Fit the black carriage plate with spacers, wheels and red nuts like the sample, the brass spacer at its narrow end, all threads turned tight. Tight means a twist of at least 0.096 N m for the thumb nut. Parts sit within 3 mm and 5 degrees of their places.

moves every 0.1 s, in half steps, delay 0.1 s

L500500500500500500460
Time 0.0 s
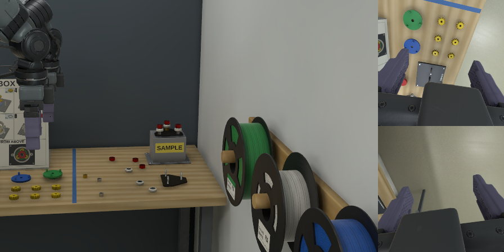C516 R417606570500600500519500402094e403502499 L404618666500600500519500402094e334525679

L500494500500500500460
L500482500500500500460
L500456500
L500428500500500500460
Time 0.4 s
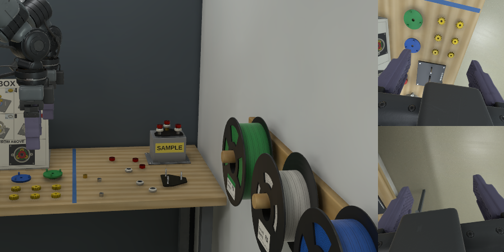C516 R417606570500600500519500402094e403502499 L404613665500600500519500402074e333523677

L499410496500500500460
L498404489500500500470
L494420464
L490448433
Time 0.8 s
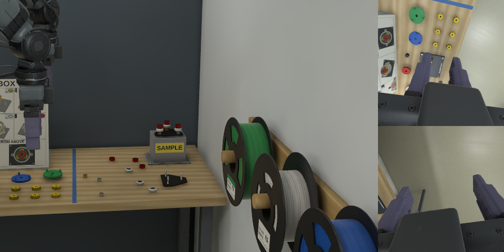C516 R417606570500600500519500402094e403502499 L404594662501600500519500402030e328516670

L484476410
L483492401
L483500403
L484502410
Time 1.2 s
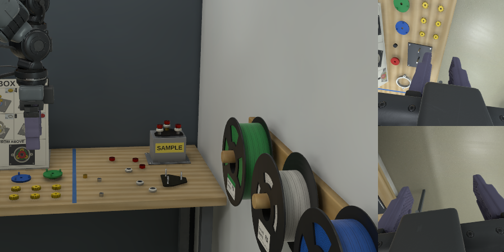C516 R417606570500600500519500402094e403502499 L401591644500600501519501402030e327513667

L488502433e513502504
L493502460e516508513
L497502481e512508510
hold
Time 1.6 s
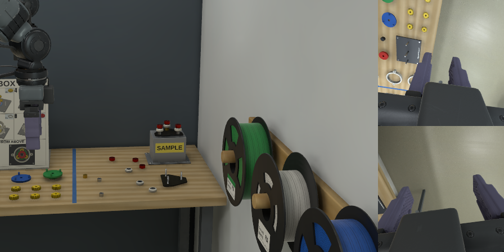C516 R417606570500600500519500402094e403502499 L398591632500600501519501402030e330513668

hold
hold
B501500501
B508504508
B520509520
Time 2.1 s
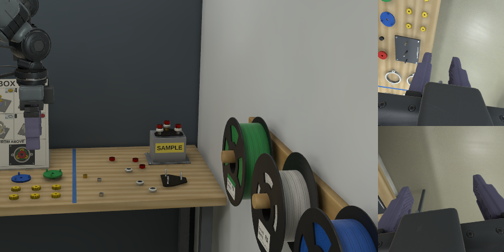C516 R417606571500600500519500402094e405502501 L398591631500600500519500402030e330513669

B533516534
B543521544
L502498502 B550524551
B552526554
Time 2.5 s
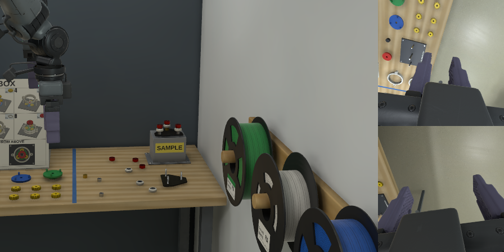C516 R428606590500600500530500405094e425502521 L402591648500600500530500405030e330514679

B551526553
B547523548
B539519541
B528513530
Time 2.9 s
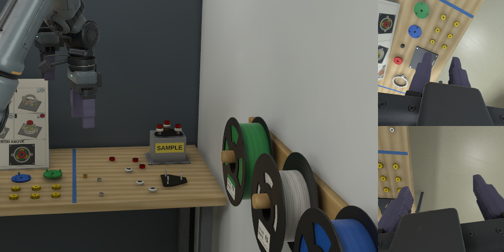C516 R439606616500600500543500410094e443502543 L405591670500600500543500410030e329514688

B516507517
hold
hold
hold
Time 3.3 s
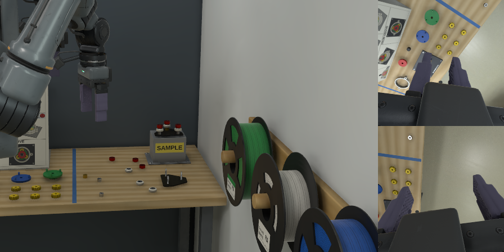C516 R442606627500600500548500412094e450502555 L405591679500600500548500412030e329514692

hold
hold
hold
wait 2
L499500504
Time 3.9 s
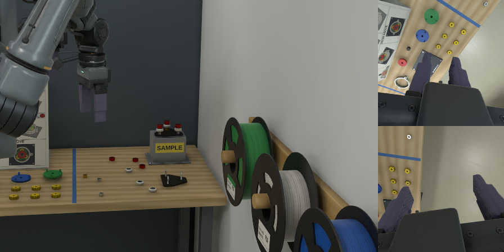C516 R442606626500600500548500412094e450502554 L405591678500600500548500412030e329513692

L499500508498498498500
L498500514497496493500e481512505
L497500518497496493500e475514504
L496500520495494493500e475518506
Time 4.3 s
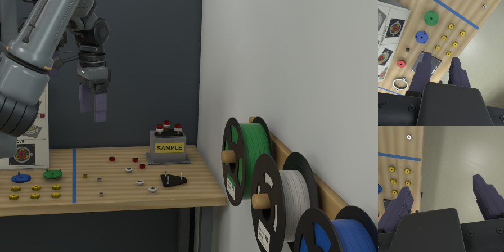C516 R442606626500600500548500412094e450502554 L404591681504600498550497414030e325516693

L496502524496494491500e470524507
L495504528494494489500e466528508
L493506527494494489500e464532510
L493508529492494486500e463538512
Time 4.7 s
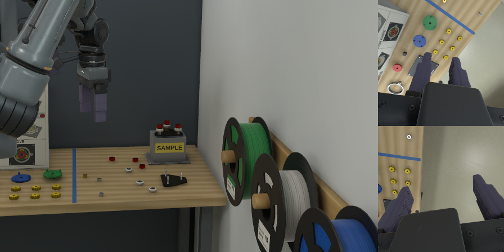C516 R442606626500600500548500412094e450502554 L403592686511599494553489416030e320520695

L493512529492494486500e461544513
L495516530490494486500e465548516
L497520528490496486500e466554518
L500526524490498486500e470558519
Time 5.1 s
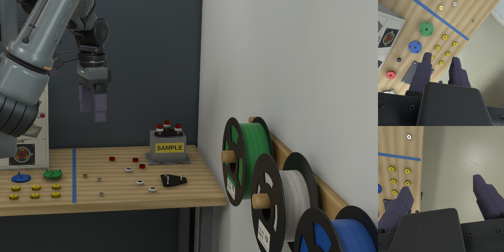C516 R442606626500600500548500412094e450502554 L402595693523596487555476420030e310533699

L502530521488500486500e474564522
L505534515488502486500e480566523
L510538510488504486500e487568524
L516542503488506488500e497570528
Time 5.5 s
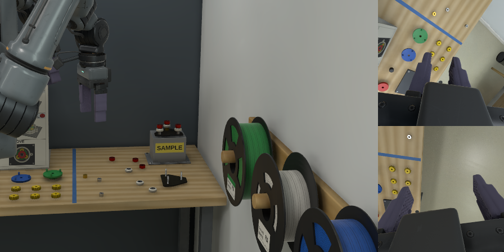C516 R442606626500600500548500412094e450502554 L403603697533592477550463422030e305548704

L523546498490508488500e507570530
L528548493492512488500e515570531
L531546485492514490500e525566531
L535546478493518493500e530560534
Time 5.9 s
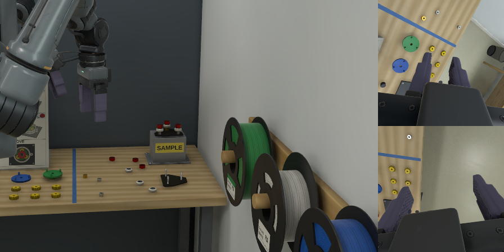C516 R442606626500600500548500412094e450502554 L408612696538587469541454422030e307559709

L538548472495520493500e541554532
L541546467499522494500e547544531
L539544464501524496500
L535544464502526498500e558532527
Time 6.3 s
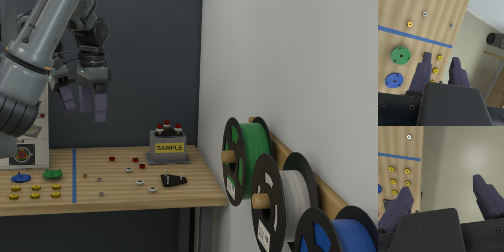C516 R442606626500600500548500412094e450502554 L417622689536584460526450417030e316571716

Re502498502 L533542463506526499500e562520526
L532540467510528500500e563508522
L528538470514528501500e565500520
L521536473514528502500e564494516
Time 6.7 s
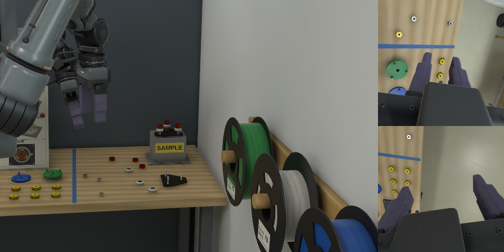C516 R442606626500600500548500412094e450502555 L424631681528586458508454411030e330576722

L516536480515528505500e564486516
L512534490519526506500e561478511
L507530495520524504500e552472505
L504526503519522506500e550470503
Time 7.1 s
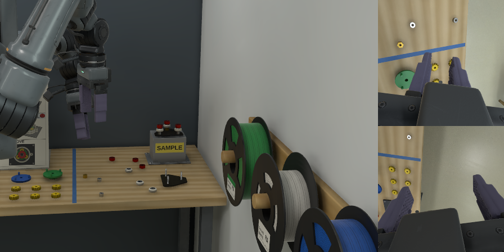C516 R442606626500600500548500412094e450502554 L427640678516593466488468406030e346572725

L502524511521520506500e549468501
L499522516523520506500e545466498
L496516522521518506500e535462496
L495512526519516506500e532466494
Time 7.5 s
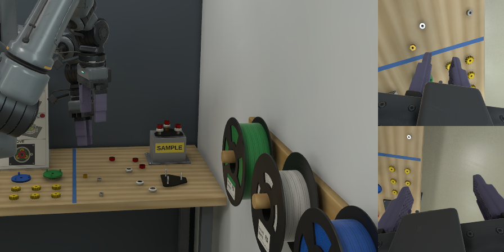C516 R442606626500600500548500412094e450502554 L428644680509597478476481405030e354566725

L495510528519514506500e530470493
L495508528517512505500e524466492
L493506525515508505500e520470491
L496502524513506504500e518476493
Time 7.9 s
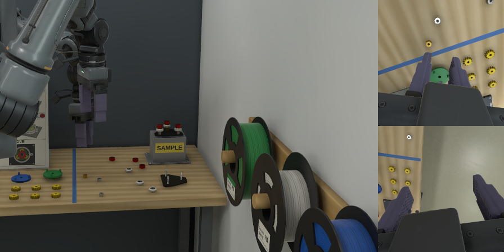C516 R442606626500600500548500412094e450502554 L426646687503600492467494406030e361557723

L496502520511506504500e515480495
L497500516509506504500e511484496
L496500511506504501500e507492495
L497500506504502501500e502494498
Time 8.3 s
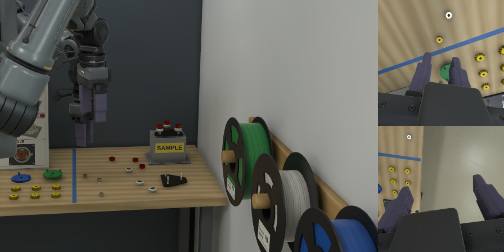C516 R442606626500600500548500412094e450502554 L426646691500600499463499407030e363554722

L500500502502500500500
hold
L500500500
hold
L500502500500500500497
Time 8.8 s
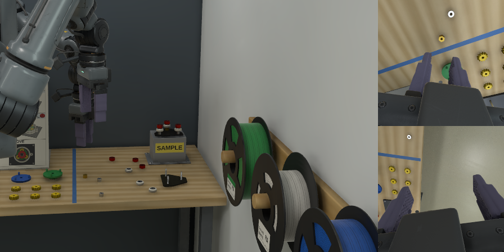C516 R442606626500600500548500412094e450502554 L425646691500600500463500407030e364554722

L500516500
L500534500
L498556498
L498570500
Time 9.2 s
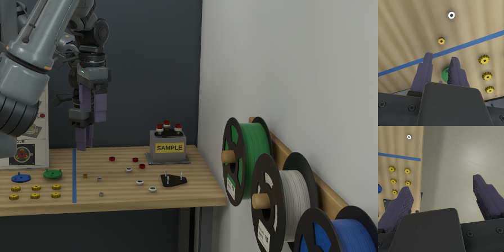C516 R442606626500600500548500412094e450502554 L425654691500600500463500407027e366557722

L500562500
L500544500e510514502
L500522502
hold
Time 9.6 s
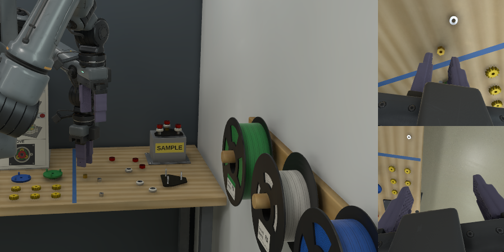C516 R442606626500600500548500412094e450502554 L425664691500600500463500407027e368561723

L500500500
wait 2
L500502500
L500510498
L500522498e501520504
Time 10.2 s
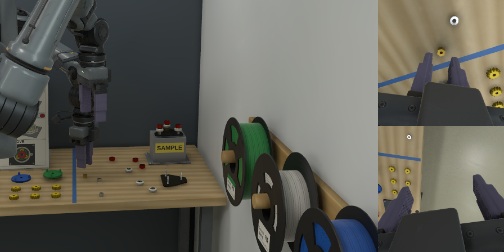C516 R442606626500600500548500412094e450502554 L425665691500600500463500407027e369561723

L500530500e499532506
L500532500
L500530500
L500524500
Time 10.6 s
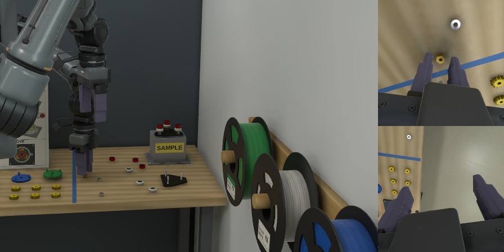C516 R442606626500600500548500412094e450502554 L425671691500600500463500407027e369566723

L500514500
hold
hold
hold
L500500500500500500473
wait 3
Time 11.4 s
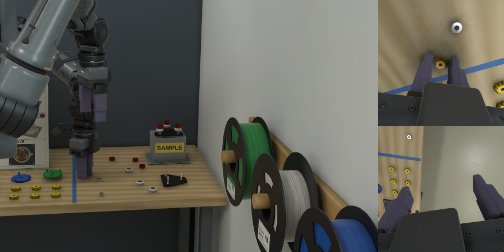C516 R442606626500600500548500412094e450502554 L425673691500600500463500407027e370568723

hold
hold
hold
hold
L500488500500496500500
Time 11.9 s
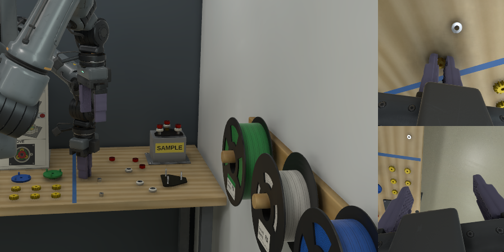C516 R442606626500600500548500412094e450502554 L425673691500600500463500407012e370568723

L500468500500492500500
L518454499500490500500
L553448499500486500500
L584460499500482500500
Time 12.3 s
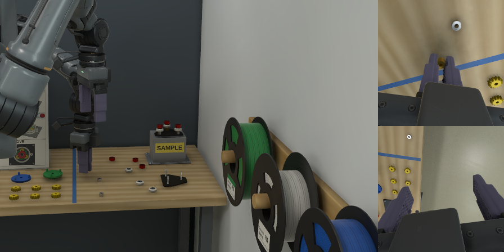C516 R442606626500600500548500412094e450502554 L428666691500600500469500405012e372564723

L600480498500482500500e584484475
L605496495500482500500e594492466
L609500495500482500500e592502462
L609500495500482500500e587508459
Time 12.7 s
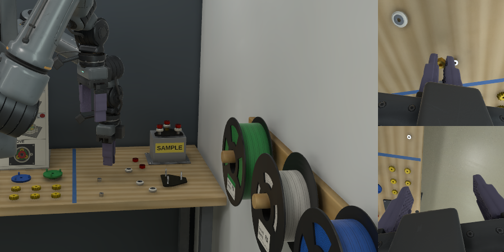C516 R442606626500600500548500412094e450502554 L447662690500600500481500402012e387562718

L610500498500482498500e584506452
L608500497500482498500e583506444
L608500497500482498500
L608500497500482498500
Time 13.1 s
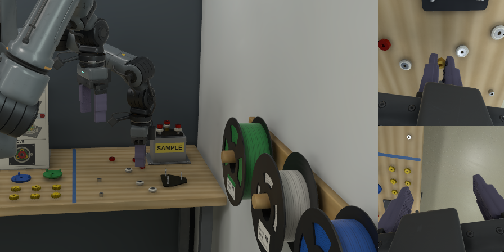C516 R442606626500600500548500412094e450502554 L471662689499600499495499400012e406564707

L608500497502482500500
L596502497502484500500
L576506497500486498500
L544506502
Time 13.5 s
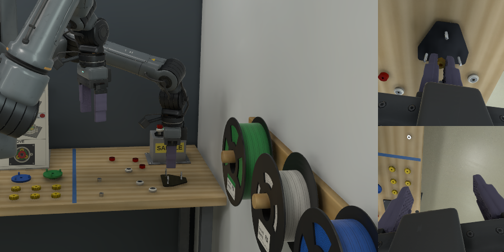C516 R442606626500600500548500412094e450502554 L496662687499600499509499400012e427571684

L518502503502496498500
L504500503
L500500502500500500500
hold
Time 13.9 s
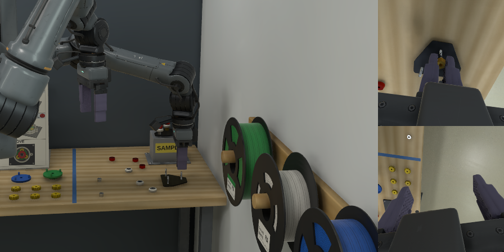C516 R442606626500600500548500412094e450502554 L500663688500600500512500401012e429572681

L500500500
L500504500
L500514500
L500520500
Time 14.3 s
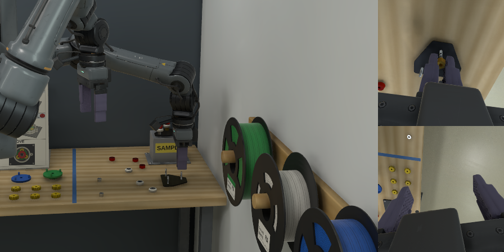C516 R442606626500600500548500412094e450502554 L500663688500600500512500401012e429573680

L500522500
L500522500
L500520500
L500520500
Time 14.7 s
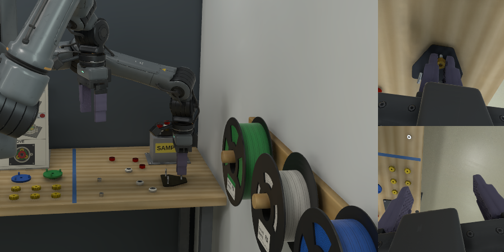C516 R442606626500600500548500412094e450502554 L500668688500600500512500401012e430576679

L500520500500498500500
L500514500
hold
hold
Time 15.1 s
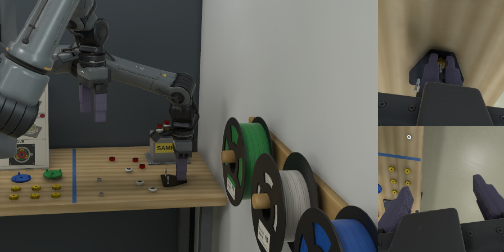C516 R442606626500600500548500412094e450502554 L500672688500600500513500401012e430579679

L500500500500500500513
hold
hold
hold
hold
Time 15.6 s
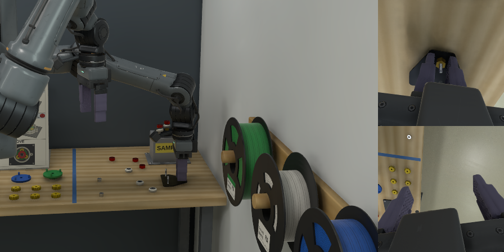C516 R442606626500600500548500412094e450502554 L500672688500600500513500401025e430579679

hold
L500498500
L500484500
L496466499
L474456487e473450548
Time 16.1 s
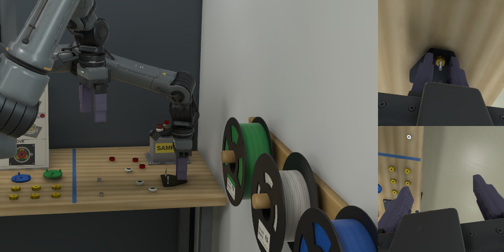C516 R442606626500600500548500412094e450502554 L500668688500600500513500401025e429576680

L446458470
L428472459
L419490451
L416498450
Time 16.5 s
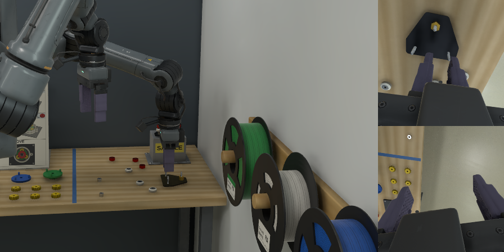C516 R442606626500600500548500412094e450502554 L486662679500600500513500401025e418568696

L414502450
L416502450e461480534
L416502450e467470525
L416500450e469482523
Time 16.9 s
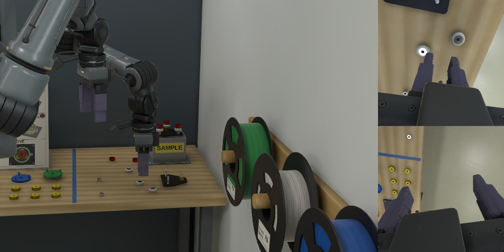C516 R442606626500600500548500412094e450502554 L467662669501600500513500401025e409564704

L414502450e474496520
L416502450
L419502455
L437508464
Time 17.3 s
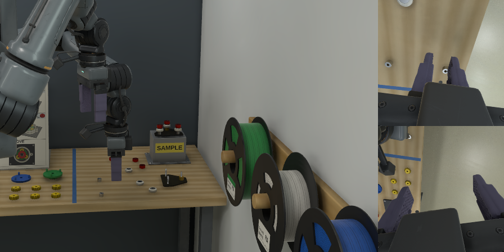C516 R442606626500600500548500412094e450502554 L448662658500600500513500401025e404564709

L458510474
L480508486
L494502497
hold
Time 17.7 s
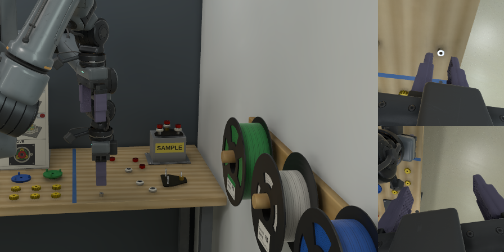C516 R442606626500600500548500412094e450502554 L443664655500600500513500401025e403566709

hold
L500512500
L500524500
L500532500
L500532500e507512497
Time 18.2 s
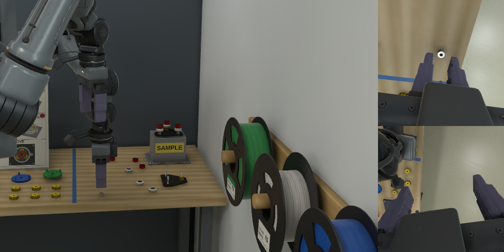C516 R442606626500600500548500412094e450502554 L443667655500600500513500401025e404568709

L500530500
L500526500
L500516500
hold
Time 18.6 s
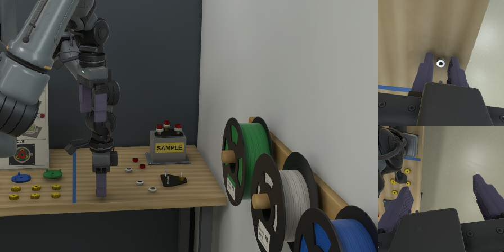C516 R442606626500600500548500412094e450502555 L443673655500600500513500401025e405571708

hold
L500500500500500500475
hold
hold
hold
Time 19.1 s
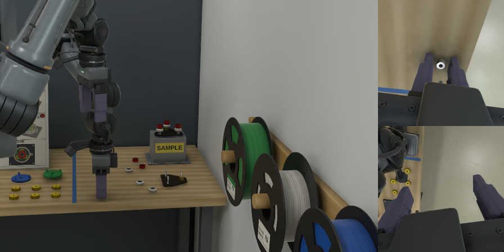C516 R442606626500600500548500412094e450502555 L443673655500600500513500401023e405571708

hold
hold
L500496500
L500482500
L504468503
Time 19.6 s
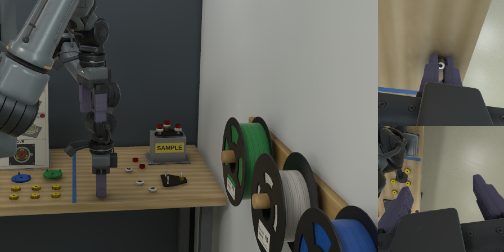C516 R442606626500600500548500412094e450502555 L443673655500600500513500401012e405570708

L520454512
L545446522
L565464534
L578486539e519486483
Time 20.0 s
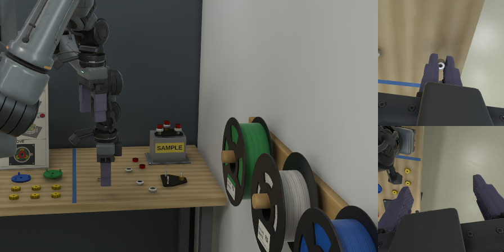C516 R442606626500600500548500412094e450502555 L449663658500600500513500401012e405565708

L584498542e526492478
L588498544e529498477
L586500544e534502472
L584500544e539502464
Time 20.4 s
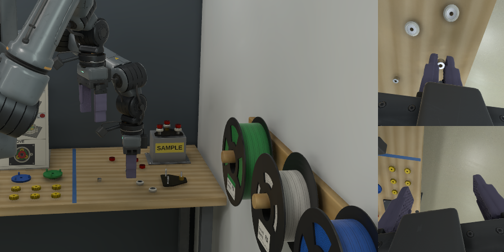C516 R442606626500600500548500412094e450502554 L466662666500600499513499401012e409564704

L584500544
L582502541
L565504532
L545506522
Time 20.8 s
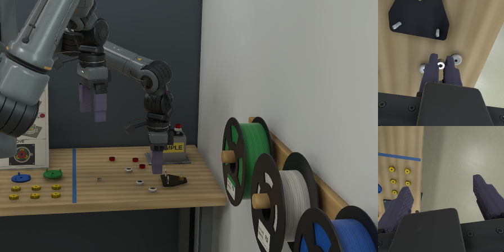C516 R442606626500600500548500412094e450502554 L486662676500600499513499401012e420566693

L520504512
L505502505
hold
L500500500
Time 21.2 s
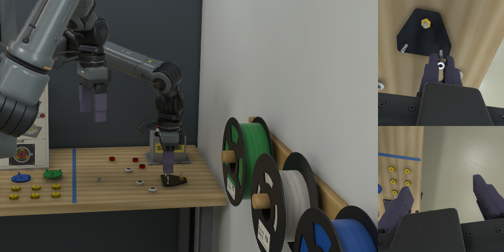C516 R442606626500600500548500412094e450502554 L490663679500600500513500401012e422567691

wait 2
L500510500
L502518498
L500522498
L500522500
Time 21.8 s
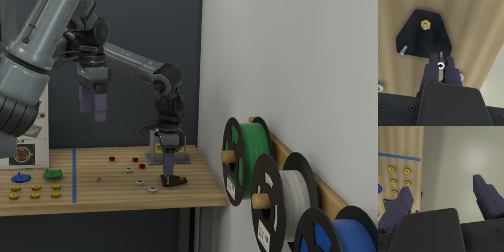C516 R442606626500600500548500412094e450502554 L490665678500600500513500401012e423569690

L500522500
L500520500
L500520500
L500518500
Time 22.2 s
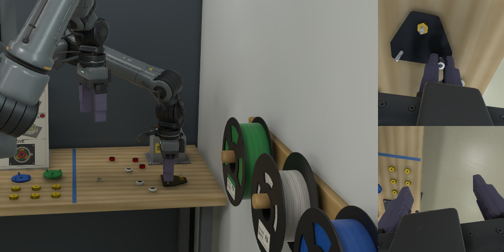C516 R442606626500600500548500412094e450502554 L490670679500600500513500401012e423572690

L500510500
hold
hold
L500500500500500500513
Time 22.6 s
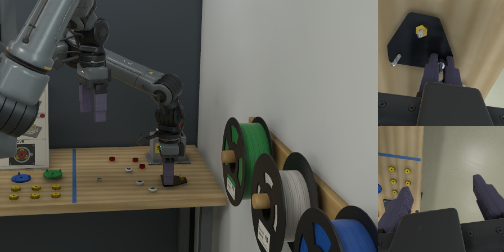C516 R442606626500600500548500412094e450502554 L490672679500600500513500401012e423573690

hold
hold
hold
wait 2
L500488500
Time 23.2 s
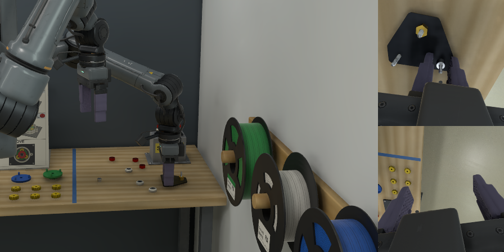C516 R442606626500600500548500412094e450502554 L490672679500600500513500401025e423573690

L500468500e495472505
L477456502
L438456507
L407468510
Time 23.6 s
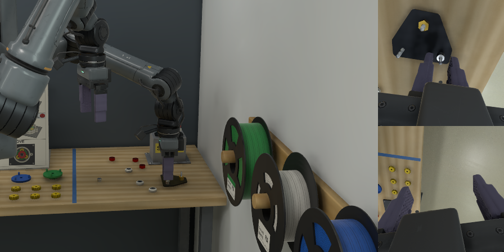C516 R442606626500600500548500412094e450502554 L489666679500600500513500401025e421568692

L395486509
L391498507e419486565
L389500508
L388502510
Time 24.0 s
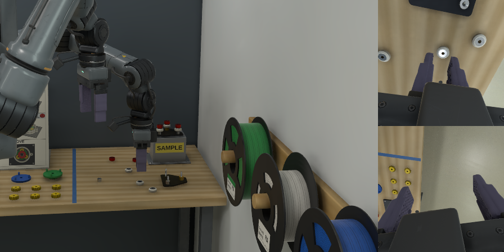C516 R442606626500600500548500412094e450502554 L467662681501600500513500401025e404563708

L390502511
L403504507
L426510505e445502523
L455512502
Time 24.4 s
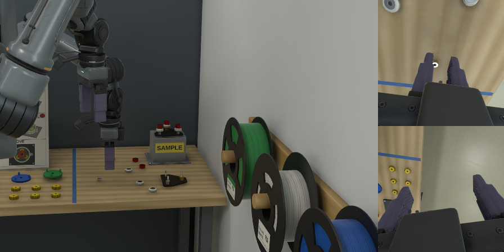C516 R442606626500600500548500412094e450502554 L443662683501600500513500401025e386564718

L484506501
hold
hold
L498510502
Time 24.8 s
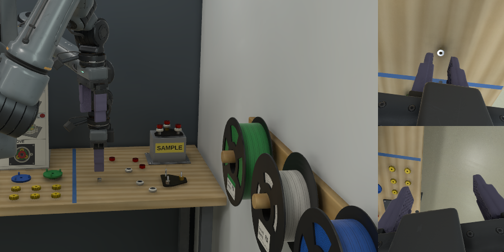C516 R442606626500600500548500412094e450502554 L437664683500600500513500401025e382564720

L498522502
L500530500
L500534498
L500530500
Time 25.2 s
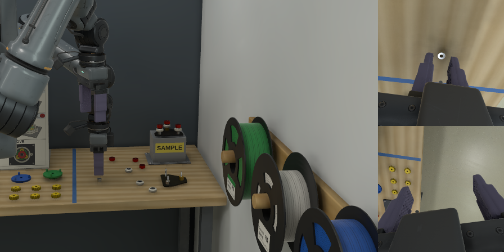C516 R442606626500600500548500412094e450502554 L437668683500600500513500401025e382566720

L500526500
L502514500
L500504500
hold
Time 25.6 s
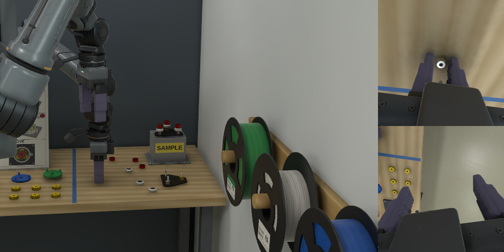C516 R442606626500600500548500412094e450502554 L437673683500600500513500401025e384569720

hold
L500500500500500500475
hold
hold
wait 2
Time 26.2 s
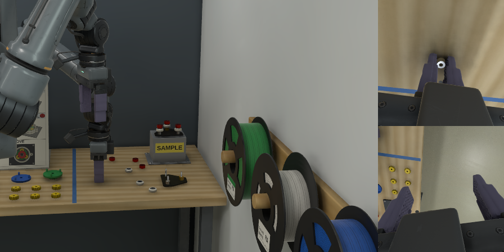C516 R442606626500600500548500412094e450502554 L437673683500600500513500401012e384569720

hold
L500496500
L500478500
L506460501
L537450509e516468491
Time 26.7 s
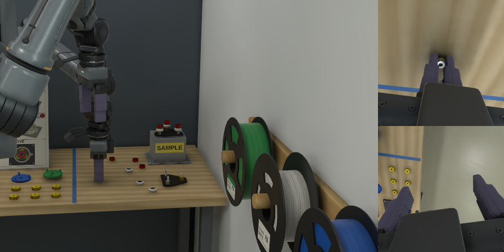C516 R442606626500600500548500412094e450502554 L437671683500600500513500401012e383569720

L570452515e540468481
L594470519e562484471
L602490521e572494464
L608498522e577498457
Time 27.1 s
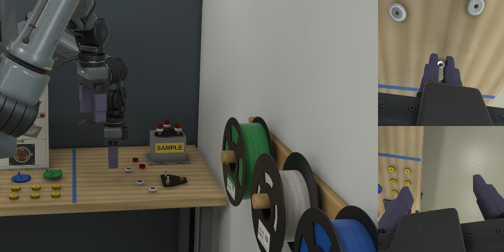C516 R442606626500600500548500412094e450502554 L453662687500600500513500401012e395563714

L608500524
L608500524
L604502521
L586504518
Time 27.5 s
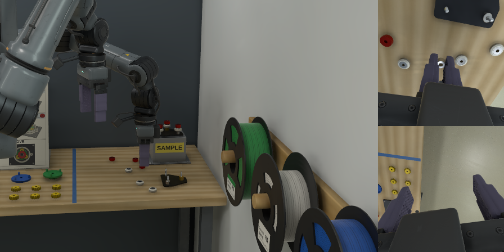C516 R442606626500600500548500412094e450502554 L474662691499600499513499401012e408564705

L563506513
L531504510
L509502504
hold
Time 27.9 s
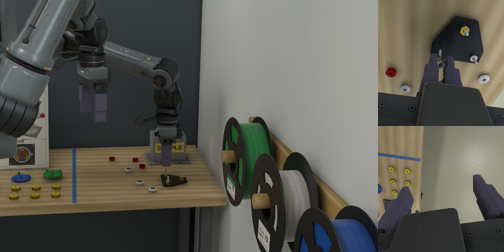C516 R442606626500600500548500412094e450502554 L488663694500600500513500401012e419568695

hold
hold
hold
L498508502
L496518501
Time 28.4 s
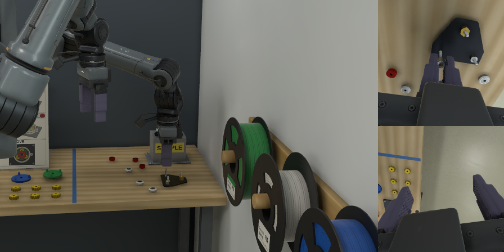C516 R442606626500600500548500412094e450502554 L488663694500600500513500401012e419568695

L498524500
L500522500
L500520500
L500520500
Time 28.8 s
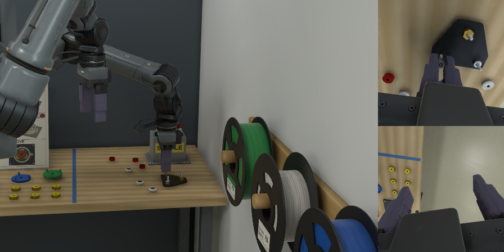C516 R442606626500600500548500412094e450502554 L488668694500600500513500401012e419571695

L500520500e505502497
L500518500e504502499
hold
L500504500
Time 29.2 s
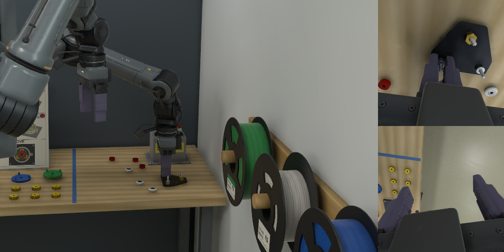C516 R442606626500600500548500412094e450502554 L488672694500600500513500401012e420572694

hold
hold
L500500500500500500524
hold
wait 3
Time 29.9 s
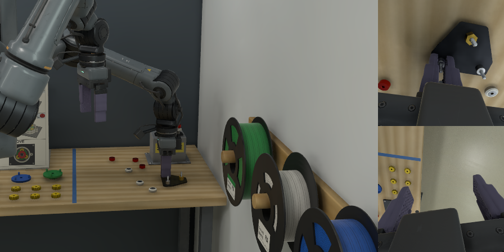C516 R442606626500600500548500412094e450502554 L488672694500600500513500401015e420572694

hold
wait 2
L500498500
L500484500
L496468501
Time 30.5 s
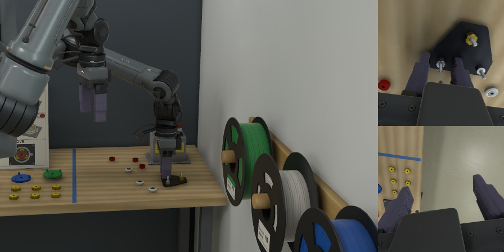C516 R442606626500600500548500412094e450502554 L488672694500600500513500401036e420572694

L474456511
L447456521
L426472529
L417490534
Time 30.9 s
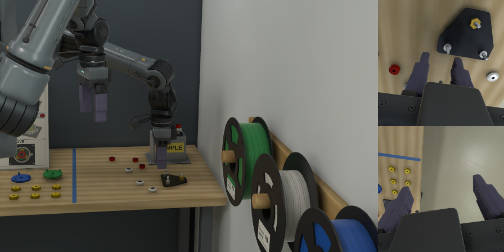C516 R442606626500600500548500412094e450502554 L482663696500600500513500401036e413566701

L412500535
L417502532e427490546
L435508525e441490532
L456512516
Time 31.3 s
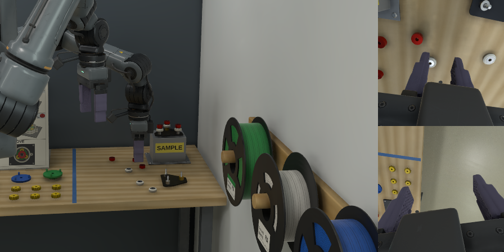C516 R442606626500600500548500412094e450502554 L462662705500600500513500401036e394563715

L478508508
hold
hold
hold
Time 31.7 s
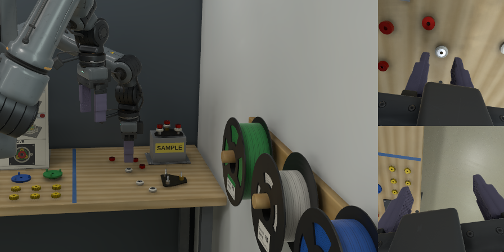C516 R442606626500600500548500412094e450502554 L458664706500600500513500401036e391564716

L500512500
L500524498
L500532498
L502532500
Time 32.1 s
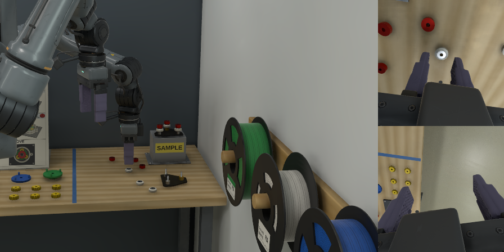C516 R442606626500600500548500412094e450502554 L458667706500600500513500401036e393566716

L500530500
L500524500
L500514500
hold
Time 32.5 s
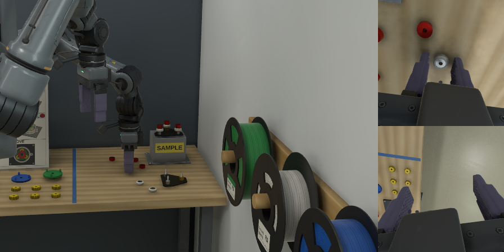C516 R442606626500600500548500412094e450502554 L458673706500600500513500401036e394569715

hold
L500500500500500500464
hold
hold
hold
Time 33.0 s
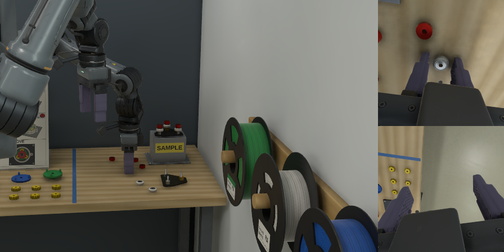C516 R442606626500600500548500412094e450502554 L458673706500600500513500401027e394569715

hold
hold
L500496500
L500484500
L504468499
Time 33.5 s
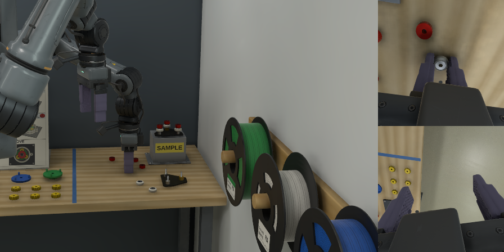C516 R442606626500600500548500412094e450502554 L458673706500600500513500401022e393568716

L524452492
L546448482
L570464472e560482462
L583486466e576494449
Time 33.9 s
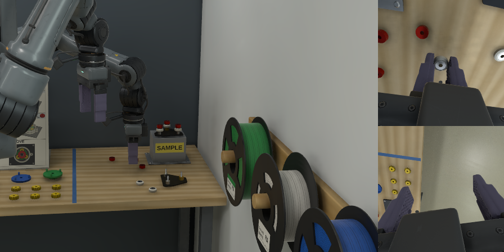C516 R442606626500600500548500412094e450502554 L463664704500600500513500401022e396565713

L590498463e580504441
L586500465
L568504474
L548506480
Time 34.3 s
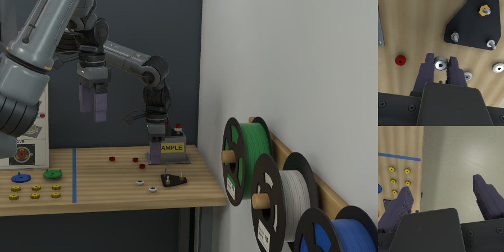C516 R442606626500600500548500412094e450502554 L482662696499600500513500401022e413565701

L524504490
hold
hold
hold
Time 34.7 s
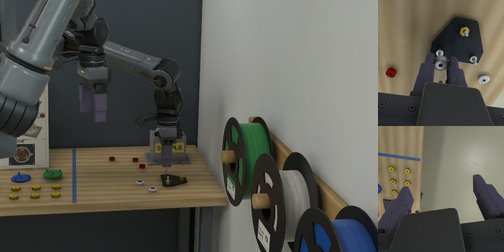C516 R442606626500600500548500412094e450502554 L488663694500600500513500401022e419567695

hold
L500510502
L499518504
L500522502
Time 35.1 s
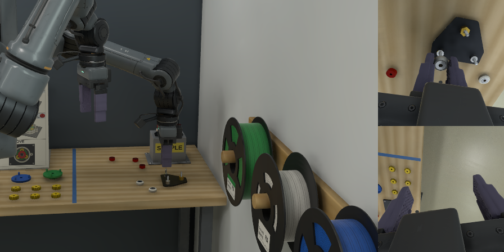C516 R442606626500600500548500412094e450502554 L488663694500600500513500401022e419568695

L500520500
L500520500
L500518502
hold
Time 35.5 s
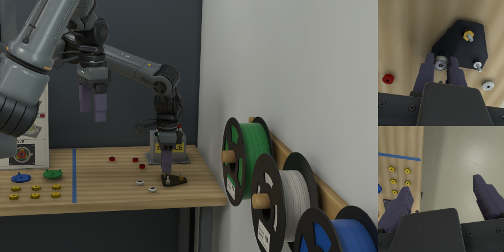C516 R442606626500600500548500412094e450502554 L488668694500600500513500401022e420571694

L500504500
L500500500
hold
L500500500500500500514
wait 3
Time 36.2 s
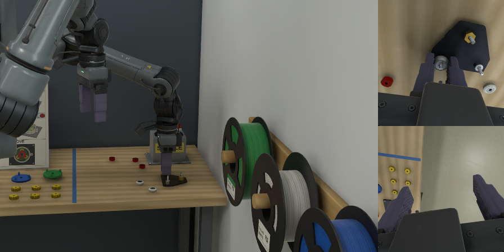C516 R442606626500600500548500412094e450502554 L488669694500600500513500401022e420571695

hold
hold
L500498500
L498484500
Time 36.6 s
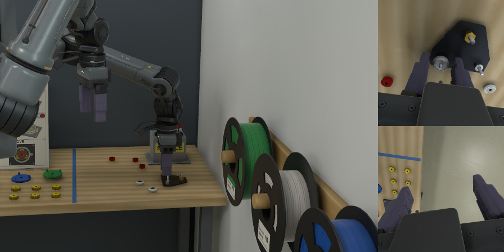C516 R442606626500600500548500412094e450502554 L488669694500600500513500401036e420571694

L493468495
L471466479
L447472458e458468539
L430486447
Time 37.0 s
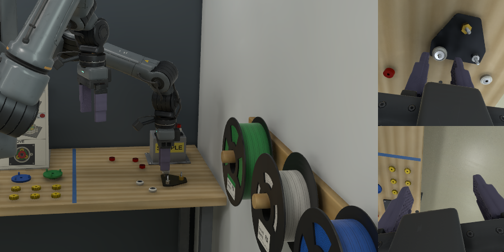C516 R442606626500600500548500412094e450502554 L486664692500600500513500401036e417568698

L431496445
L445506455
L463510471
L480508486
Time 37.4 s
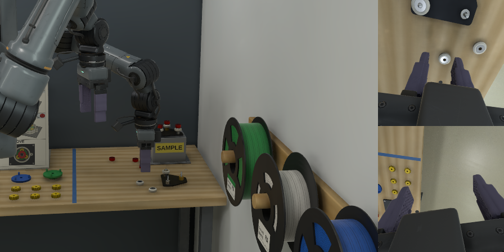C516 R442606626500600500548500412094e450502554 L471663681500600500513500401036e408565705

hold
hold
hold
L500512498
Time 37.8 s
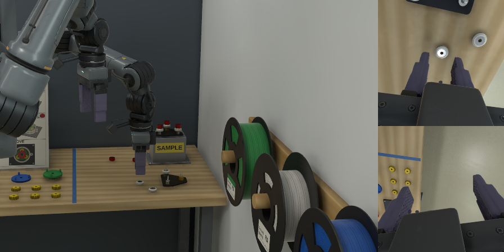C516 R442606626500600500548500412094e450502554 L469664680500600500513500401036e407566706

L500524498
L500532498
L500532500e507510495
L500530500
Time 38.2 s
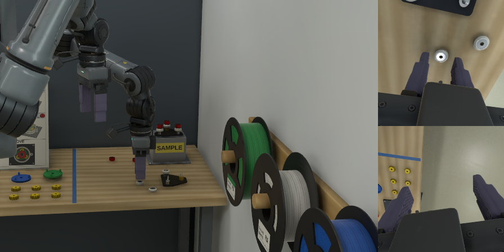C516 R442606626500600500548500412094e450502554 L469669679500600500513500401036e408569706

L500526500
L500516500
hold
hold
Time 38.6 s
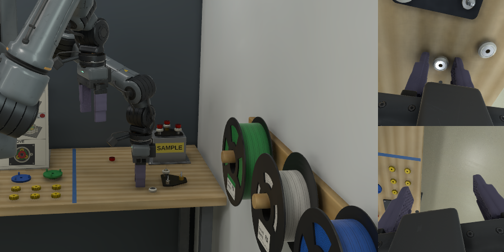C516 R442606626500600500548500412094e450502554 L469673679500600500513500401036e409571705

hold
L500500500500500500464
hold
hold
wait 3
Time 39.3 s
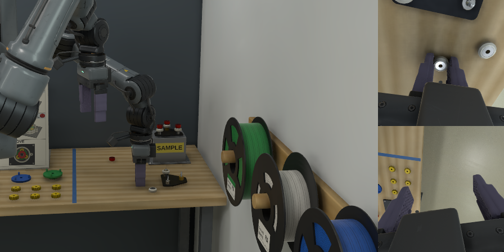C516 R442606626500600500548500412094e450502554 L469673679500600500513500401023e409571705

L500498500
L500484500
L504466501
L524452500
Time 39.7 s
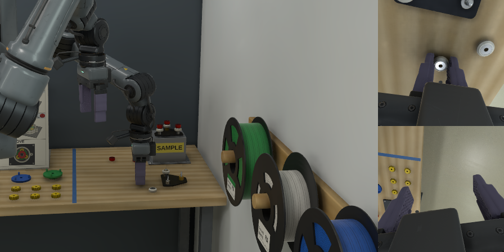C516 R442606626500600500548500412094e450502554 L469670679500600500513500401023e408569706

L547448498
L571462499
L584486499
L572502497
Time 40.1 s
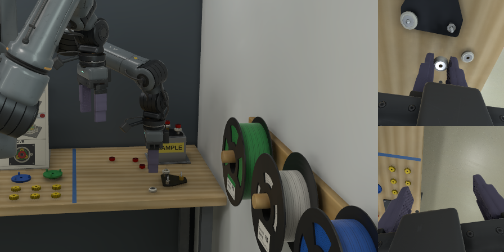C516 R442606626500600500548500412094e450502554 L483662679499600499513499401023e417566697

L549506499
L524504500
L508502499
hold
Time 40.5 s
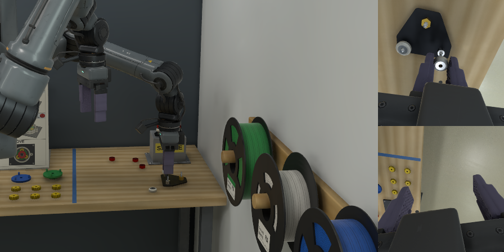C516 R442606626500600500548500412094e450502554 L490663679500600500513500401023e422568691

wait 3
L500508500
L500518500e502504498
L500522500
L500520502
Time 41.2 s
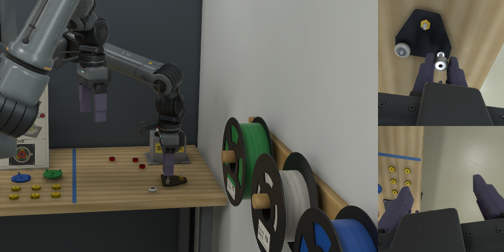C516 R442606626500600500548500412094e450502554 L490665679500600500513500401023e422569691

L500520502
L500518500
hold
L500502500
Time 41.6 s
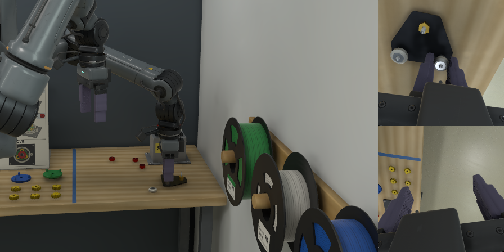C516 R442606626500600500548500412094e450502554 L490669679500600500513500401023e423571690

hold
hold
L500500500500500500513
hold
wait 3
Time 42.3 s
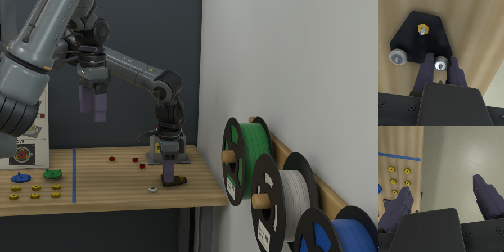C516 R442606626500600500548500412094e450502554 L490669679500600500513500401026e423571690

hold
L498490500
L496470497
L484462479
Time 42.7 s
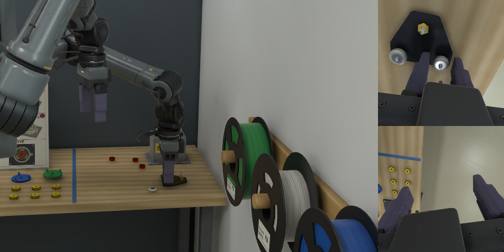C516 R442606626500600500548500412094e450502554 L490669679500600500513500401036e423571690

L460470450
L448486438e477482524
L457504447e487494514
L474510467500500500500e495504507
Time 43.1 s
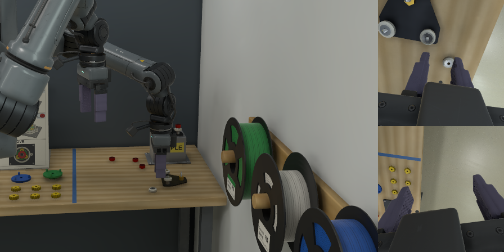C516 R442606626500600500548500412094e450502554 L481663669500600500513500401036e418566695

Le497502504
hold
L500500500
hold
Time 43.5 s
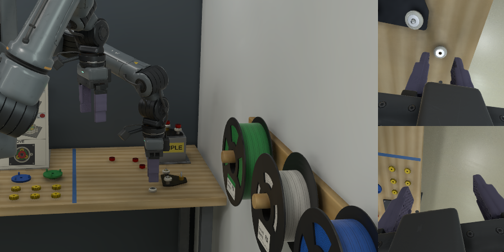C516 R442606626500600500548500412094e450502554 L479664666500600500513500401036e418567696

hold
L500512502
L500524502
L500530502
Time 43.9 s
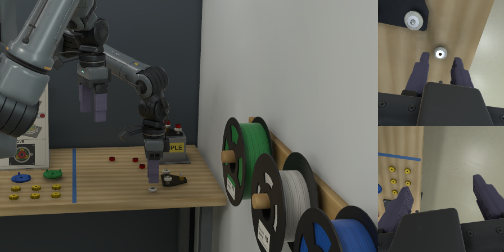C516 R442606626500600500548500412094e450502554 L479665666500600500513500401036e418567696

L500532500
L500530500
L500526498
L500514500
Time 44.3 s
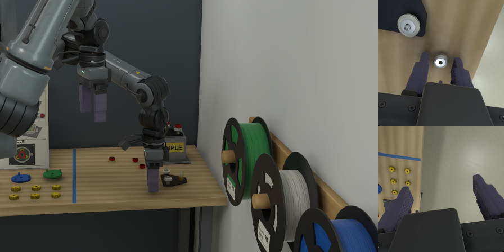C516 R442606626500600500548500412094e450502554 L479672666500600500513500401036e419571695

hold
hold
L500500500500500500464
hold
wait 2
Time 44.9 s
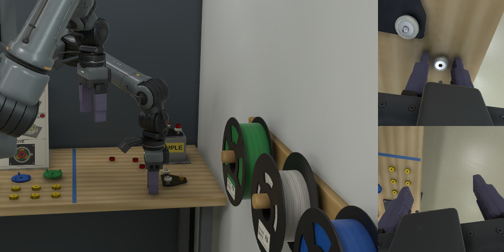C516 R442606626500600500548500412094e450502554 L479673666500600500513500401036e419573695

hold
hold
L500492500
L500478500
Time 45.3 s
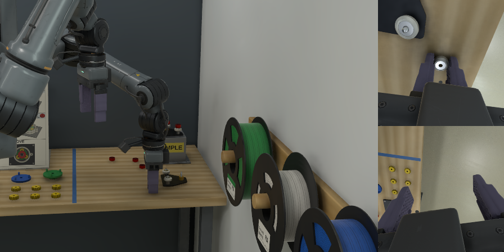C516 R442606626500600500548500412094e450502554 L479673666500600500513500401023e419572695

L508460510
L522446524
L540454540e509468485
L555474555
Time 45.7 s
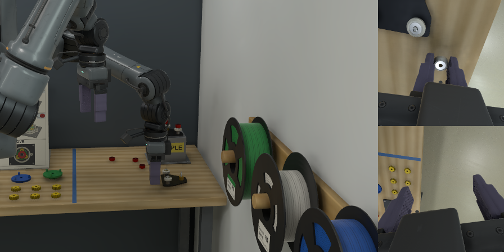C516 R442606626500600500548500412094e450502554 L481665668500600500513500401022e419569695

L562492564
L561500566
L554502559
L541504542
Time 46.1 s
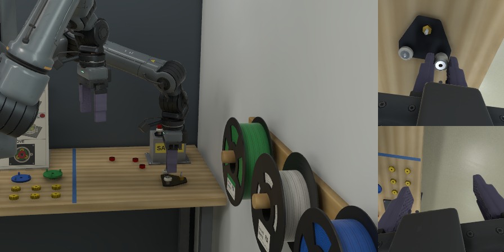C516 R442606626500600500548500412094e450502554 L494662682500600499513499401022e425568687

L526506525
L510504510
hold
L500500500
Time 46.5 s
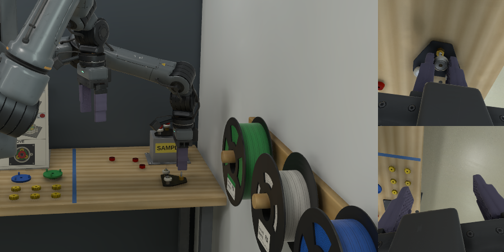C516 R442606626500600500548500412094e450502554 L500663688500600500513500401022e429572680

hold
L500504500
L500514502
L500520502
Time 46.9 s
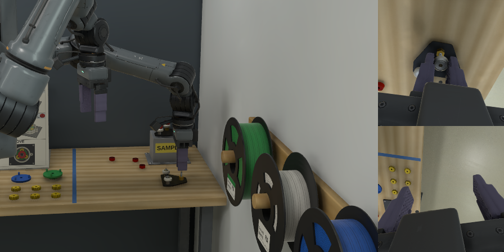C516 R442606626500600500548500412094e450502554 L500664688500600500513500401022e429573680

L500520500
L500520500
L500520500
L500514500
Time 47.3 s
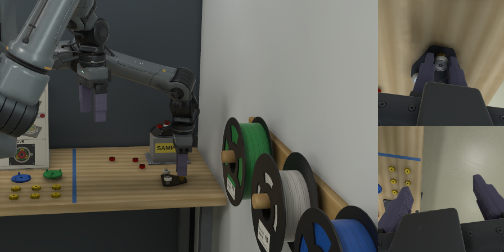C516 R442606626500600500548500412094e450502554 L500668688500600500513500401022e430575679

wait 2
R500500500500500500460 L500500500500500500510
R500500500500500500460
R500500500500500500460
hold
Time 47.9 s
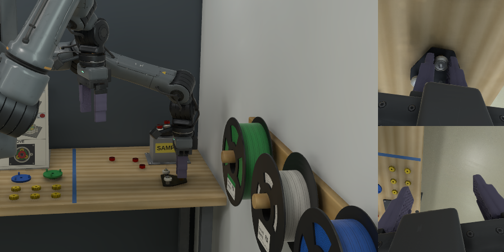C516 R442606626500600500548500412090e450502554 L500669688500600500513500401022e430576679

R500500500500500500460
R500500500500500500460
R500500500500500500460
R500500500500500500460
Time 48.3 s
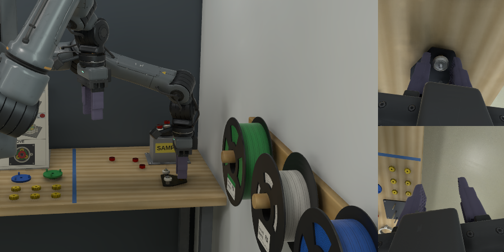C516 R442606626500600500548500412037e450502554 L500669688500600500513500401032e430576679

R500500500500500500470
hold
hold
hold
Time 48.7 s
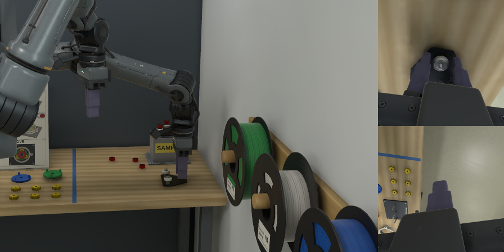C516 R442606626500600500548500412000e450502554 L500669688500600500513500401032e430576679

R502500502
R512506510505508495500 L500494500500498500500
R524514523510518488500 L498484502500496500500
R538528537517526483500 L495474507500492500500
R550544550524532480500 L488468512500490500500
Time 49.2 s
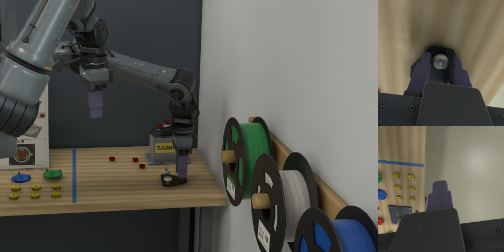C516 R446608630506600505540502408000e450503558 L500667688500600500515500401032e429574681

R555558555526534478500 L474474522500490500500
R556566559528534479500 L460484531500490500500e461474556
R556568561532534481500e506538566 L453492536500490500500e459478556
R556566559533534484500 L453498536500492500500
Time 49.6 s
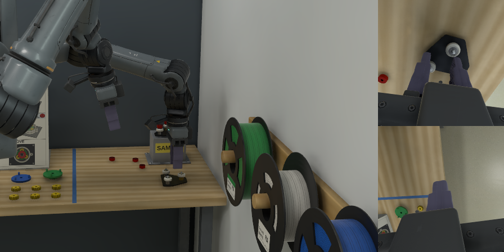C516 R458622642525595520517516403000e452510570 L493662694500600500523500403032e422569692

R556562559535534484500e525556565 L455500537498492500500
R552560558535532484500e549580556 L453502536498490502500
R549554556537530486500e565596546 L453500536500490502500
R549552554539528487500e564604538 L455500537500490500500
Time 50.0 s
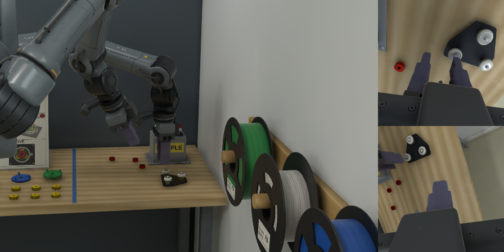C516 R470635655542584535497540408000e462527583 L483662702500600500529500404032e413568702

R549550554541528489500e555608532 L454500538500490500500
R546548551541526489500e546610529 L455500537500490500500
R544544549543524489500e539610521 L459502533500490500500
R542540548544524492500e534612512 L464504528500492500500
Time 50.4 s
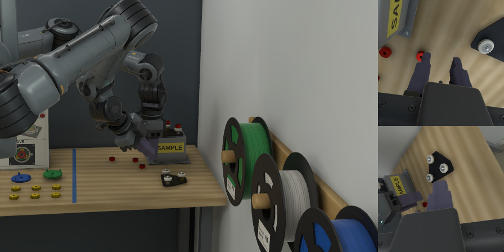C516 R479644665555570546485563424000e470544588 L474662709500600500536500407032e405567708

R541538544546522494500e531612506 L472508519500494500500
R537534541546520494500e523602498 L483508513500494500500
R534524535546518494500e510578502
R529514530546514494500e501554504
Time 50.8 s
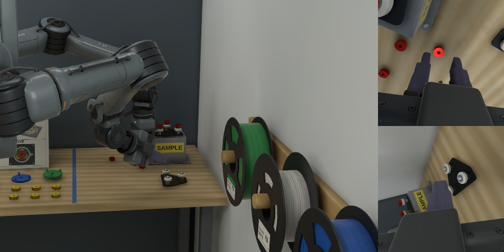C516 R489653676568547557477587455000e477571589 L468664714500600500541500409032e399567712

R520512522540510495500e499542504
R514518515529508497500e495538503
R507532507516504499500e495532507
R501540504e491528506
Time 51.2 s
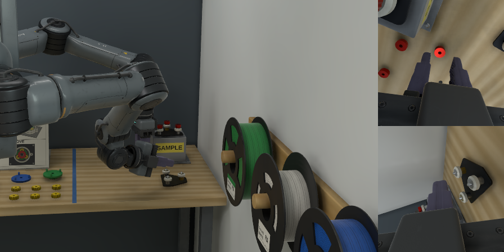C516 R493657680574529561478596481000e476580590 L468664714500600500541500409032e399567712

R500528500 L500502500
hold
L500500500
hold
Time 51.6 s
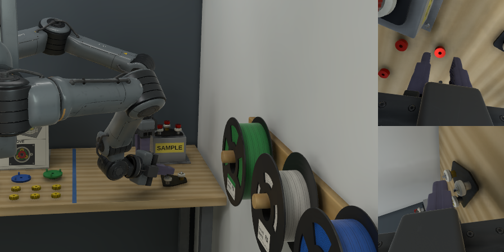C516 R493662680574529561478596482000e475582591 L468664714500600500541500409032e399568712

hold
hold
L500510502
L499522504
L500530502
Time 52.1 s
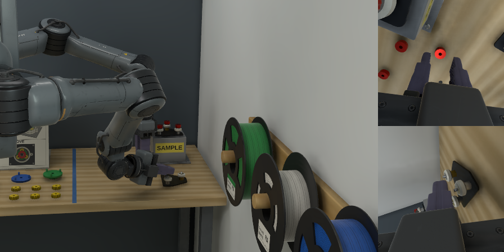C516 R493662680574529561478596482000e475582591 L468666714500600500541500409032e400569712

L500532500
L500530500
L500524500
L500514500
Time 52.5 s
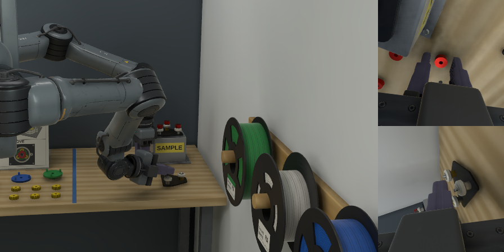C516 R493662680574529561478596482000e475582591 L468672715500600500541500409032e401572711

hold
hold
L500500500500500500468
hold
hold
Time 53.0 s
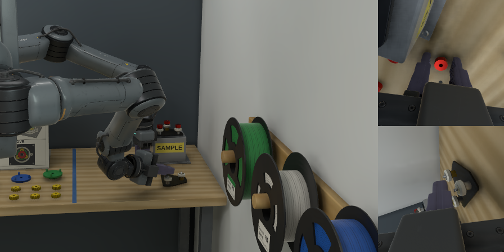C516 R493662680574529561478596482000e475582591 L468673715500600500541500409032e401573711

hold
hold
hold
L502496500500498500500
L502484500500492500500
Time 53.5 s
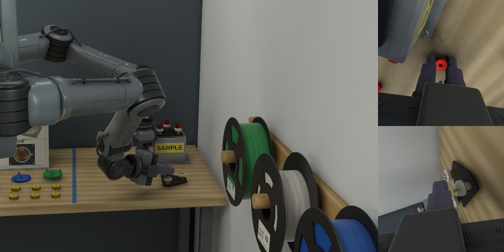C516 R493662680574529561478596482000e475582591 L468673715500600500542500409019e401573711

L503468496500486500500
L517454483500476500500
L535450466500470500500e528476479
L552466446500468502500
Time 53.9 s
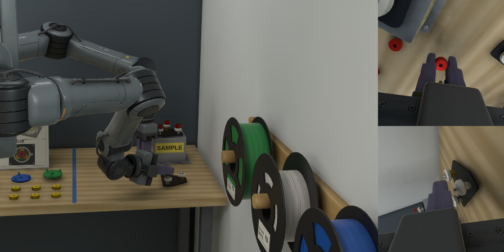C516 R493662680574529561478596482000e475582591 L471665712501600500554500416019e401571711

L562488438500468502500
L562502436500468500500
L555502443500470498500
L540500460500476498500
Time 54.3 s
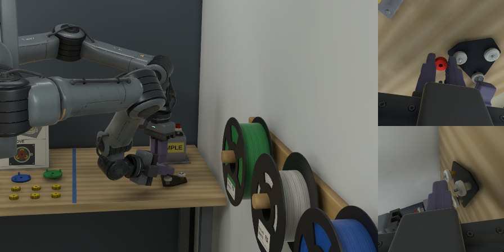C516 R493662680574529561478596482000e475582591 L485662697500600500574500433019e415571700

L522500478500482500500
L510500492500490500500
hold
hold
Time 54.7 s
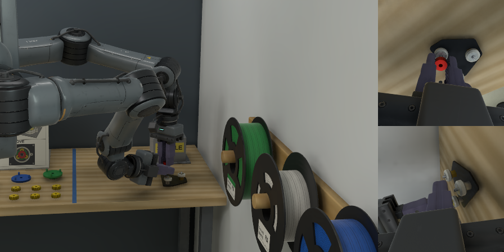C516 R493662680574529561478596482000e475582591 L488662694500600500580500440019e418572697

R502508500 L500508500
R504518501e500512500 L500514500
R502520500e499518496 L500516500
R502516498e501514496 L500514500500504500500
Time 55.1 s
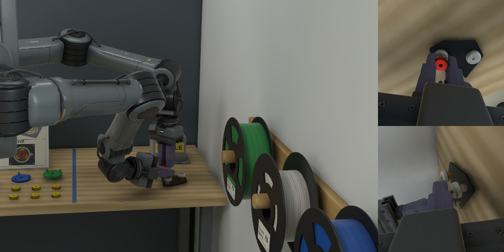C516 R493664680574528561478596482000e475584591 L488665694500600500580500440019e418574696

R500512498 L500508500500532500500
L500502500500564500500e503484496
L500502500500588500500
L500502500500602500500
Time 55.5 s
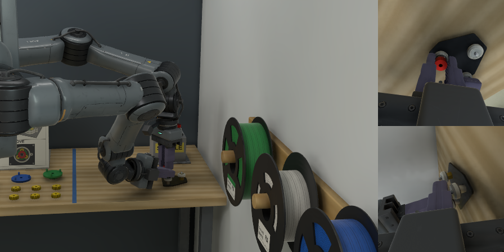C516 R493664680574527562479596483000e475584591 L488666694500600500556500417019e419572696

L500502500500608500500e503474494
L500502500500610500500
L500502500500610500500
L500502500500608500500e503490494
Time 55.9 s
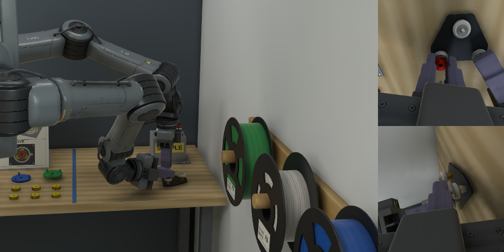C516 R493664680574527562479596483000e475584591 L488666694500600500478500402019e419567694

L500502500500608500500e500500500
L500502500500610500500e500500500
L500502500500610500500e502504498
L500502500500608500500
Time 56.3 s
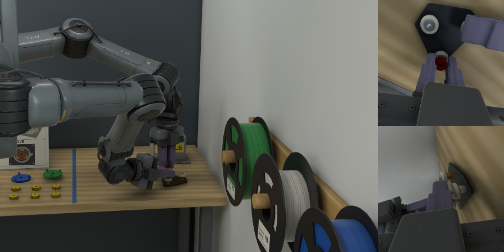C516 R493664680574527562479596483000e475584591 L488666694500600500408500460019e420566694

L500502500500608500500e500500500
L500502500500608500500e497504504
L500502500500610500500e500502500
L500502500500610500500e503498496
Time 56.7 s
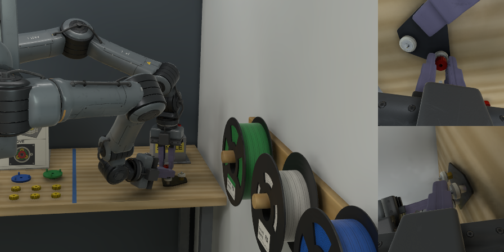C516 R493664680574527562479596483000e475584591 L488666694500600500405500530019e420566693

L500502500500608500500e500500500
L500502500500608498500e497502504
L500502500500608500500e497500504
L500502500500610500500e500506502
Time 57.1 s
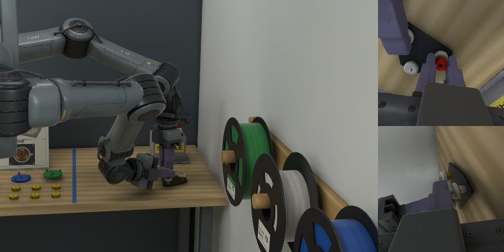C516 R493664680574527562479596483000e475584591 L489666694500600500468500595019e420566693

L500502500500610500500
L500502500500608500500e500500500
L500502500500608500500e500502500
L498502500500608500500e497504504
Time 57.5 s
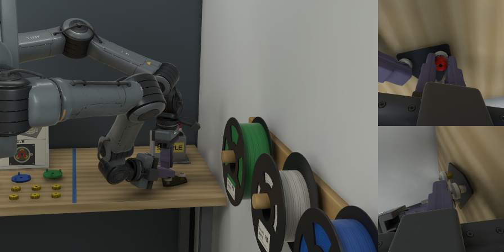C516 R493664680574527562479596483000e475584591 L489666694500600500548500588019e420566693

L498502500500610500500e497502504
L498502500500608500500e500500500
L500502500500596500500
L500502500500576500500
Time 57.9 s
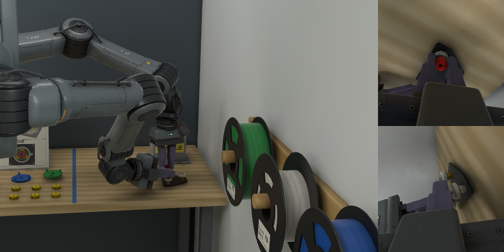C516 R493664680574527562479596483000e475584591 L489666694500600500596500528019e420565693

L500502500500544500500
L500502500500516500500
hold
hold
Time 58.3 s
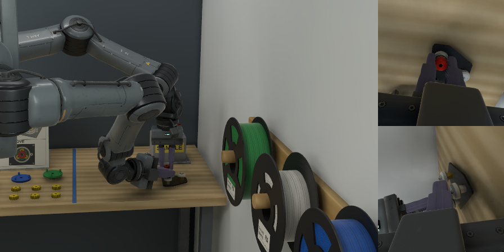C516 R493664680574527562479596483000e475584591 L488666694500600500600500507019e420564693

L500500500500500500500
hold
hold
hold
L500500500500500500500
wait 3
L500500500500500500510
L500500500500500500508
hold
hold
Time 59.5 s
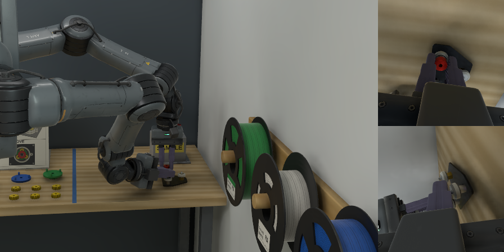C516 R493664680574527562479596483000e475584591 L489666694500600500600500507029e420564693

L498502498500492500500
L498502498500464500500
L496504497500434500500
L498504500500412500500
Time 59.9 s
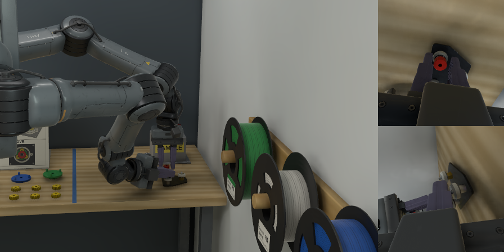C516 R493664680574527562479596483000e475584591 L489666694500600500597500526027e420566694

L498500500500398500500
L498500500500394500500
L498502500500394500500
L498502500500394500500
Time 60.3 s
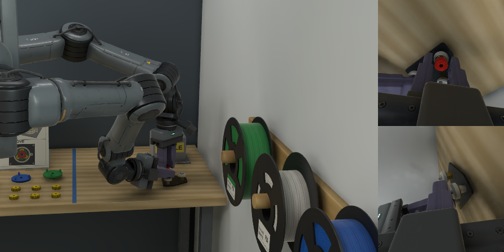C516 R493664680574527562479596483000e475584591 L488666694500600500552500586027e419571695

L500500498500394500500
L500500498500392500500e500508498
L498502500500394500500e500496498
L500500500500394500500e502492498
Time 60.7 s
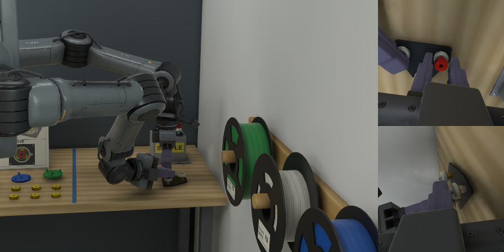C516 R493664680574527562479596483000e475584591 L488666694500600500473500596027e419573696

L498500498500394500500
L498500498500394500500e500498500
L498502500500392500500
L500498500500392500500e500498498
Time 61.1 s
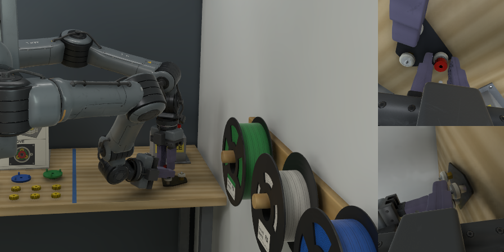C516 R493664680574527562479596483000e475584591 L488666694500600500412500547027e419574696

L498502500500394500500e500500500
L500500498500394500500e502496500
L498502498500392500500e500498498
L500500498500394500500e502498500
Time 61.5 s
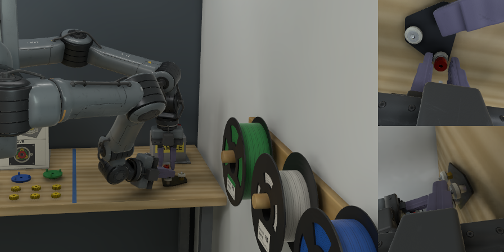C516 R493664680574527562479596483000e475584591 L488666694500600500405500468027e419573696

L498502500498394500500e497502504
L498500500500394500500e500500502
L498500500500392500500e498504502
L500500498500392500500e502500502
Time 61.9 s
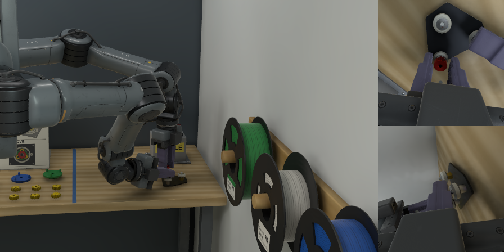C516 R493664680574527562479596483000e475585590 L489666694500600500458500409027e418573696

L498502500500394500500e500500500
L500500500500394500500e502498500
L498502500498396500500e498500502
L498500498498408500500
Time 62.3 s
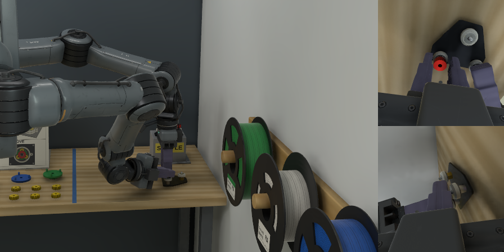C516 R493664680574527562479596483000e475584591 L488666694500600500537500407027e418573696

L498500500500428500500
L500500500500460500500
L500500500500486500500
Le502490500
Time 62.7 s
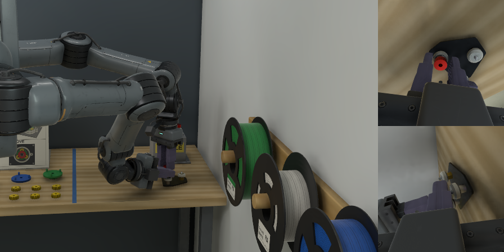C516 R493664680574527562479596483000e475584591 L488666694500600500573500432027e418575696

hold
hold
L498502498500502500473
hold
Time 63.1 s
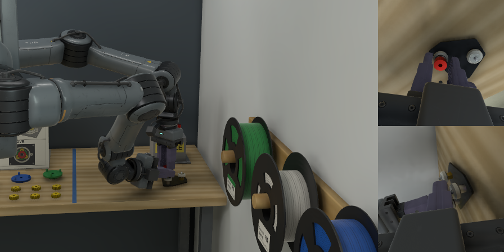C516 R493664680574527562479596483000e475584591 L489666694500600500574500432027e418574696

hold
hold
hold
hold
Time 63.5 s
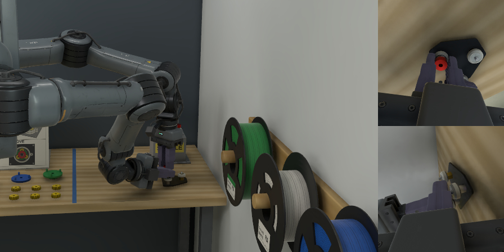C516 R493664680574527562479596483000e475584591 L488666694500600500573500432019e418574696

L500500500500506500500
L500500498500534500500
L500500498500566500500
L500500498500590500500
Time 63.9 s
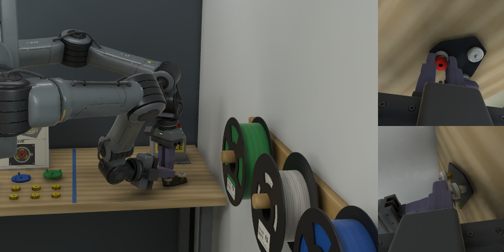C516 R493664680574527562479596483000e475584591 L488666694500600500565500424019e418574696

L500500498500602500500
L500500498500608500500e506474491
L500500498500610500500
L500500498500608500500
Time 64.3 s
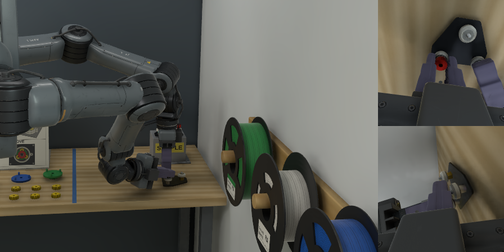C516 R493664680574527562479596483000e475584591 L488666694500600500497500400019e419569695

L498500498500608500500
L498500498500608500500e503494494
L498500498500608500500e500504500
L499500496500608500500
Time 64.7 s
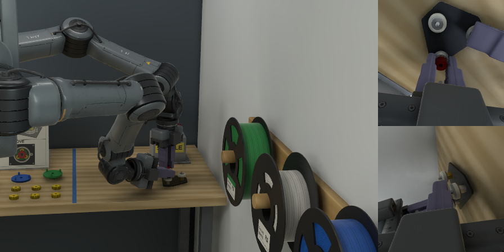C516 R493664680574527562479596483000e475584591 L488666694500600500424500435019e420566694

L499502496500608500500e500500500
L499502496500610500500e500508502
L498502498500610500500e500508502
L499502496500608500500
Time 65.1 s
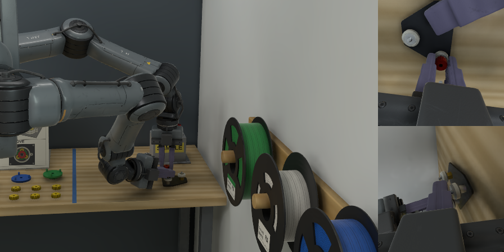C516 R493664680574527562479596483000e475584591 L489666694500600500401500512019e420566694

L496502497498608502500e500500500
L497500495500608502500e497504504
L496500497500608500500
L498502498498608500500e500502500
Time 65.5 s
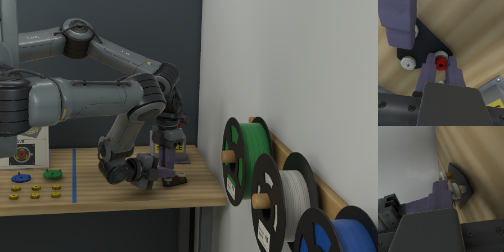C516 R493664680574527562479596483000e475584591 L489666694500600501450499587019e420565693

L498502498500608502500e500506502
L498500498500608500500e500500500
L498502498500610500500e497502504
L498502498500610500500
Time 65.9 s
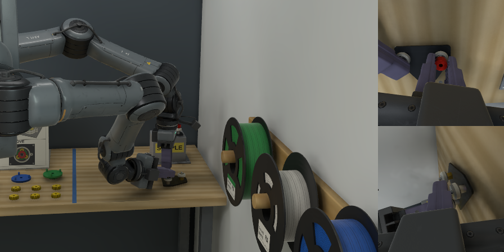C516 R493664680574527562479596483000e475584591 L489666694500600500520500598019e420566693

L498502500500608500500e500500500
L498500500500608500500e500508502
L498500500500606500500
L500502500500594500500
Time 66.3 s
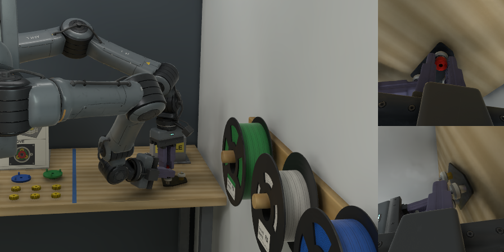C516 R493664680574527562479596483000e475584591 L488666694500600500586500551019e420566694

L500500500500574500500
L500500500500540500500
L500500500500512500500
hold
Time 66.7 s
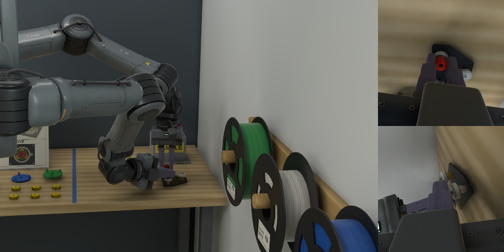C516 R493664680574527562479596483000e475584591 L488666694500600500600500499019e420563692

hold
L500500500500500500510
L500500500500500500507
hold
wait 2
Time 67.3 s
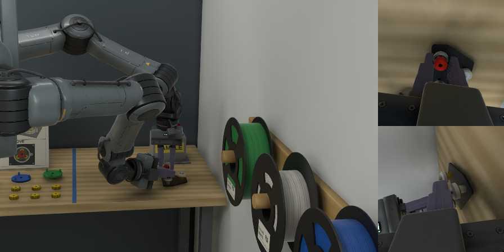C516 R493664680574527562479596483000e475584591 L489666694500600500600500499029e420563692

L498502498
L498502498500492500500
L498502498500466500500
L498502500500434500500
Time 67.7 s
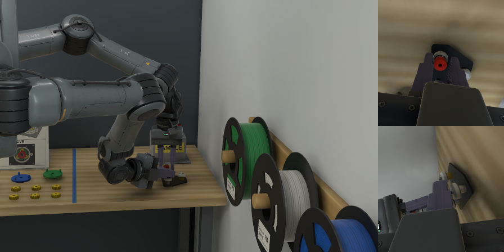C516 R493664680574527562479596483000e475584591 L489666694500600500600500505026e420563692

L498502500500410500500
L498500500500398500500
L498500498500394500500
L498502498500392500500
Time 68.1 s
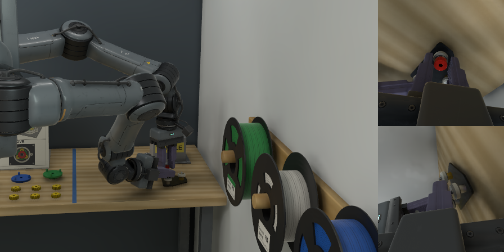C516 R493664680574527562479596483000e475584591 L488666694500600500566500575026e419569695

L500502500500392500500
L500500500500392500500
L498500498500392500500e498510500
L498502498500392500500e500500498
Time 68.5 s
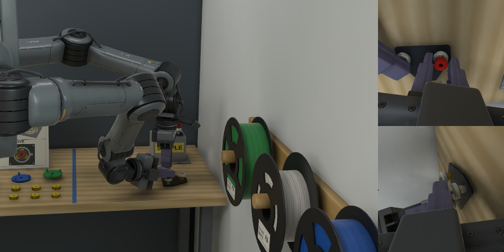C516 R493664680574527562479596483000e475584591 L488666694500600500490500599026e419573696

L500502500500394500500e502500500
L500502498500392500500e502500498
L498500498500392500500
L498500498500392500500e498502498
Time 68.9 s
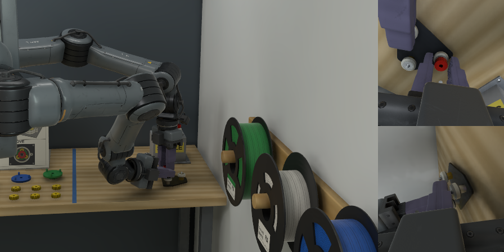C516 R493664680574527562479596483000e475584591 L489666694500600500420500561026e419574696

L498502500500392500500e501492496
L500500500500392500500
L498500500498392500500e498502502
Re496504501 L498502500500392500500e502498498
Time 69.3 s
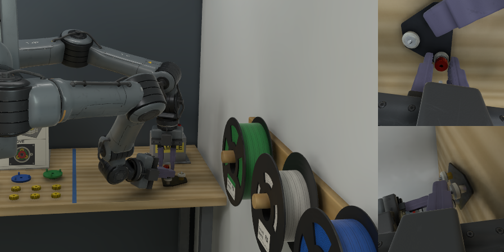C516 R493664680574527562479596483000e475584591 L488666694500600500402500482026e419574696

L500500500500392500500e500496500
L498502498500392500500e500500502
L498498498500392500500e500496500
L498502498500392500500e500506502
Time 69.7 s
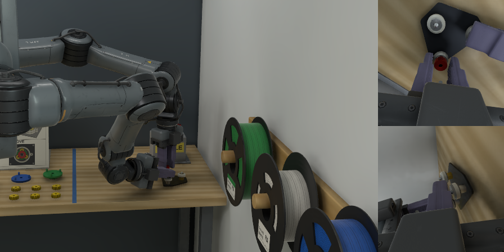C516 R493664680574527562479596483000e475584591 L489666694500600500438500422026e419573696

L498502498500392500500e500504502
L498502500498392500500e498502502
L500500500498392500500e500500502
L498502500500394500500
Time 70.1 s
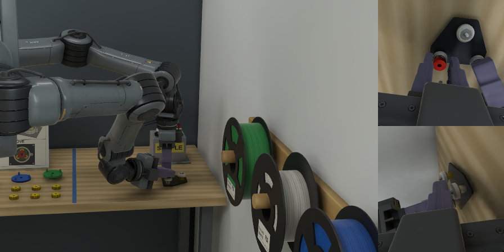C516 R493664680574527562479596483000e475584591 L488666694500600500525500403026e418574696

L498502498500406500500e499508504
L498500498500426500500e500498500
L500500500500460500500
L500502498500488500500
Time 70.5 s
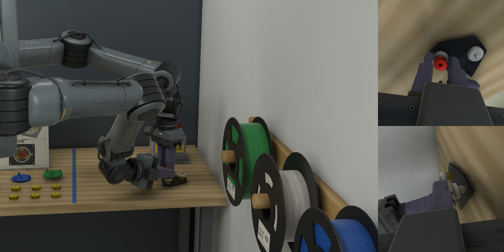C516 R493664680574527562479596483000e475584591 L488666694500600500570500429026e418575696

L498500500
hold
L498500500500500500474
hold
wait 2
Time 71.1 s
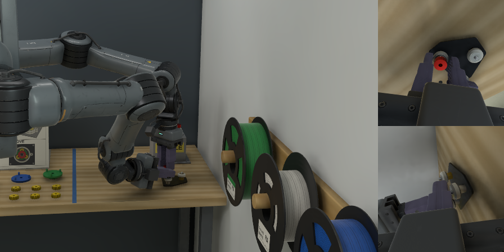C516 R493664680574527562479596483000e475584591 L488666694500600500572500431026e418575696

hold
L500502498
L500502498500508500500
L500502498500536500500e502490498
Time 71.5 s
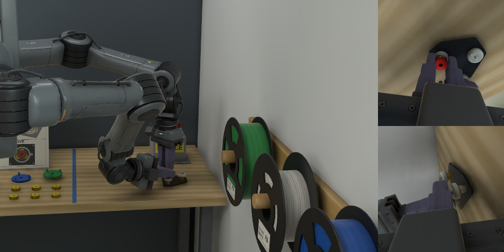C516 R493664680574527562479596483000e475584591 L488666694500600500571500430019e418575696

L500502498500566500500
L500502498500588500500
L500502498500602500500e506476489
L501502496500608500500
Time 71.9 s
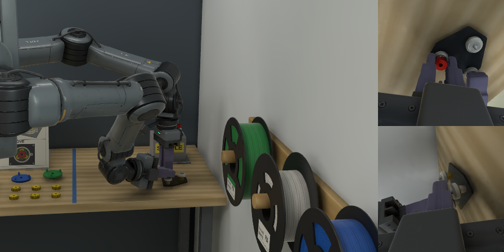C516 R493664680574527562479596483000e475584591 L488666694500600500526500403019e419570695

L501502496500610500500
L501502496500610500500
L499502496500608500500
L499502496500608500500e503496496
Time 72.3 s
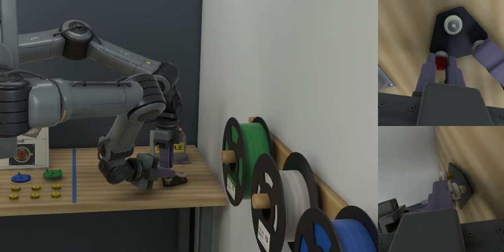C516 R493664680574527562479596483000e475584591 L488666694500600500455500411019e419567694

L499502496500610500500e502504498
L499502496500610500500e503500496
L499502496500608500500e503500496
L499502496500608500500e500500500
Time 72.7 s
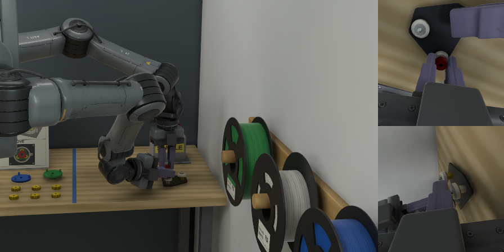C516 R493664680574527562479596483000e475584591 L488666695500600500401500484019e420566694

L497502495500608500500e500500500
L497502495500608500500e500500500
L497502495500608502500e500500500
L497502495500610502500e500500500
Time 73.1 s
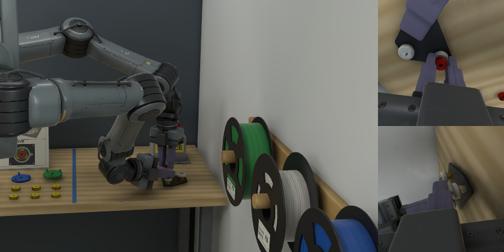C516 R493664680574527562479596483000e475584591 L488666695500600500421500561019e420566693

L497502495500610502500e500506502
L499504496500608500500e500506502
L498504498500608500500
L498504498500608500500e500502500
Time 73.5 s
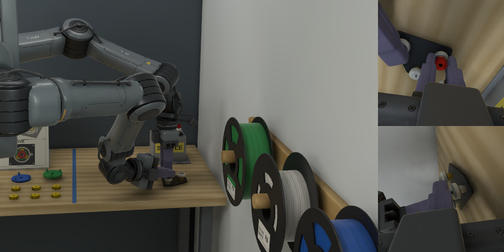C516 R493664680574527562479596483000e475584591 L488666694500600500482500598019e420566694

L498502498500608502500e500510502
L498502498500608500500e500504500
L498504498500608500500e500498500
L498504498500608500500e500498500
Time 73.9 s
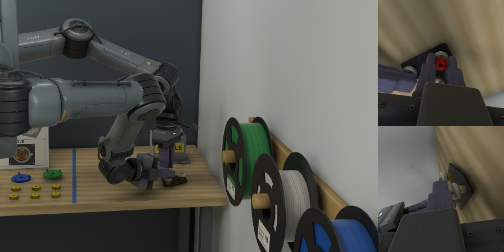C516 R493664680574527562479596483000e475584591 L488666694500600500560500580019e420566694

L500504498500606500500
L500504498500594500500
L500502498500574500500
L500502500500542500500
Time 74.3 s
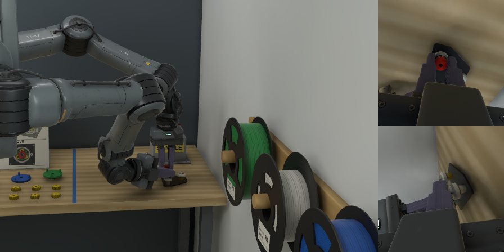C516 R493664680574527562479596483000e475584591 L488666694500600500599500515019e420564693

hold
hold
L500502498500500500510
L500502498500500500508
hold
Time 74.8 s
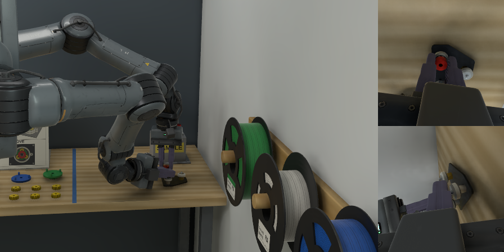C516 R493664680574527562479596483000e475584591 L488666694500600500600500496019e420562692

hold
L498502500500498500500
L498502500500478500500
L498502500500448500500
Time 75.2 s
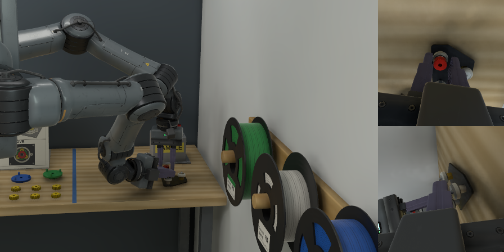C516 R493664680574527562479596483000e475584591 L488666694500600500600500498027e420563692

L500500500500422500500
L500500500500402500500
L498502498500394500500
L498502498500392500500
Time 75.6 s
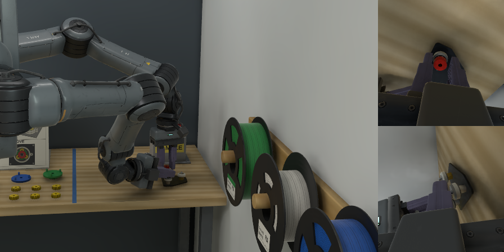C516 R493664680574527562479596483000e475584591 L489666694500600500581500558027e419568694

L498502500500392500500
L498502500500392500500
L498500498500392500500
L500500498500392500500e500512500
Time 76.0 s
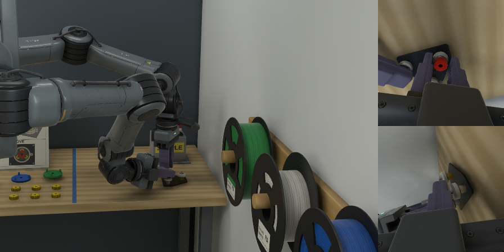C516 R493664680574527562479596483000e475584591 L488666694500600500523500597027e419572696

L500502500500394500500e502502500
L498500498500392500500e500498500
L498500498500392500500e500500500
L500502498500392500500e502500498
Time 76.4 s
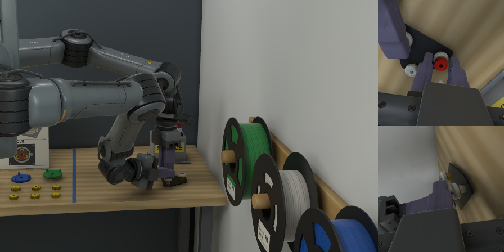C516 R493664680574527562479596483000e475584591 L488666694500600500436500577027e419574696

L498502498500392500500e500500500
L498500500500392500500e500498502
L498500500500392500500e498504500
L500500498500392500500e500504498
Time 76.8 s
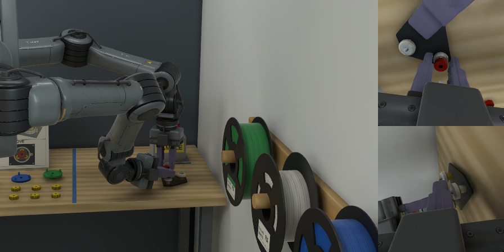C516 R493664680574527562479596483000e475584591 L488666694500600500401500515027e419574696

L498502498500392500500e500498498
L498502498500392500500e500500500
L498502500498392500500e498498502
L498502500498392500500e498498502
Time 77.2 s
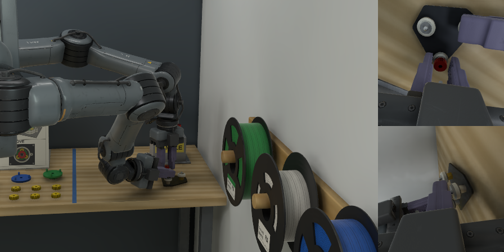C516 R493664680574527562479596483000e475584591 L488666694500600500428500430027e418574696

L500500500500392500500e500500500
L500500498500392500500e500502500
L498500498500392500500e500500502
L498502500500392500500e500498502
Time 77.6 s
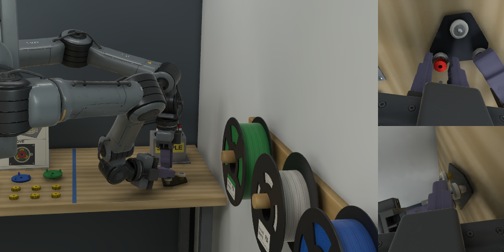C516 R493664680574527562479596483000e475584591 L489666694500600500492500400027e418574696

L498502498500400500500
L500498498500412500500
L498502500498442500500
L498502500498476500500
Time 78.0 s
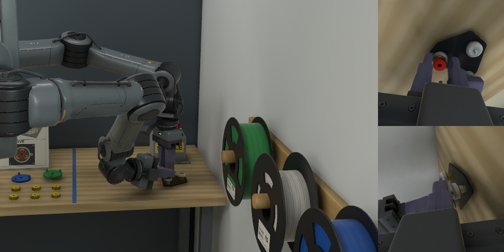C516 R493664680574527562479596483000e475584591 L489666694500600500562500422027e418576696

hold
hold
hold
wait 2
L498502498
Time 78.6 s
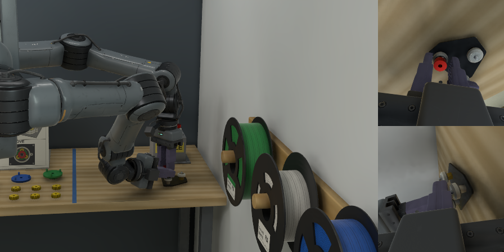C516 R493664681574527562479596483000e475584591 L488666694501600500570499429027e418576697

hold
L498502498
hold
hold
L498500498500500500473
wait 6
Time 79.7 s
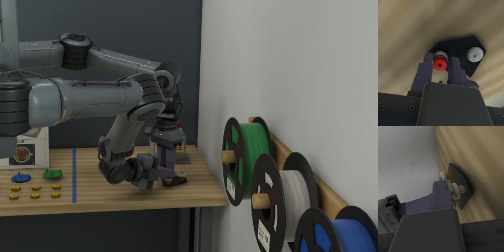C516 R493664681574527562479596483000e475584591 L488666694501600500570499429025e418576697

L500502498
L500502498500506500500
L500502498500534500500
L500502498500566500500
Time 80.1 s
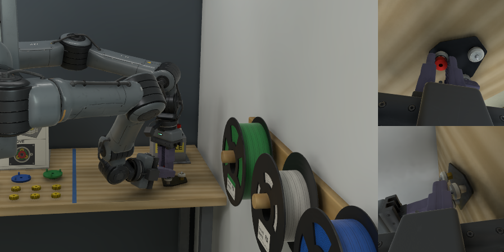C516 R493664680574527562479596483000e475584591 L488666694500600500567500425019e418576697

L500502498500590500500e505474495
L500502498500604500500
L501502496500610500500
L501502496500610500500
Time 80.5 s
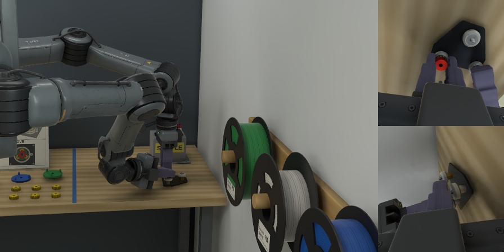C516 R494664680574527561479596483000e475584591 L488666694500600500503500400019e419571695

L501502496500610500500
L499502496500610500500
L499502496500610500500
L499502494500610500500e503490494
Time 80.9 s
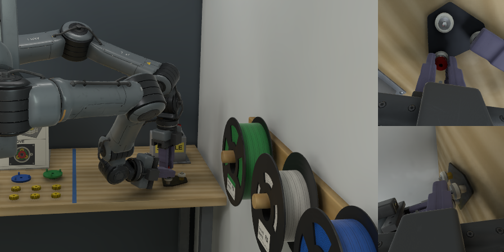C516 R494664680574527561479596483000e475584591 L488666695500600500428500430019e420567694

L499502494500608500500e500500500
L499502494500610500500
L499502494500610500500e500498500
L497502493498610500500e500504500
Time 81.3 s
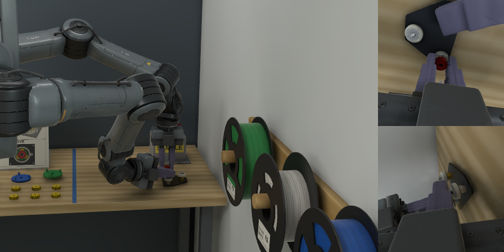C516 R494664680574527562479596483000e475584591 L489666695500600501400500506019e420566693

L497504493498610502500e500500500
L497502493498610500500e500500500
L497502493500608500500e497506506
L497502495498608500500e497504504
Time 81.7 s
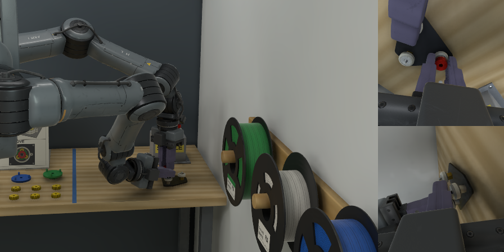C516 R493664680574527562479596483000e475584591 L489666695500600501437499577019e420566693

L497504495498610502500e500506502
L499502496500610502500
L499502496500608500500e500496500
L497502495500608500500e497504504
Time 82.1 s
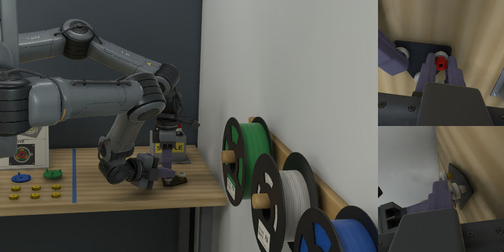C516 R494664680574527562479596483000e475584591 L489666694500600501514499599019e420566693

L496502497498610500500e497506504
L498504498500610502500e500502500
L498502498500608500500e500498500
L498502498500604500500
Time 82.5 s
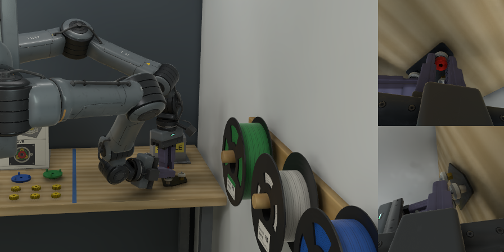C516 R494664680574527562479596483000e475584591 L489666694500600500577500564019e420566694

L498502498500594500500
L498502498500576500500
L500502498500542500500
hold
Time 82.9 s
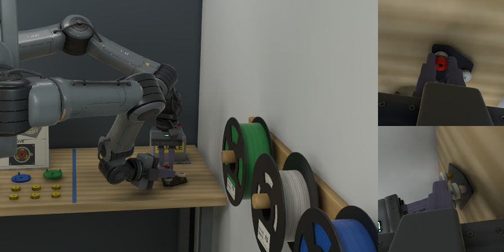C516 R494664680574527562479596483000e475584591 L488667694500600500600500496019e420563692

hold
L500502498500498500510
L500502498500498500507
hold
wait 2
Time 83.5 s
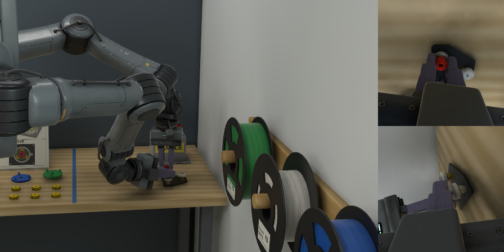C516 R494664680574527562479596483000e475584591 L488667694500600500600500494023e420563692

hold
hold
L498500500500480500500
L498500500500450500500
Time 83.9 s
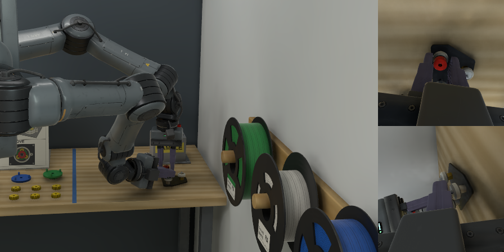C516 R494664680574527562479596483000e475584591 L488667694500600500600500500026e420563692

L498502500500424500500
L498502500500408500500
L498500500500400500500
L500500498500396500500
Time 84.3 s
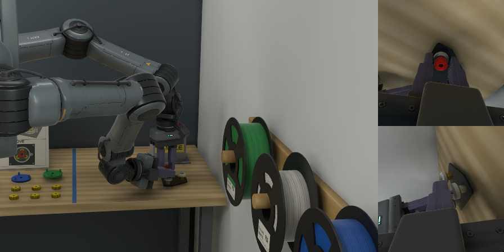C516 R494664680574527562479596483000e475584591 L488667694500600500584499554026e420567694

L498502498500396500500
L498502500500398500500
L498500500500398500500
L500500498500396500500e501514504
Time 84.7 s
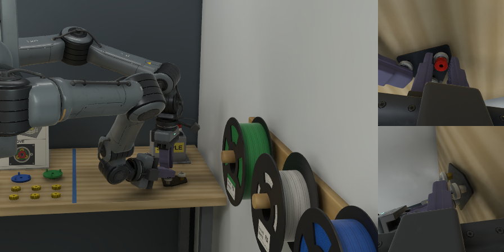C516 R494664680574527562479596483000e475584591 L488666694500600500521500598026e419572695

L498502498500396500500e500510502
L498500498500396500500e500500500
L498500498500396500500e502494500
L500500498500398500500e502496498
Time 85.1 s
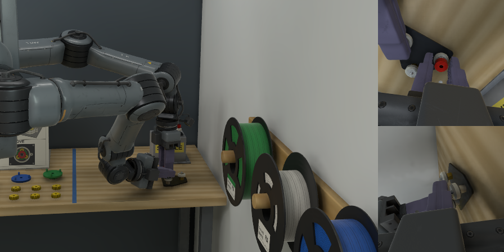C516 R494664680574527562479596483000e475584591 L488666694500600500437500578026e419574696

L500502498500398500500e502498498
L498500500500396500500
L498500500500396500500e500502502
L498502500500396500500e500498500
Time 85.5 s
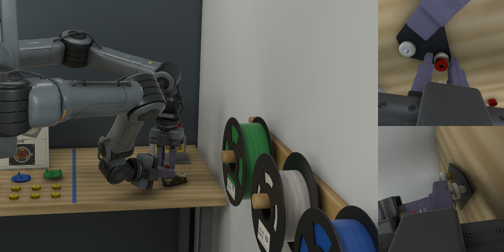C516 R494664680574527562479596483000e475584591 L488666694500600500401500510026e419574696

L500500498500404500500e502498500
L498502498500418500500
L498500498500444500500e500502502
hold
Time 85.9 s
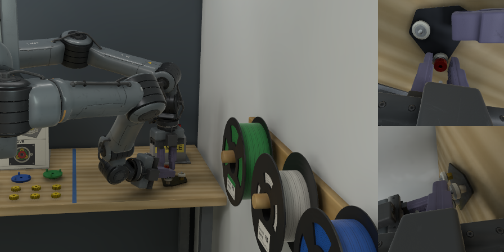C516 R494664680574527562479596483000e475584591 L488666694500600500412500452026e419574696

L500500500500496500500
hold
L498502498500500500474
hold
hold
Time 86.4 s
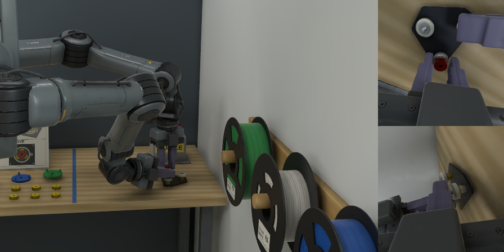C516 R494664680574527562479596483000e475584591 L488666694500600500413500450026e419574696

hold
hold
hold
hold
L498500500500520500500
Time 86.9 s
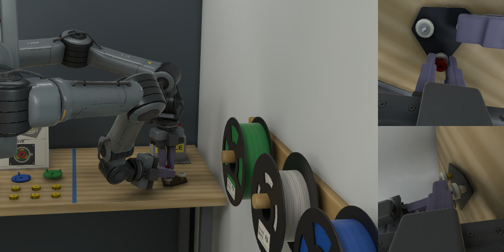C516 R494664680574527562479596483000e475584591 L488666694500600500413500450019e419574696

L498500500500550500500
L496500499500578500500
L496502499500596500500e501474496
L496502499500604502500
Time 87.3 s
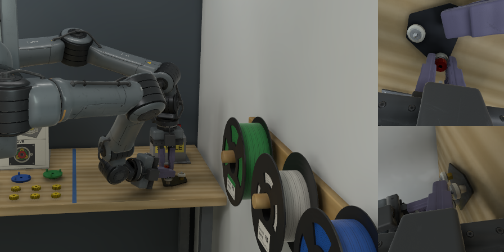C516 R494664680574527562479596483000e475584591 L488666694500600500401500483019e419572696

L496502499500606500500
L496502499500606500500
L496502499502606500500e505486493
L496502501500606500500e502498498
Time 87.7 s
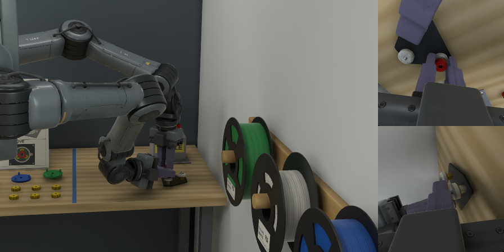C516 R494664681574527562479596483000e476585590 L488666694500600500419500559019e419567694

L498502502500606500500e497500504
L498502502500606500500e500500500
L498502502500606500500e500500500
L498502502500598500500e500498500
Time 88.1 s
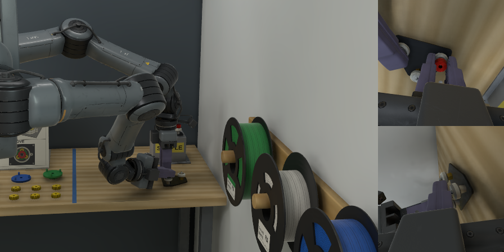C516 R494664681574527562479596483000e475584591 L488666694500600500497500600019e419566694

L498502502500586500500e500500500
L498502502502572500500e500502500
L500502500502558500500e500508502
L500502500500552500500
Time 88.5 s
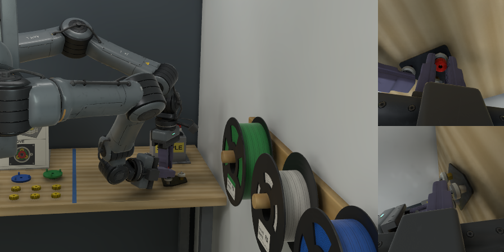C516 R494664681574527562479596483000e475584591 L488666695500600500555500584019e419567694

L500502500500552500500
L498502500500552500500e500500500
L500502500500552500500
L500502500500552500500e500502500
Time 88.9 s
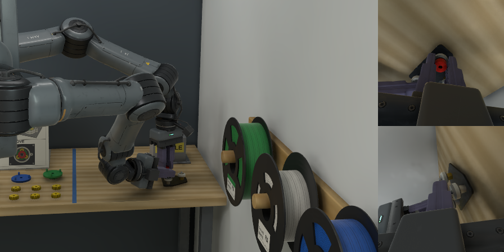C516 R494664681574527562479596483000e475584591 L488666695500600500580500561019e419566694

L500502498500552500500
L496502497500538500500
L497500495500518502500
hold
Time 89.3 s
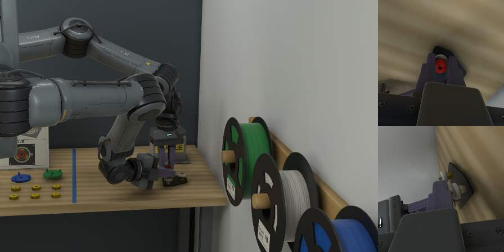C516 R494664680574527562479596483000e475584591 L488666695501600501596499529019e420565694

L495502495
hold
hold
R498504498
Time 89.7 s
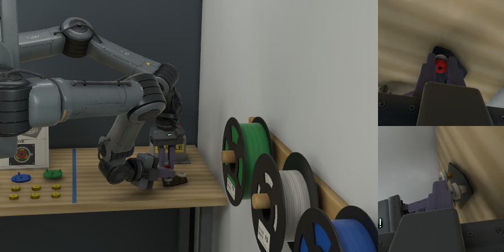C516 R494664680574527562479596483000e475584591 L488666695500600501596499528019e420565694

R499492496
R496472489 L495500495500496500500
R496456479 L497500495500488500500
R493464470 L497500493500480500500
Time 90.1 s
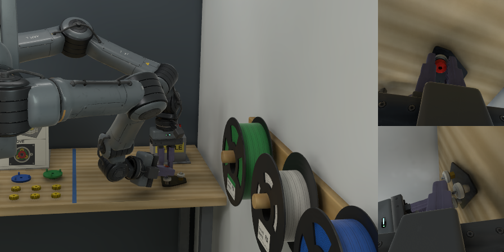C516 R493662679574529561478596482000e477582589 L488666695500600501596500529019e419565694

R492484468 L496500491500474500500
R492498476 L494500491500470500500
L493502493500468500500
L494500491500468500500
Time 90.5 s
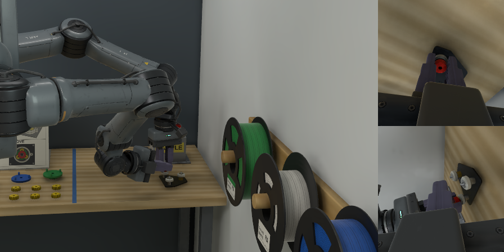C516 R491657673573529561478596482000e481580584 L486666693500600501587500549019e418566696

L494500489500470500500
L496502489498474500500
L497502493500478500500
L497502495500486500500
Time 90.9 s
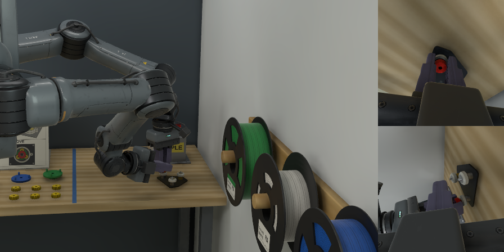C516 R491657673574529561478596482000e481580584 L485666691500600500576500565019e417567697

hold
hold
L500502500500500500513
hold
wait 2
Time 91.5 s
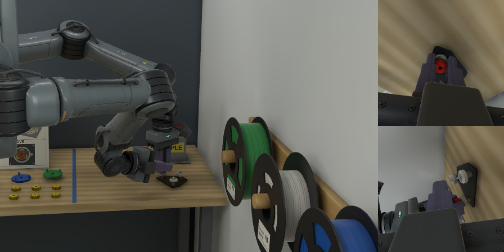C516 R491657673574529561478596482000e481580584 L485666690500600500572500570019e417568697

hold
hold
L500500500
L500490500500486500500
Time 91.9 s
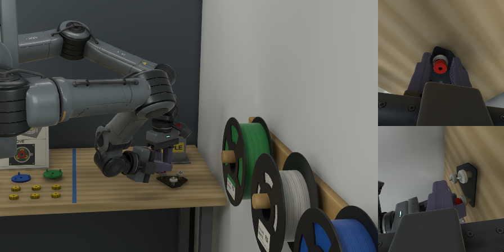C516 R491657673574529561478596482000e481580584 L485667690500600500572500570032e417568697

L500476500500464500500
L500450502500442500500
L497424506500422500500e486464508
L486420524500408500500e475448514
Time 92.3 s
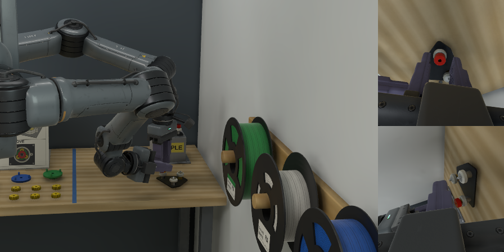C516 R491657673574529561478596482000e481580584 L485659691500600500545500589032e416566698

L469436549500406500500e461452525
R496500511500498500500 L455462569500406500500e453470534
R491500527500492500500 L449484580500406500500e450492540
R483502550500486500500 L448498586498406500500e450496538
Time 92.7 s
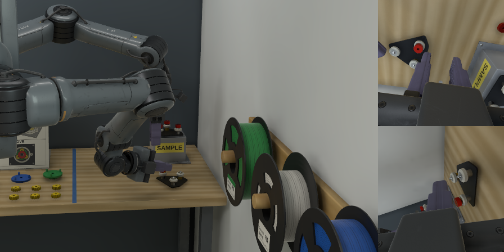C516 R490657676572529563479596481000e480579586 L476647705500600501467499594032e405557706

R474502575500482500500e464484540 L448502586500406500500e451502534
R474508577500482500500e472502530 L448506586500406500500e454514532
R482516556500484500500e482510521 L449518582500406500500
R488514530500490500500e490508512 L460542564500408500500
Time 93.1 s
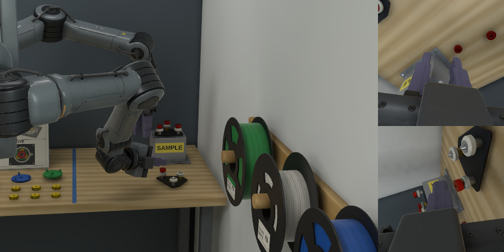C516 R486658689564528571481596479000e474578592 L466648722500600500417500556032e397558712

L475570538500408500500
R500502500 L489574518500418500500
L497558506500434500500
L500532502500458500500
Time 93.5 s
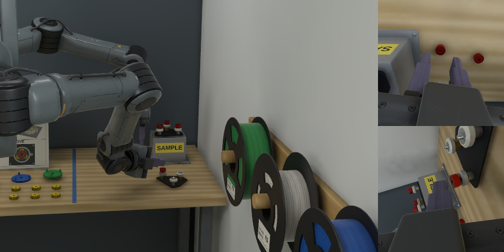C516 R485660692562528573482596478000e472579594 L461661729500600500400500495032e393568716

L500512500
hold
hold
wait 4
L502510502
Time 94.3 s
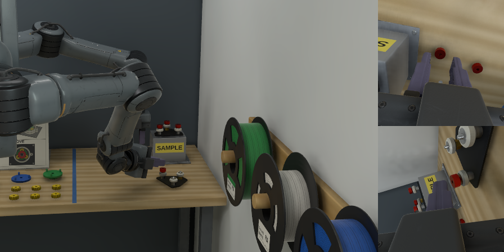C516 R485660692562528573482596478000e472579594 L461664729500600500402500482032e393571716

L501522504
L500530502
L500530500
L500528500
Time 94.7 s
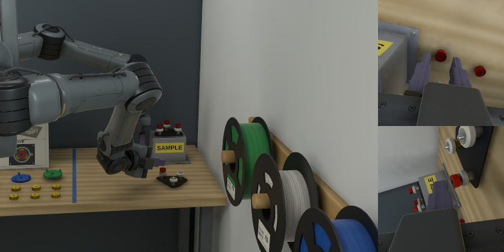C516 R485660692562528573482596478000e472579594 L462669730500600499402500483032e395574715

L500524500
L500514500
hold
hold
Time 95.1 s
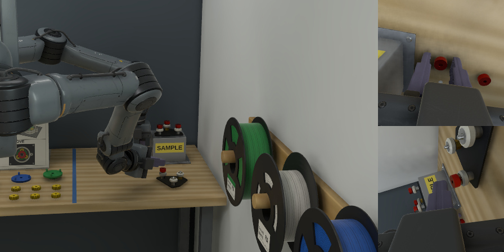C516 R485660692562528573482596478000e472579594 L462673730500600500402500483032e395576715

L500500500
L500500500500500500468
hold
hold
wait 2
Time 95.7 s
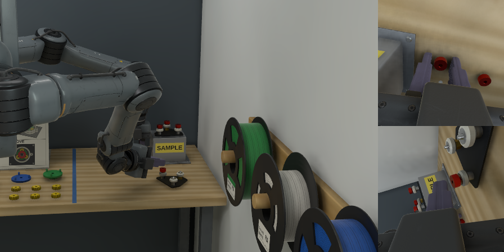C516 R485660692562528573482596478000e472579594 L462673730500600500402500483022e395576715

hold
L500498500500496500500
L500486500500480500500
L500470500500462500500
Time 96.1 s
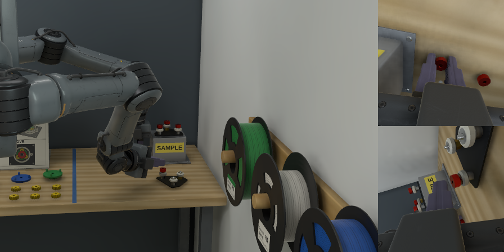C516 R485660692562528573482596478000e472579594 L461672730500600500403500476019e395575715

L502440500500444500500e491466504
L504414499500430500500e492442501
L512404490500424502500e504430491
L523412474500422502500e518434481
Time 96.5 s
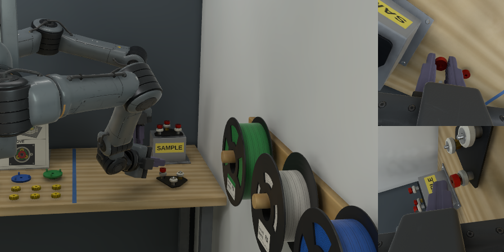C516 R485660692562528573482596478000e473579594 L462658730501600500421500438019e393569716

L545438451500422500500e538458472
L563472434500420500500e556478461
L571492423500420500500e567490453
L575496424500422500500e568496447
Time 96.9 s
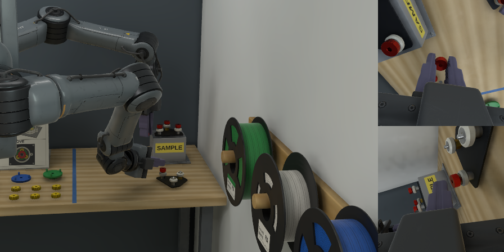C516 R485660692562528573482596478000e473579594 L475647716500600500477500403019e404558707

L573500424498422500500e569504443
L573502424498422500500e566510439
L573506424500422500500e567516431
L570514427500422500500e564522426
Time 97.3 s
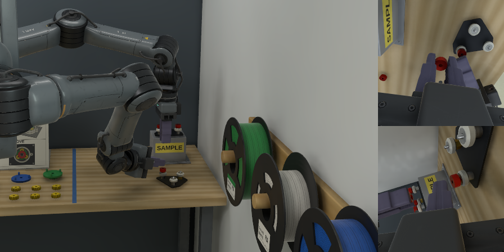C516 R485660692562528573482596478000e473579594 L491647699500600500536500407019e419560693

L555542443500422498500e551544440
L535572462500424498500e538562456
Re500496500 L518570481500436500500e523556474
L507552497500452498500
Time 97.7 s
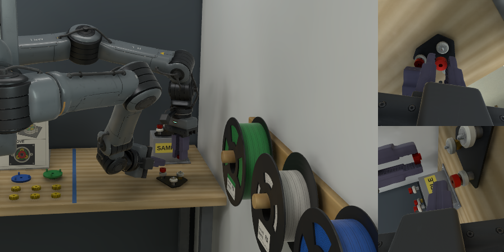C516 R485660692562528573482596478000e472578594 L500659689500600500580500440019e429571681

L500528502500474500500
hold
hold
L498502500
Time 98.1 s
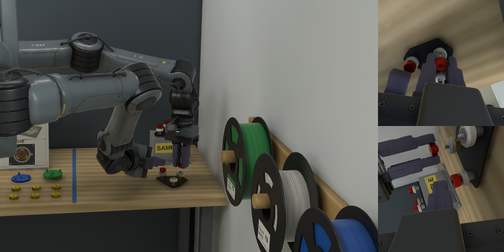C516 R485660692562528573482596478000e472579594 L500662689500600499586500449019e429574681

hold
hold
R500508500 L500506500
R498516500e502516498 L498514500
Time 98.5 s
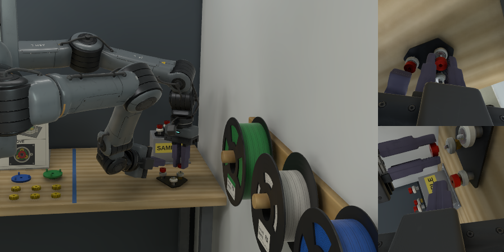C516 R485660692562528573482596478000e472579594 L500663689500600500586500449019e429574681

R498518500e502516498 L498516500
R500514500e503516496 L498514500500504500500
R500512500 L500508500500530500500
L498504500500560500500
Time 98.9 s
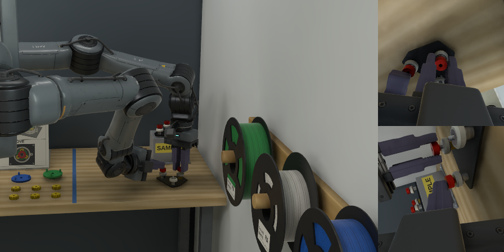C516 R485662692563527573482596479000e473582594 L500666690500600499581500441019e429576681

R500512498498498502500 L498502500500582500500
L498502500502596500500e499478496
L498502500502600500500
L498502500502602500500e500488498
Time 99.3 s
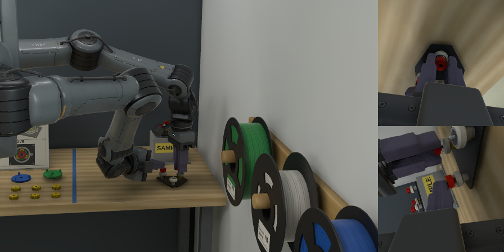C516 R485662692562527573483596479000e472582594 L499666690500600500525499403019e428571682

L498502500502602500500e500500498
L498502500500602500500
L498502500500602502500e505502497
L498502500502602502500e505510495
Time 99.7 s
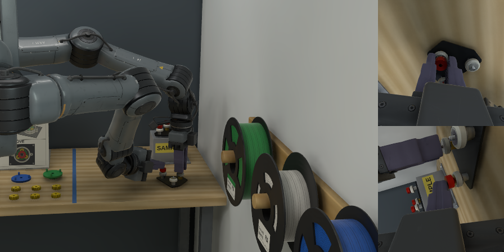C516 R485662692562527573483596480000e472582594 L499666690500600499449499414019e429571681

L498502500502602500500
L498504500500602500500e500504498
L498504500500600500500
L498504498502600500500e501500496
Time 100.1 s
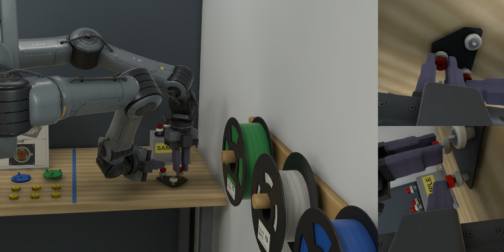C516 R485662692562527573483596479000e472582594 L500666690500600499407500464019e429571681

L498504498502602500500e502502498
L498504498500602500500e500504500
L498504498500602500500e500502502
L498504498500602500500e500502500
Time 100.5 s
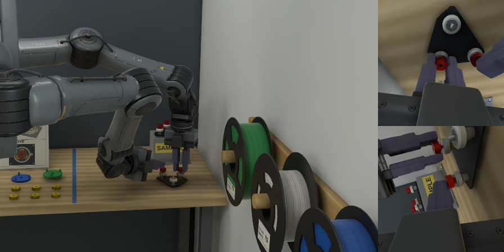C516 R485662692562527573483596479000e472582594 L500666690500600500408500540019e429571681

L498504498500602502500e505502495
L498504498500602502500e505504495
L498504498502602500500e500504498
L498504500502602500500e502502502
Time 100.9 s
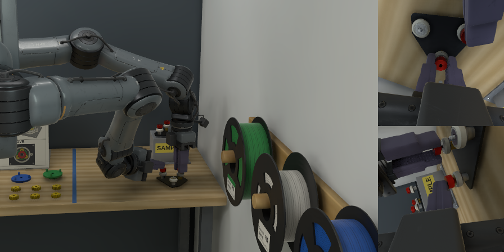C516 R485662692562527573483596479000e472582594 L500666690500600500463500593019e429571681

L498504500500602500500e498504500
L498504500500602500500e498500500
L498504500502602500500e498504498
L498504500502602500500
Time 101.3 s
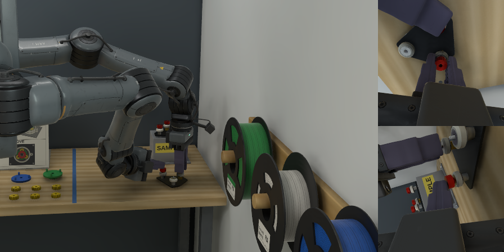C516 R485662692562527573483596479000e472582594 L500666689501600500548500588019e429571681

L498504500500602500500e498498498
L498504500500600500500e500502500
L498504500502588500500
L498504500502572500500
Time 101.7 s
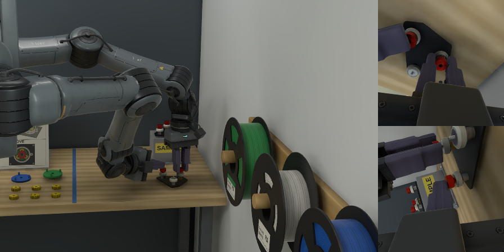C516 R485662692562527573483596479000e472582594 L500666689501600500592500540019e428571682

L498504500502542500500
hold
hold
L498500500500500500500
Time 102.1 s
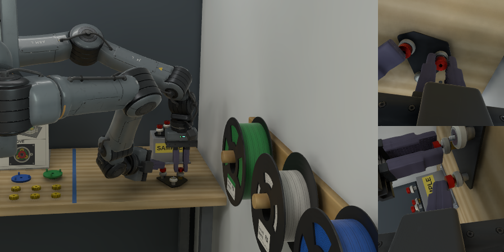C516 R485662692562527573483596479000e472582594 L500666690501600500599499515019e429568681

hold
hold
hold
L498500500500500500500
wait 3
L498500500500498500510
L498500500500498500508
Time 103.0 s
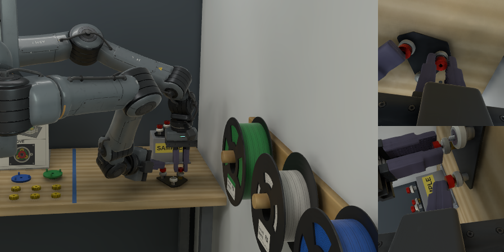C516 R485662692562527574483596479000e472582594 L500666690501600500599499514019e428568681

hold
hold
L500500498
L500502498500478500500
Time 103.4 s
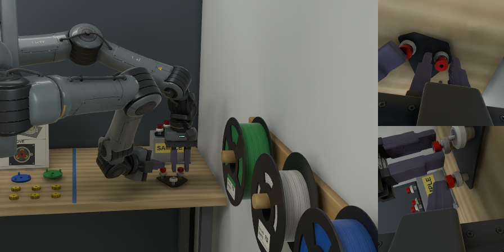C516 R485662692562527574483596479000e472582594 L499666690501600500599499515028e428568681

L500502498500448502500
L498502498500422502500
L500502498500406500500
L500502500502398500500
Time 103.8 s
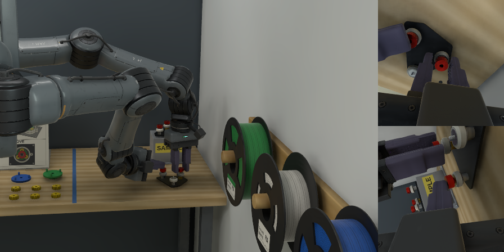C516 R485662692562527574483596479000e472582594 L500666689500600500577500564027e429572681

L498502500500394500500
L500500498500394500500
L500500500500394500500
L500502498500394500500e499508496
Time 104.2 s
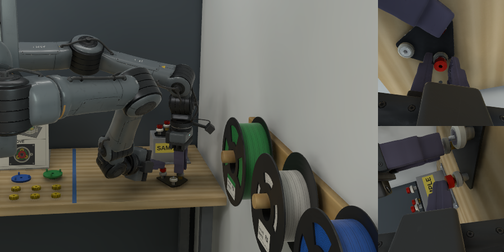C516 R485662692562527574483596479000e472582594 L500666690500600500517500599027e429576681

L498500500500396500500
L500500498500396500500e498500498
L498502500500394500500e498496500
L498500498500394500500e500498500
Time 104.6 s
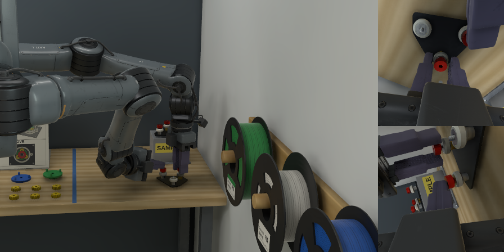C516 R485662692562527574483596479000e472582594 L500666690500600500441500581027e429577681

L500500498500394500500e498500498
L500502498500394500500e504500501
L500500498500394500500e500498498
L500498500500394500500e502496498
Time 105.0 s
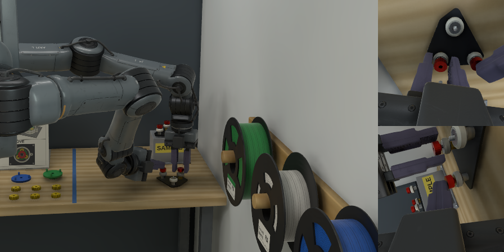C516 R485662692562527574483596479000e472582594 L500666689500600500401500513027e429577681

L500500500500394500500
L498500498500394500500e498506500
L498502498498394500500e497498504
L500502500498394500500e502494502
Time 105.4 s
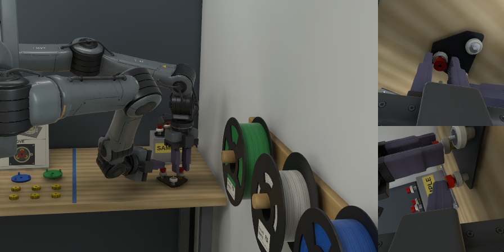C516 R485662692562527573483596479000e472582594 L500666689500600500429500430027e429577681

L498500500500394500500e500498500
L500500498500394500500e500502500
L500502500500394500500e498500500
L498502498500394502500e502500498
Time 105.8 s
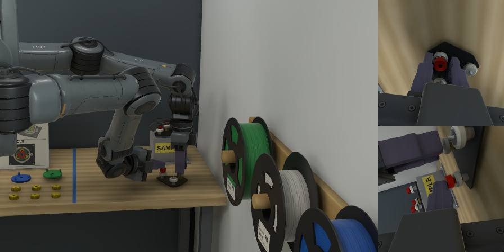C516 R485662692562527573483596480000e472582594 L500666690500600500502500400027e429577681

Re502506498 L500498498500394500500e502498498
L498500500500402500500
L500500500500416500500
L498504500500444500500
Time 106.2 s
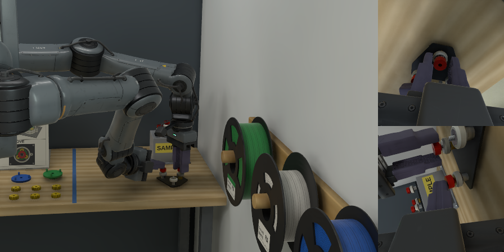C516 R485662692562527573483596479000e472582594 L500666690500600500563500422027e429577681

L498500498500476500500
hold
L500500498
hold
hold
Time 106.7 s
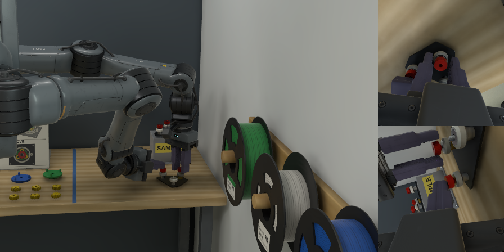C516 R485662692562527573483596479000e472582594 L500666690500600500576500435027e429579680

L500500498500500500474
hold
hold
L498502500
hold
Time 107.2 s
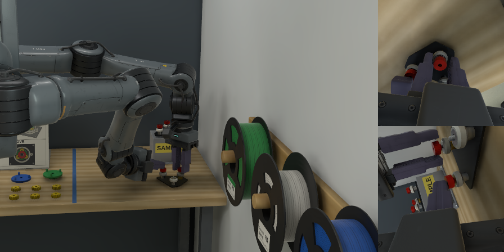C516 R485662692562527573483596479000e472582594 L500666690500600500576500435019e429579680

hold
L500502498500508500500e500490502
L500502498500536500500e502486502
L500502498500566500500
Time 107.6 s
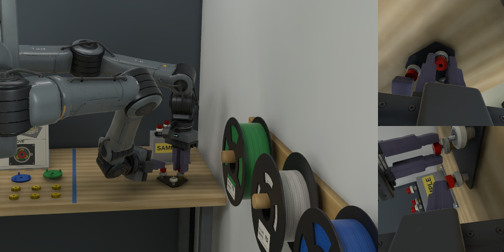C516 R485662692562527573483596480000e473582594 L500666690500600500574500433019e429578680

L500502498500590500500
L500502498500604500500
L500502498500608500500
L500502498500608500500
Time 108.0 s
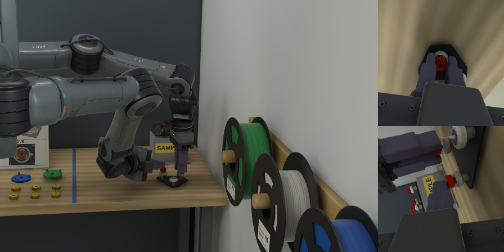C516 R485662692562527573483596479000e473582594 L500666690500600500510500400019e429574681

L500502498500608500500
L500502498500608500500e502490498
L500502498500608500500e502500498
L500502498500610500500e502502498
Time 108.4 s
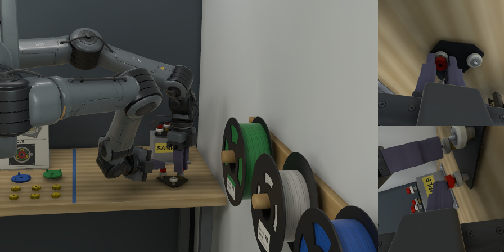C516 R485662692562527573483596479000e473582594 L500666690500600500442500419019e429571681

L498502498500610500500
L498502498500608500500e500500498
L498502498502608500500e500508498
L498502498500608502500
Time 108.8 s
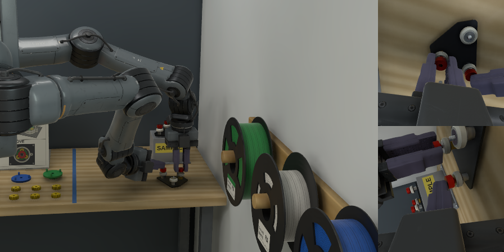C516 R485662692562527573483596479000e472581594 L500666690500600500400500499019e429571681

L498502498500608502500e501500494
L498502498500610500500e498504502
L498502500500610500500e498504502
L498502500500608500500e498502500
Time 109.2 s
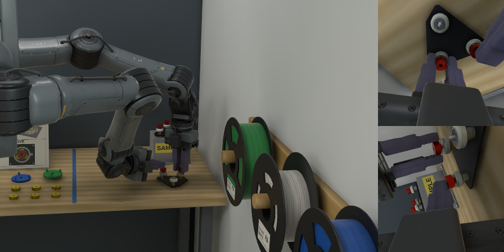C516 R485662692562527573483596480000e473582594 L500666690500600500432500573019e429571681

L498502500500608500500e498498498
L498502500500608500500e500500500
L498502500502608500500e500504500
L498502500502608500500
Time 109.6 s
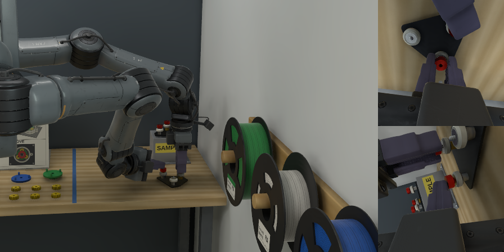C516 R485662692562527573483596479000e472582594 L500666690500600500497500600019e429571681

L498502500500610500500e498498500
L498502500500610500500e500506500
L498502500500608500500
L498502500500606500500e498488498
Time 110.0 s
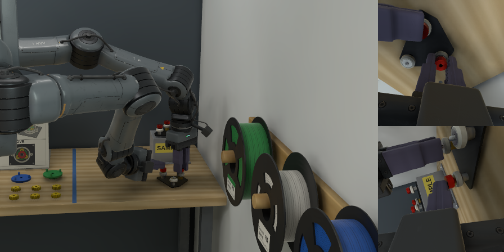C516 R485662692562527573483596479000e472581594 L500666690501600500572500570019e429571681

L498502500502594500500
L498502500502574500500
L498502500500542500500
hold
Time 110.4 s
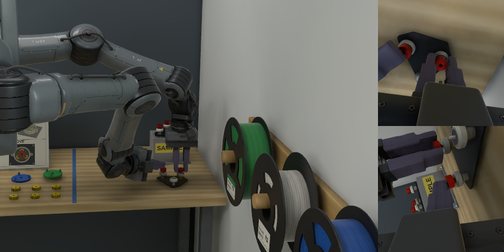C516 R485662692562527573483596480000e472581594 L500666690500600500600500504019e429568680

hold
L498502500502500500510
L498502500502500500507
hold
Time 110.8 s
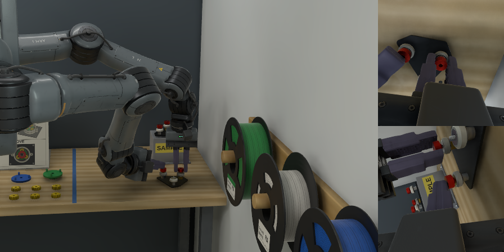C516 R485662692562527573483596479000e472581594 L500666690500600500600500501019e429568680

hold
hold
L500502498
hold
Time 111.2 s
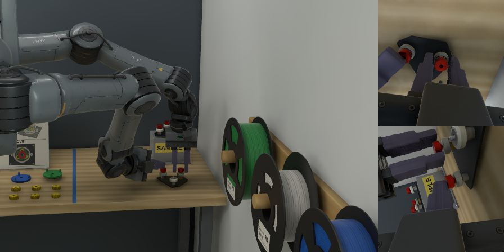C516 R485662692562527573483596480000e472581594 L500666690500600500600500501026e429568680

L500500498500480500500
L500500500500448500500
L498500500498420500500
L498502498498402500500
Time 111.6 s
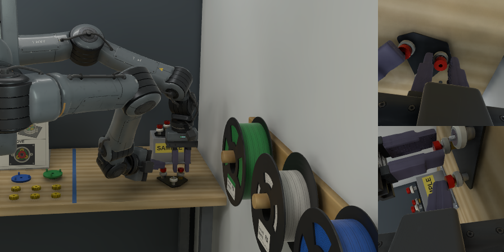C516 R485662692562527573483596479000e472581594 L500666690500600500596500528026e429570681

L500502498500394500500
L500502498500394500500
L498500498500392500500
L498500500500392500500
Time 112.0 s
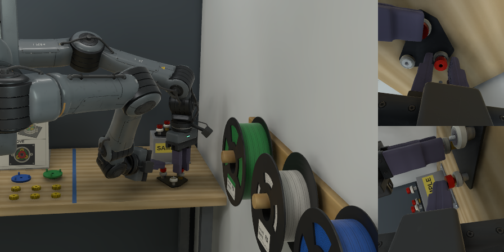C516 R485662692562527573483596480000e472581594 L500666690500600500556500583026e429574681

L498502500500392500500
L498500500500392500500e503506496
L498502498500392502500e503494492
L500500498500392500500
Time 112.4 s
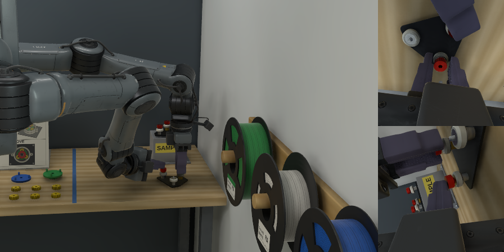C516 R485662692562527573483596479000e472581594 L500666690500600500467500594026e429577680

L498502498500392500500e500500502
L500500500500392500500
L500502498500392500500e503500496
L498502498500392500500e500496502
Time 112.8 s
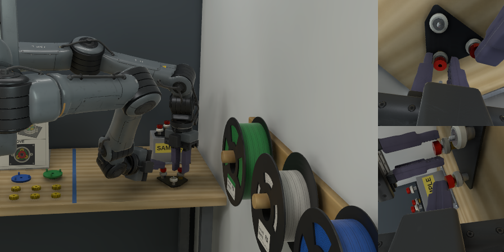C516 R485662692562527573483596479000e472581594 L500666690500600500408500539026e430577680

L498498500500392500500e499494504
L498500498500392500500
L500500498500392500500e501504496
L498502500500392500500e500496502
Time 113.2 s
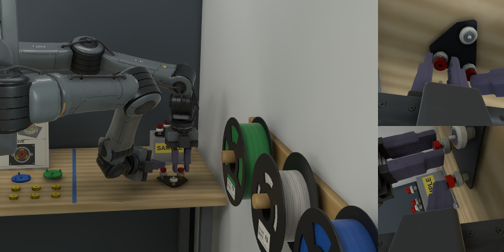C516 R485662692562527573483596479000e472581594 L500666690500600500409500459026e429577680

L500500500500392500500e500494500
L498502500500392500500
L498502498498392500500e500506502
L498502498498392500500e499496504
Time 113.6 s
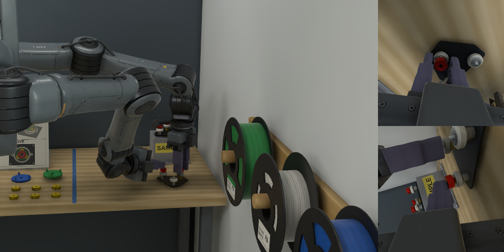C516 R485662692562527573483596480000e472581594 L500666690500600500458500409026e429577680

L500500498500392500500
L498500500500392500500e500500502
L498500500500400500500
L500500500500414500500e500506500
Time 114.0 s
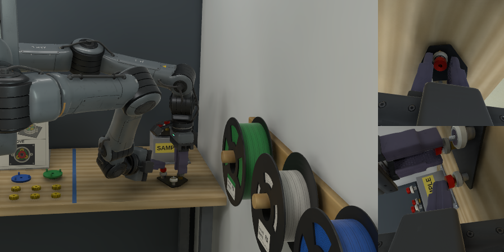C516 R485662692562527573483596479000e471581594 L500666690500600500547500412026e429577680

L499504496500442500500
L498500500500474500500
L500500500
hold
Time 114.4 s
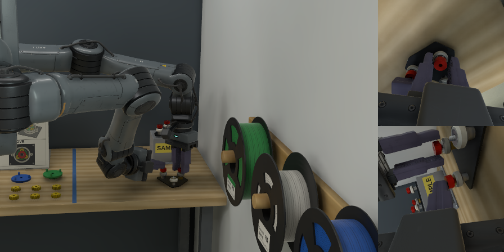C516 R485662692562527573483596480000e472581594 L500666690500600500575500434026e429579680

L498502498500502500474
hold
hold
hold
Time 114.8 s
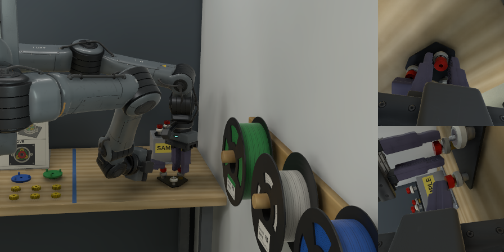C516 R485662692562527573483596480000e472581594 L500666690500600500574500433026e429579681

hold
hold
hold
hold
hold
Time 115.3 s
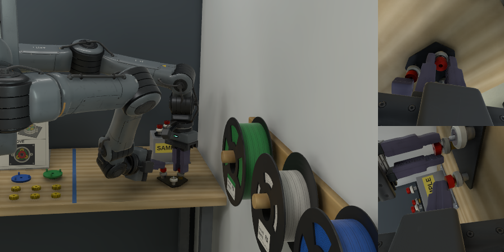C516 R485662692562527573483596480000e472581594 L500666690500600500574500433019e429579680

L500500498500520500500
L500500498500550500500
L500500498500578500500
L500500498500598500500e500480502
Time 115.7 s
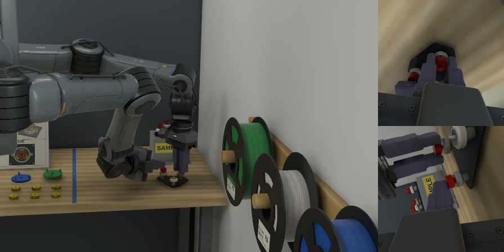C516 R485662692562527573483596480000e472581594 L500666690501600500555500416019e429577681

L500500498500606500500
L500500498500608502500
L498500498502610500500
L498500498500608500500
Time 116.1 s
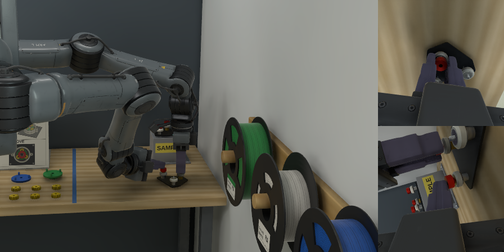C516 R485662692562527573483596480000e472581594 L500666690500600500478500403019e429573681

L498500498500608500500e500490498
Re502502498 L498500498500608500500
L500502500500608500500e498500498
L498502500502608502500e505504495
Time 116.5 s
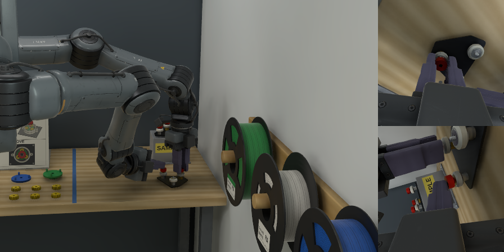C516 R485662692562527573483596480000e472581594 L500666689500600499419500442019e429571681

L498500500502608500500e502500498
L498502500500610500500e500500500
L498502500500610500500e498502500
L498502500500608500500
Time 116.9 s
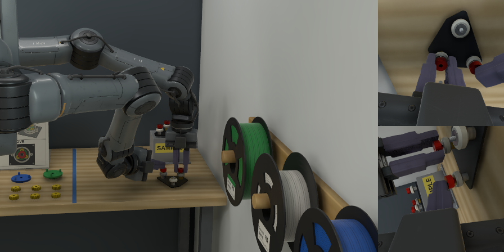C516 R485662692562527573483596479000e472581594 L500666689500600500402500521019e429571680

L498502500500608500500e498498500
L498502500502608500500e498506500
L498502502502608500500e500506500
L498502502500608500500e498500500
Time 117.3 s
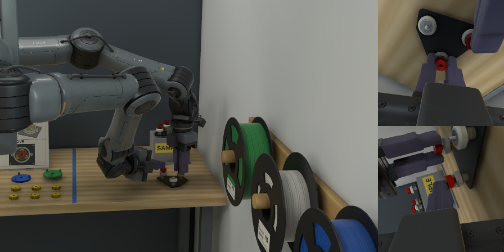C516 R485662692562527573483596480000e472581594 L500666689500600500449500586019e429571680

L498502502500608500500e498498500
L498502502502610500500e500500498
L498502502502608500500e500504498
L498502502502608500500e502500502
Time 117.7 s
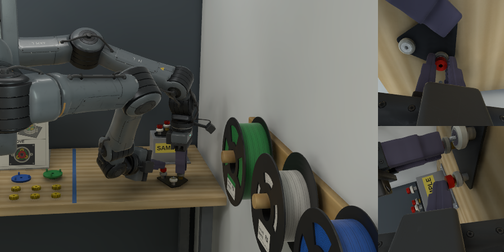C516 R485662692562527574483596479000e472581594 L500666689500600500539500592019e429571680

L498502502502608500500e500498500
L498502502502608500500
L498502502502600500500e500490498
L498502502500588500500
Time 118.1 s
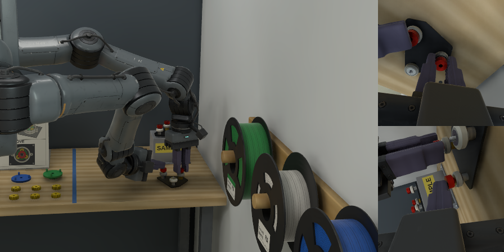C516 R485662692562527574483596479000e472581594 L500666689500600500594500535019e429570680

L498502502500558500500
L498502502502524500500
L498502502502506500500
hold
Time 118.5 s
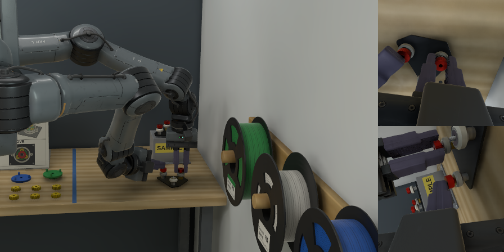C516 R485662692562527574483596479000e472581594 L500666689500600500600500500019e429568680

L498502502500500500510
L498502502502498500508
L498502502502498500500
hold
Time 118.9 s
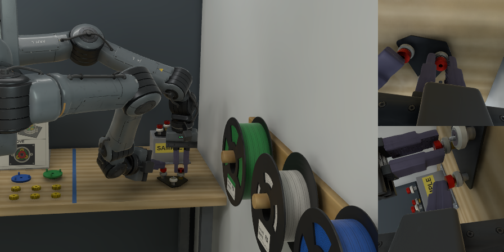C516 R485662692562527574483596479000e472581594 L500666689500600500600500500019e429568680

hold
hold
hold
L500500498500480500500
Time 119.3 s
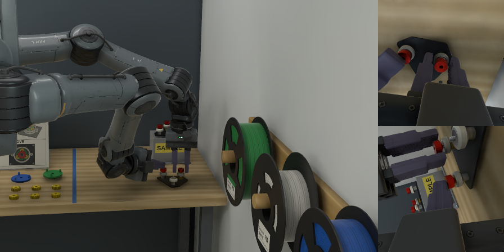C516 R485662692562527574483596479000e472581594 L500666690500600500600500500027e429568680

L500500498500448500500
L498500498500422500500
L498500500500402500500
L500502498500394500500
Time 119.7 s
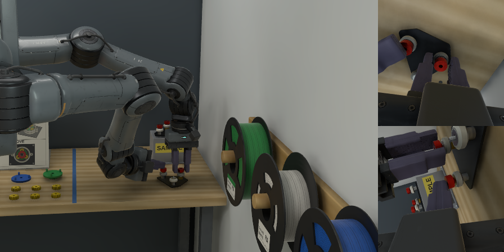C516 R485662692562527574483596479000e472581594 L500666690500600500590500544027e429572680

L500502498500392500500
L498502498500392500500
L498500500500392500500
L498500498500392500500e500512498
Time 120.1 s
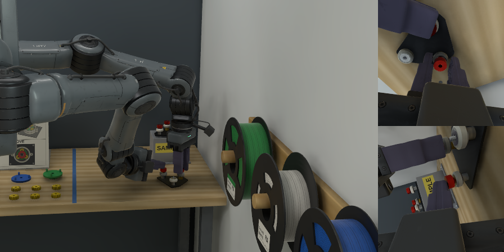C516 R485662692562527574483596479000e472581594 L500666690500600500538500592027e429576680

L498502498500392500500e500502500
L498502498500392500500e500496502
L500500498500392500500
L500500498500392500500e500502498
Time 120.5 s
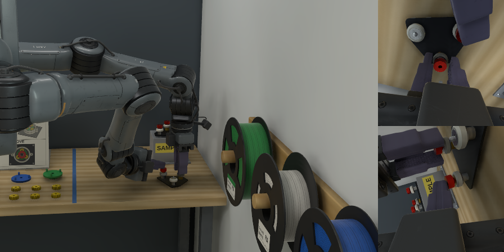C516 R485662692562527573483596479000e472581594 L500666689500600500449500586027e429578680

L498502498500392500500e500496502
L498500500500390500500e500498502
L498502500500390500500e500500500
L498502498500392500500e500502500
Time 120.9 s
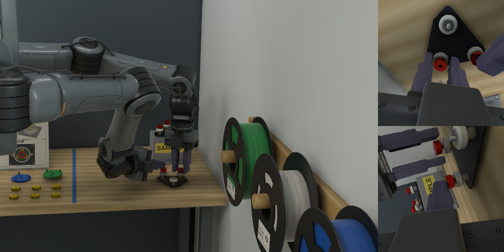C516 R485662692562527573483596479000e472581594 L500666689500600500405500530027e429577680

L500500498500392500500e500498500
L500500500500392500500e500500500
L498500498500392500500e500502500
L498502498500390500500e500500500
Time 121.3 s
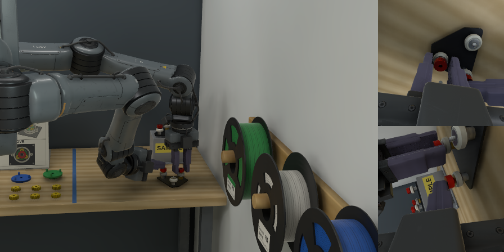C516 R485662692562527573483596479000e472581594 L500666689500600500419500442027e429577680

L498502500500390500500e502498500
L498500498498392500500e500502502
L500500498498392500500e502502500
L498502500500392500500e500502502
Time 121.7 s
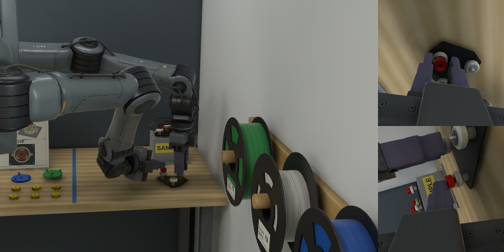C516 R485662692562527573483596479000e472581594 L500666689500600500488500401027e429577680

L498500498500392500500e500500502
L498500500500400500500e500502500
L500502498500414500500
L500502498500442500500
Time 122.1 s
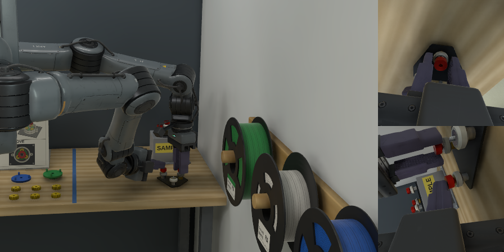C516 R485662692562527573483596479000e472581594 L500666689500600500555500416027e429578680

L498502500500474500500
hold
hold
L500500498498502500474
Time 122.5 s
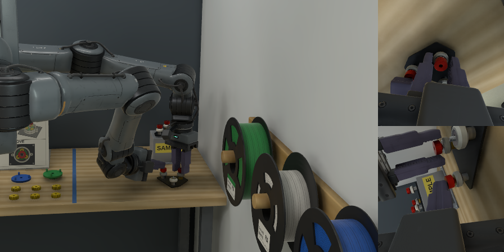C516 R485662692562527573483596479000e472581594 L500666689500600500575500434027e429579680

hold
hold
hold
hold
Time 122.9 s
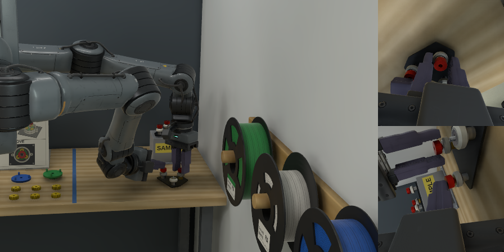C516 R485662692562527573483596479000e472581594 L500666689500600500575499434020e429579680

hold
hold
L498502498500520500500
L498502498500550500500
L498502498500578500500e499484504
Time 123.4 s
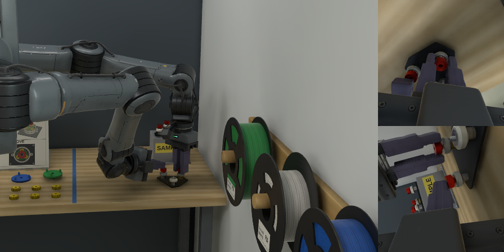C516 R485662692562527573483596479000e472581594 L500666689501600500567499426019e429578680

L498502498500598500500
L498502498500606500500
L498502498502608500500
L498502500502608500500e500474498
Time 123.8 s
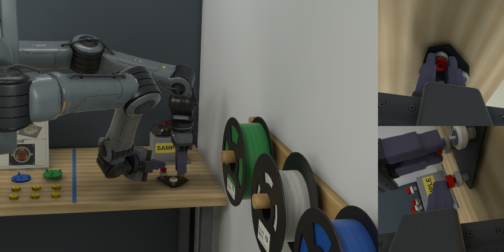C516 R485662692562527573483596479000e472581594 L500666689500600499499499400019e429574681

L498502500500608502500
L498502500500608500500e500494498
Re505508497 L498502500500608500500e498504500
L498502500500608500500e498502500
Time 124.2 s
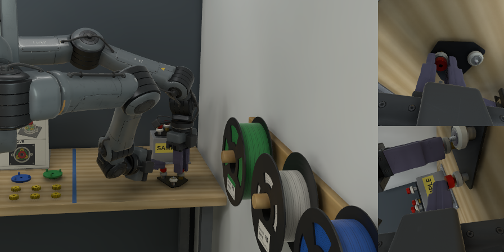C516 R485662692562527573483596479000e471581594 L500666689500600500433500426019e429571680

L498502498502608500500e502500500
L500502500500610500500e504502499
L500502498500610500500e498506498
L498502498500608500500
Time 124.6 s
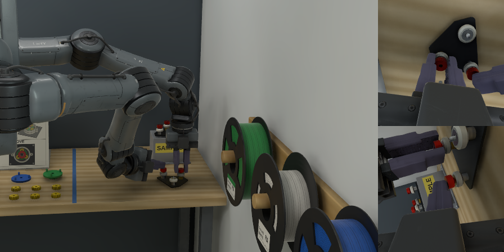C516 R485662692562527573483596480000e472581594 L500666690500600500400500499019e429572680

L498502498500608500500e500494500
L498502498500608500500e498504500
L498502498500608500500e500506498
Re500504500 L500502498500608500500e502502498
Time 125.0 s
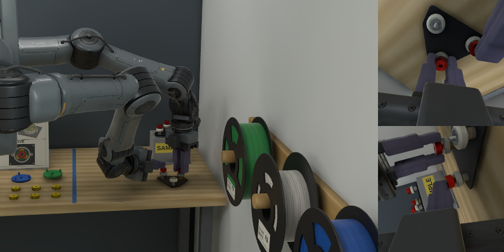C516 R485662692562527573483596480000e472581594 L500666689500600500440500580019e429572680

L500502498500608502500e503498494
Re505508497 L498502498500610500500e498500502
L498502498500610500500e502502500
L498502500500608500500e500502502
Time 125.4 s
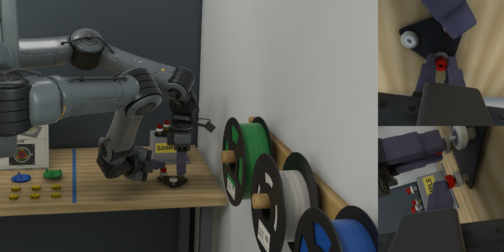C516 R485662692562527573483596479000e472581594 L500666689500600500518500598019e429572680

L498502500500608500500e499500504
L498502500500608500500e498500502
L498502498500608500500
L498502498500600500500
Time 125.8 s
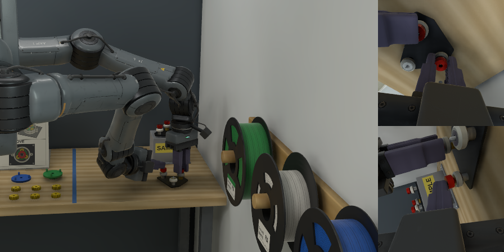C516 R485662692562527573483596480000e472581594 L500666689500600500584500554019e429571680

L498502498500588500500
L498502500500558500500
L498502500500524500500
hold
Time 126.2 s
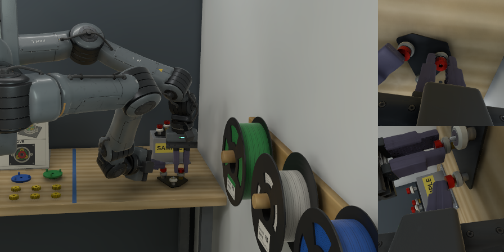C516 R485662692562527573483596480000e472581594 L500666689501600500600499502019e429567680

hold
L498502500500500500510
L498502500500500500507
hold
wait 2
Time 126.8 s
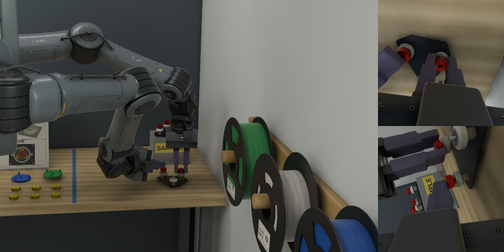C516 R485662692562527573483596480000e472581594 L500667689501600500600499501022e429567680

hold
L500500498500494500500
L500500498500468500500
L500502498500438500500
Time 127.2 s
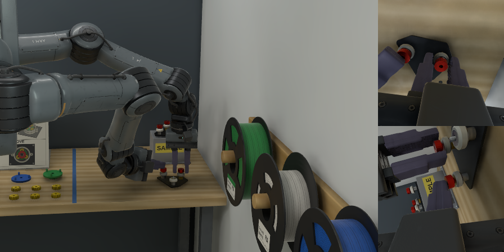C516 R485662692562527573483596479000e472581594 L500667689501600500600499506026e429568680

L498502500500416500500
L498500498500404502500
L500500498500400502500
L498502498500400500500
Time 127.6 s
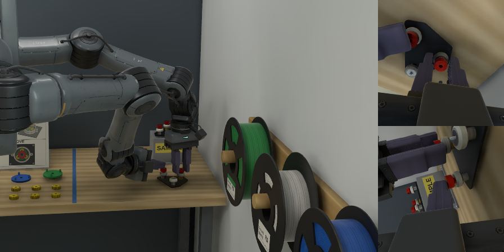C516 R485662692562527573483596479000e472581594 L500666689500600500575500566026e430573680

L498502500500398500500
L500500500500398500500
L499502496500400500500
L498500498500400500500e500508500
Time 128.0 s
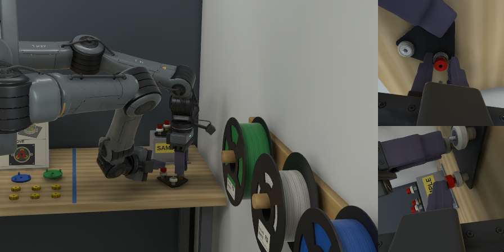C516 R485662692562527573483596479000e472581594 L500666689500600500508500600026e429577680

L498500500500398500500e500502500
L500500498500398500500e500498500
L498502500500400500500e500500500
L498500500500400500500e500500500
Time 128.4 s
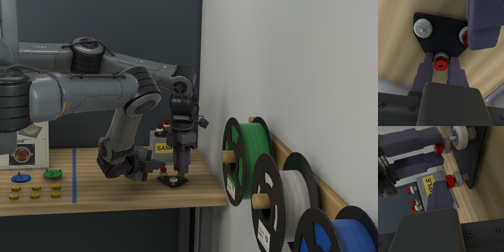C516 R485662692562527573483596480000e472581594 L500666689500600500443500582026e429577680

L500500500500398500500e502496500
L498502498500398502500e503496496
L499500496500398500500
L500500498500402500500e500498498
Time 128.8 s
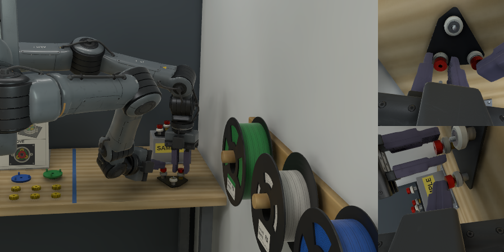C516 R485662692562527573483596480000e472582594 L500666689500600500402500519026e430577680

L498502502500414500500
L500500498500430500500e500500498
L498502500500460500500
hold
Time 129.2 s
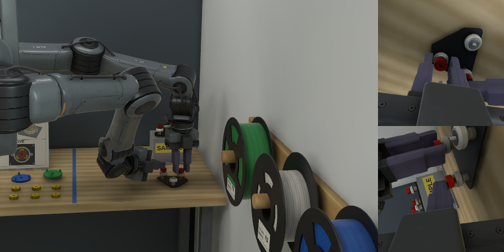C516 R485662692562527573483596479000e472581594 L500666689500600500412500453026e430577680

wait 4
L498502498
hold
hold
L498502498500500500474
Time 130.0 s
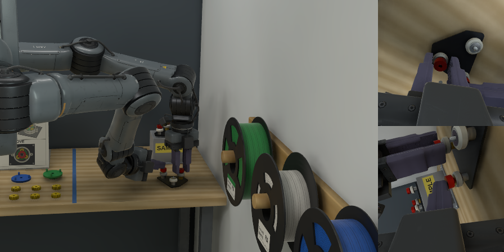C516 R485662692562527573483596480000e472581594 L500667689500600500413500451026e429577680

hold
hold
hold
hold
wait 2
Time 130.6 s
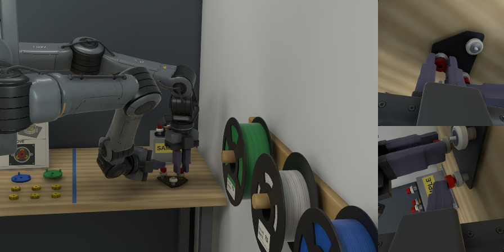C516 R485662692562527573483596479000e472581594 L500667689500600500413500451019e429577680

L496500499500518502500
L496502499500550502500
L496502499500578500500
L496500499500594500500
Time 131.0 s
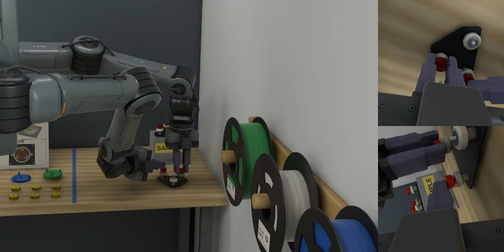C516 R485662692562527573483596479000e472581594 L500667689500600500401500484019e429575681

L496502499500602502500
L496502499500606502500
L496502499500606500500
L496502499500604500500e498492502
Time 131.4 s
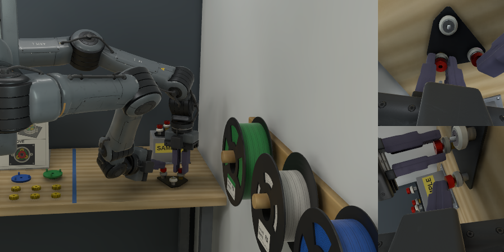C516 R485662692562527573483596479000e472581594 L500667689500600500419501559019e429571681

L496502499502604502500e503504496
L496502499502606502500e503502496
L496502501500606500500e498500502
L496502501500604500500e498502502
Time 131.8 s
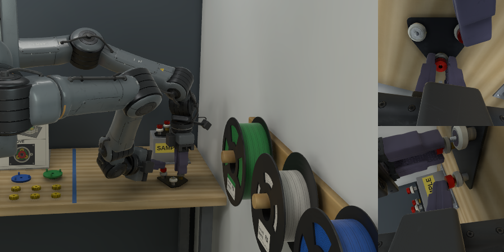C516 R485662692562527573483596479000e472581594 L500667689500600500486500599019e429571681

L498502502500596500500
L498502500502584502500e503500496
L498502500502570500500
L498502500500558500500e502504502
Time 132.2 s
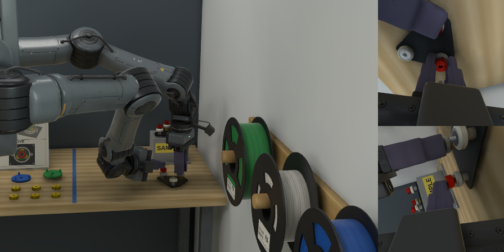C516 R485662692562527574483596480000e473582594 L500667689500600500549500587019e429571681

L498502500500552500500
L498502500500552500500e498504500
L498502500500552500500
L498502500500552500500e500500500
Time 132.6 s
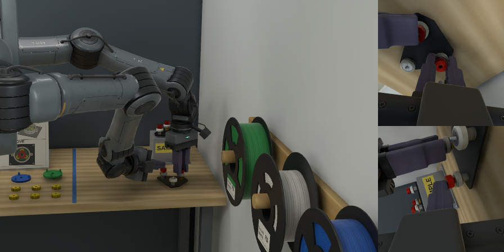C516 R485662692562527573483596480000e472581594 L500667689500600500578500562019e429571681

L498502500502552500500
L498502500500552500500
L498502498500538500500
hold
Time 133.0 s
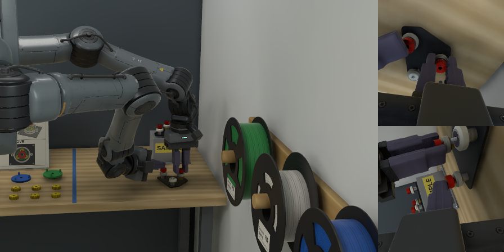C516 R485662692563527573483596480000e472581594 L500667690501600500594499533019e429570681

hold
L498502500500502502513
hold
hold
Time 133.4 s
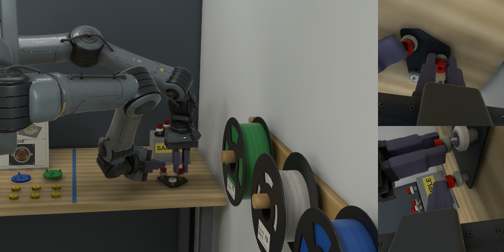C516 R485662692563527573483596480000e472581594 L500667690500600500595500530019e429570680

hold
hold
L500500498
hold
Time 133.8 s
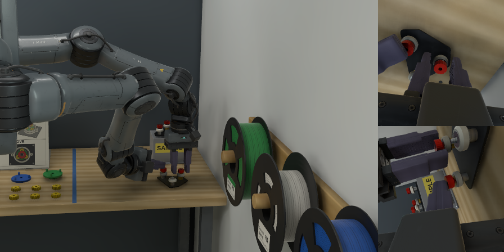C516 R485662692562527573483596480000e472581594 L500667690500600500596500530032e429570680

L500490498500488500500
L498472500500468500500
L486454508500444500500
L468442521500426500500
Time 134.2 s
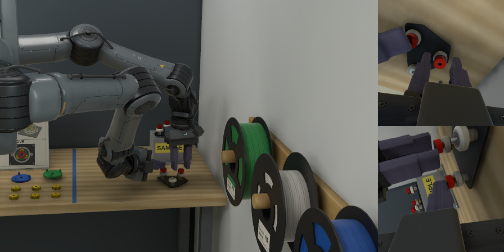C516 R485662692562527573483596480000e472581594 L499661690500600500586500552032e428567683

L447452535500416500500
L428476548500414500500
R499502496497506504500 L419494554500414500500
R499486494497514504500e518528479 L417500556500412500500e424496574
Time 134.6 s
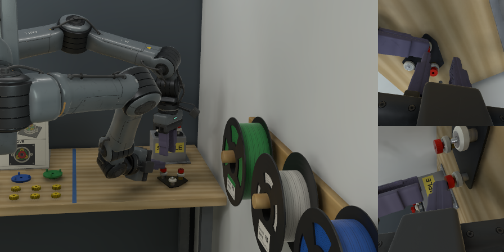C516 R485662692563528572482596479000e472582594 L484654701500600501537499593032e414563700

R505480497498520502500e516542477 L417502556498412500500e426492562
R512490500500524500500e499546492 L419500556498412500500e427492554
R509500504500518500500 L418500558500414502500e426498548
L416502558500414502500e425506543
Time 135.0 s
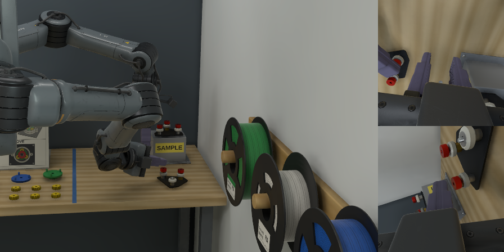C516 R487660692573529562478596481000e474589591 L469654712500600500479500598032e401562710

L419502556500412500500e424498537
L421500557500412500500e421496532
L423512555500414500500e424510529
L428528550500414500500e435522523
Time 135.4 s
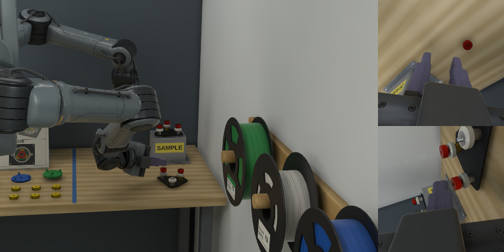C516 R487660692574529561478596481000e473591591 L451654724500600500423500564032e384562719

L447542535500424500500
L474546518500440500500
R500500498 L493534507500462500500
L500516502500484500500
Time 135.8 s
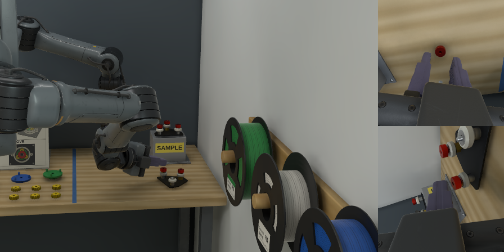C516 R487660692574529561478596481000e473591591 L441663731500600500402500517032e373567723

hold
hold
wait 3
L502498500
hold
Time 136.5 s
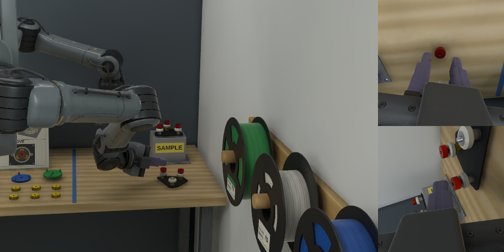C516 R487660692574529561478596481000e473591591 L442664731500600500401500514032e374569723

hold
hold
Re505508497 L500512500
L500522500
L498528498
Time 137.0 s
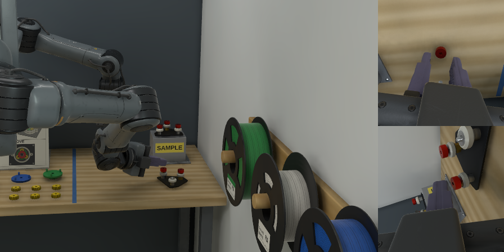C516 R487660692574529561478596481000e474592590 L442666731500600500401500514032e374571723

L502530500
L500530500
L498526500
L500514500
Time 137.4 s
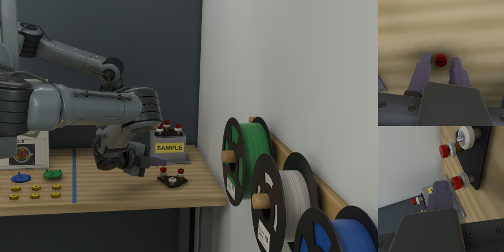C516 R487660692574529561478596481000e474592590 L442672731500600500401500514032e375573723

L500504500
hold
hold
L500500500500500500468
hold
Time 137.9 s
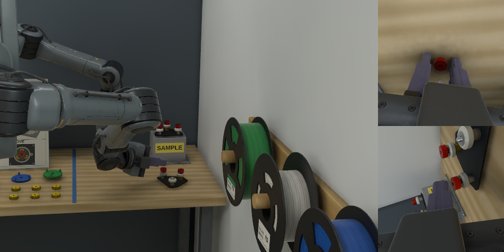C516 R487660692574529561478596481000e474592590 L442673731500600500401500514032e375574723

hold
hold
hold
hold
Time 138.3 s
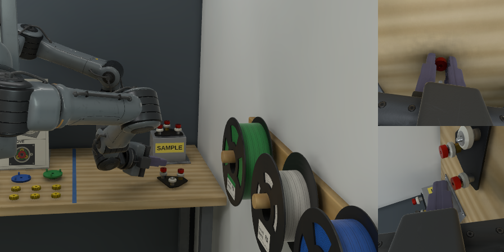C516 R487660692574529561478596481000e474592590 L442673731500600500401500514019e375574723

L500498500500498500500
L500488500500482500500
L500472500500460500500
L500446502500440500500
L502420500500426500500e492454499
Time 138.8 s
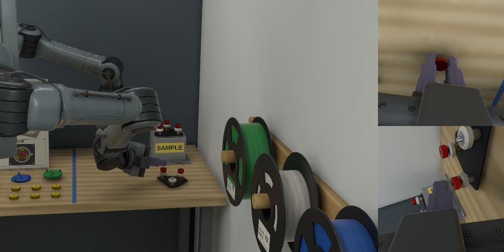C516 R487660692574529561478596481000e474592590 L442666731500600500401500486019e373572723

L508408491498420502500e503430492
L518410481498420502500e512432488
L538436460500420502500e531450483
L557464441500418502500e553470479
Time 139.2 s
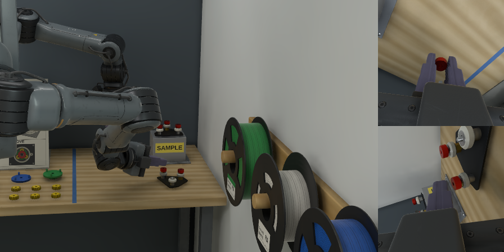C516 R487660692574529561478596482000e474592590 L446649727500600500427500432019e376559721

L568484429500418500500e566476473
L570496427500418500500e568486472
L570500427500418500500e571496468
L570502427500418500500e572494462
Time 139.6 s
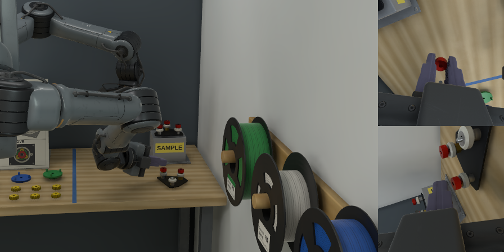C516 R487660692574529561478596482000e474592591 L461647711500600500481500402019e391556714

L570500425500420498500e570500460
L572500428500420498500e569500456
L570500427498418500500e568502451
L570500427498420500500
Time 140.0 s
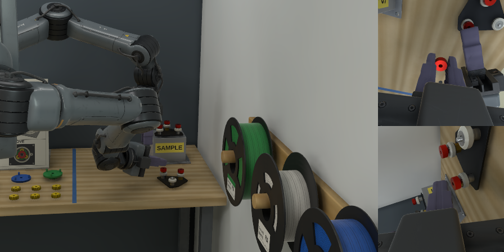C516 R487660692574529561478596482000e474592590 L475647696500600500534500406019e403555707

L570504427500434500500
L565512431500452500500
L555542443500472498500
L542570459
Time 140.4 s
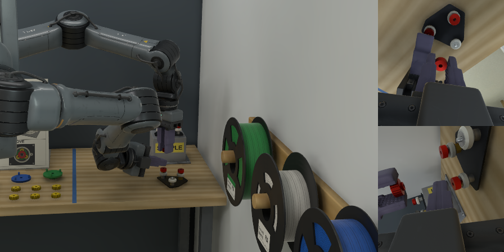C516 R487660692574529561478596481000e474592590 L491651679500600500572500431019e421562692

L520572477
L505554493
L500530502
hold
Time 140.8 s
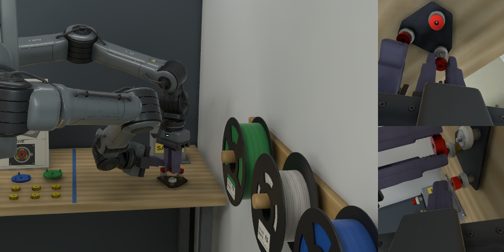C516 R487660692574529561478596481000e474592590 L493662676500600500572500431019e424569688

hold
hold
R500508500 L502506502
R500516500 L502514502
R500518500 L500516500
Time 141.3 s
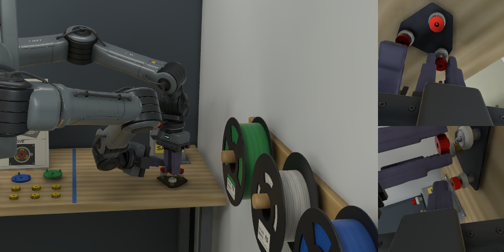C516 R487660692574529561478596482000e474592591 L494663677501600500572499431019e424570688

R500516500 L500512500502504500500
L500506500502530500500
L500504500500560500500
L500502500500582500500
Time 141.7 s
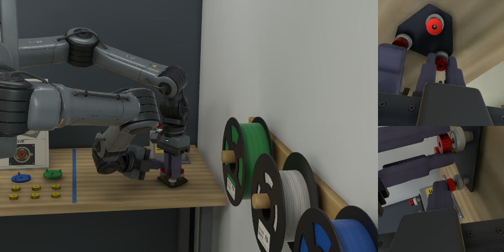C516 R487662692574527562479596482000e472593592 L494666677500600500565500424019e425571688

L500502500500596500500e504476491
L500502500500602500500
L500502500500604500500
L500502500500604500500
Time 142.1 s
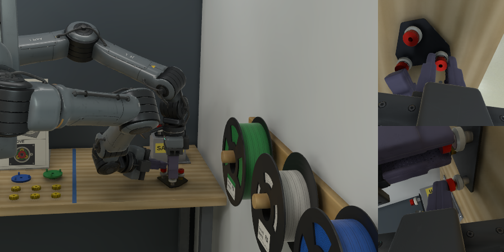C516 R487662692574527562479596483000e472593592 L494666677500600500493500400019e425566686

L500502500502602500500e503494494
L500502500502602500500
L500502500500602500500e503502496
L500502500500604500500e500508502
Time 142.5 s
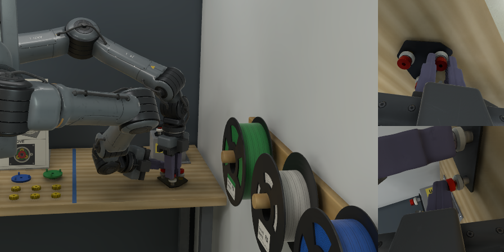C516 R487662692574527562479596483000e472593592 L494666677500600500424500434019e426564685

L500502500500604500500e500502500
L500502500500602500500e500500500
L500504500500602500500e500500500
L500504500500602500500e500502500
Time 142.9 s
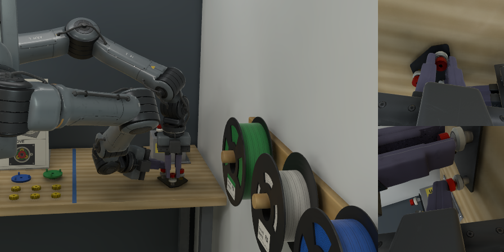C516 R487662692574527562479596482000e472593592 L494666677500600500400500497019e426565685

L500502500500602500500e500502500
L500502500500602500500e500500500
L500504500500602500500e500500500
L500504500500604500500e500500500
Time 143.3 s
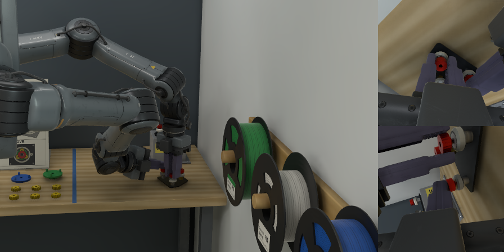C516 R487662692574527562479596482000e472593592 L494666677500600500434500575019e426565685

L500502500500604500500e500500500
L500504500500602498500e500504502
L500504500500602498500e500504502
L500504500500602500500e500500500
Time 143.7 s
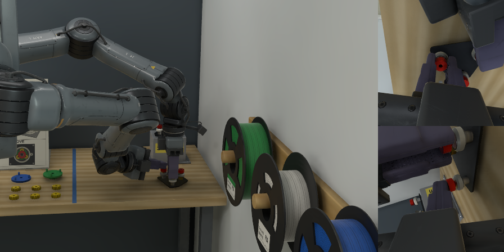C516 R487662692574527562479596482000e472593592 L494666677500600500496500600019e426565685

L500504500500602500500e500506502
L500504500500602500500
L500504500500602500500e500496498
L500504500500602500500e500502500
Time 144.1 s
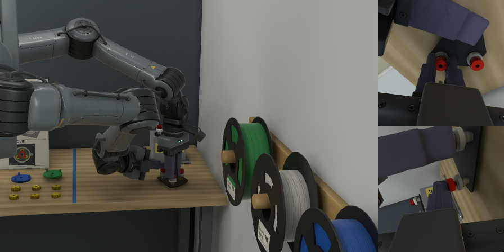C516 R487662692574527562479596483000e472593592 L494666677500600500567500574019e426564685

L500504500500600500500e500500500
L500504500500590500500
L500504500500574500500
L500504500500542500500
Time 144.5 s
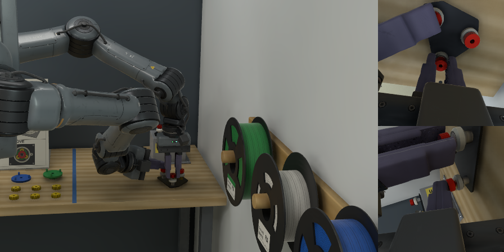C516 R487662692574527562479596482000e472593592 L494666677500600500600500502019e426562684

L500504500500514500500
hold
hold
L500500500
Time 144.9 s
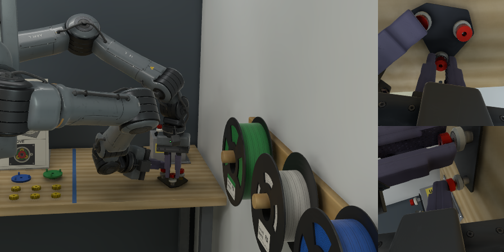C516 R487662692574527562479596483000e472593592 L494666677500600500599500490019e426562683

hold
hold
hold
L500500500500500500500
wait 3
L498500500500500500510
L498500500500500500508
hold
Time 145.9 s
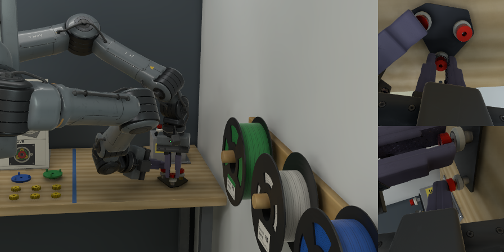C516 R487662692574527562479596482000e472593592 L494666677500600499599500490019e426562684

hold
L500502498502492500500
L500504498502464500500
L498504498500436500500
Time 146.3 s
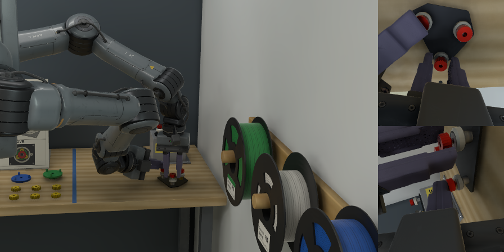C516 R487662692574527562479596482000e472593592 L494666677500600500600500496027e426562683

L498502502500412500500
L500500502500398500500
L498502498500394500500
L498502498500394500500
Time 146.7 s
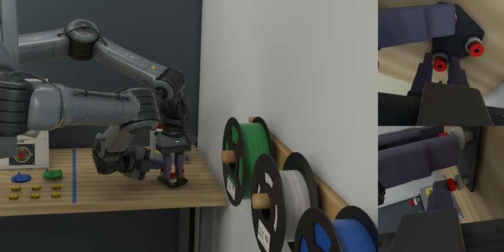C516 R487662692574527562479596482000e472593592 L494666677500600500585500552027e426566686

L498500500500394500500
L500500500500394500500
L500500500500394500500
L498500500500394500500e498506502
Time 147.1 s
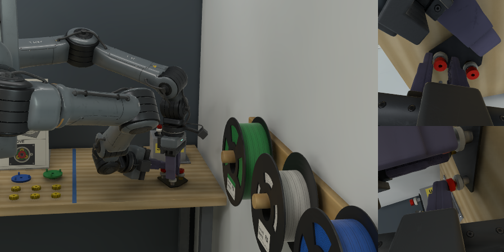C516 R487662692574527562479596482000e472593592 L494666677500600500521500598027e425572687

L498502500500394500500e500492498
Re500506498 L500500498500394500500
L500500498500392500500e500502500
L496502499500392502500e502494498
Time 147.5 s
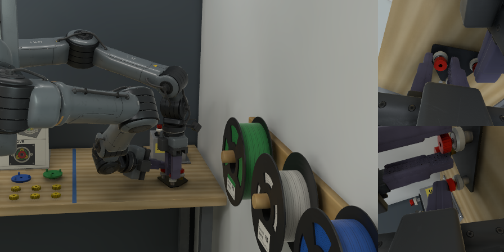C516 R487662692574527562479596483000e472593592 L494666677500600500435500576027e425574688

L500498498500394500500e502490498
L498502498500394500500e500498500
R498512498 L498500500500394500500e498502500
L498500500500392500500e500500502
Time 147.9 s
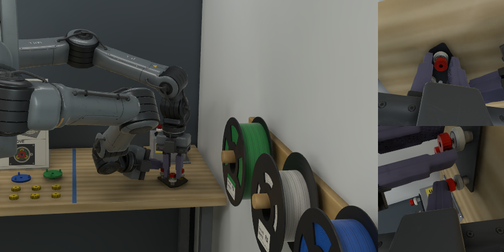C516 R487662692574527562479596483000e472593592 L494666677500600500400500506027e425573688

L498500498500394500500e500502500
L500500498500394500500e502500500
L498502500500394500500e500504502
L498500500500392500500e500496500
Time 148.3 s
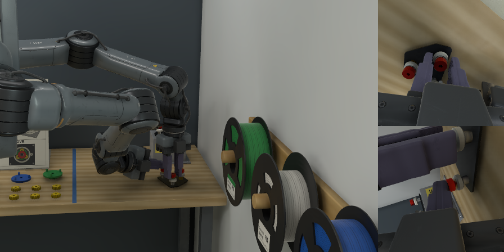C516 R487662692574527562479596483000e472593592 L494666677500600500421500439027e425573688

L498502500498392500500e498496500
L500500498498394500500e500500502
L498500500500394500500e500504502
L498500498500396500500e500504502
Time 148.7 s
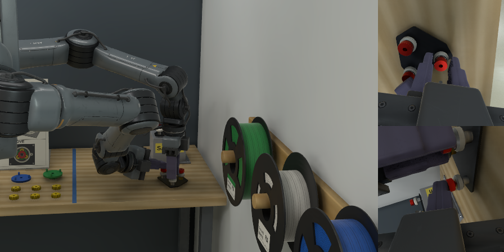C516 R487662692574527561479596483000e472593592 L494666677500600500500500400027e425573688

L498502500500408500500
L498500500500428500500
L500500500498460500500e500500502
hold
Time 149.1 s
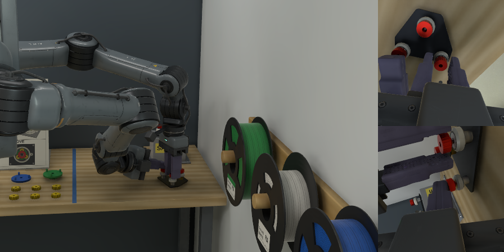C516 R487662692574527561479596483000e472593592 L494665677500600500558500419027e424574688

L498500498500498500500
L498502498
hold
L498502500500502500474
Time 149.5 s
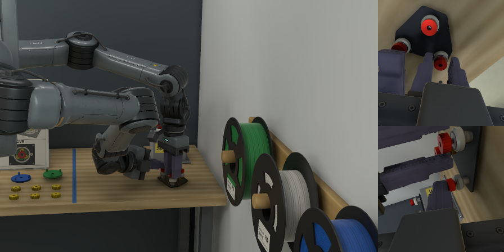C516 R487662692574527561479596483000e472592592 L494665677501600500560500420027e424574688

hold
hold
L500500498
hold
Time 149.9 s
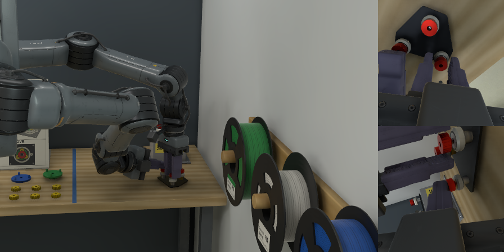C516 R487662692574527561479596483000e472592592 L494666677501600500560500420020e424574688

hold
L498500498500506500500
L498500498500534500500
L500500498500566502500
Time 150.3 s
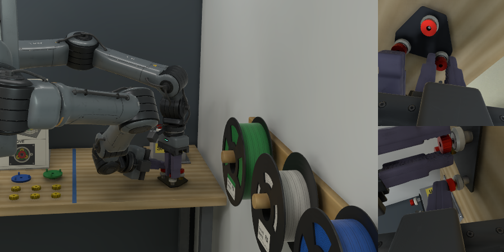C516 R487662692574527561479596483000e472592592 L494666677501600500556500417019e424574688

L500500498500590502500
L500500498500602500500
L498500498500608500500e504470491
L498500498500608500500
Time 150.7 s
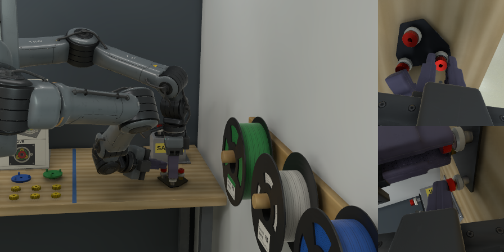C516 R487662692574527561479596483000e472593592 L494666677500600500489500401019e425569687

L498500498500608500500
L498500498500608500500
L498500498500608500500
L498500498500610500500e501492496
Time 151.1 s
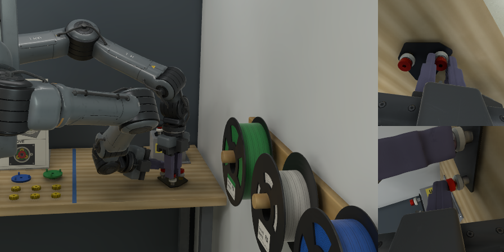C516 R487662692574527561479596483000e472593592 L494666677500600500420500441019e426564685

L498500498500610500500e500508502
L498500498500608500500e500506502
L498500498500608500500e500500500
L498500498500608500500e500496498
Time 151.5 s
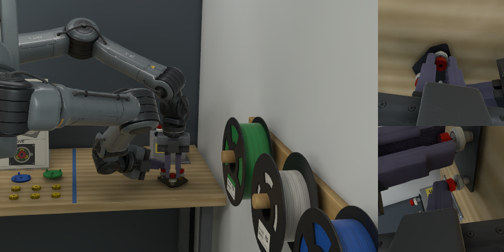C516 R487662692574527561479596483000e472593592 L494666677500600500400500509019e426565685

L496500497500608500500e500498500
L496500497502610500500e503500496
L498500500502608502500e503502496
L498500500500608502500
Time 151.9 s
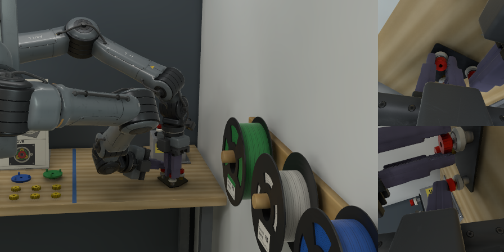C516 R487662692574527561479596483000e472593592 L493666677500600500448500586019e426565685

L498500500500608500500e500498500
L498500500500610500500e500506502
L498500500500608500500e500504502
L498500500500608500500e500500500
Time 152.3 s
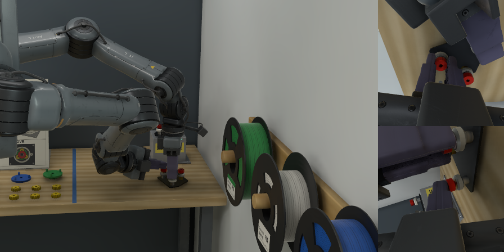C516 R487662692574527561479596483000e472593592 L493666677500600500518500598019e426564685

L500502500500610500500e500496498
L500502500500608500500e500496498
L500502500502608500500e500502500
L500502500502606500500
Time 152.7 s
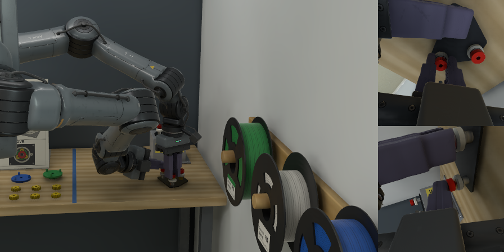C516 R487662692574527561479596483000e472593592 L493666677500600500584500554019e426564685

L500500500500594500500
L500500500500574500500
L500500500500542500500
hold
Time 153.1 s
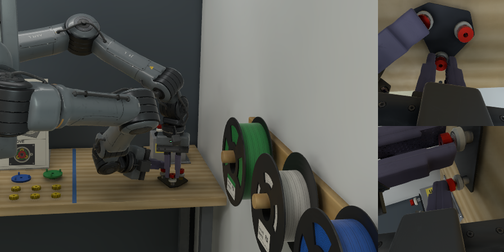C516 R487662692574527562479596483000e472593592 L494666677500600500599500483019e426561683

hold
L500502500500500500510
L500502500500500500507
hold
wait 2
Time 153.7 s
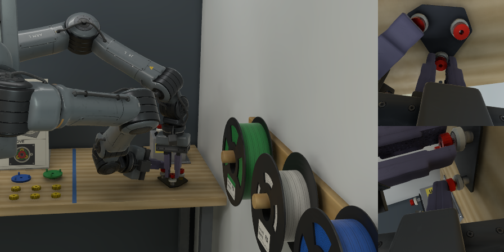C516 R487662692574527562479596483000e472593592 L494666677500600500598500481024e426561683

hold
hold
L498500498500480500500
L498500498500448500500
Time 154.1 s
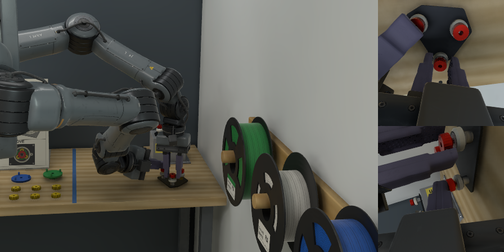C516 R487662692574527562479596483000e472593592 L494666677501600500599499487026e426561683

L498500500500420500500
L498502500500404500500
L498502500500396502500
L498502500500392502500
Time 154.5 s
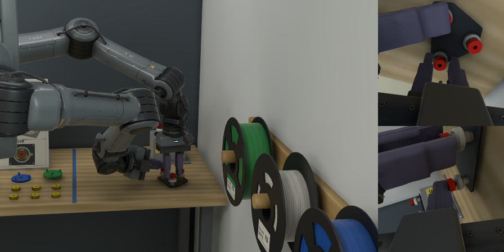C516 R487662692574527562479596483000e472593592 L494666677500600500590500544026e425565685

L498500500500392500500
L498500500500392500500
L498502498500392500500
L498502498500392500500e498514502
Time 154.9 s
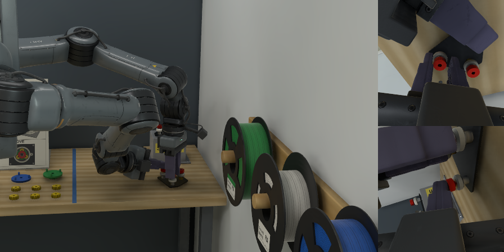C516 R487662692574527562479596483000e472593592 L494666677500600500518500598026e425572688

L498502500500392500500e498504500
L500502500500392500500e500500498
L498502498500392500500e500500500
L498500498500392500500e500498500
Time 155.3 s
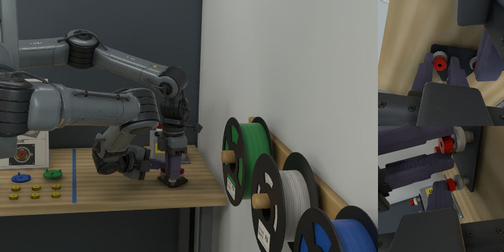C516 R487662692574527562479596483000e472593592 L494666677500600500449500586026e425573688

L498502500500392500500
L500500500500392500500e500504500
L498500500500392502500e503494494
L498500498500392500500e500496498
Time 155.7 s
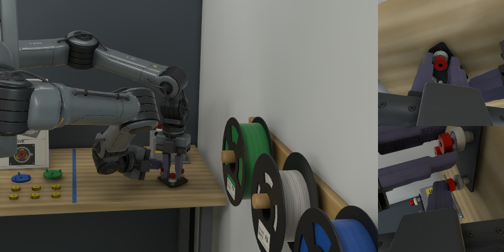C516 R487662692574527562479596483000e472593592 L494666677500600500401500510026e425573688

L498500498500392500500e500498502
L498502500500392500500e500496500
L498502498500392500500e500502502
L500500498500392500500e502502500
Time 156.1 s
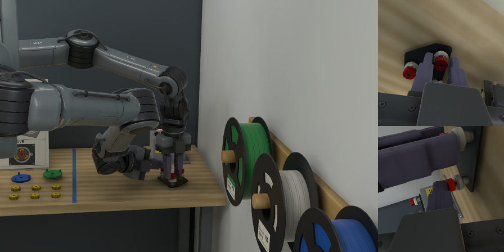C516 R487662692574527562479596483000e472593592 L494666677500600500425500434026e425573688

L498502500500392500500e500506502
L498500500500392500500e500500502
L498500500498392500500e498492500
L500500498498392500500
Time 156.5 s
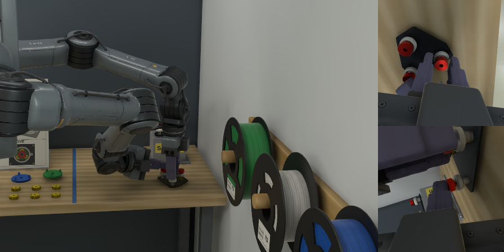C516 R487662692574527562479596483000e472593592 L494666677500600500487500401026e425573688

L498502498500400500500e500502500
L498502500500414500500
L500500500500442500500
L498502500500474502500
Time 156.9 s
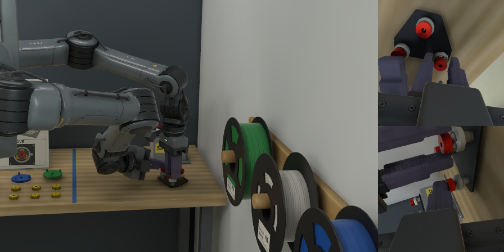C516 R487662692574527562479596483000e472593592 L494666677500600500557500418026e424574688

hold
hold
hold
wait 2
L496502499
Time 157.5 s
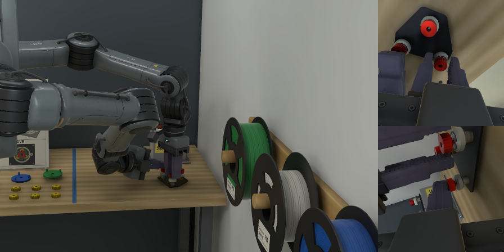C516 R487662692574527562479596483000e472593592 L494666677500600500559500419026e425575688

hold
L496502497
hold
hold
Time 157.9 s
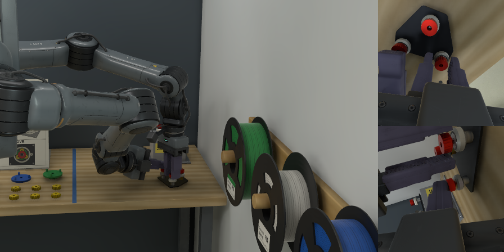C516 R487662692574527561479596483000e472593592 L493666677500600500559500419026e424575688

L500500500500500500474
hold
hold
hold
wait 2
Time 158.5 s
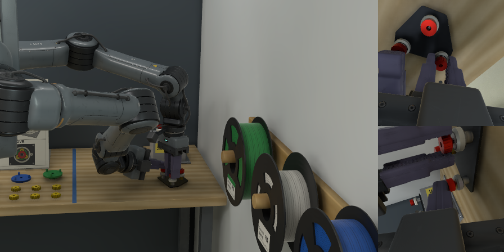C516 R487662692574527562479596483000e472593592 L494666677500600500559500419019e425575688

L498502500500508500500
L498502500500536500500
L498502500500566500500e502480500
L498502500500588500500
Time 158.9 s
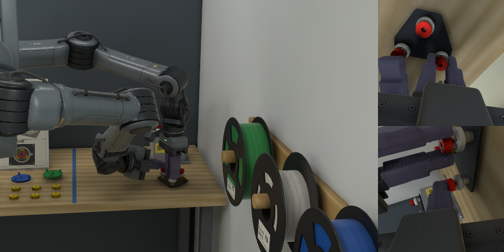C516 R487662692574527562479596483000e472593592 L494666677500600500542500409019e425574688

L498502500500602500500
L498502500500608500500
L498502500500608500500e504470489
L498502500500608500500
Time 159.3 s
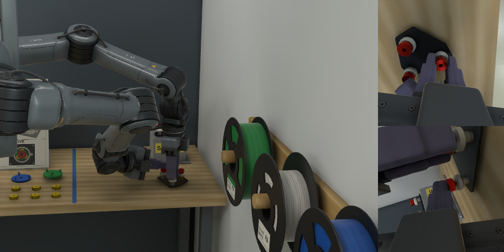C516 R487662692574527562479596483000e472593592 L494666677500600499467500406019e425569687

L496502499502608500500
L496502499502608500500e503496494
L498502500500608502500e502506498
L498502500500608500500e503500496
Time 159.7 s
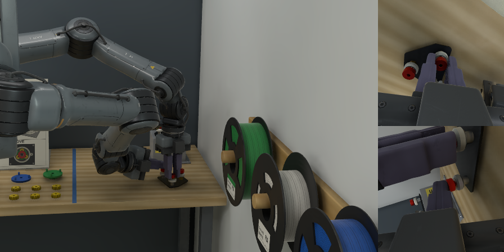C516 R487662692574527561479596483000e472593592 L493666677500600500408500460019e426564685

L498502500500608500500e500500500
L498502500502610500500e500502500
L498502500500610500500e500500500
L498502500500608500500e500500500
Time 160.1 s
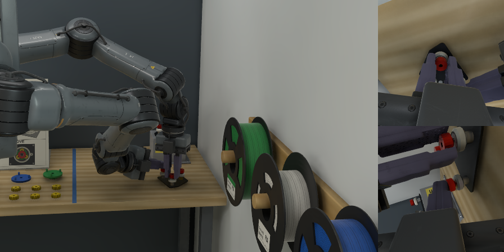C516 R487662692574527562479596483000e472593592 L493666677500600500414500550019e426565685

L498502500500608500500e500500500
L498502500502608500500e500500500
L498502500500608500500e500506502
L498502500500608500500e500502500
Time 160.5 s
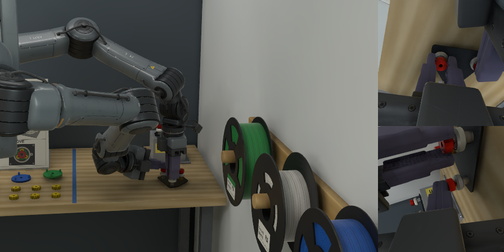C516 R487662692574527562479596483000e472593592 L493666677500600500478500598019e426565685

L498502500500610500500e500500500
L498502500500610500500e503500496
L498502500500608500500e500500500
L498502500500608500500e500500500
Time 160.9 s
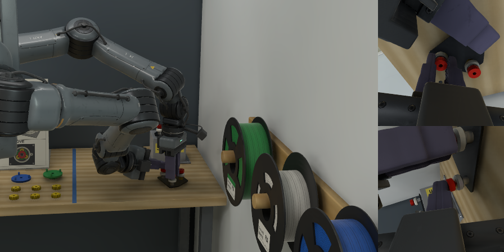C516 R487662692574527561479596483000e472593592 L493666677500600500557500582019e425565685

L498502500500608500500e500500500
L498502500502608500500e500500500
L498502500502606500500
L498502500500594500500
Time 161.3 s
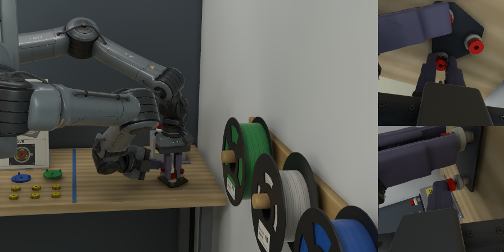C516 R487662692574527562479596483000e472593592 L493666677500600500599500514019e426564685

L498502500500576500500
L498502500500542500500
hold
hold
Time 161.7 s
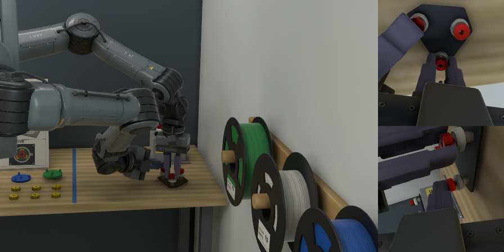C516 R487662692574527562479596483000e472593592 L493666677500600500598500479019e426561683

L498502500500500500510
L498502500500500500508
hold
hold
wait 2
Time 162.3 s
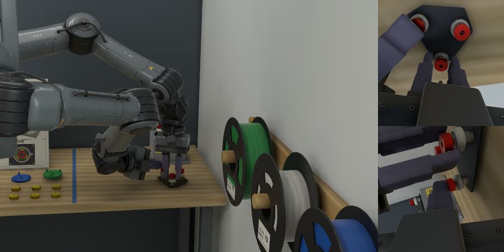C516 R487662692574527561479596483000e472593592 L493666677500600500598500479027e426561684

L498500498500492500500
L498500498500464500500
L498502500500436500500
L500502500500412500500
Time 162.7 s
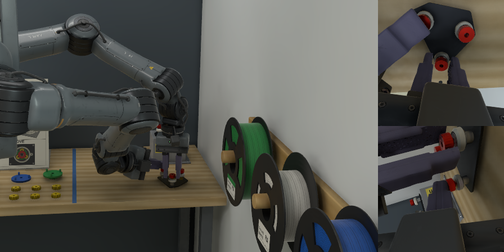C516 R487662692574527562479596483000e472593592 L493666677500600500600500505027e426563685

L500500498500398500500
L498502498500392500500
L498502500500390500500
L498502500500392500500
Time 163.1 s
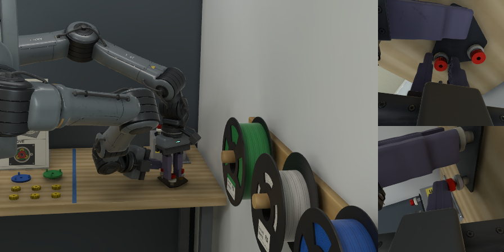C516 R487662692574527562479596483000e472593592 L493666677500600500573500569027e425567687

L500500498500392500500
L500500498500392500500
L498502500500392500500e499510504
L498502500500392500500e500500500
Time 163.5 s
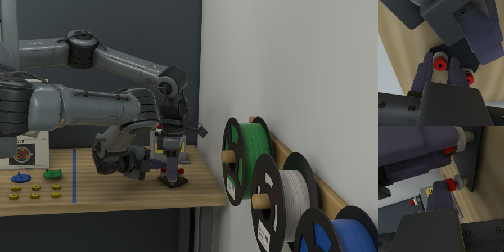C516 R487662692574527562479596483000e472593592 L493666677500600500499500600027e425573688

L498500498500392500500e500500500
L498500498500392500500e500500500
L498502500500392500500e500494498
L500502498500392500500
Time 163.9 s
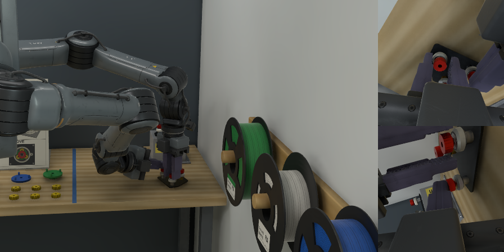C516 R487662692574527562479596483000e472593592 L493666677500600500419500559027e425573688

L500500498500392500500e502502500
L498502500500390500500e500494498
L498500500500392500500e500500502
L498502498500392500500e500500498
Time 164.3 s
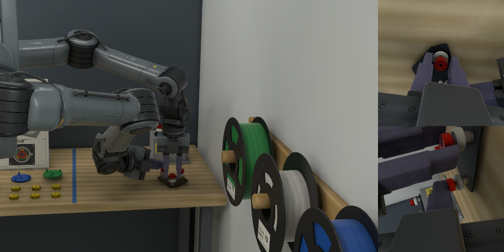C516 R487662692574527562479596483000e472593592 L493666677500600500400500490027e425573688

L498502498500390500500e502500502
L498500498500392500500e500504502
L498500500498392500500e497498504
L498500500498390500500e500498500
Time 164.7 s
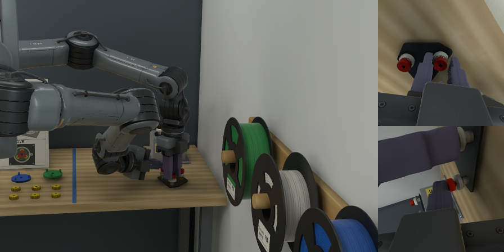C516 R487662692574527562479596483000e472593592 L493666677500600500439500420027e425574688

Re498504500 L498500500500390500500e500500500
L500502498500392500500e500498498
R499512496 L498504498500396500500
L500498498500406500500e502506502
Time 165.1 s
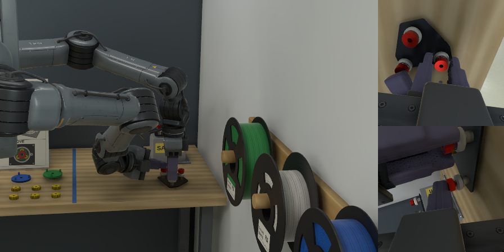C516 R487662692574527562479596483000e472593592 L493666677500600500517500402027e424574688

L496502499500426502500e502498498
L500500498500460500500
hold
L498502500500498500500
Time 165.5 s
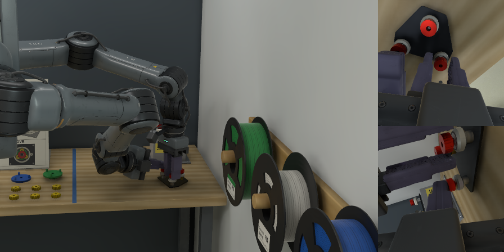C516 R487662692574527562479596483000e472593592 L493666677500600500558500419027e425574688

hold
hold
L498500498498500500474
hold
hold
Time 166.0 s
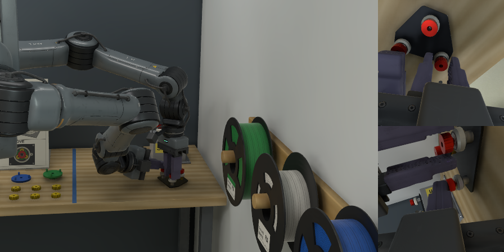C516 R487662692574527562479596483000e472593592 L493666677500600500559500419027e424574689

hold
hold
hold
L498502500502508500500
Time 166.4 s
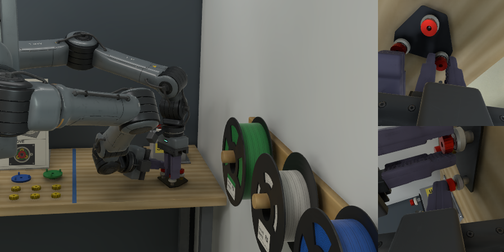C516 R487662692574527562479596483000e472593592 L493666677500600499559499419019e424574689

L498502500502536500500
L498502500500566500500
L498502500500590500500e504474491
L498502500500602500500
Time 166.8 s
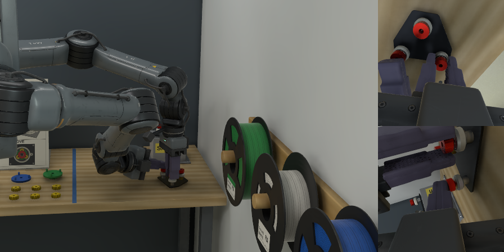C516 R487662692574527562479596483000e472593592 L493666677500600500535500406019e424573688

L498502500500606500500
L498502500502608500500
L498502498502610500500
L498502498500608500500
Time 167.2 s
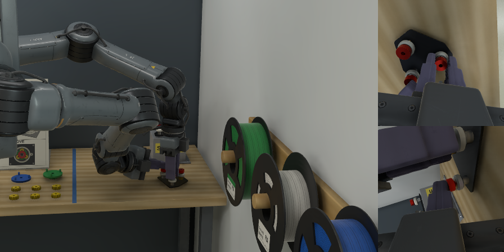C516 R487662692574527562479596483000e472593592 L493666677500600500448500414019e425566686

L498502498500608500500e500494498
L498502498500610500500e500506502
L498502498500608500500
L496502497500608500500e500494498
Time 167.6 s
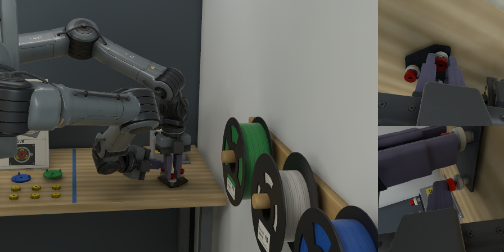C516 R487662692574527562479596483000e472593592 L493666677500600500402500480019e426564685

L496502497500610500500e500500500
L496502499500608500500e500504502
L498502500500608500500e500506502
L498502500500608500500e500504502
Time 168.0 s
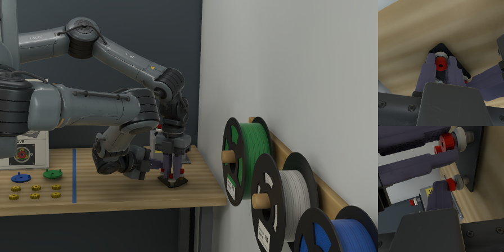C516 R487662692574527561479596483000e472593592 L493666677500600500419500559019e426565685

L498502500500608500500e500500500
L498502500500608500500e500500500
L498502500500610500500e500500500
L498502500500610500500e500500500
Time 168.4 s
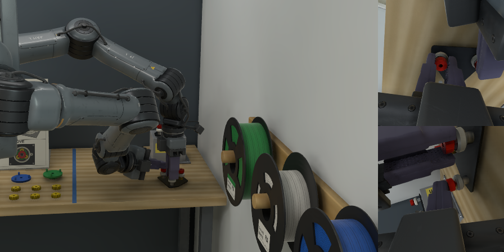C516 R487662692574527562479596483000e472593592 L493666677500600500488500599019e426565685

L498502500500608500500e500500500
L498502502500608500500e497498504
L498502502500608500500e497498504
L498502502500608500500e500500500
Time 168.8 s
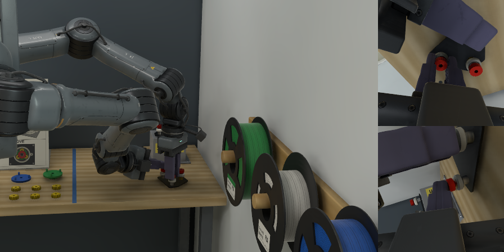C516 R487662692574527562479596483000e472593592 L493666677500600500557500582019e426564685

L498502502500608500500e500498500
L498502502500606500500
L498502502500594500500
L498502502500574500500
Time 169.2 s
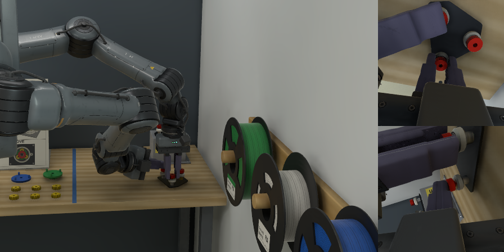C516 R487662692574527562479596483000e472593592 L493666677500600500600500505019e426562684

L498502502502542500500
hold
hold
L500502502500498500510
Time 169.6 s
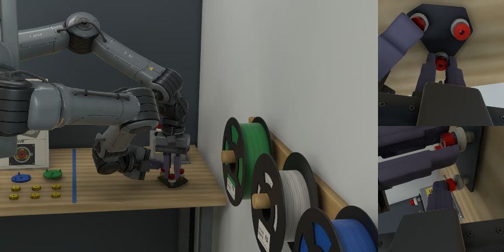C516 R487662692574527562479596483000e472593592 L493666677500600500598500479019e426560683

L500502502500498500507
hold
hold
hold
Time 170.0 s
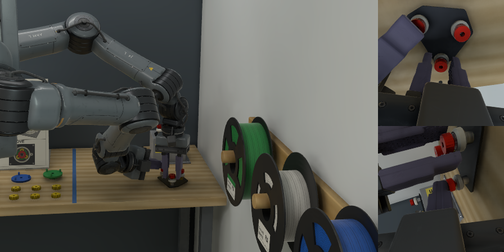C516 R487662692574527562479596483000e472593592 L493667677500600500598500479029e426561683

L498500498500482500500
L498500498500452500500
L498502498500426500500
L498502498500408500500
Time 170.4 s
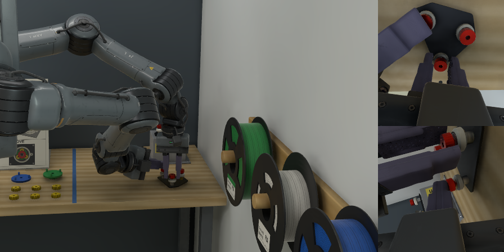C516 R487662692574527562479596483000e472593592 L493667677500600500599500512026e426563684

L498500498500400500500
L500500498500398500500
L500502500500398500500
L498502500500398500500
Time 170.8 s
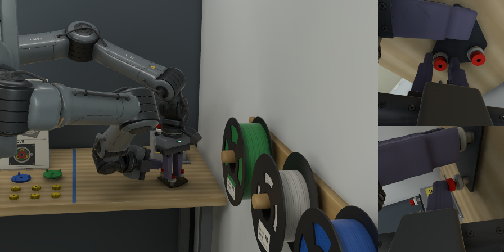C516 R487662692574527562479596483000e472593592 L493666677500600500570500571026e425567686

L498500498500400500500
L498500498500400500500
L498502500500398500500e499510504
L498502498500398500500
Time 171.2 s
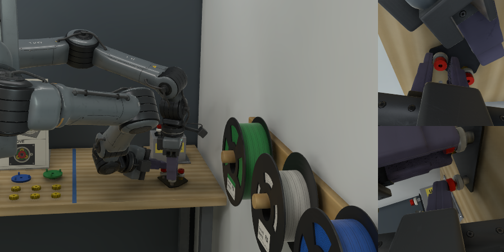C516 R487662692574527562479596483000e472592592 L493666677500600500491500600026e425573688

L501500496500398500500e502502500
L498502498500398500500e500498498
L498500500500398500500e500496500
L498500500500398500500e500498500
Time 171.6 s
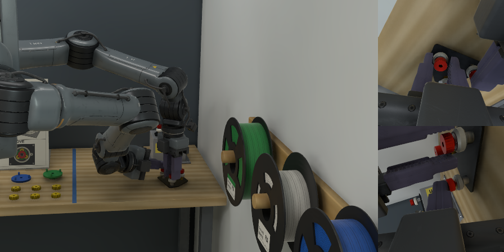C516 R487662692574527562479596483000e472593592 L493666677500600500430500571026e425573688

L500500500500398500500e502502502
L500500498500398500500e502502500
L498502498500406500500e500502500
L498502498500420500500e502498502
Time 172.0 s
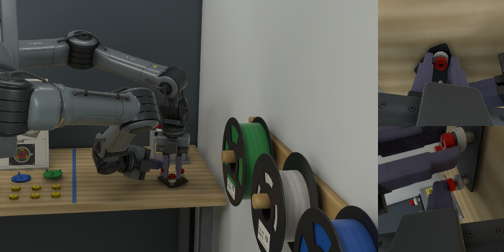C516 R487662692574527562479596483000e472593592 L493666677500600500400500494026e425574688

L498500498500446500500
L498500498500476500500
hold
hold
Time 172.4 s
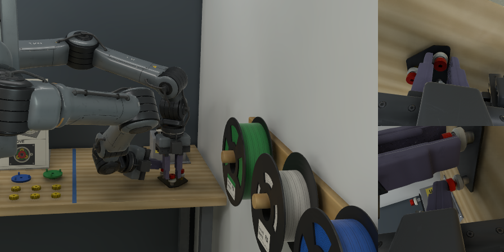C516 R487662692574527562479596483000e472593592 L493666677500600500405500470026e425574688

L500500500498502500474
hold
hold
hold
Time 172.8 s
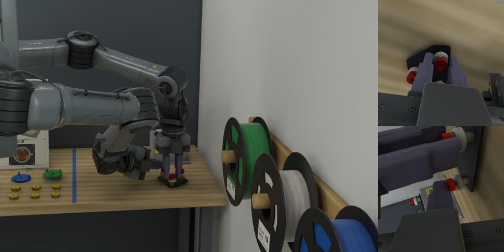C516 R487662692574527562479596483000e472593592 L493666677500600500405500470023e424574688

hold
hold
hold
L498502498500520500500
L498502498500550500500
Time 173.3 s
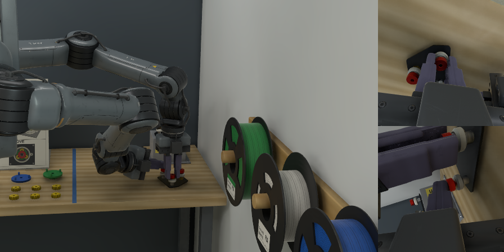C516 R487662692574527562479596483000e472593592 L493666677500600500404500472019e424574688

L498502498500576500500
L496502497502594500500e503470492
L496502497502602500500
L496502497500604502500
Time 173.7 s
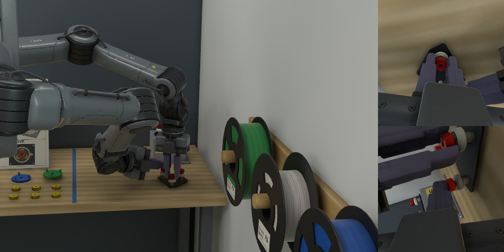C516 R487662692574527562479596483000e472593592 L493666677500600500409500542019e425568687

L496502499500604502500
L496502499500604500500e501482494
L496502499500604500500e500494498
L496502499500604500500e500500500
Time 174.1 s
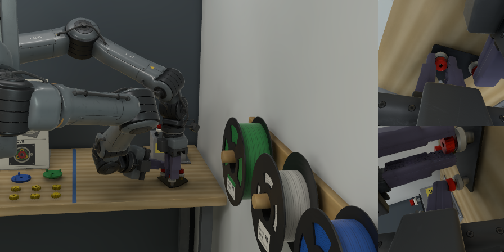C516 R487662692574527562479596483000e472593592 L493666677500600500466500594019e425565685

L496502501500604500500e500500500
L498502502502604500500e500502500
L498502502502596500500
L498502502500584500500e500504502
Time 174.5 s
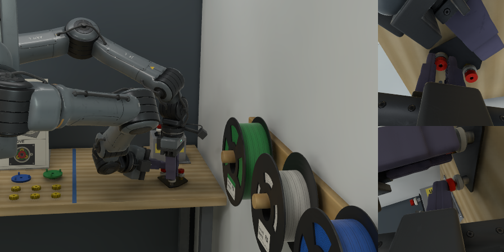C516 R487662692574527562479596483000e472593592 L493666677500600500541500591019e426564685

L498502502500570500500
L498502502500558500500e500504502
L498502502502552500500
L497502504502550500500e500500500
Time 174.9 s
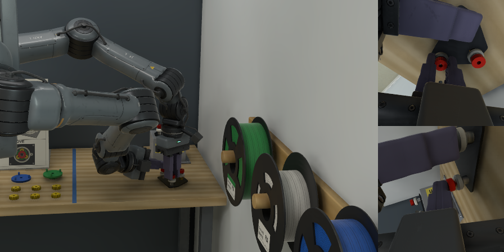C516 R487662692574527562479596483000e472593592 L493666677500600500579500562019e426565685

L497502504500552500500e500506502
L499502504500552500500
L500502502500550500500
L500502500502550500500
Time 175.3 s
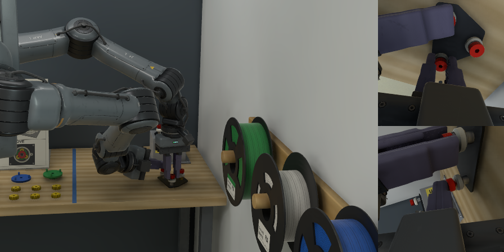C516 R487662692574527562479596483000e472593592 L493666677500600500596500528019e425564685

L500502500502538500500
L500502498500518500500
hold
hold
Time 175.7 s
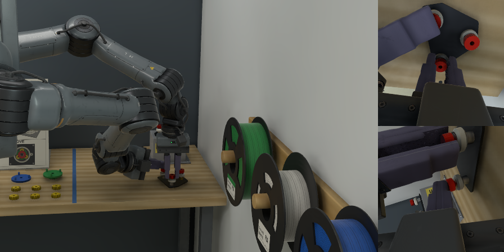C516 R487662692574527561479596483000e472593592 L493666677500600500599500511019e426563684

L500502498500502500522
hold
hold
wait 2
L498500500
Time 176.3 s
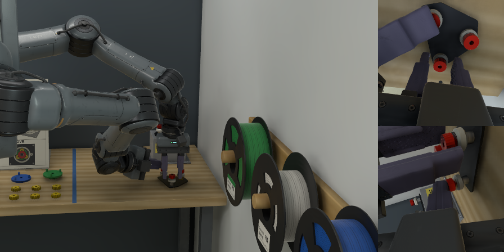C516 R487662692574527561479596483000e472593592 L493667677500600500599500510041e426563684

L498496500
L498484500
R499508496 L500466498
R499492496 L503438496
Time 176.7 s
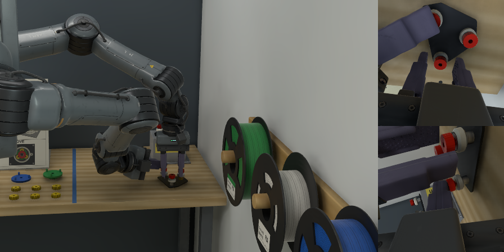C516 R487662692574527562479596483000e472593592 L493664677500600500599500510041e426562684

R495472493 L505416495
R484444485 L520410491
R468430474 L529418487
R455436459 L527440487
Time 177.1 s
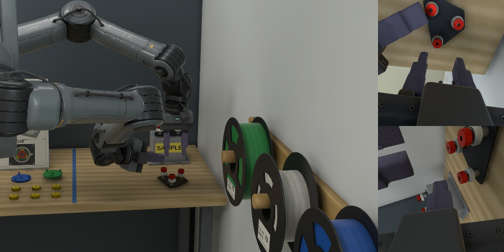C516 R483652689573529562478596481000e477590587 L497644675500600500599500510041e425550680

R447452456 L518464491
R459468466 L507484497
R477482480
R491492492
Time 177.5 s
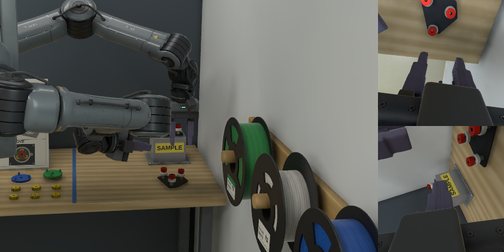C516 R475644682573529562478596481000e481593582 L499639674500600500599500510041e426549677

hold
hold
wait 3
L502500500
hold
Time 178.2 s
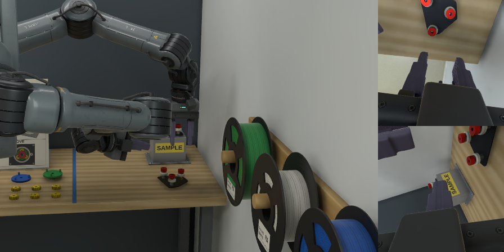C516 R474643681574529561478596481000e481594581 L499639674500600500599500510041e426549677

hold
hold
hold
hold
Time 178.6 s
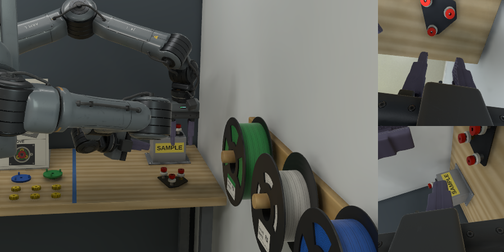C516 R474643681574529561478596481000e481594581 L500639674500600500599500510041e426549677

hold
hold
hold
hold
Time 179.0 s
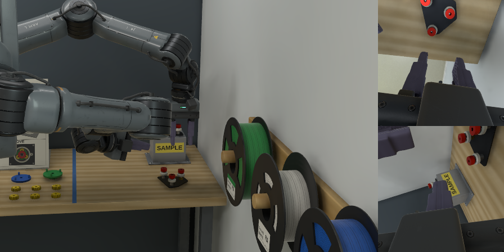C516 R474643681574529561478596481000e481594581 L500639674500600500599500510041e426549677

done
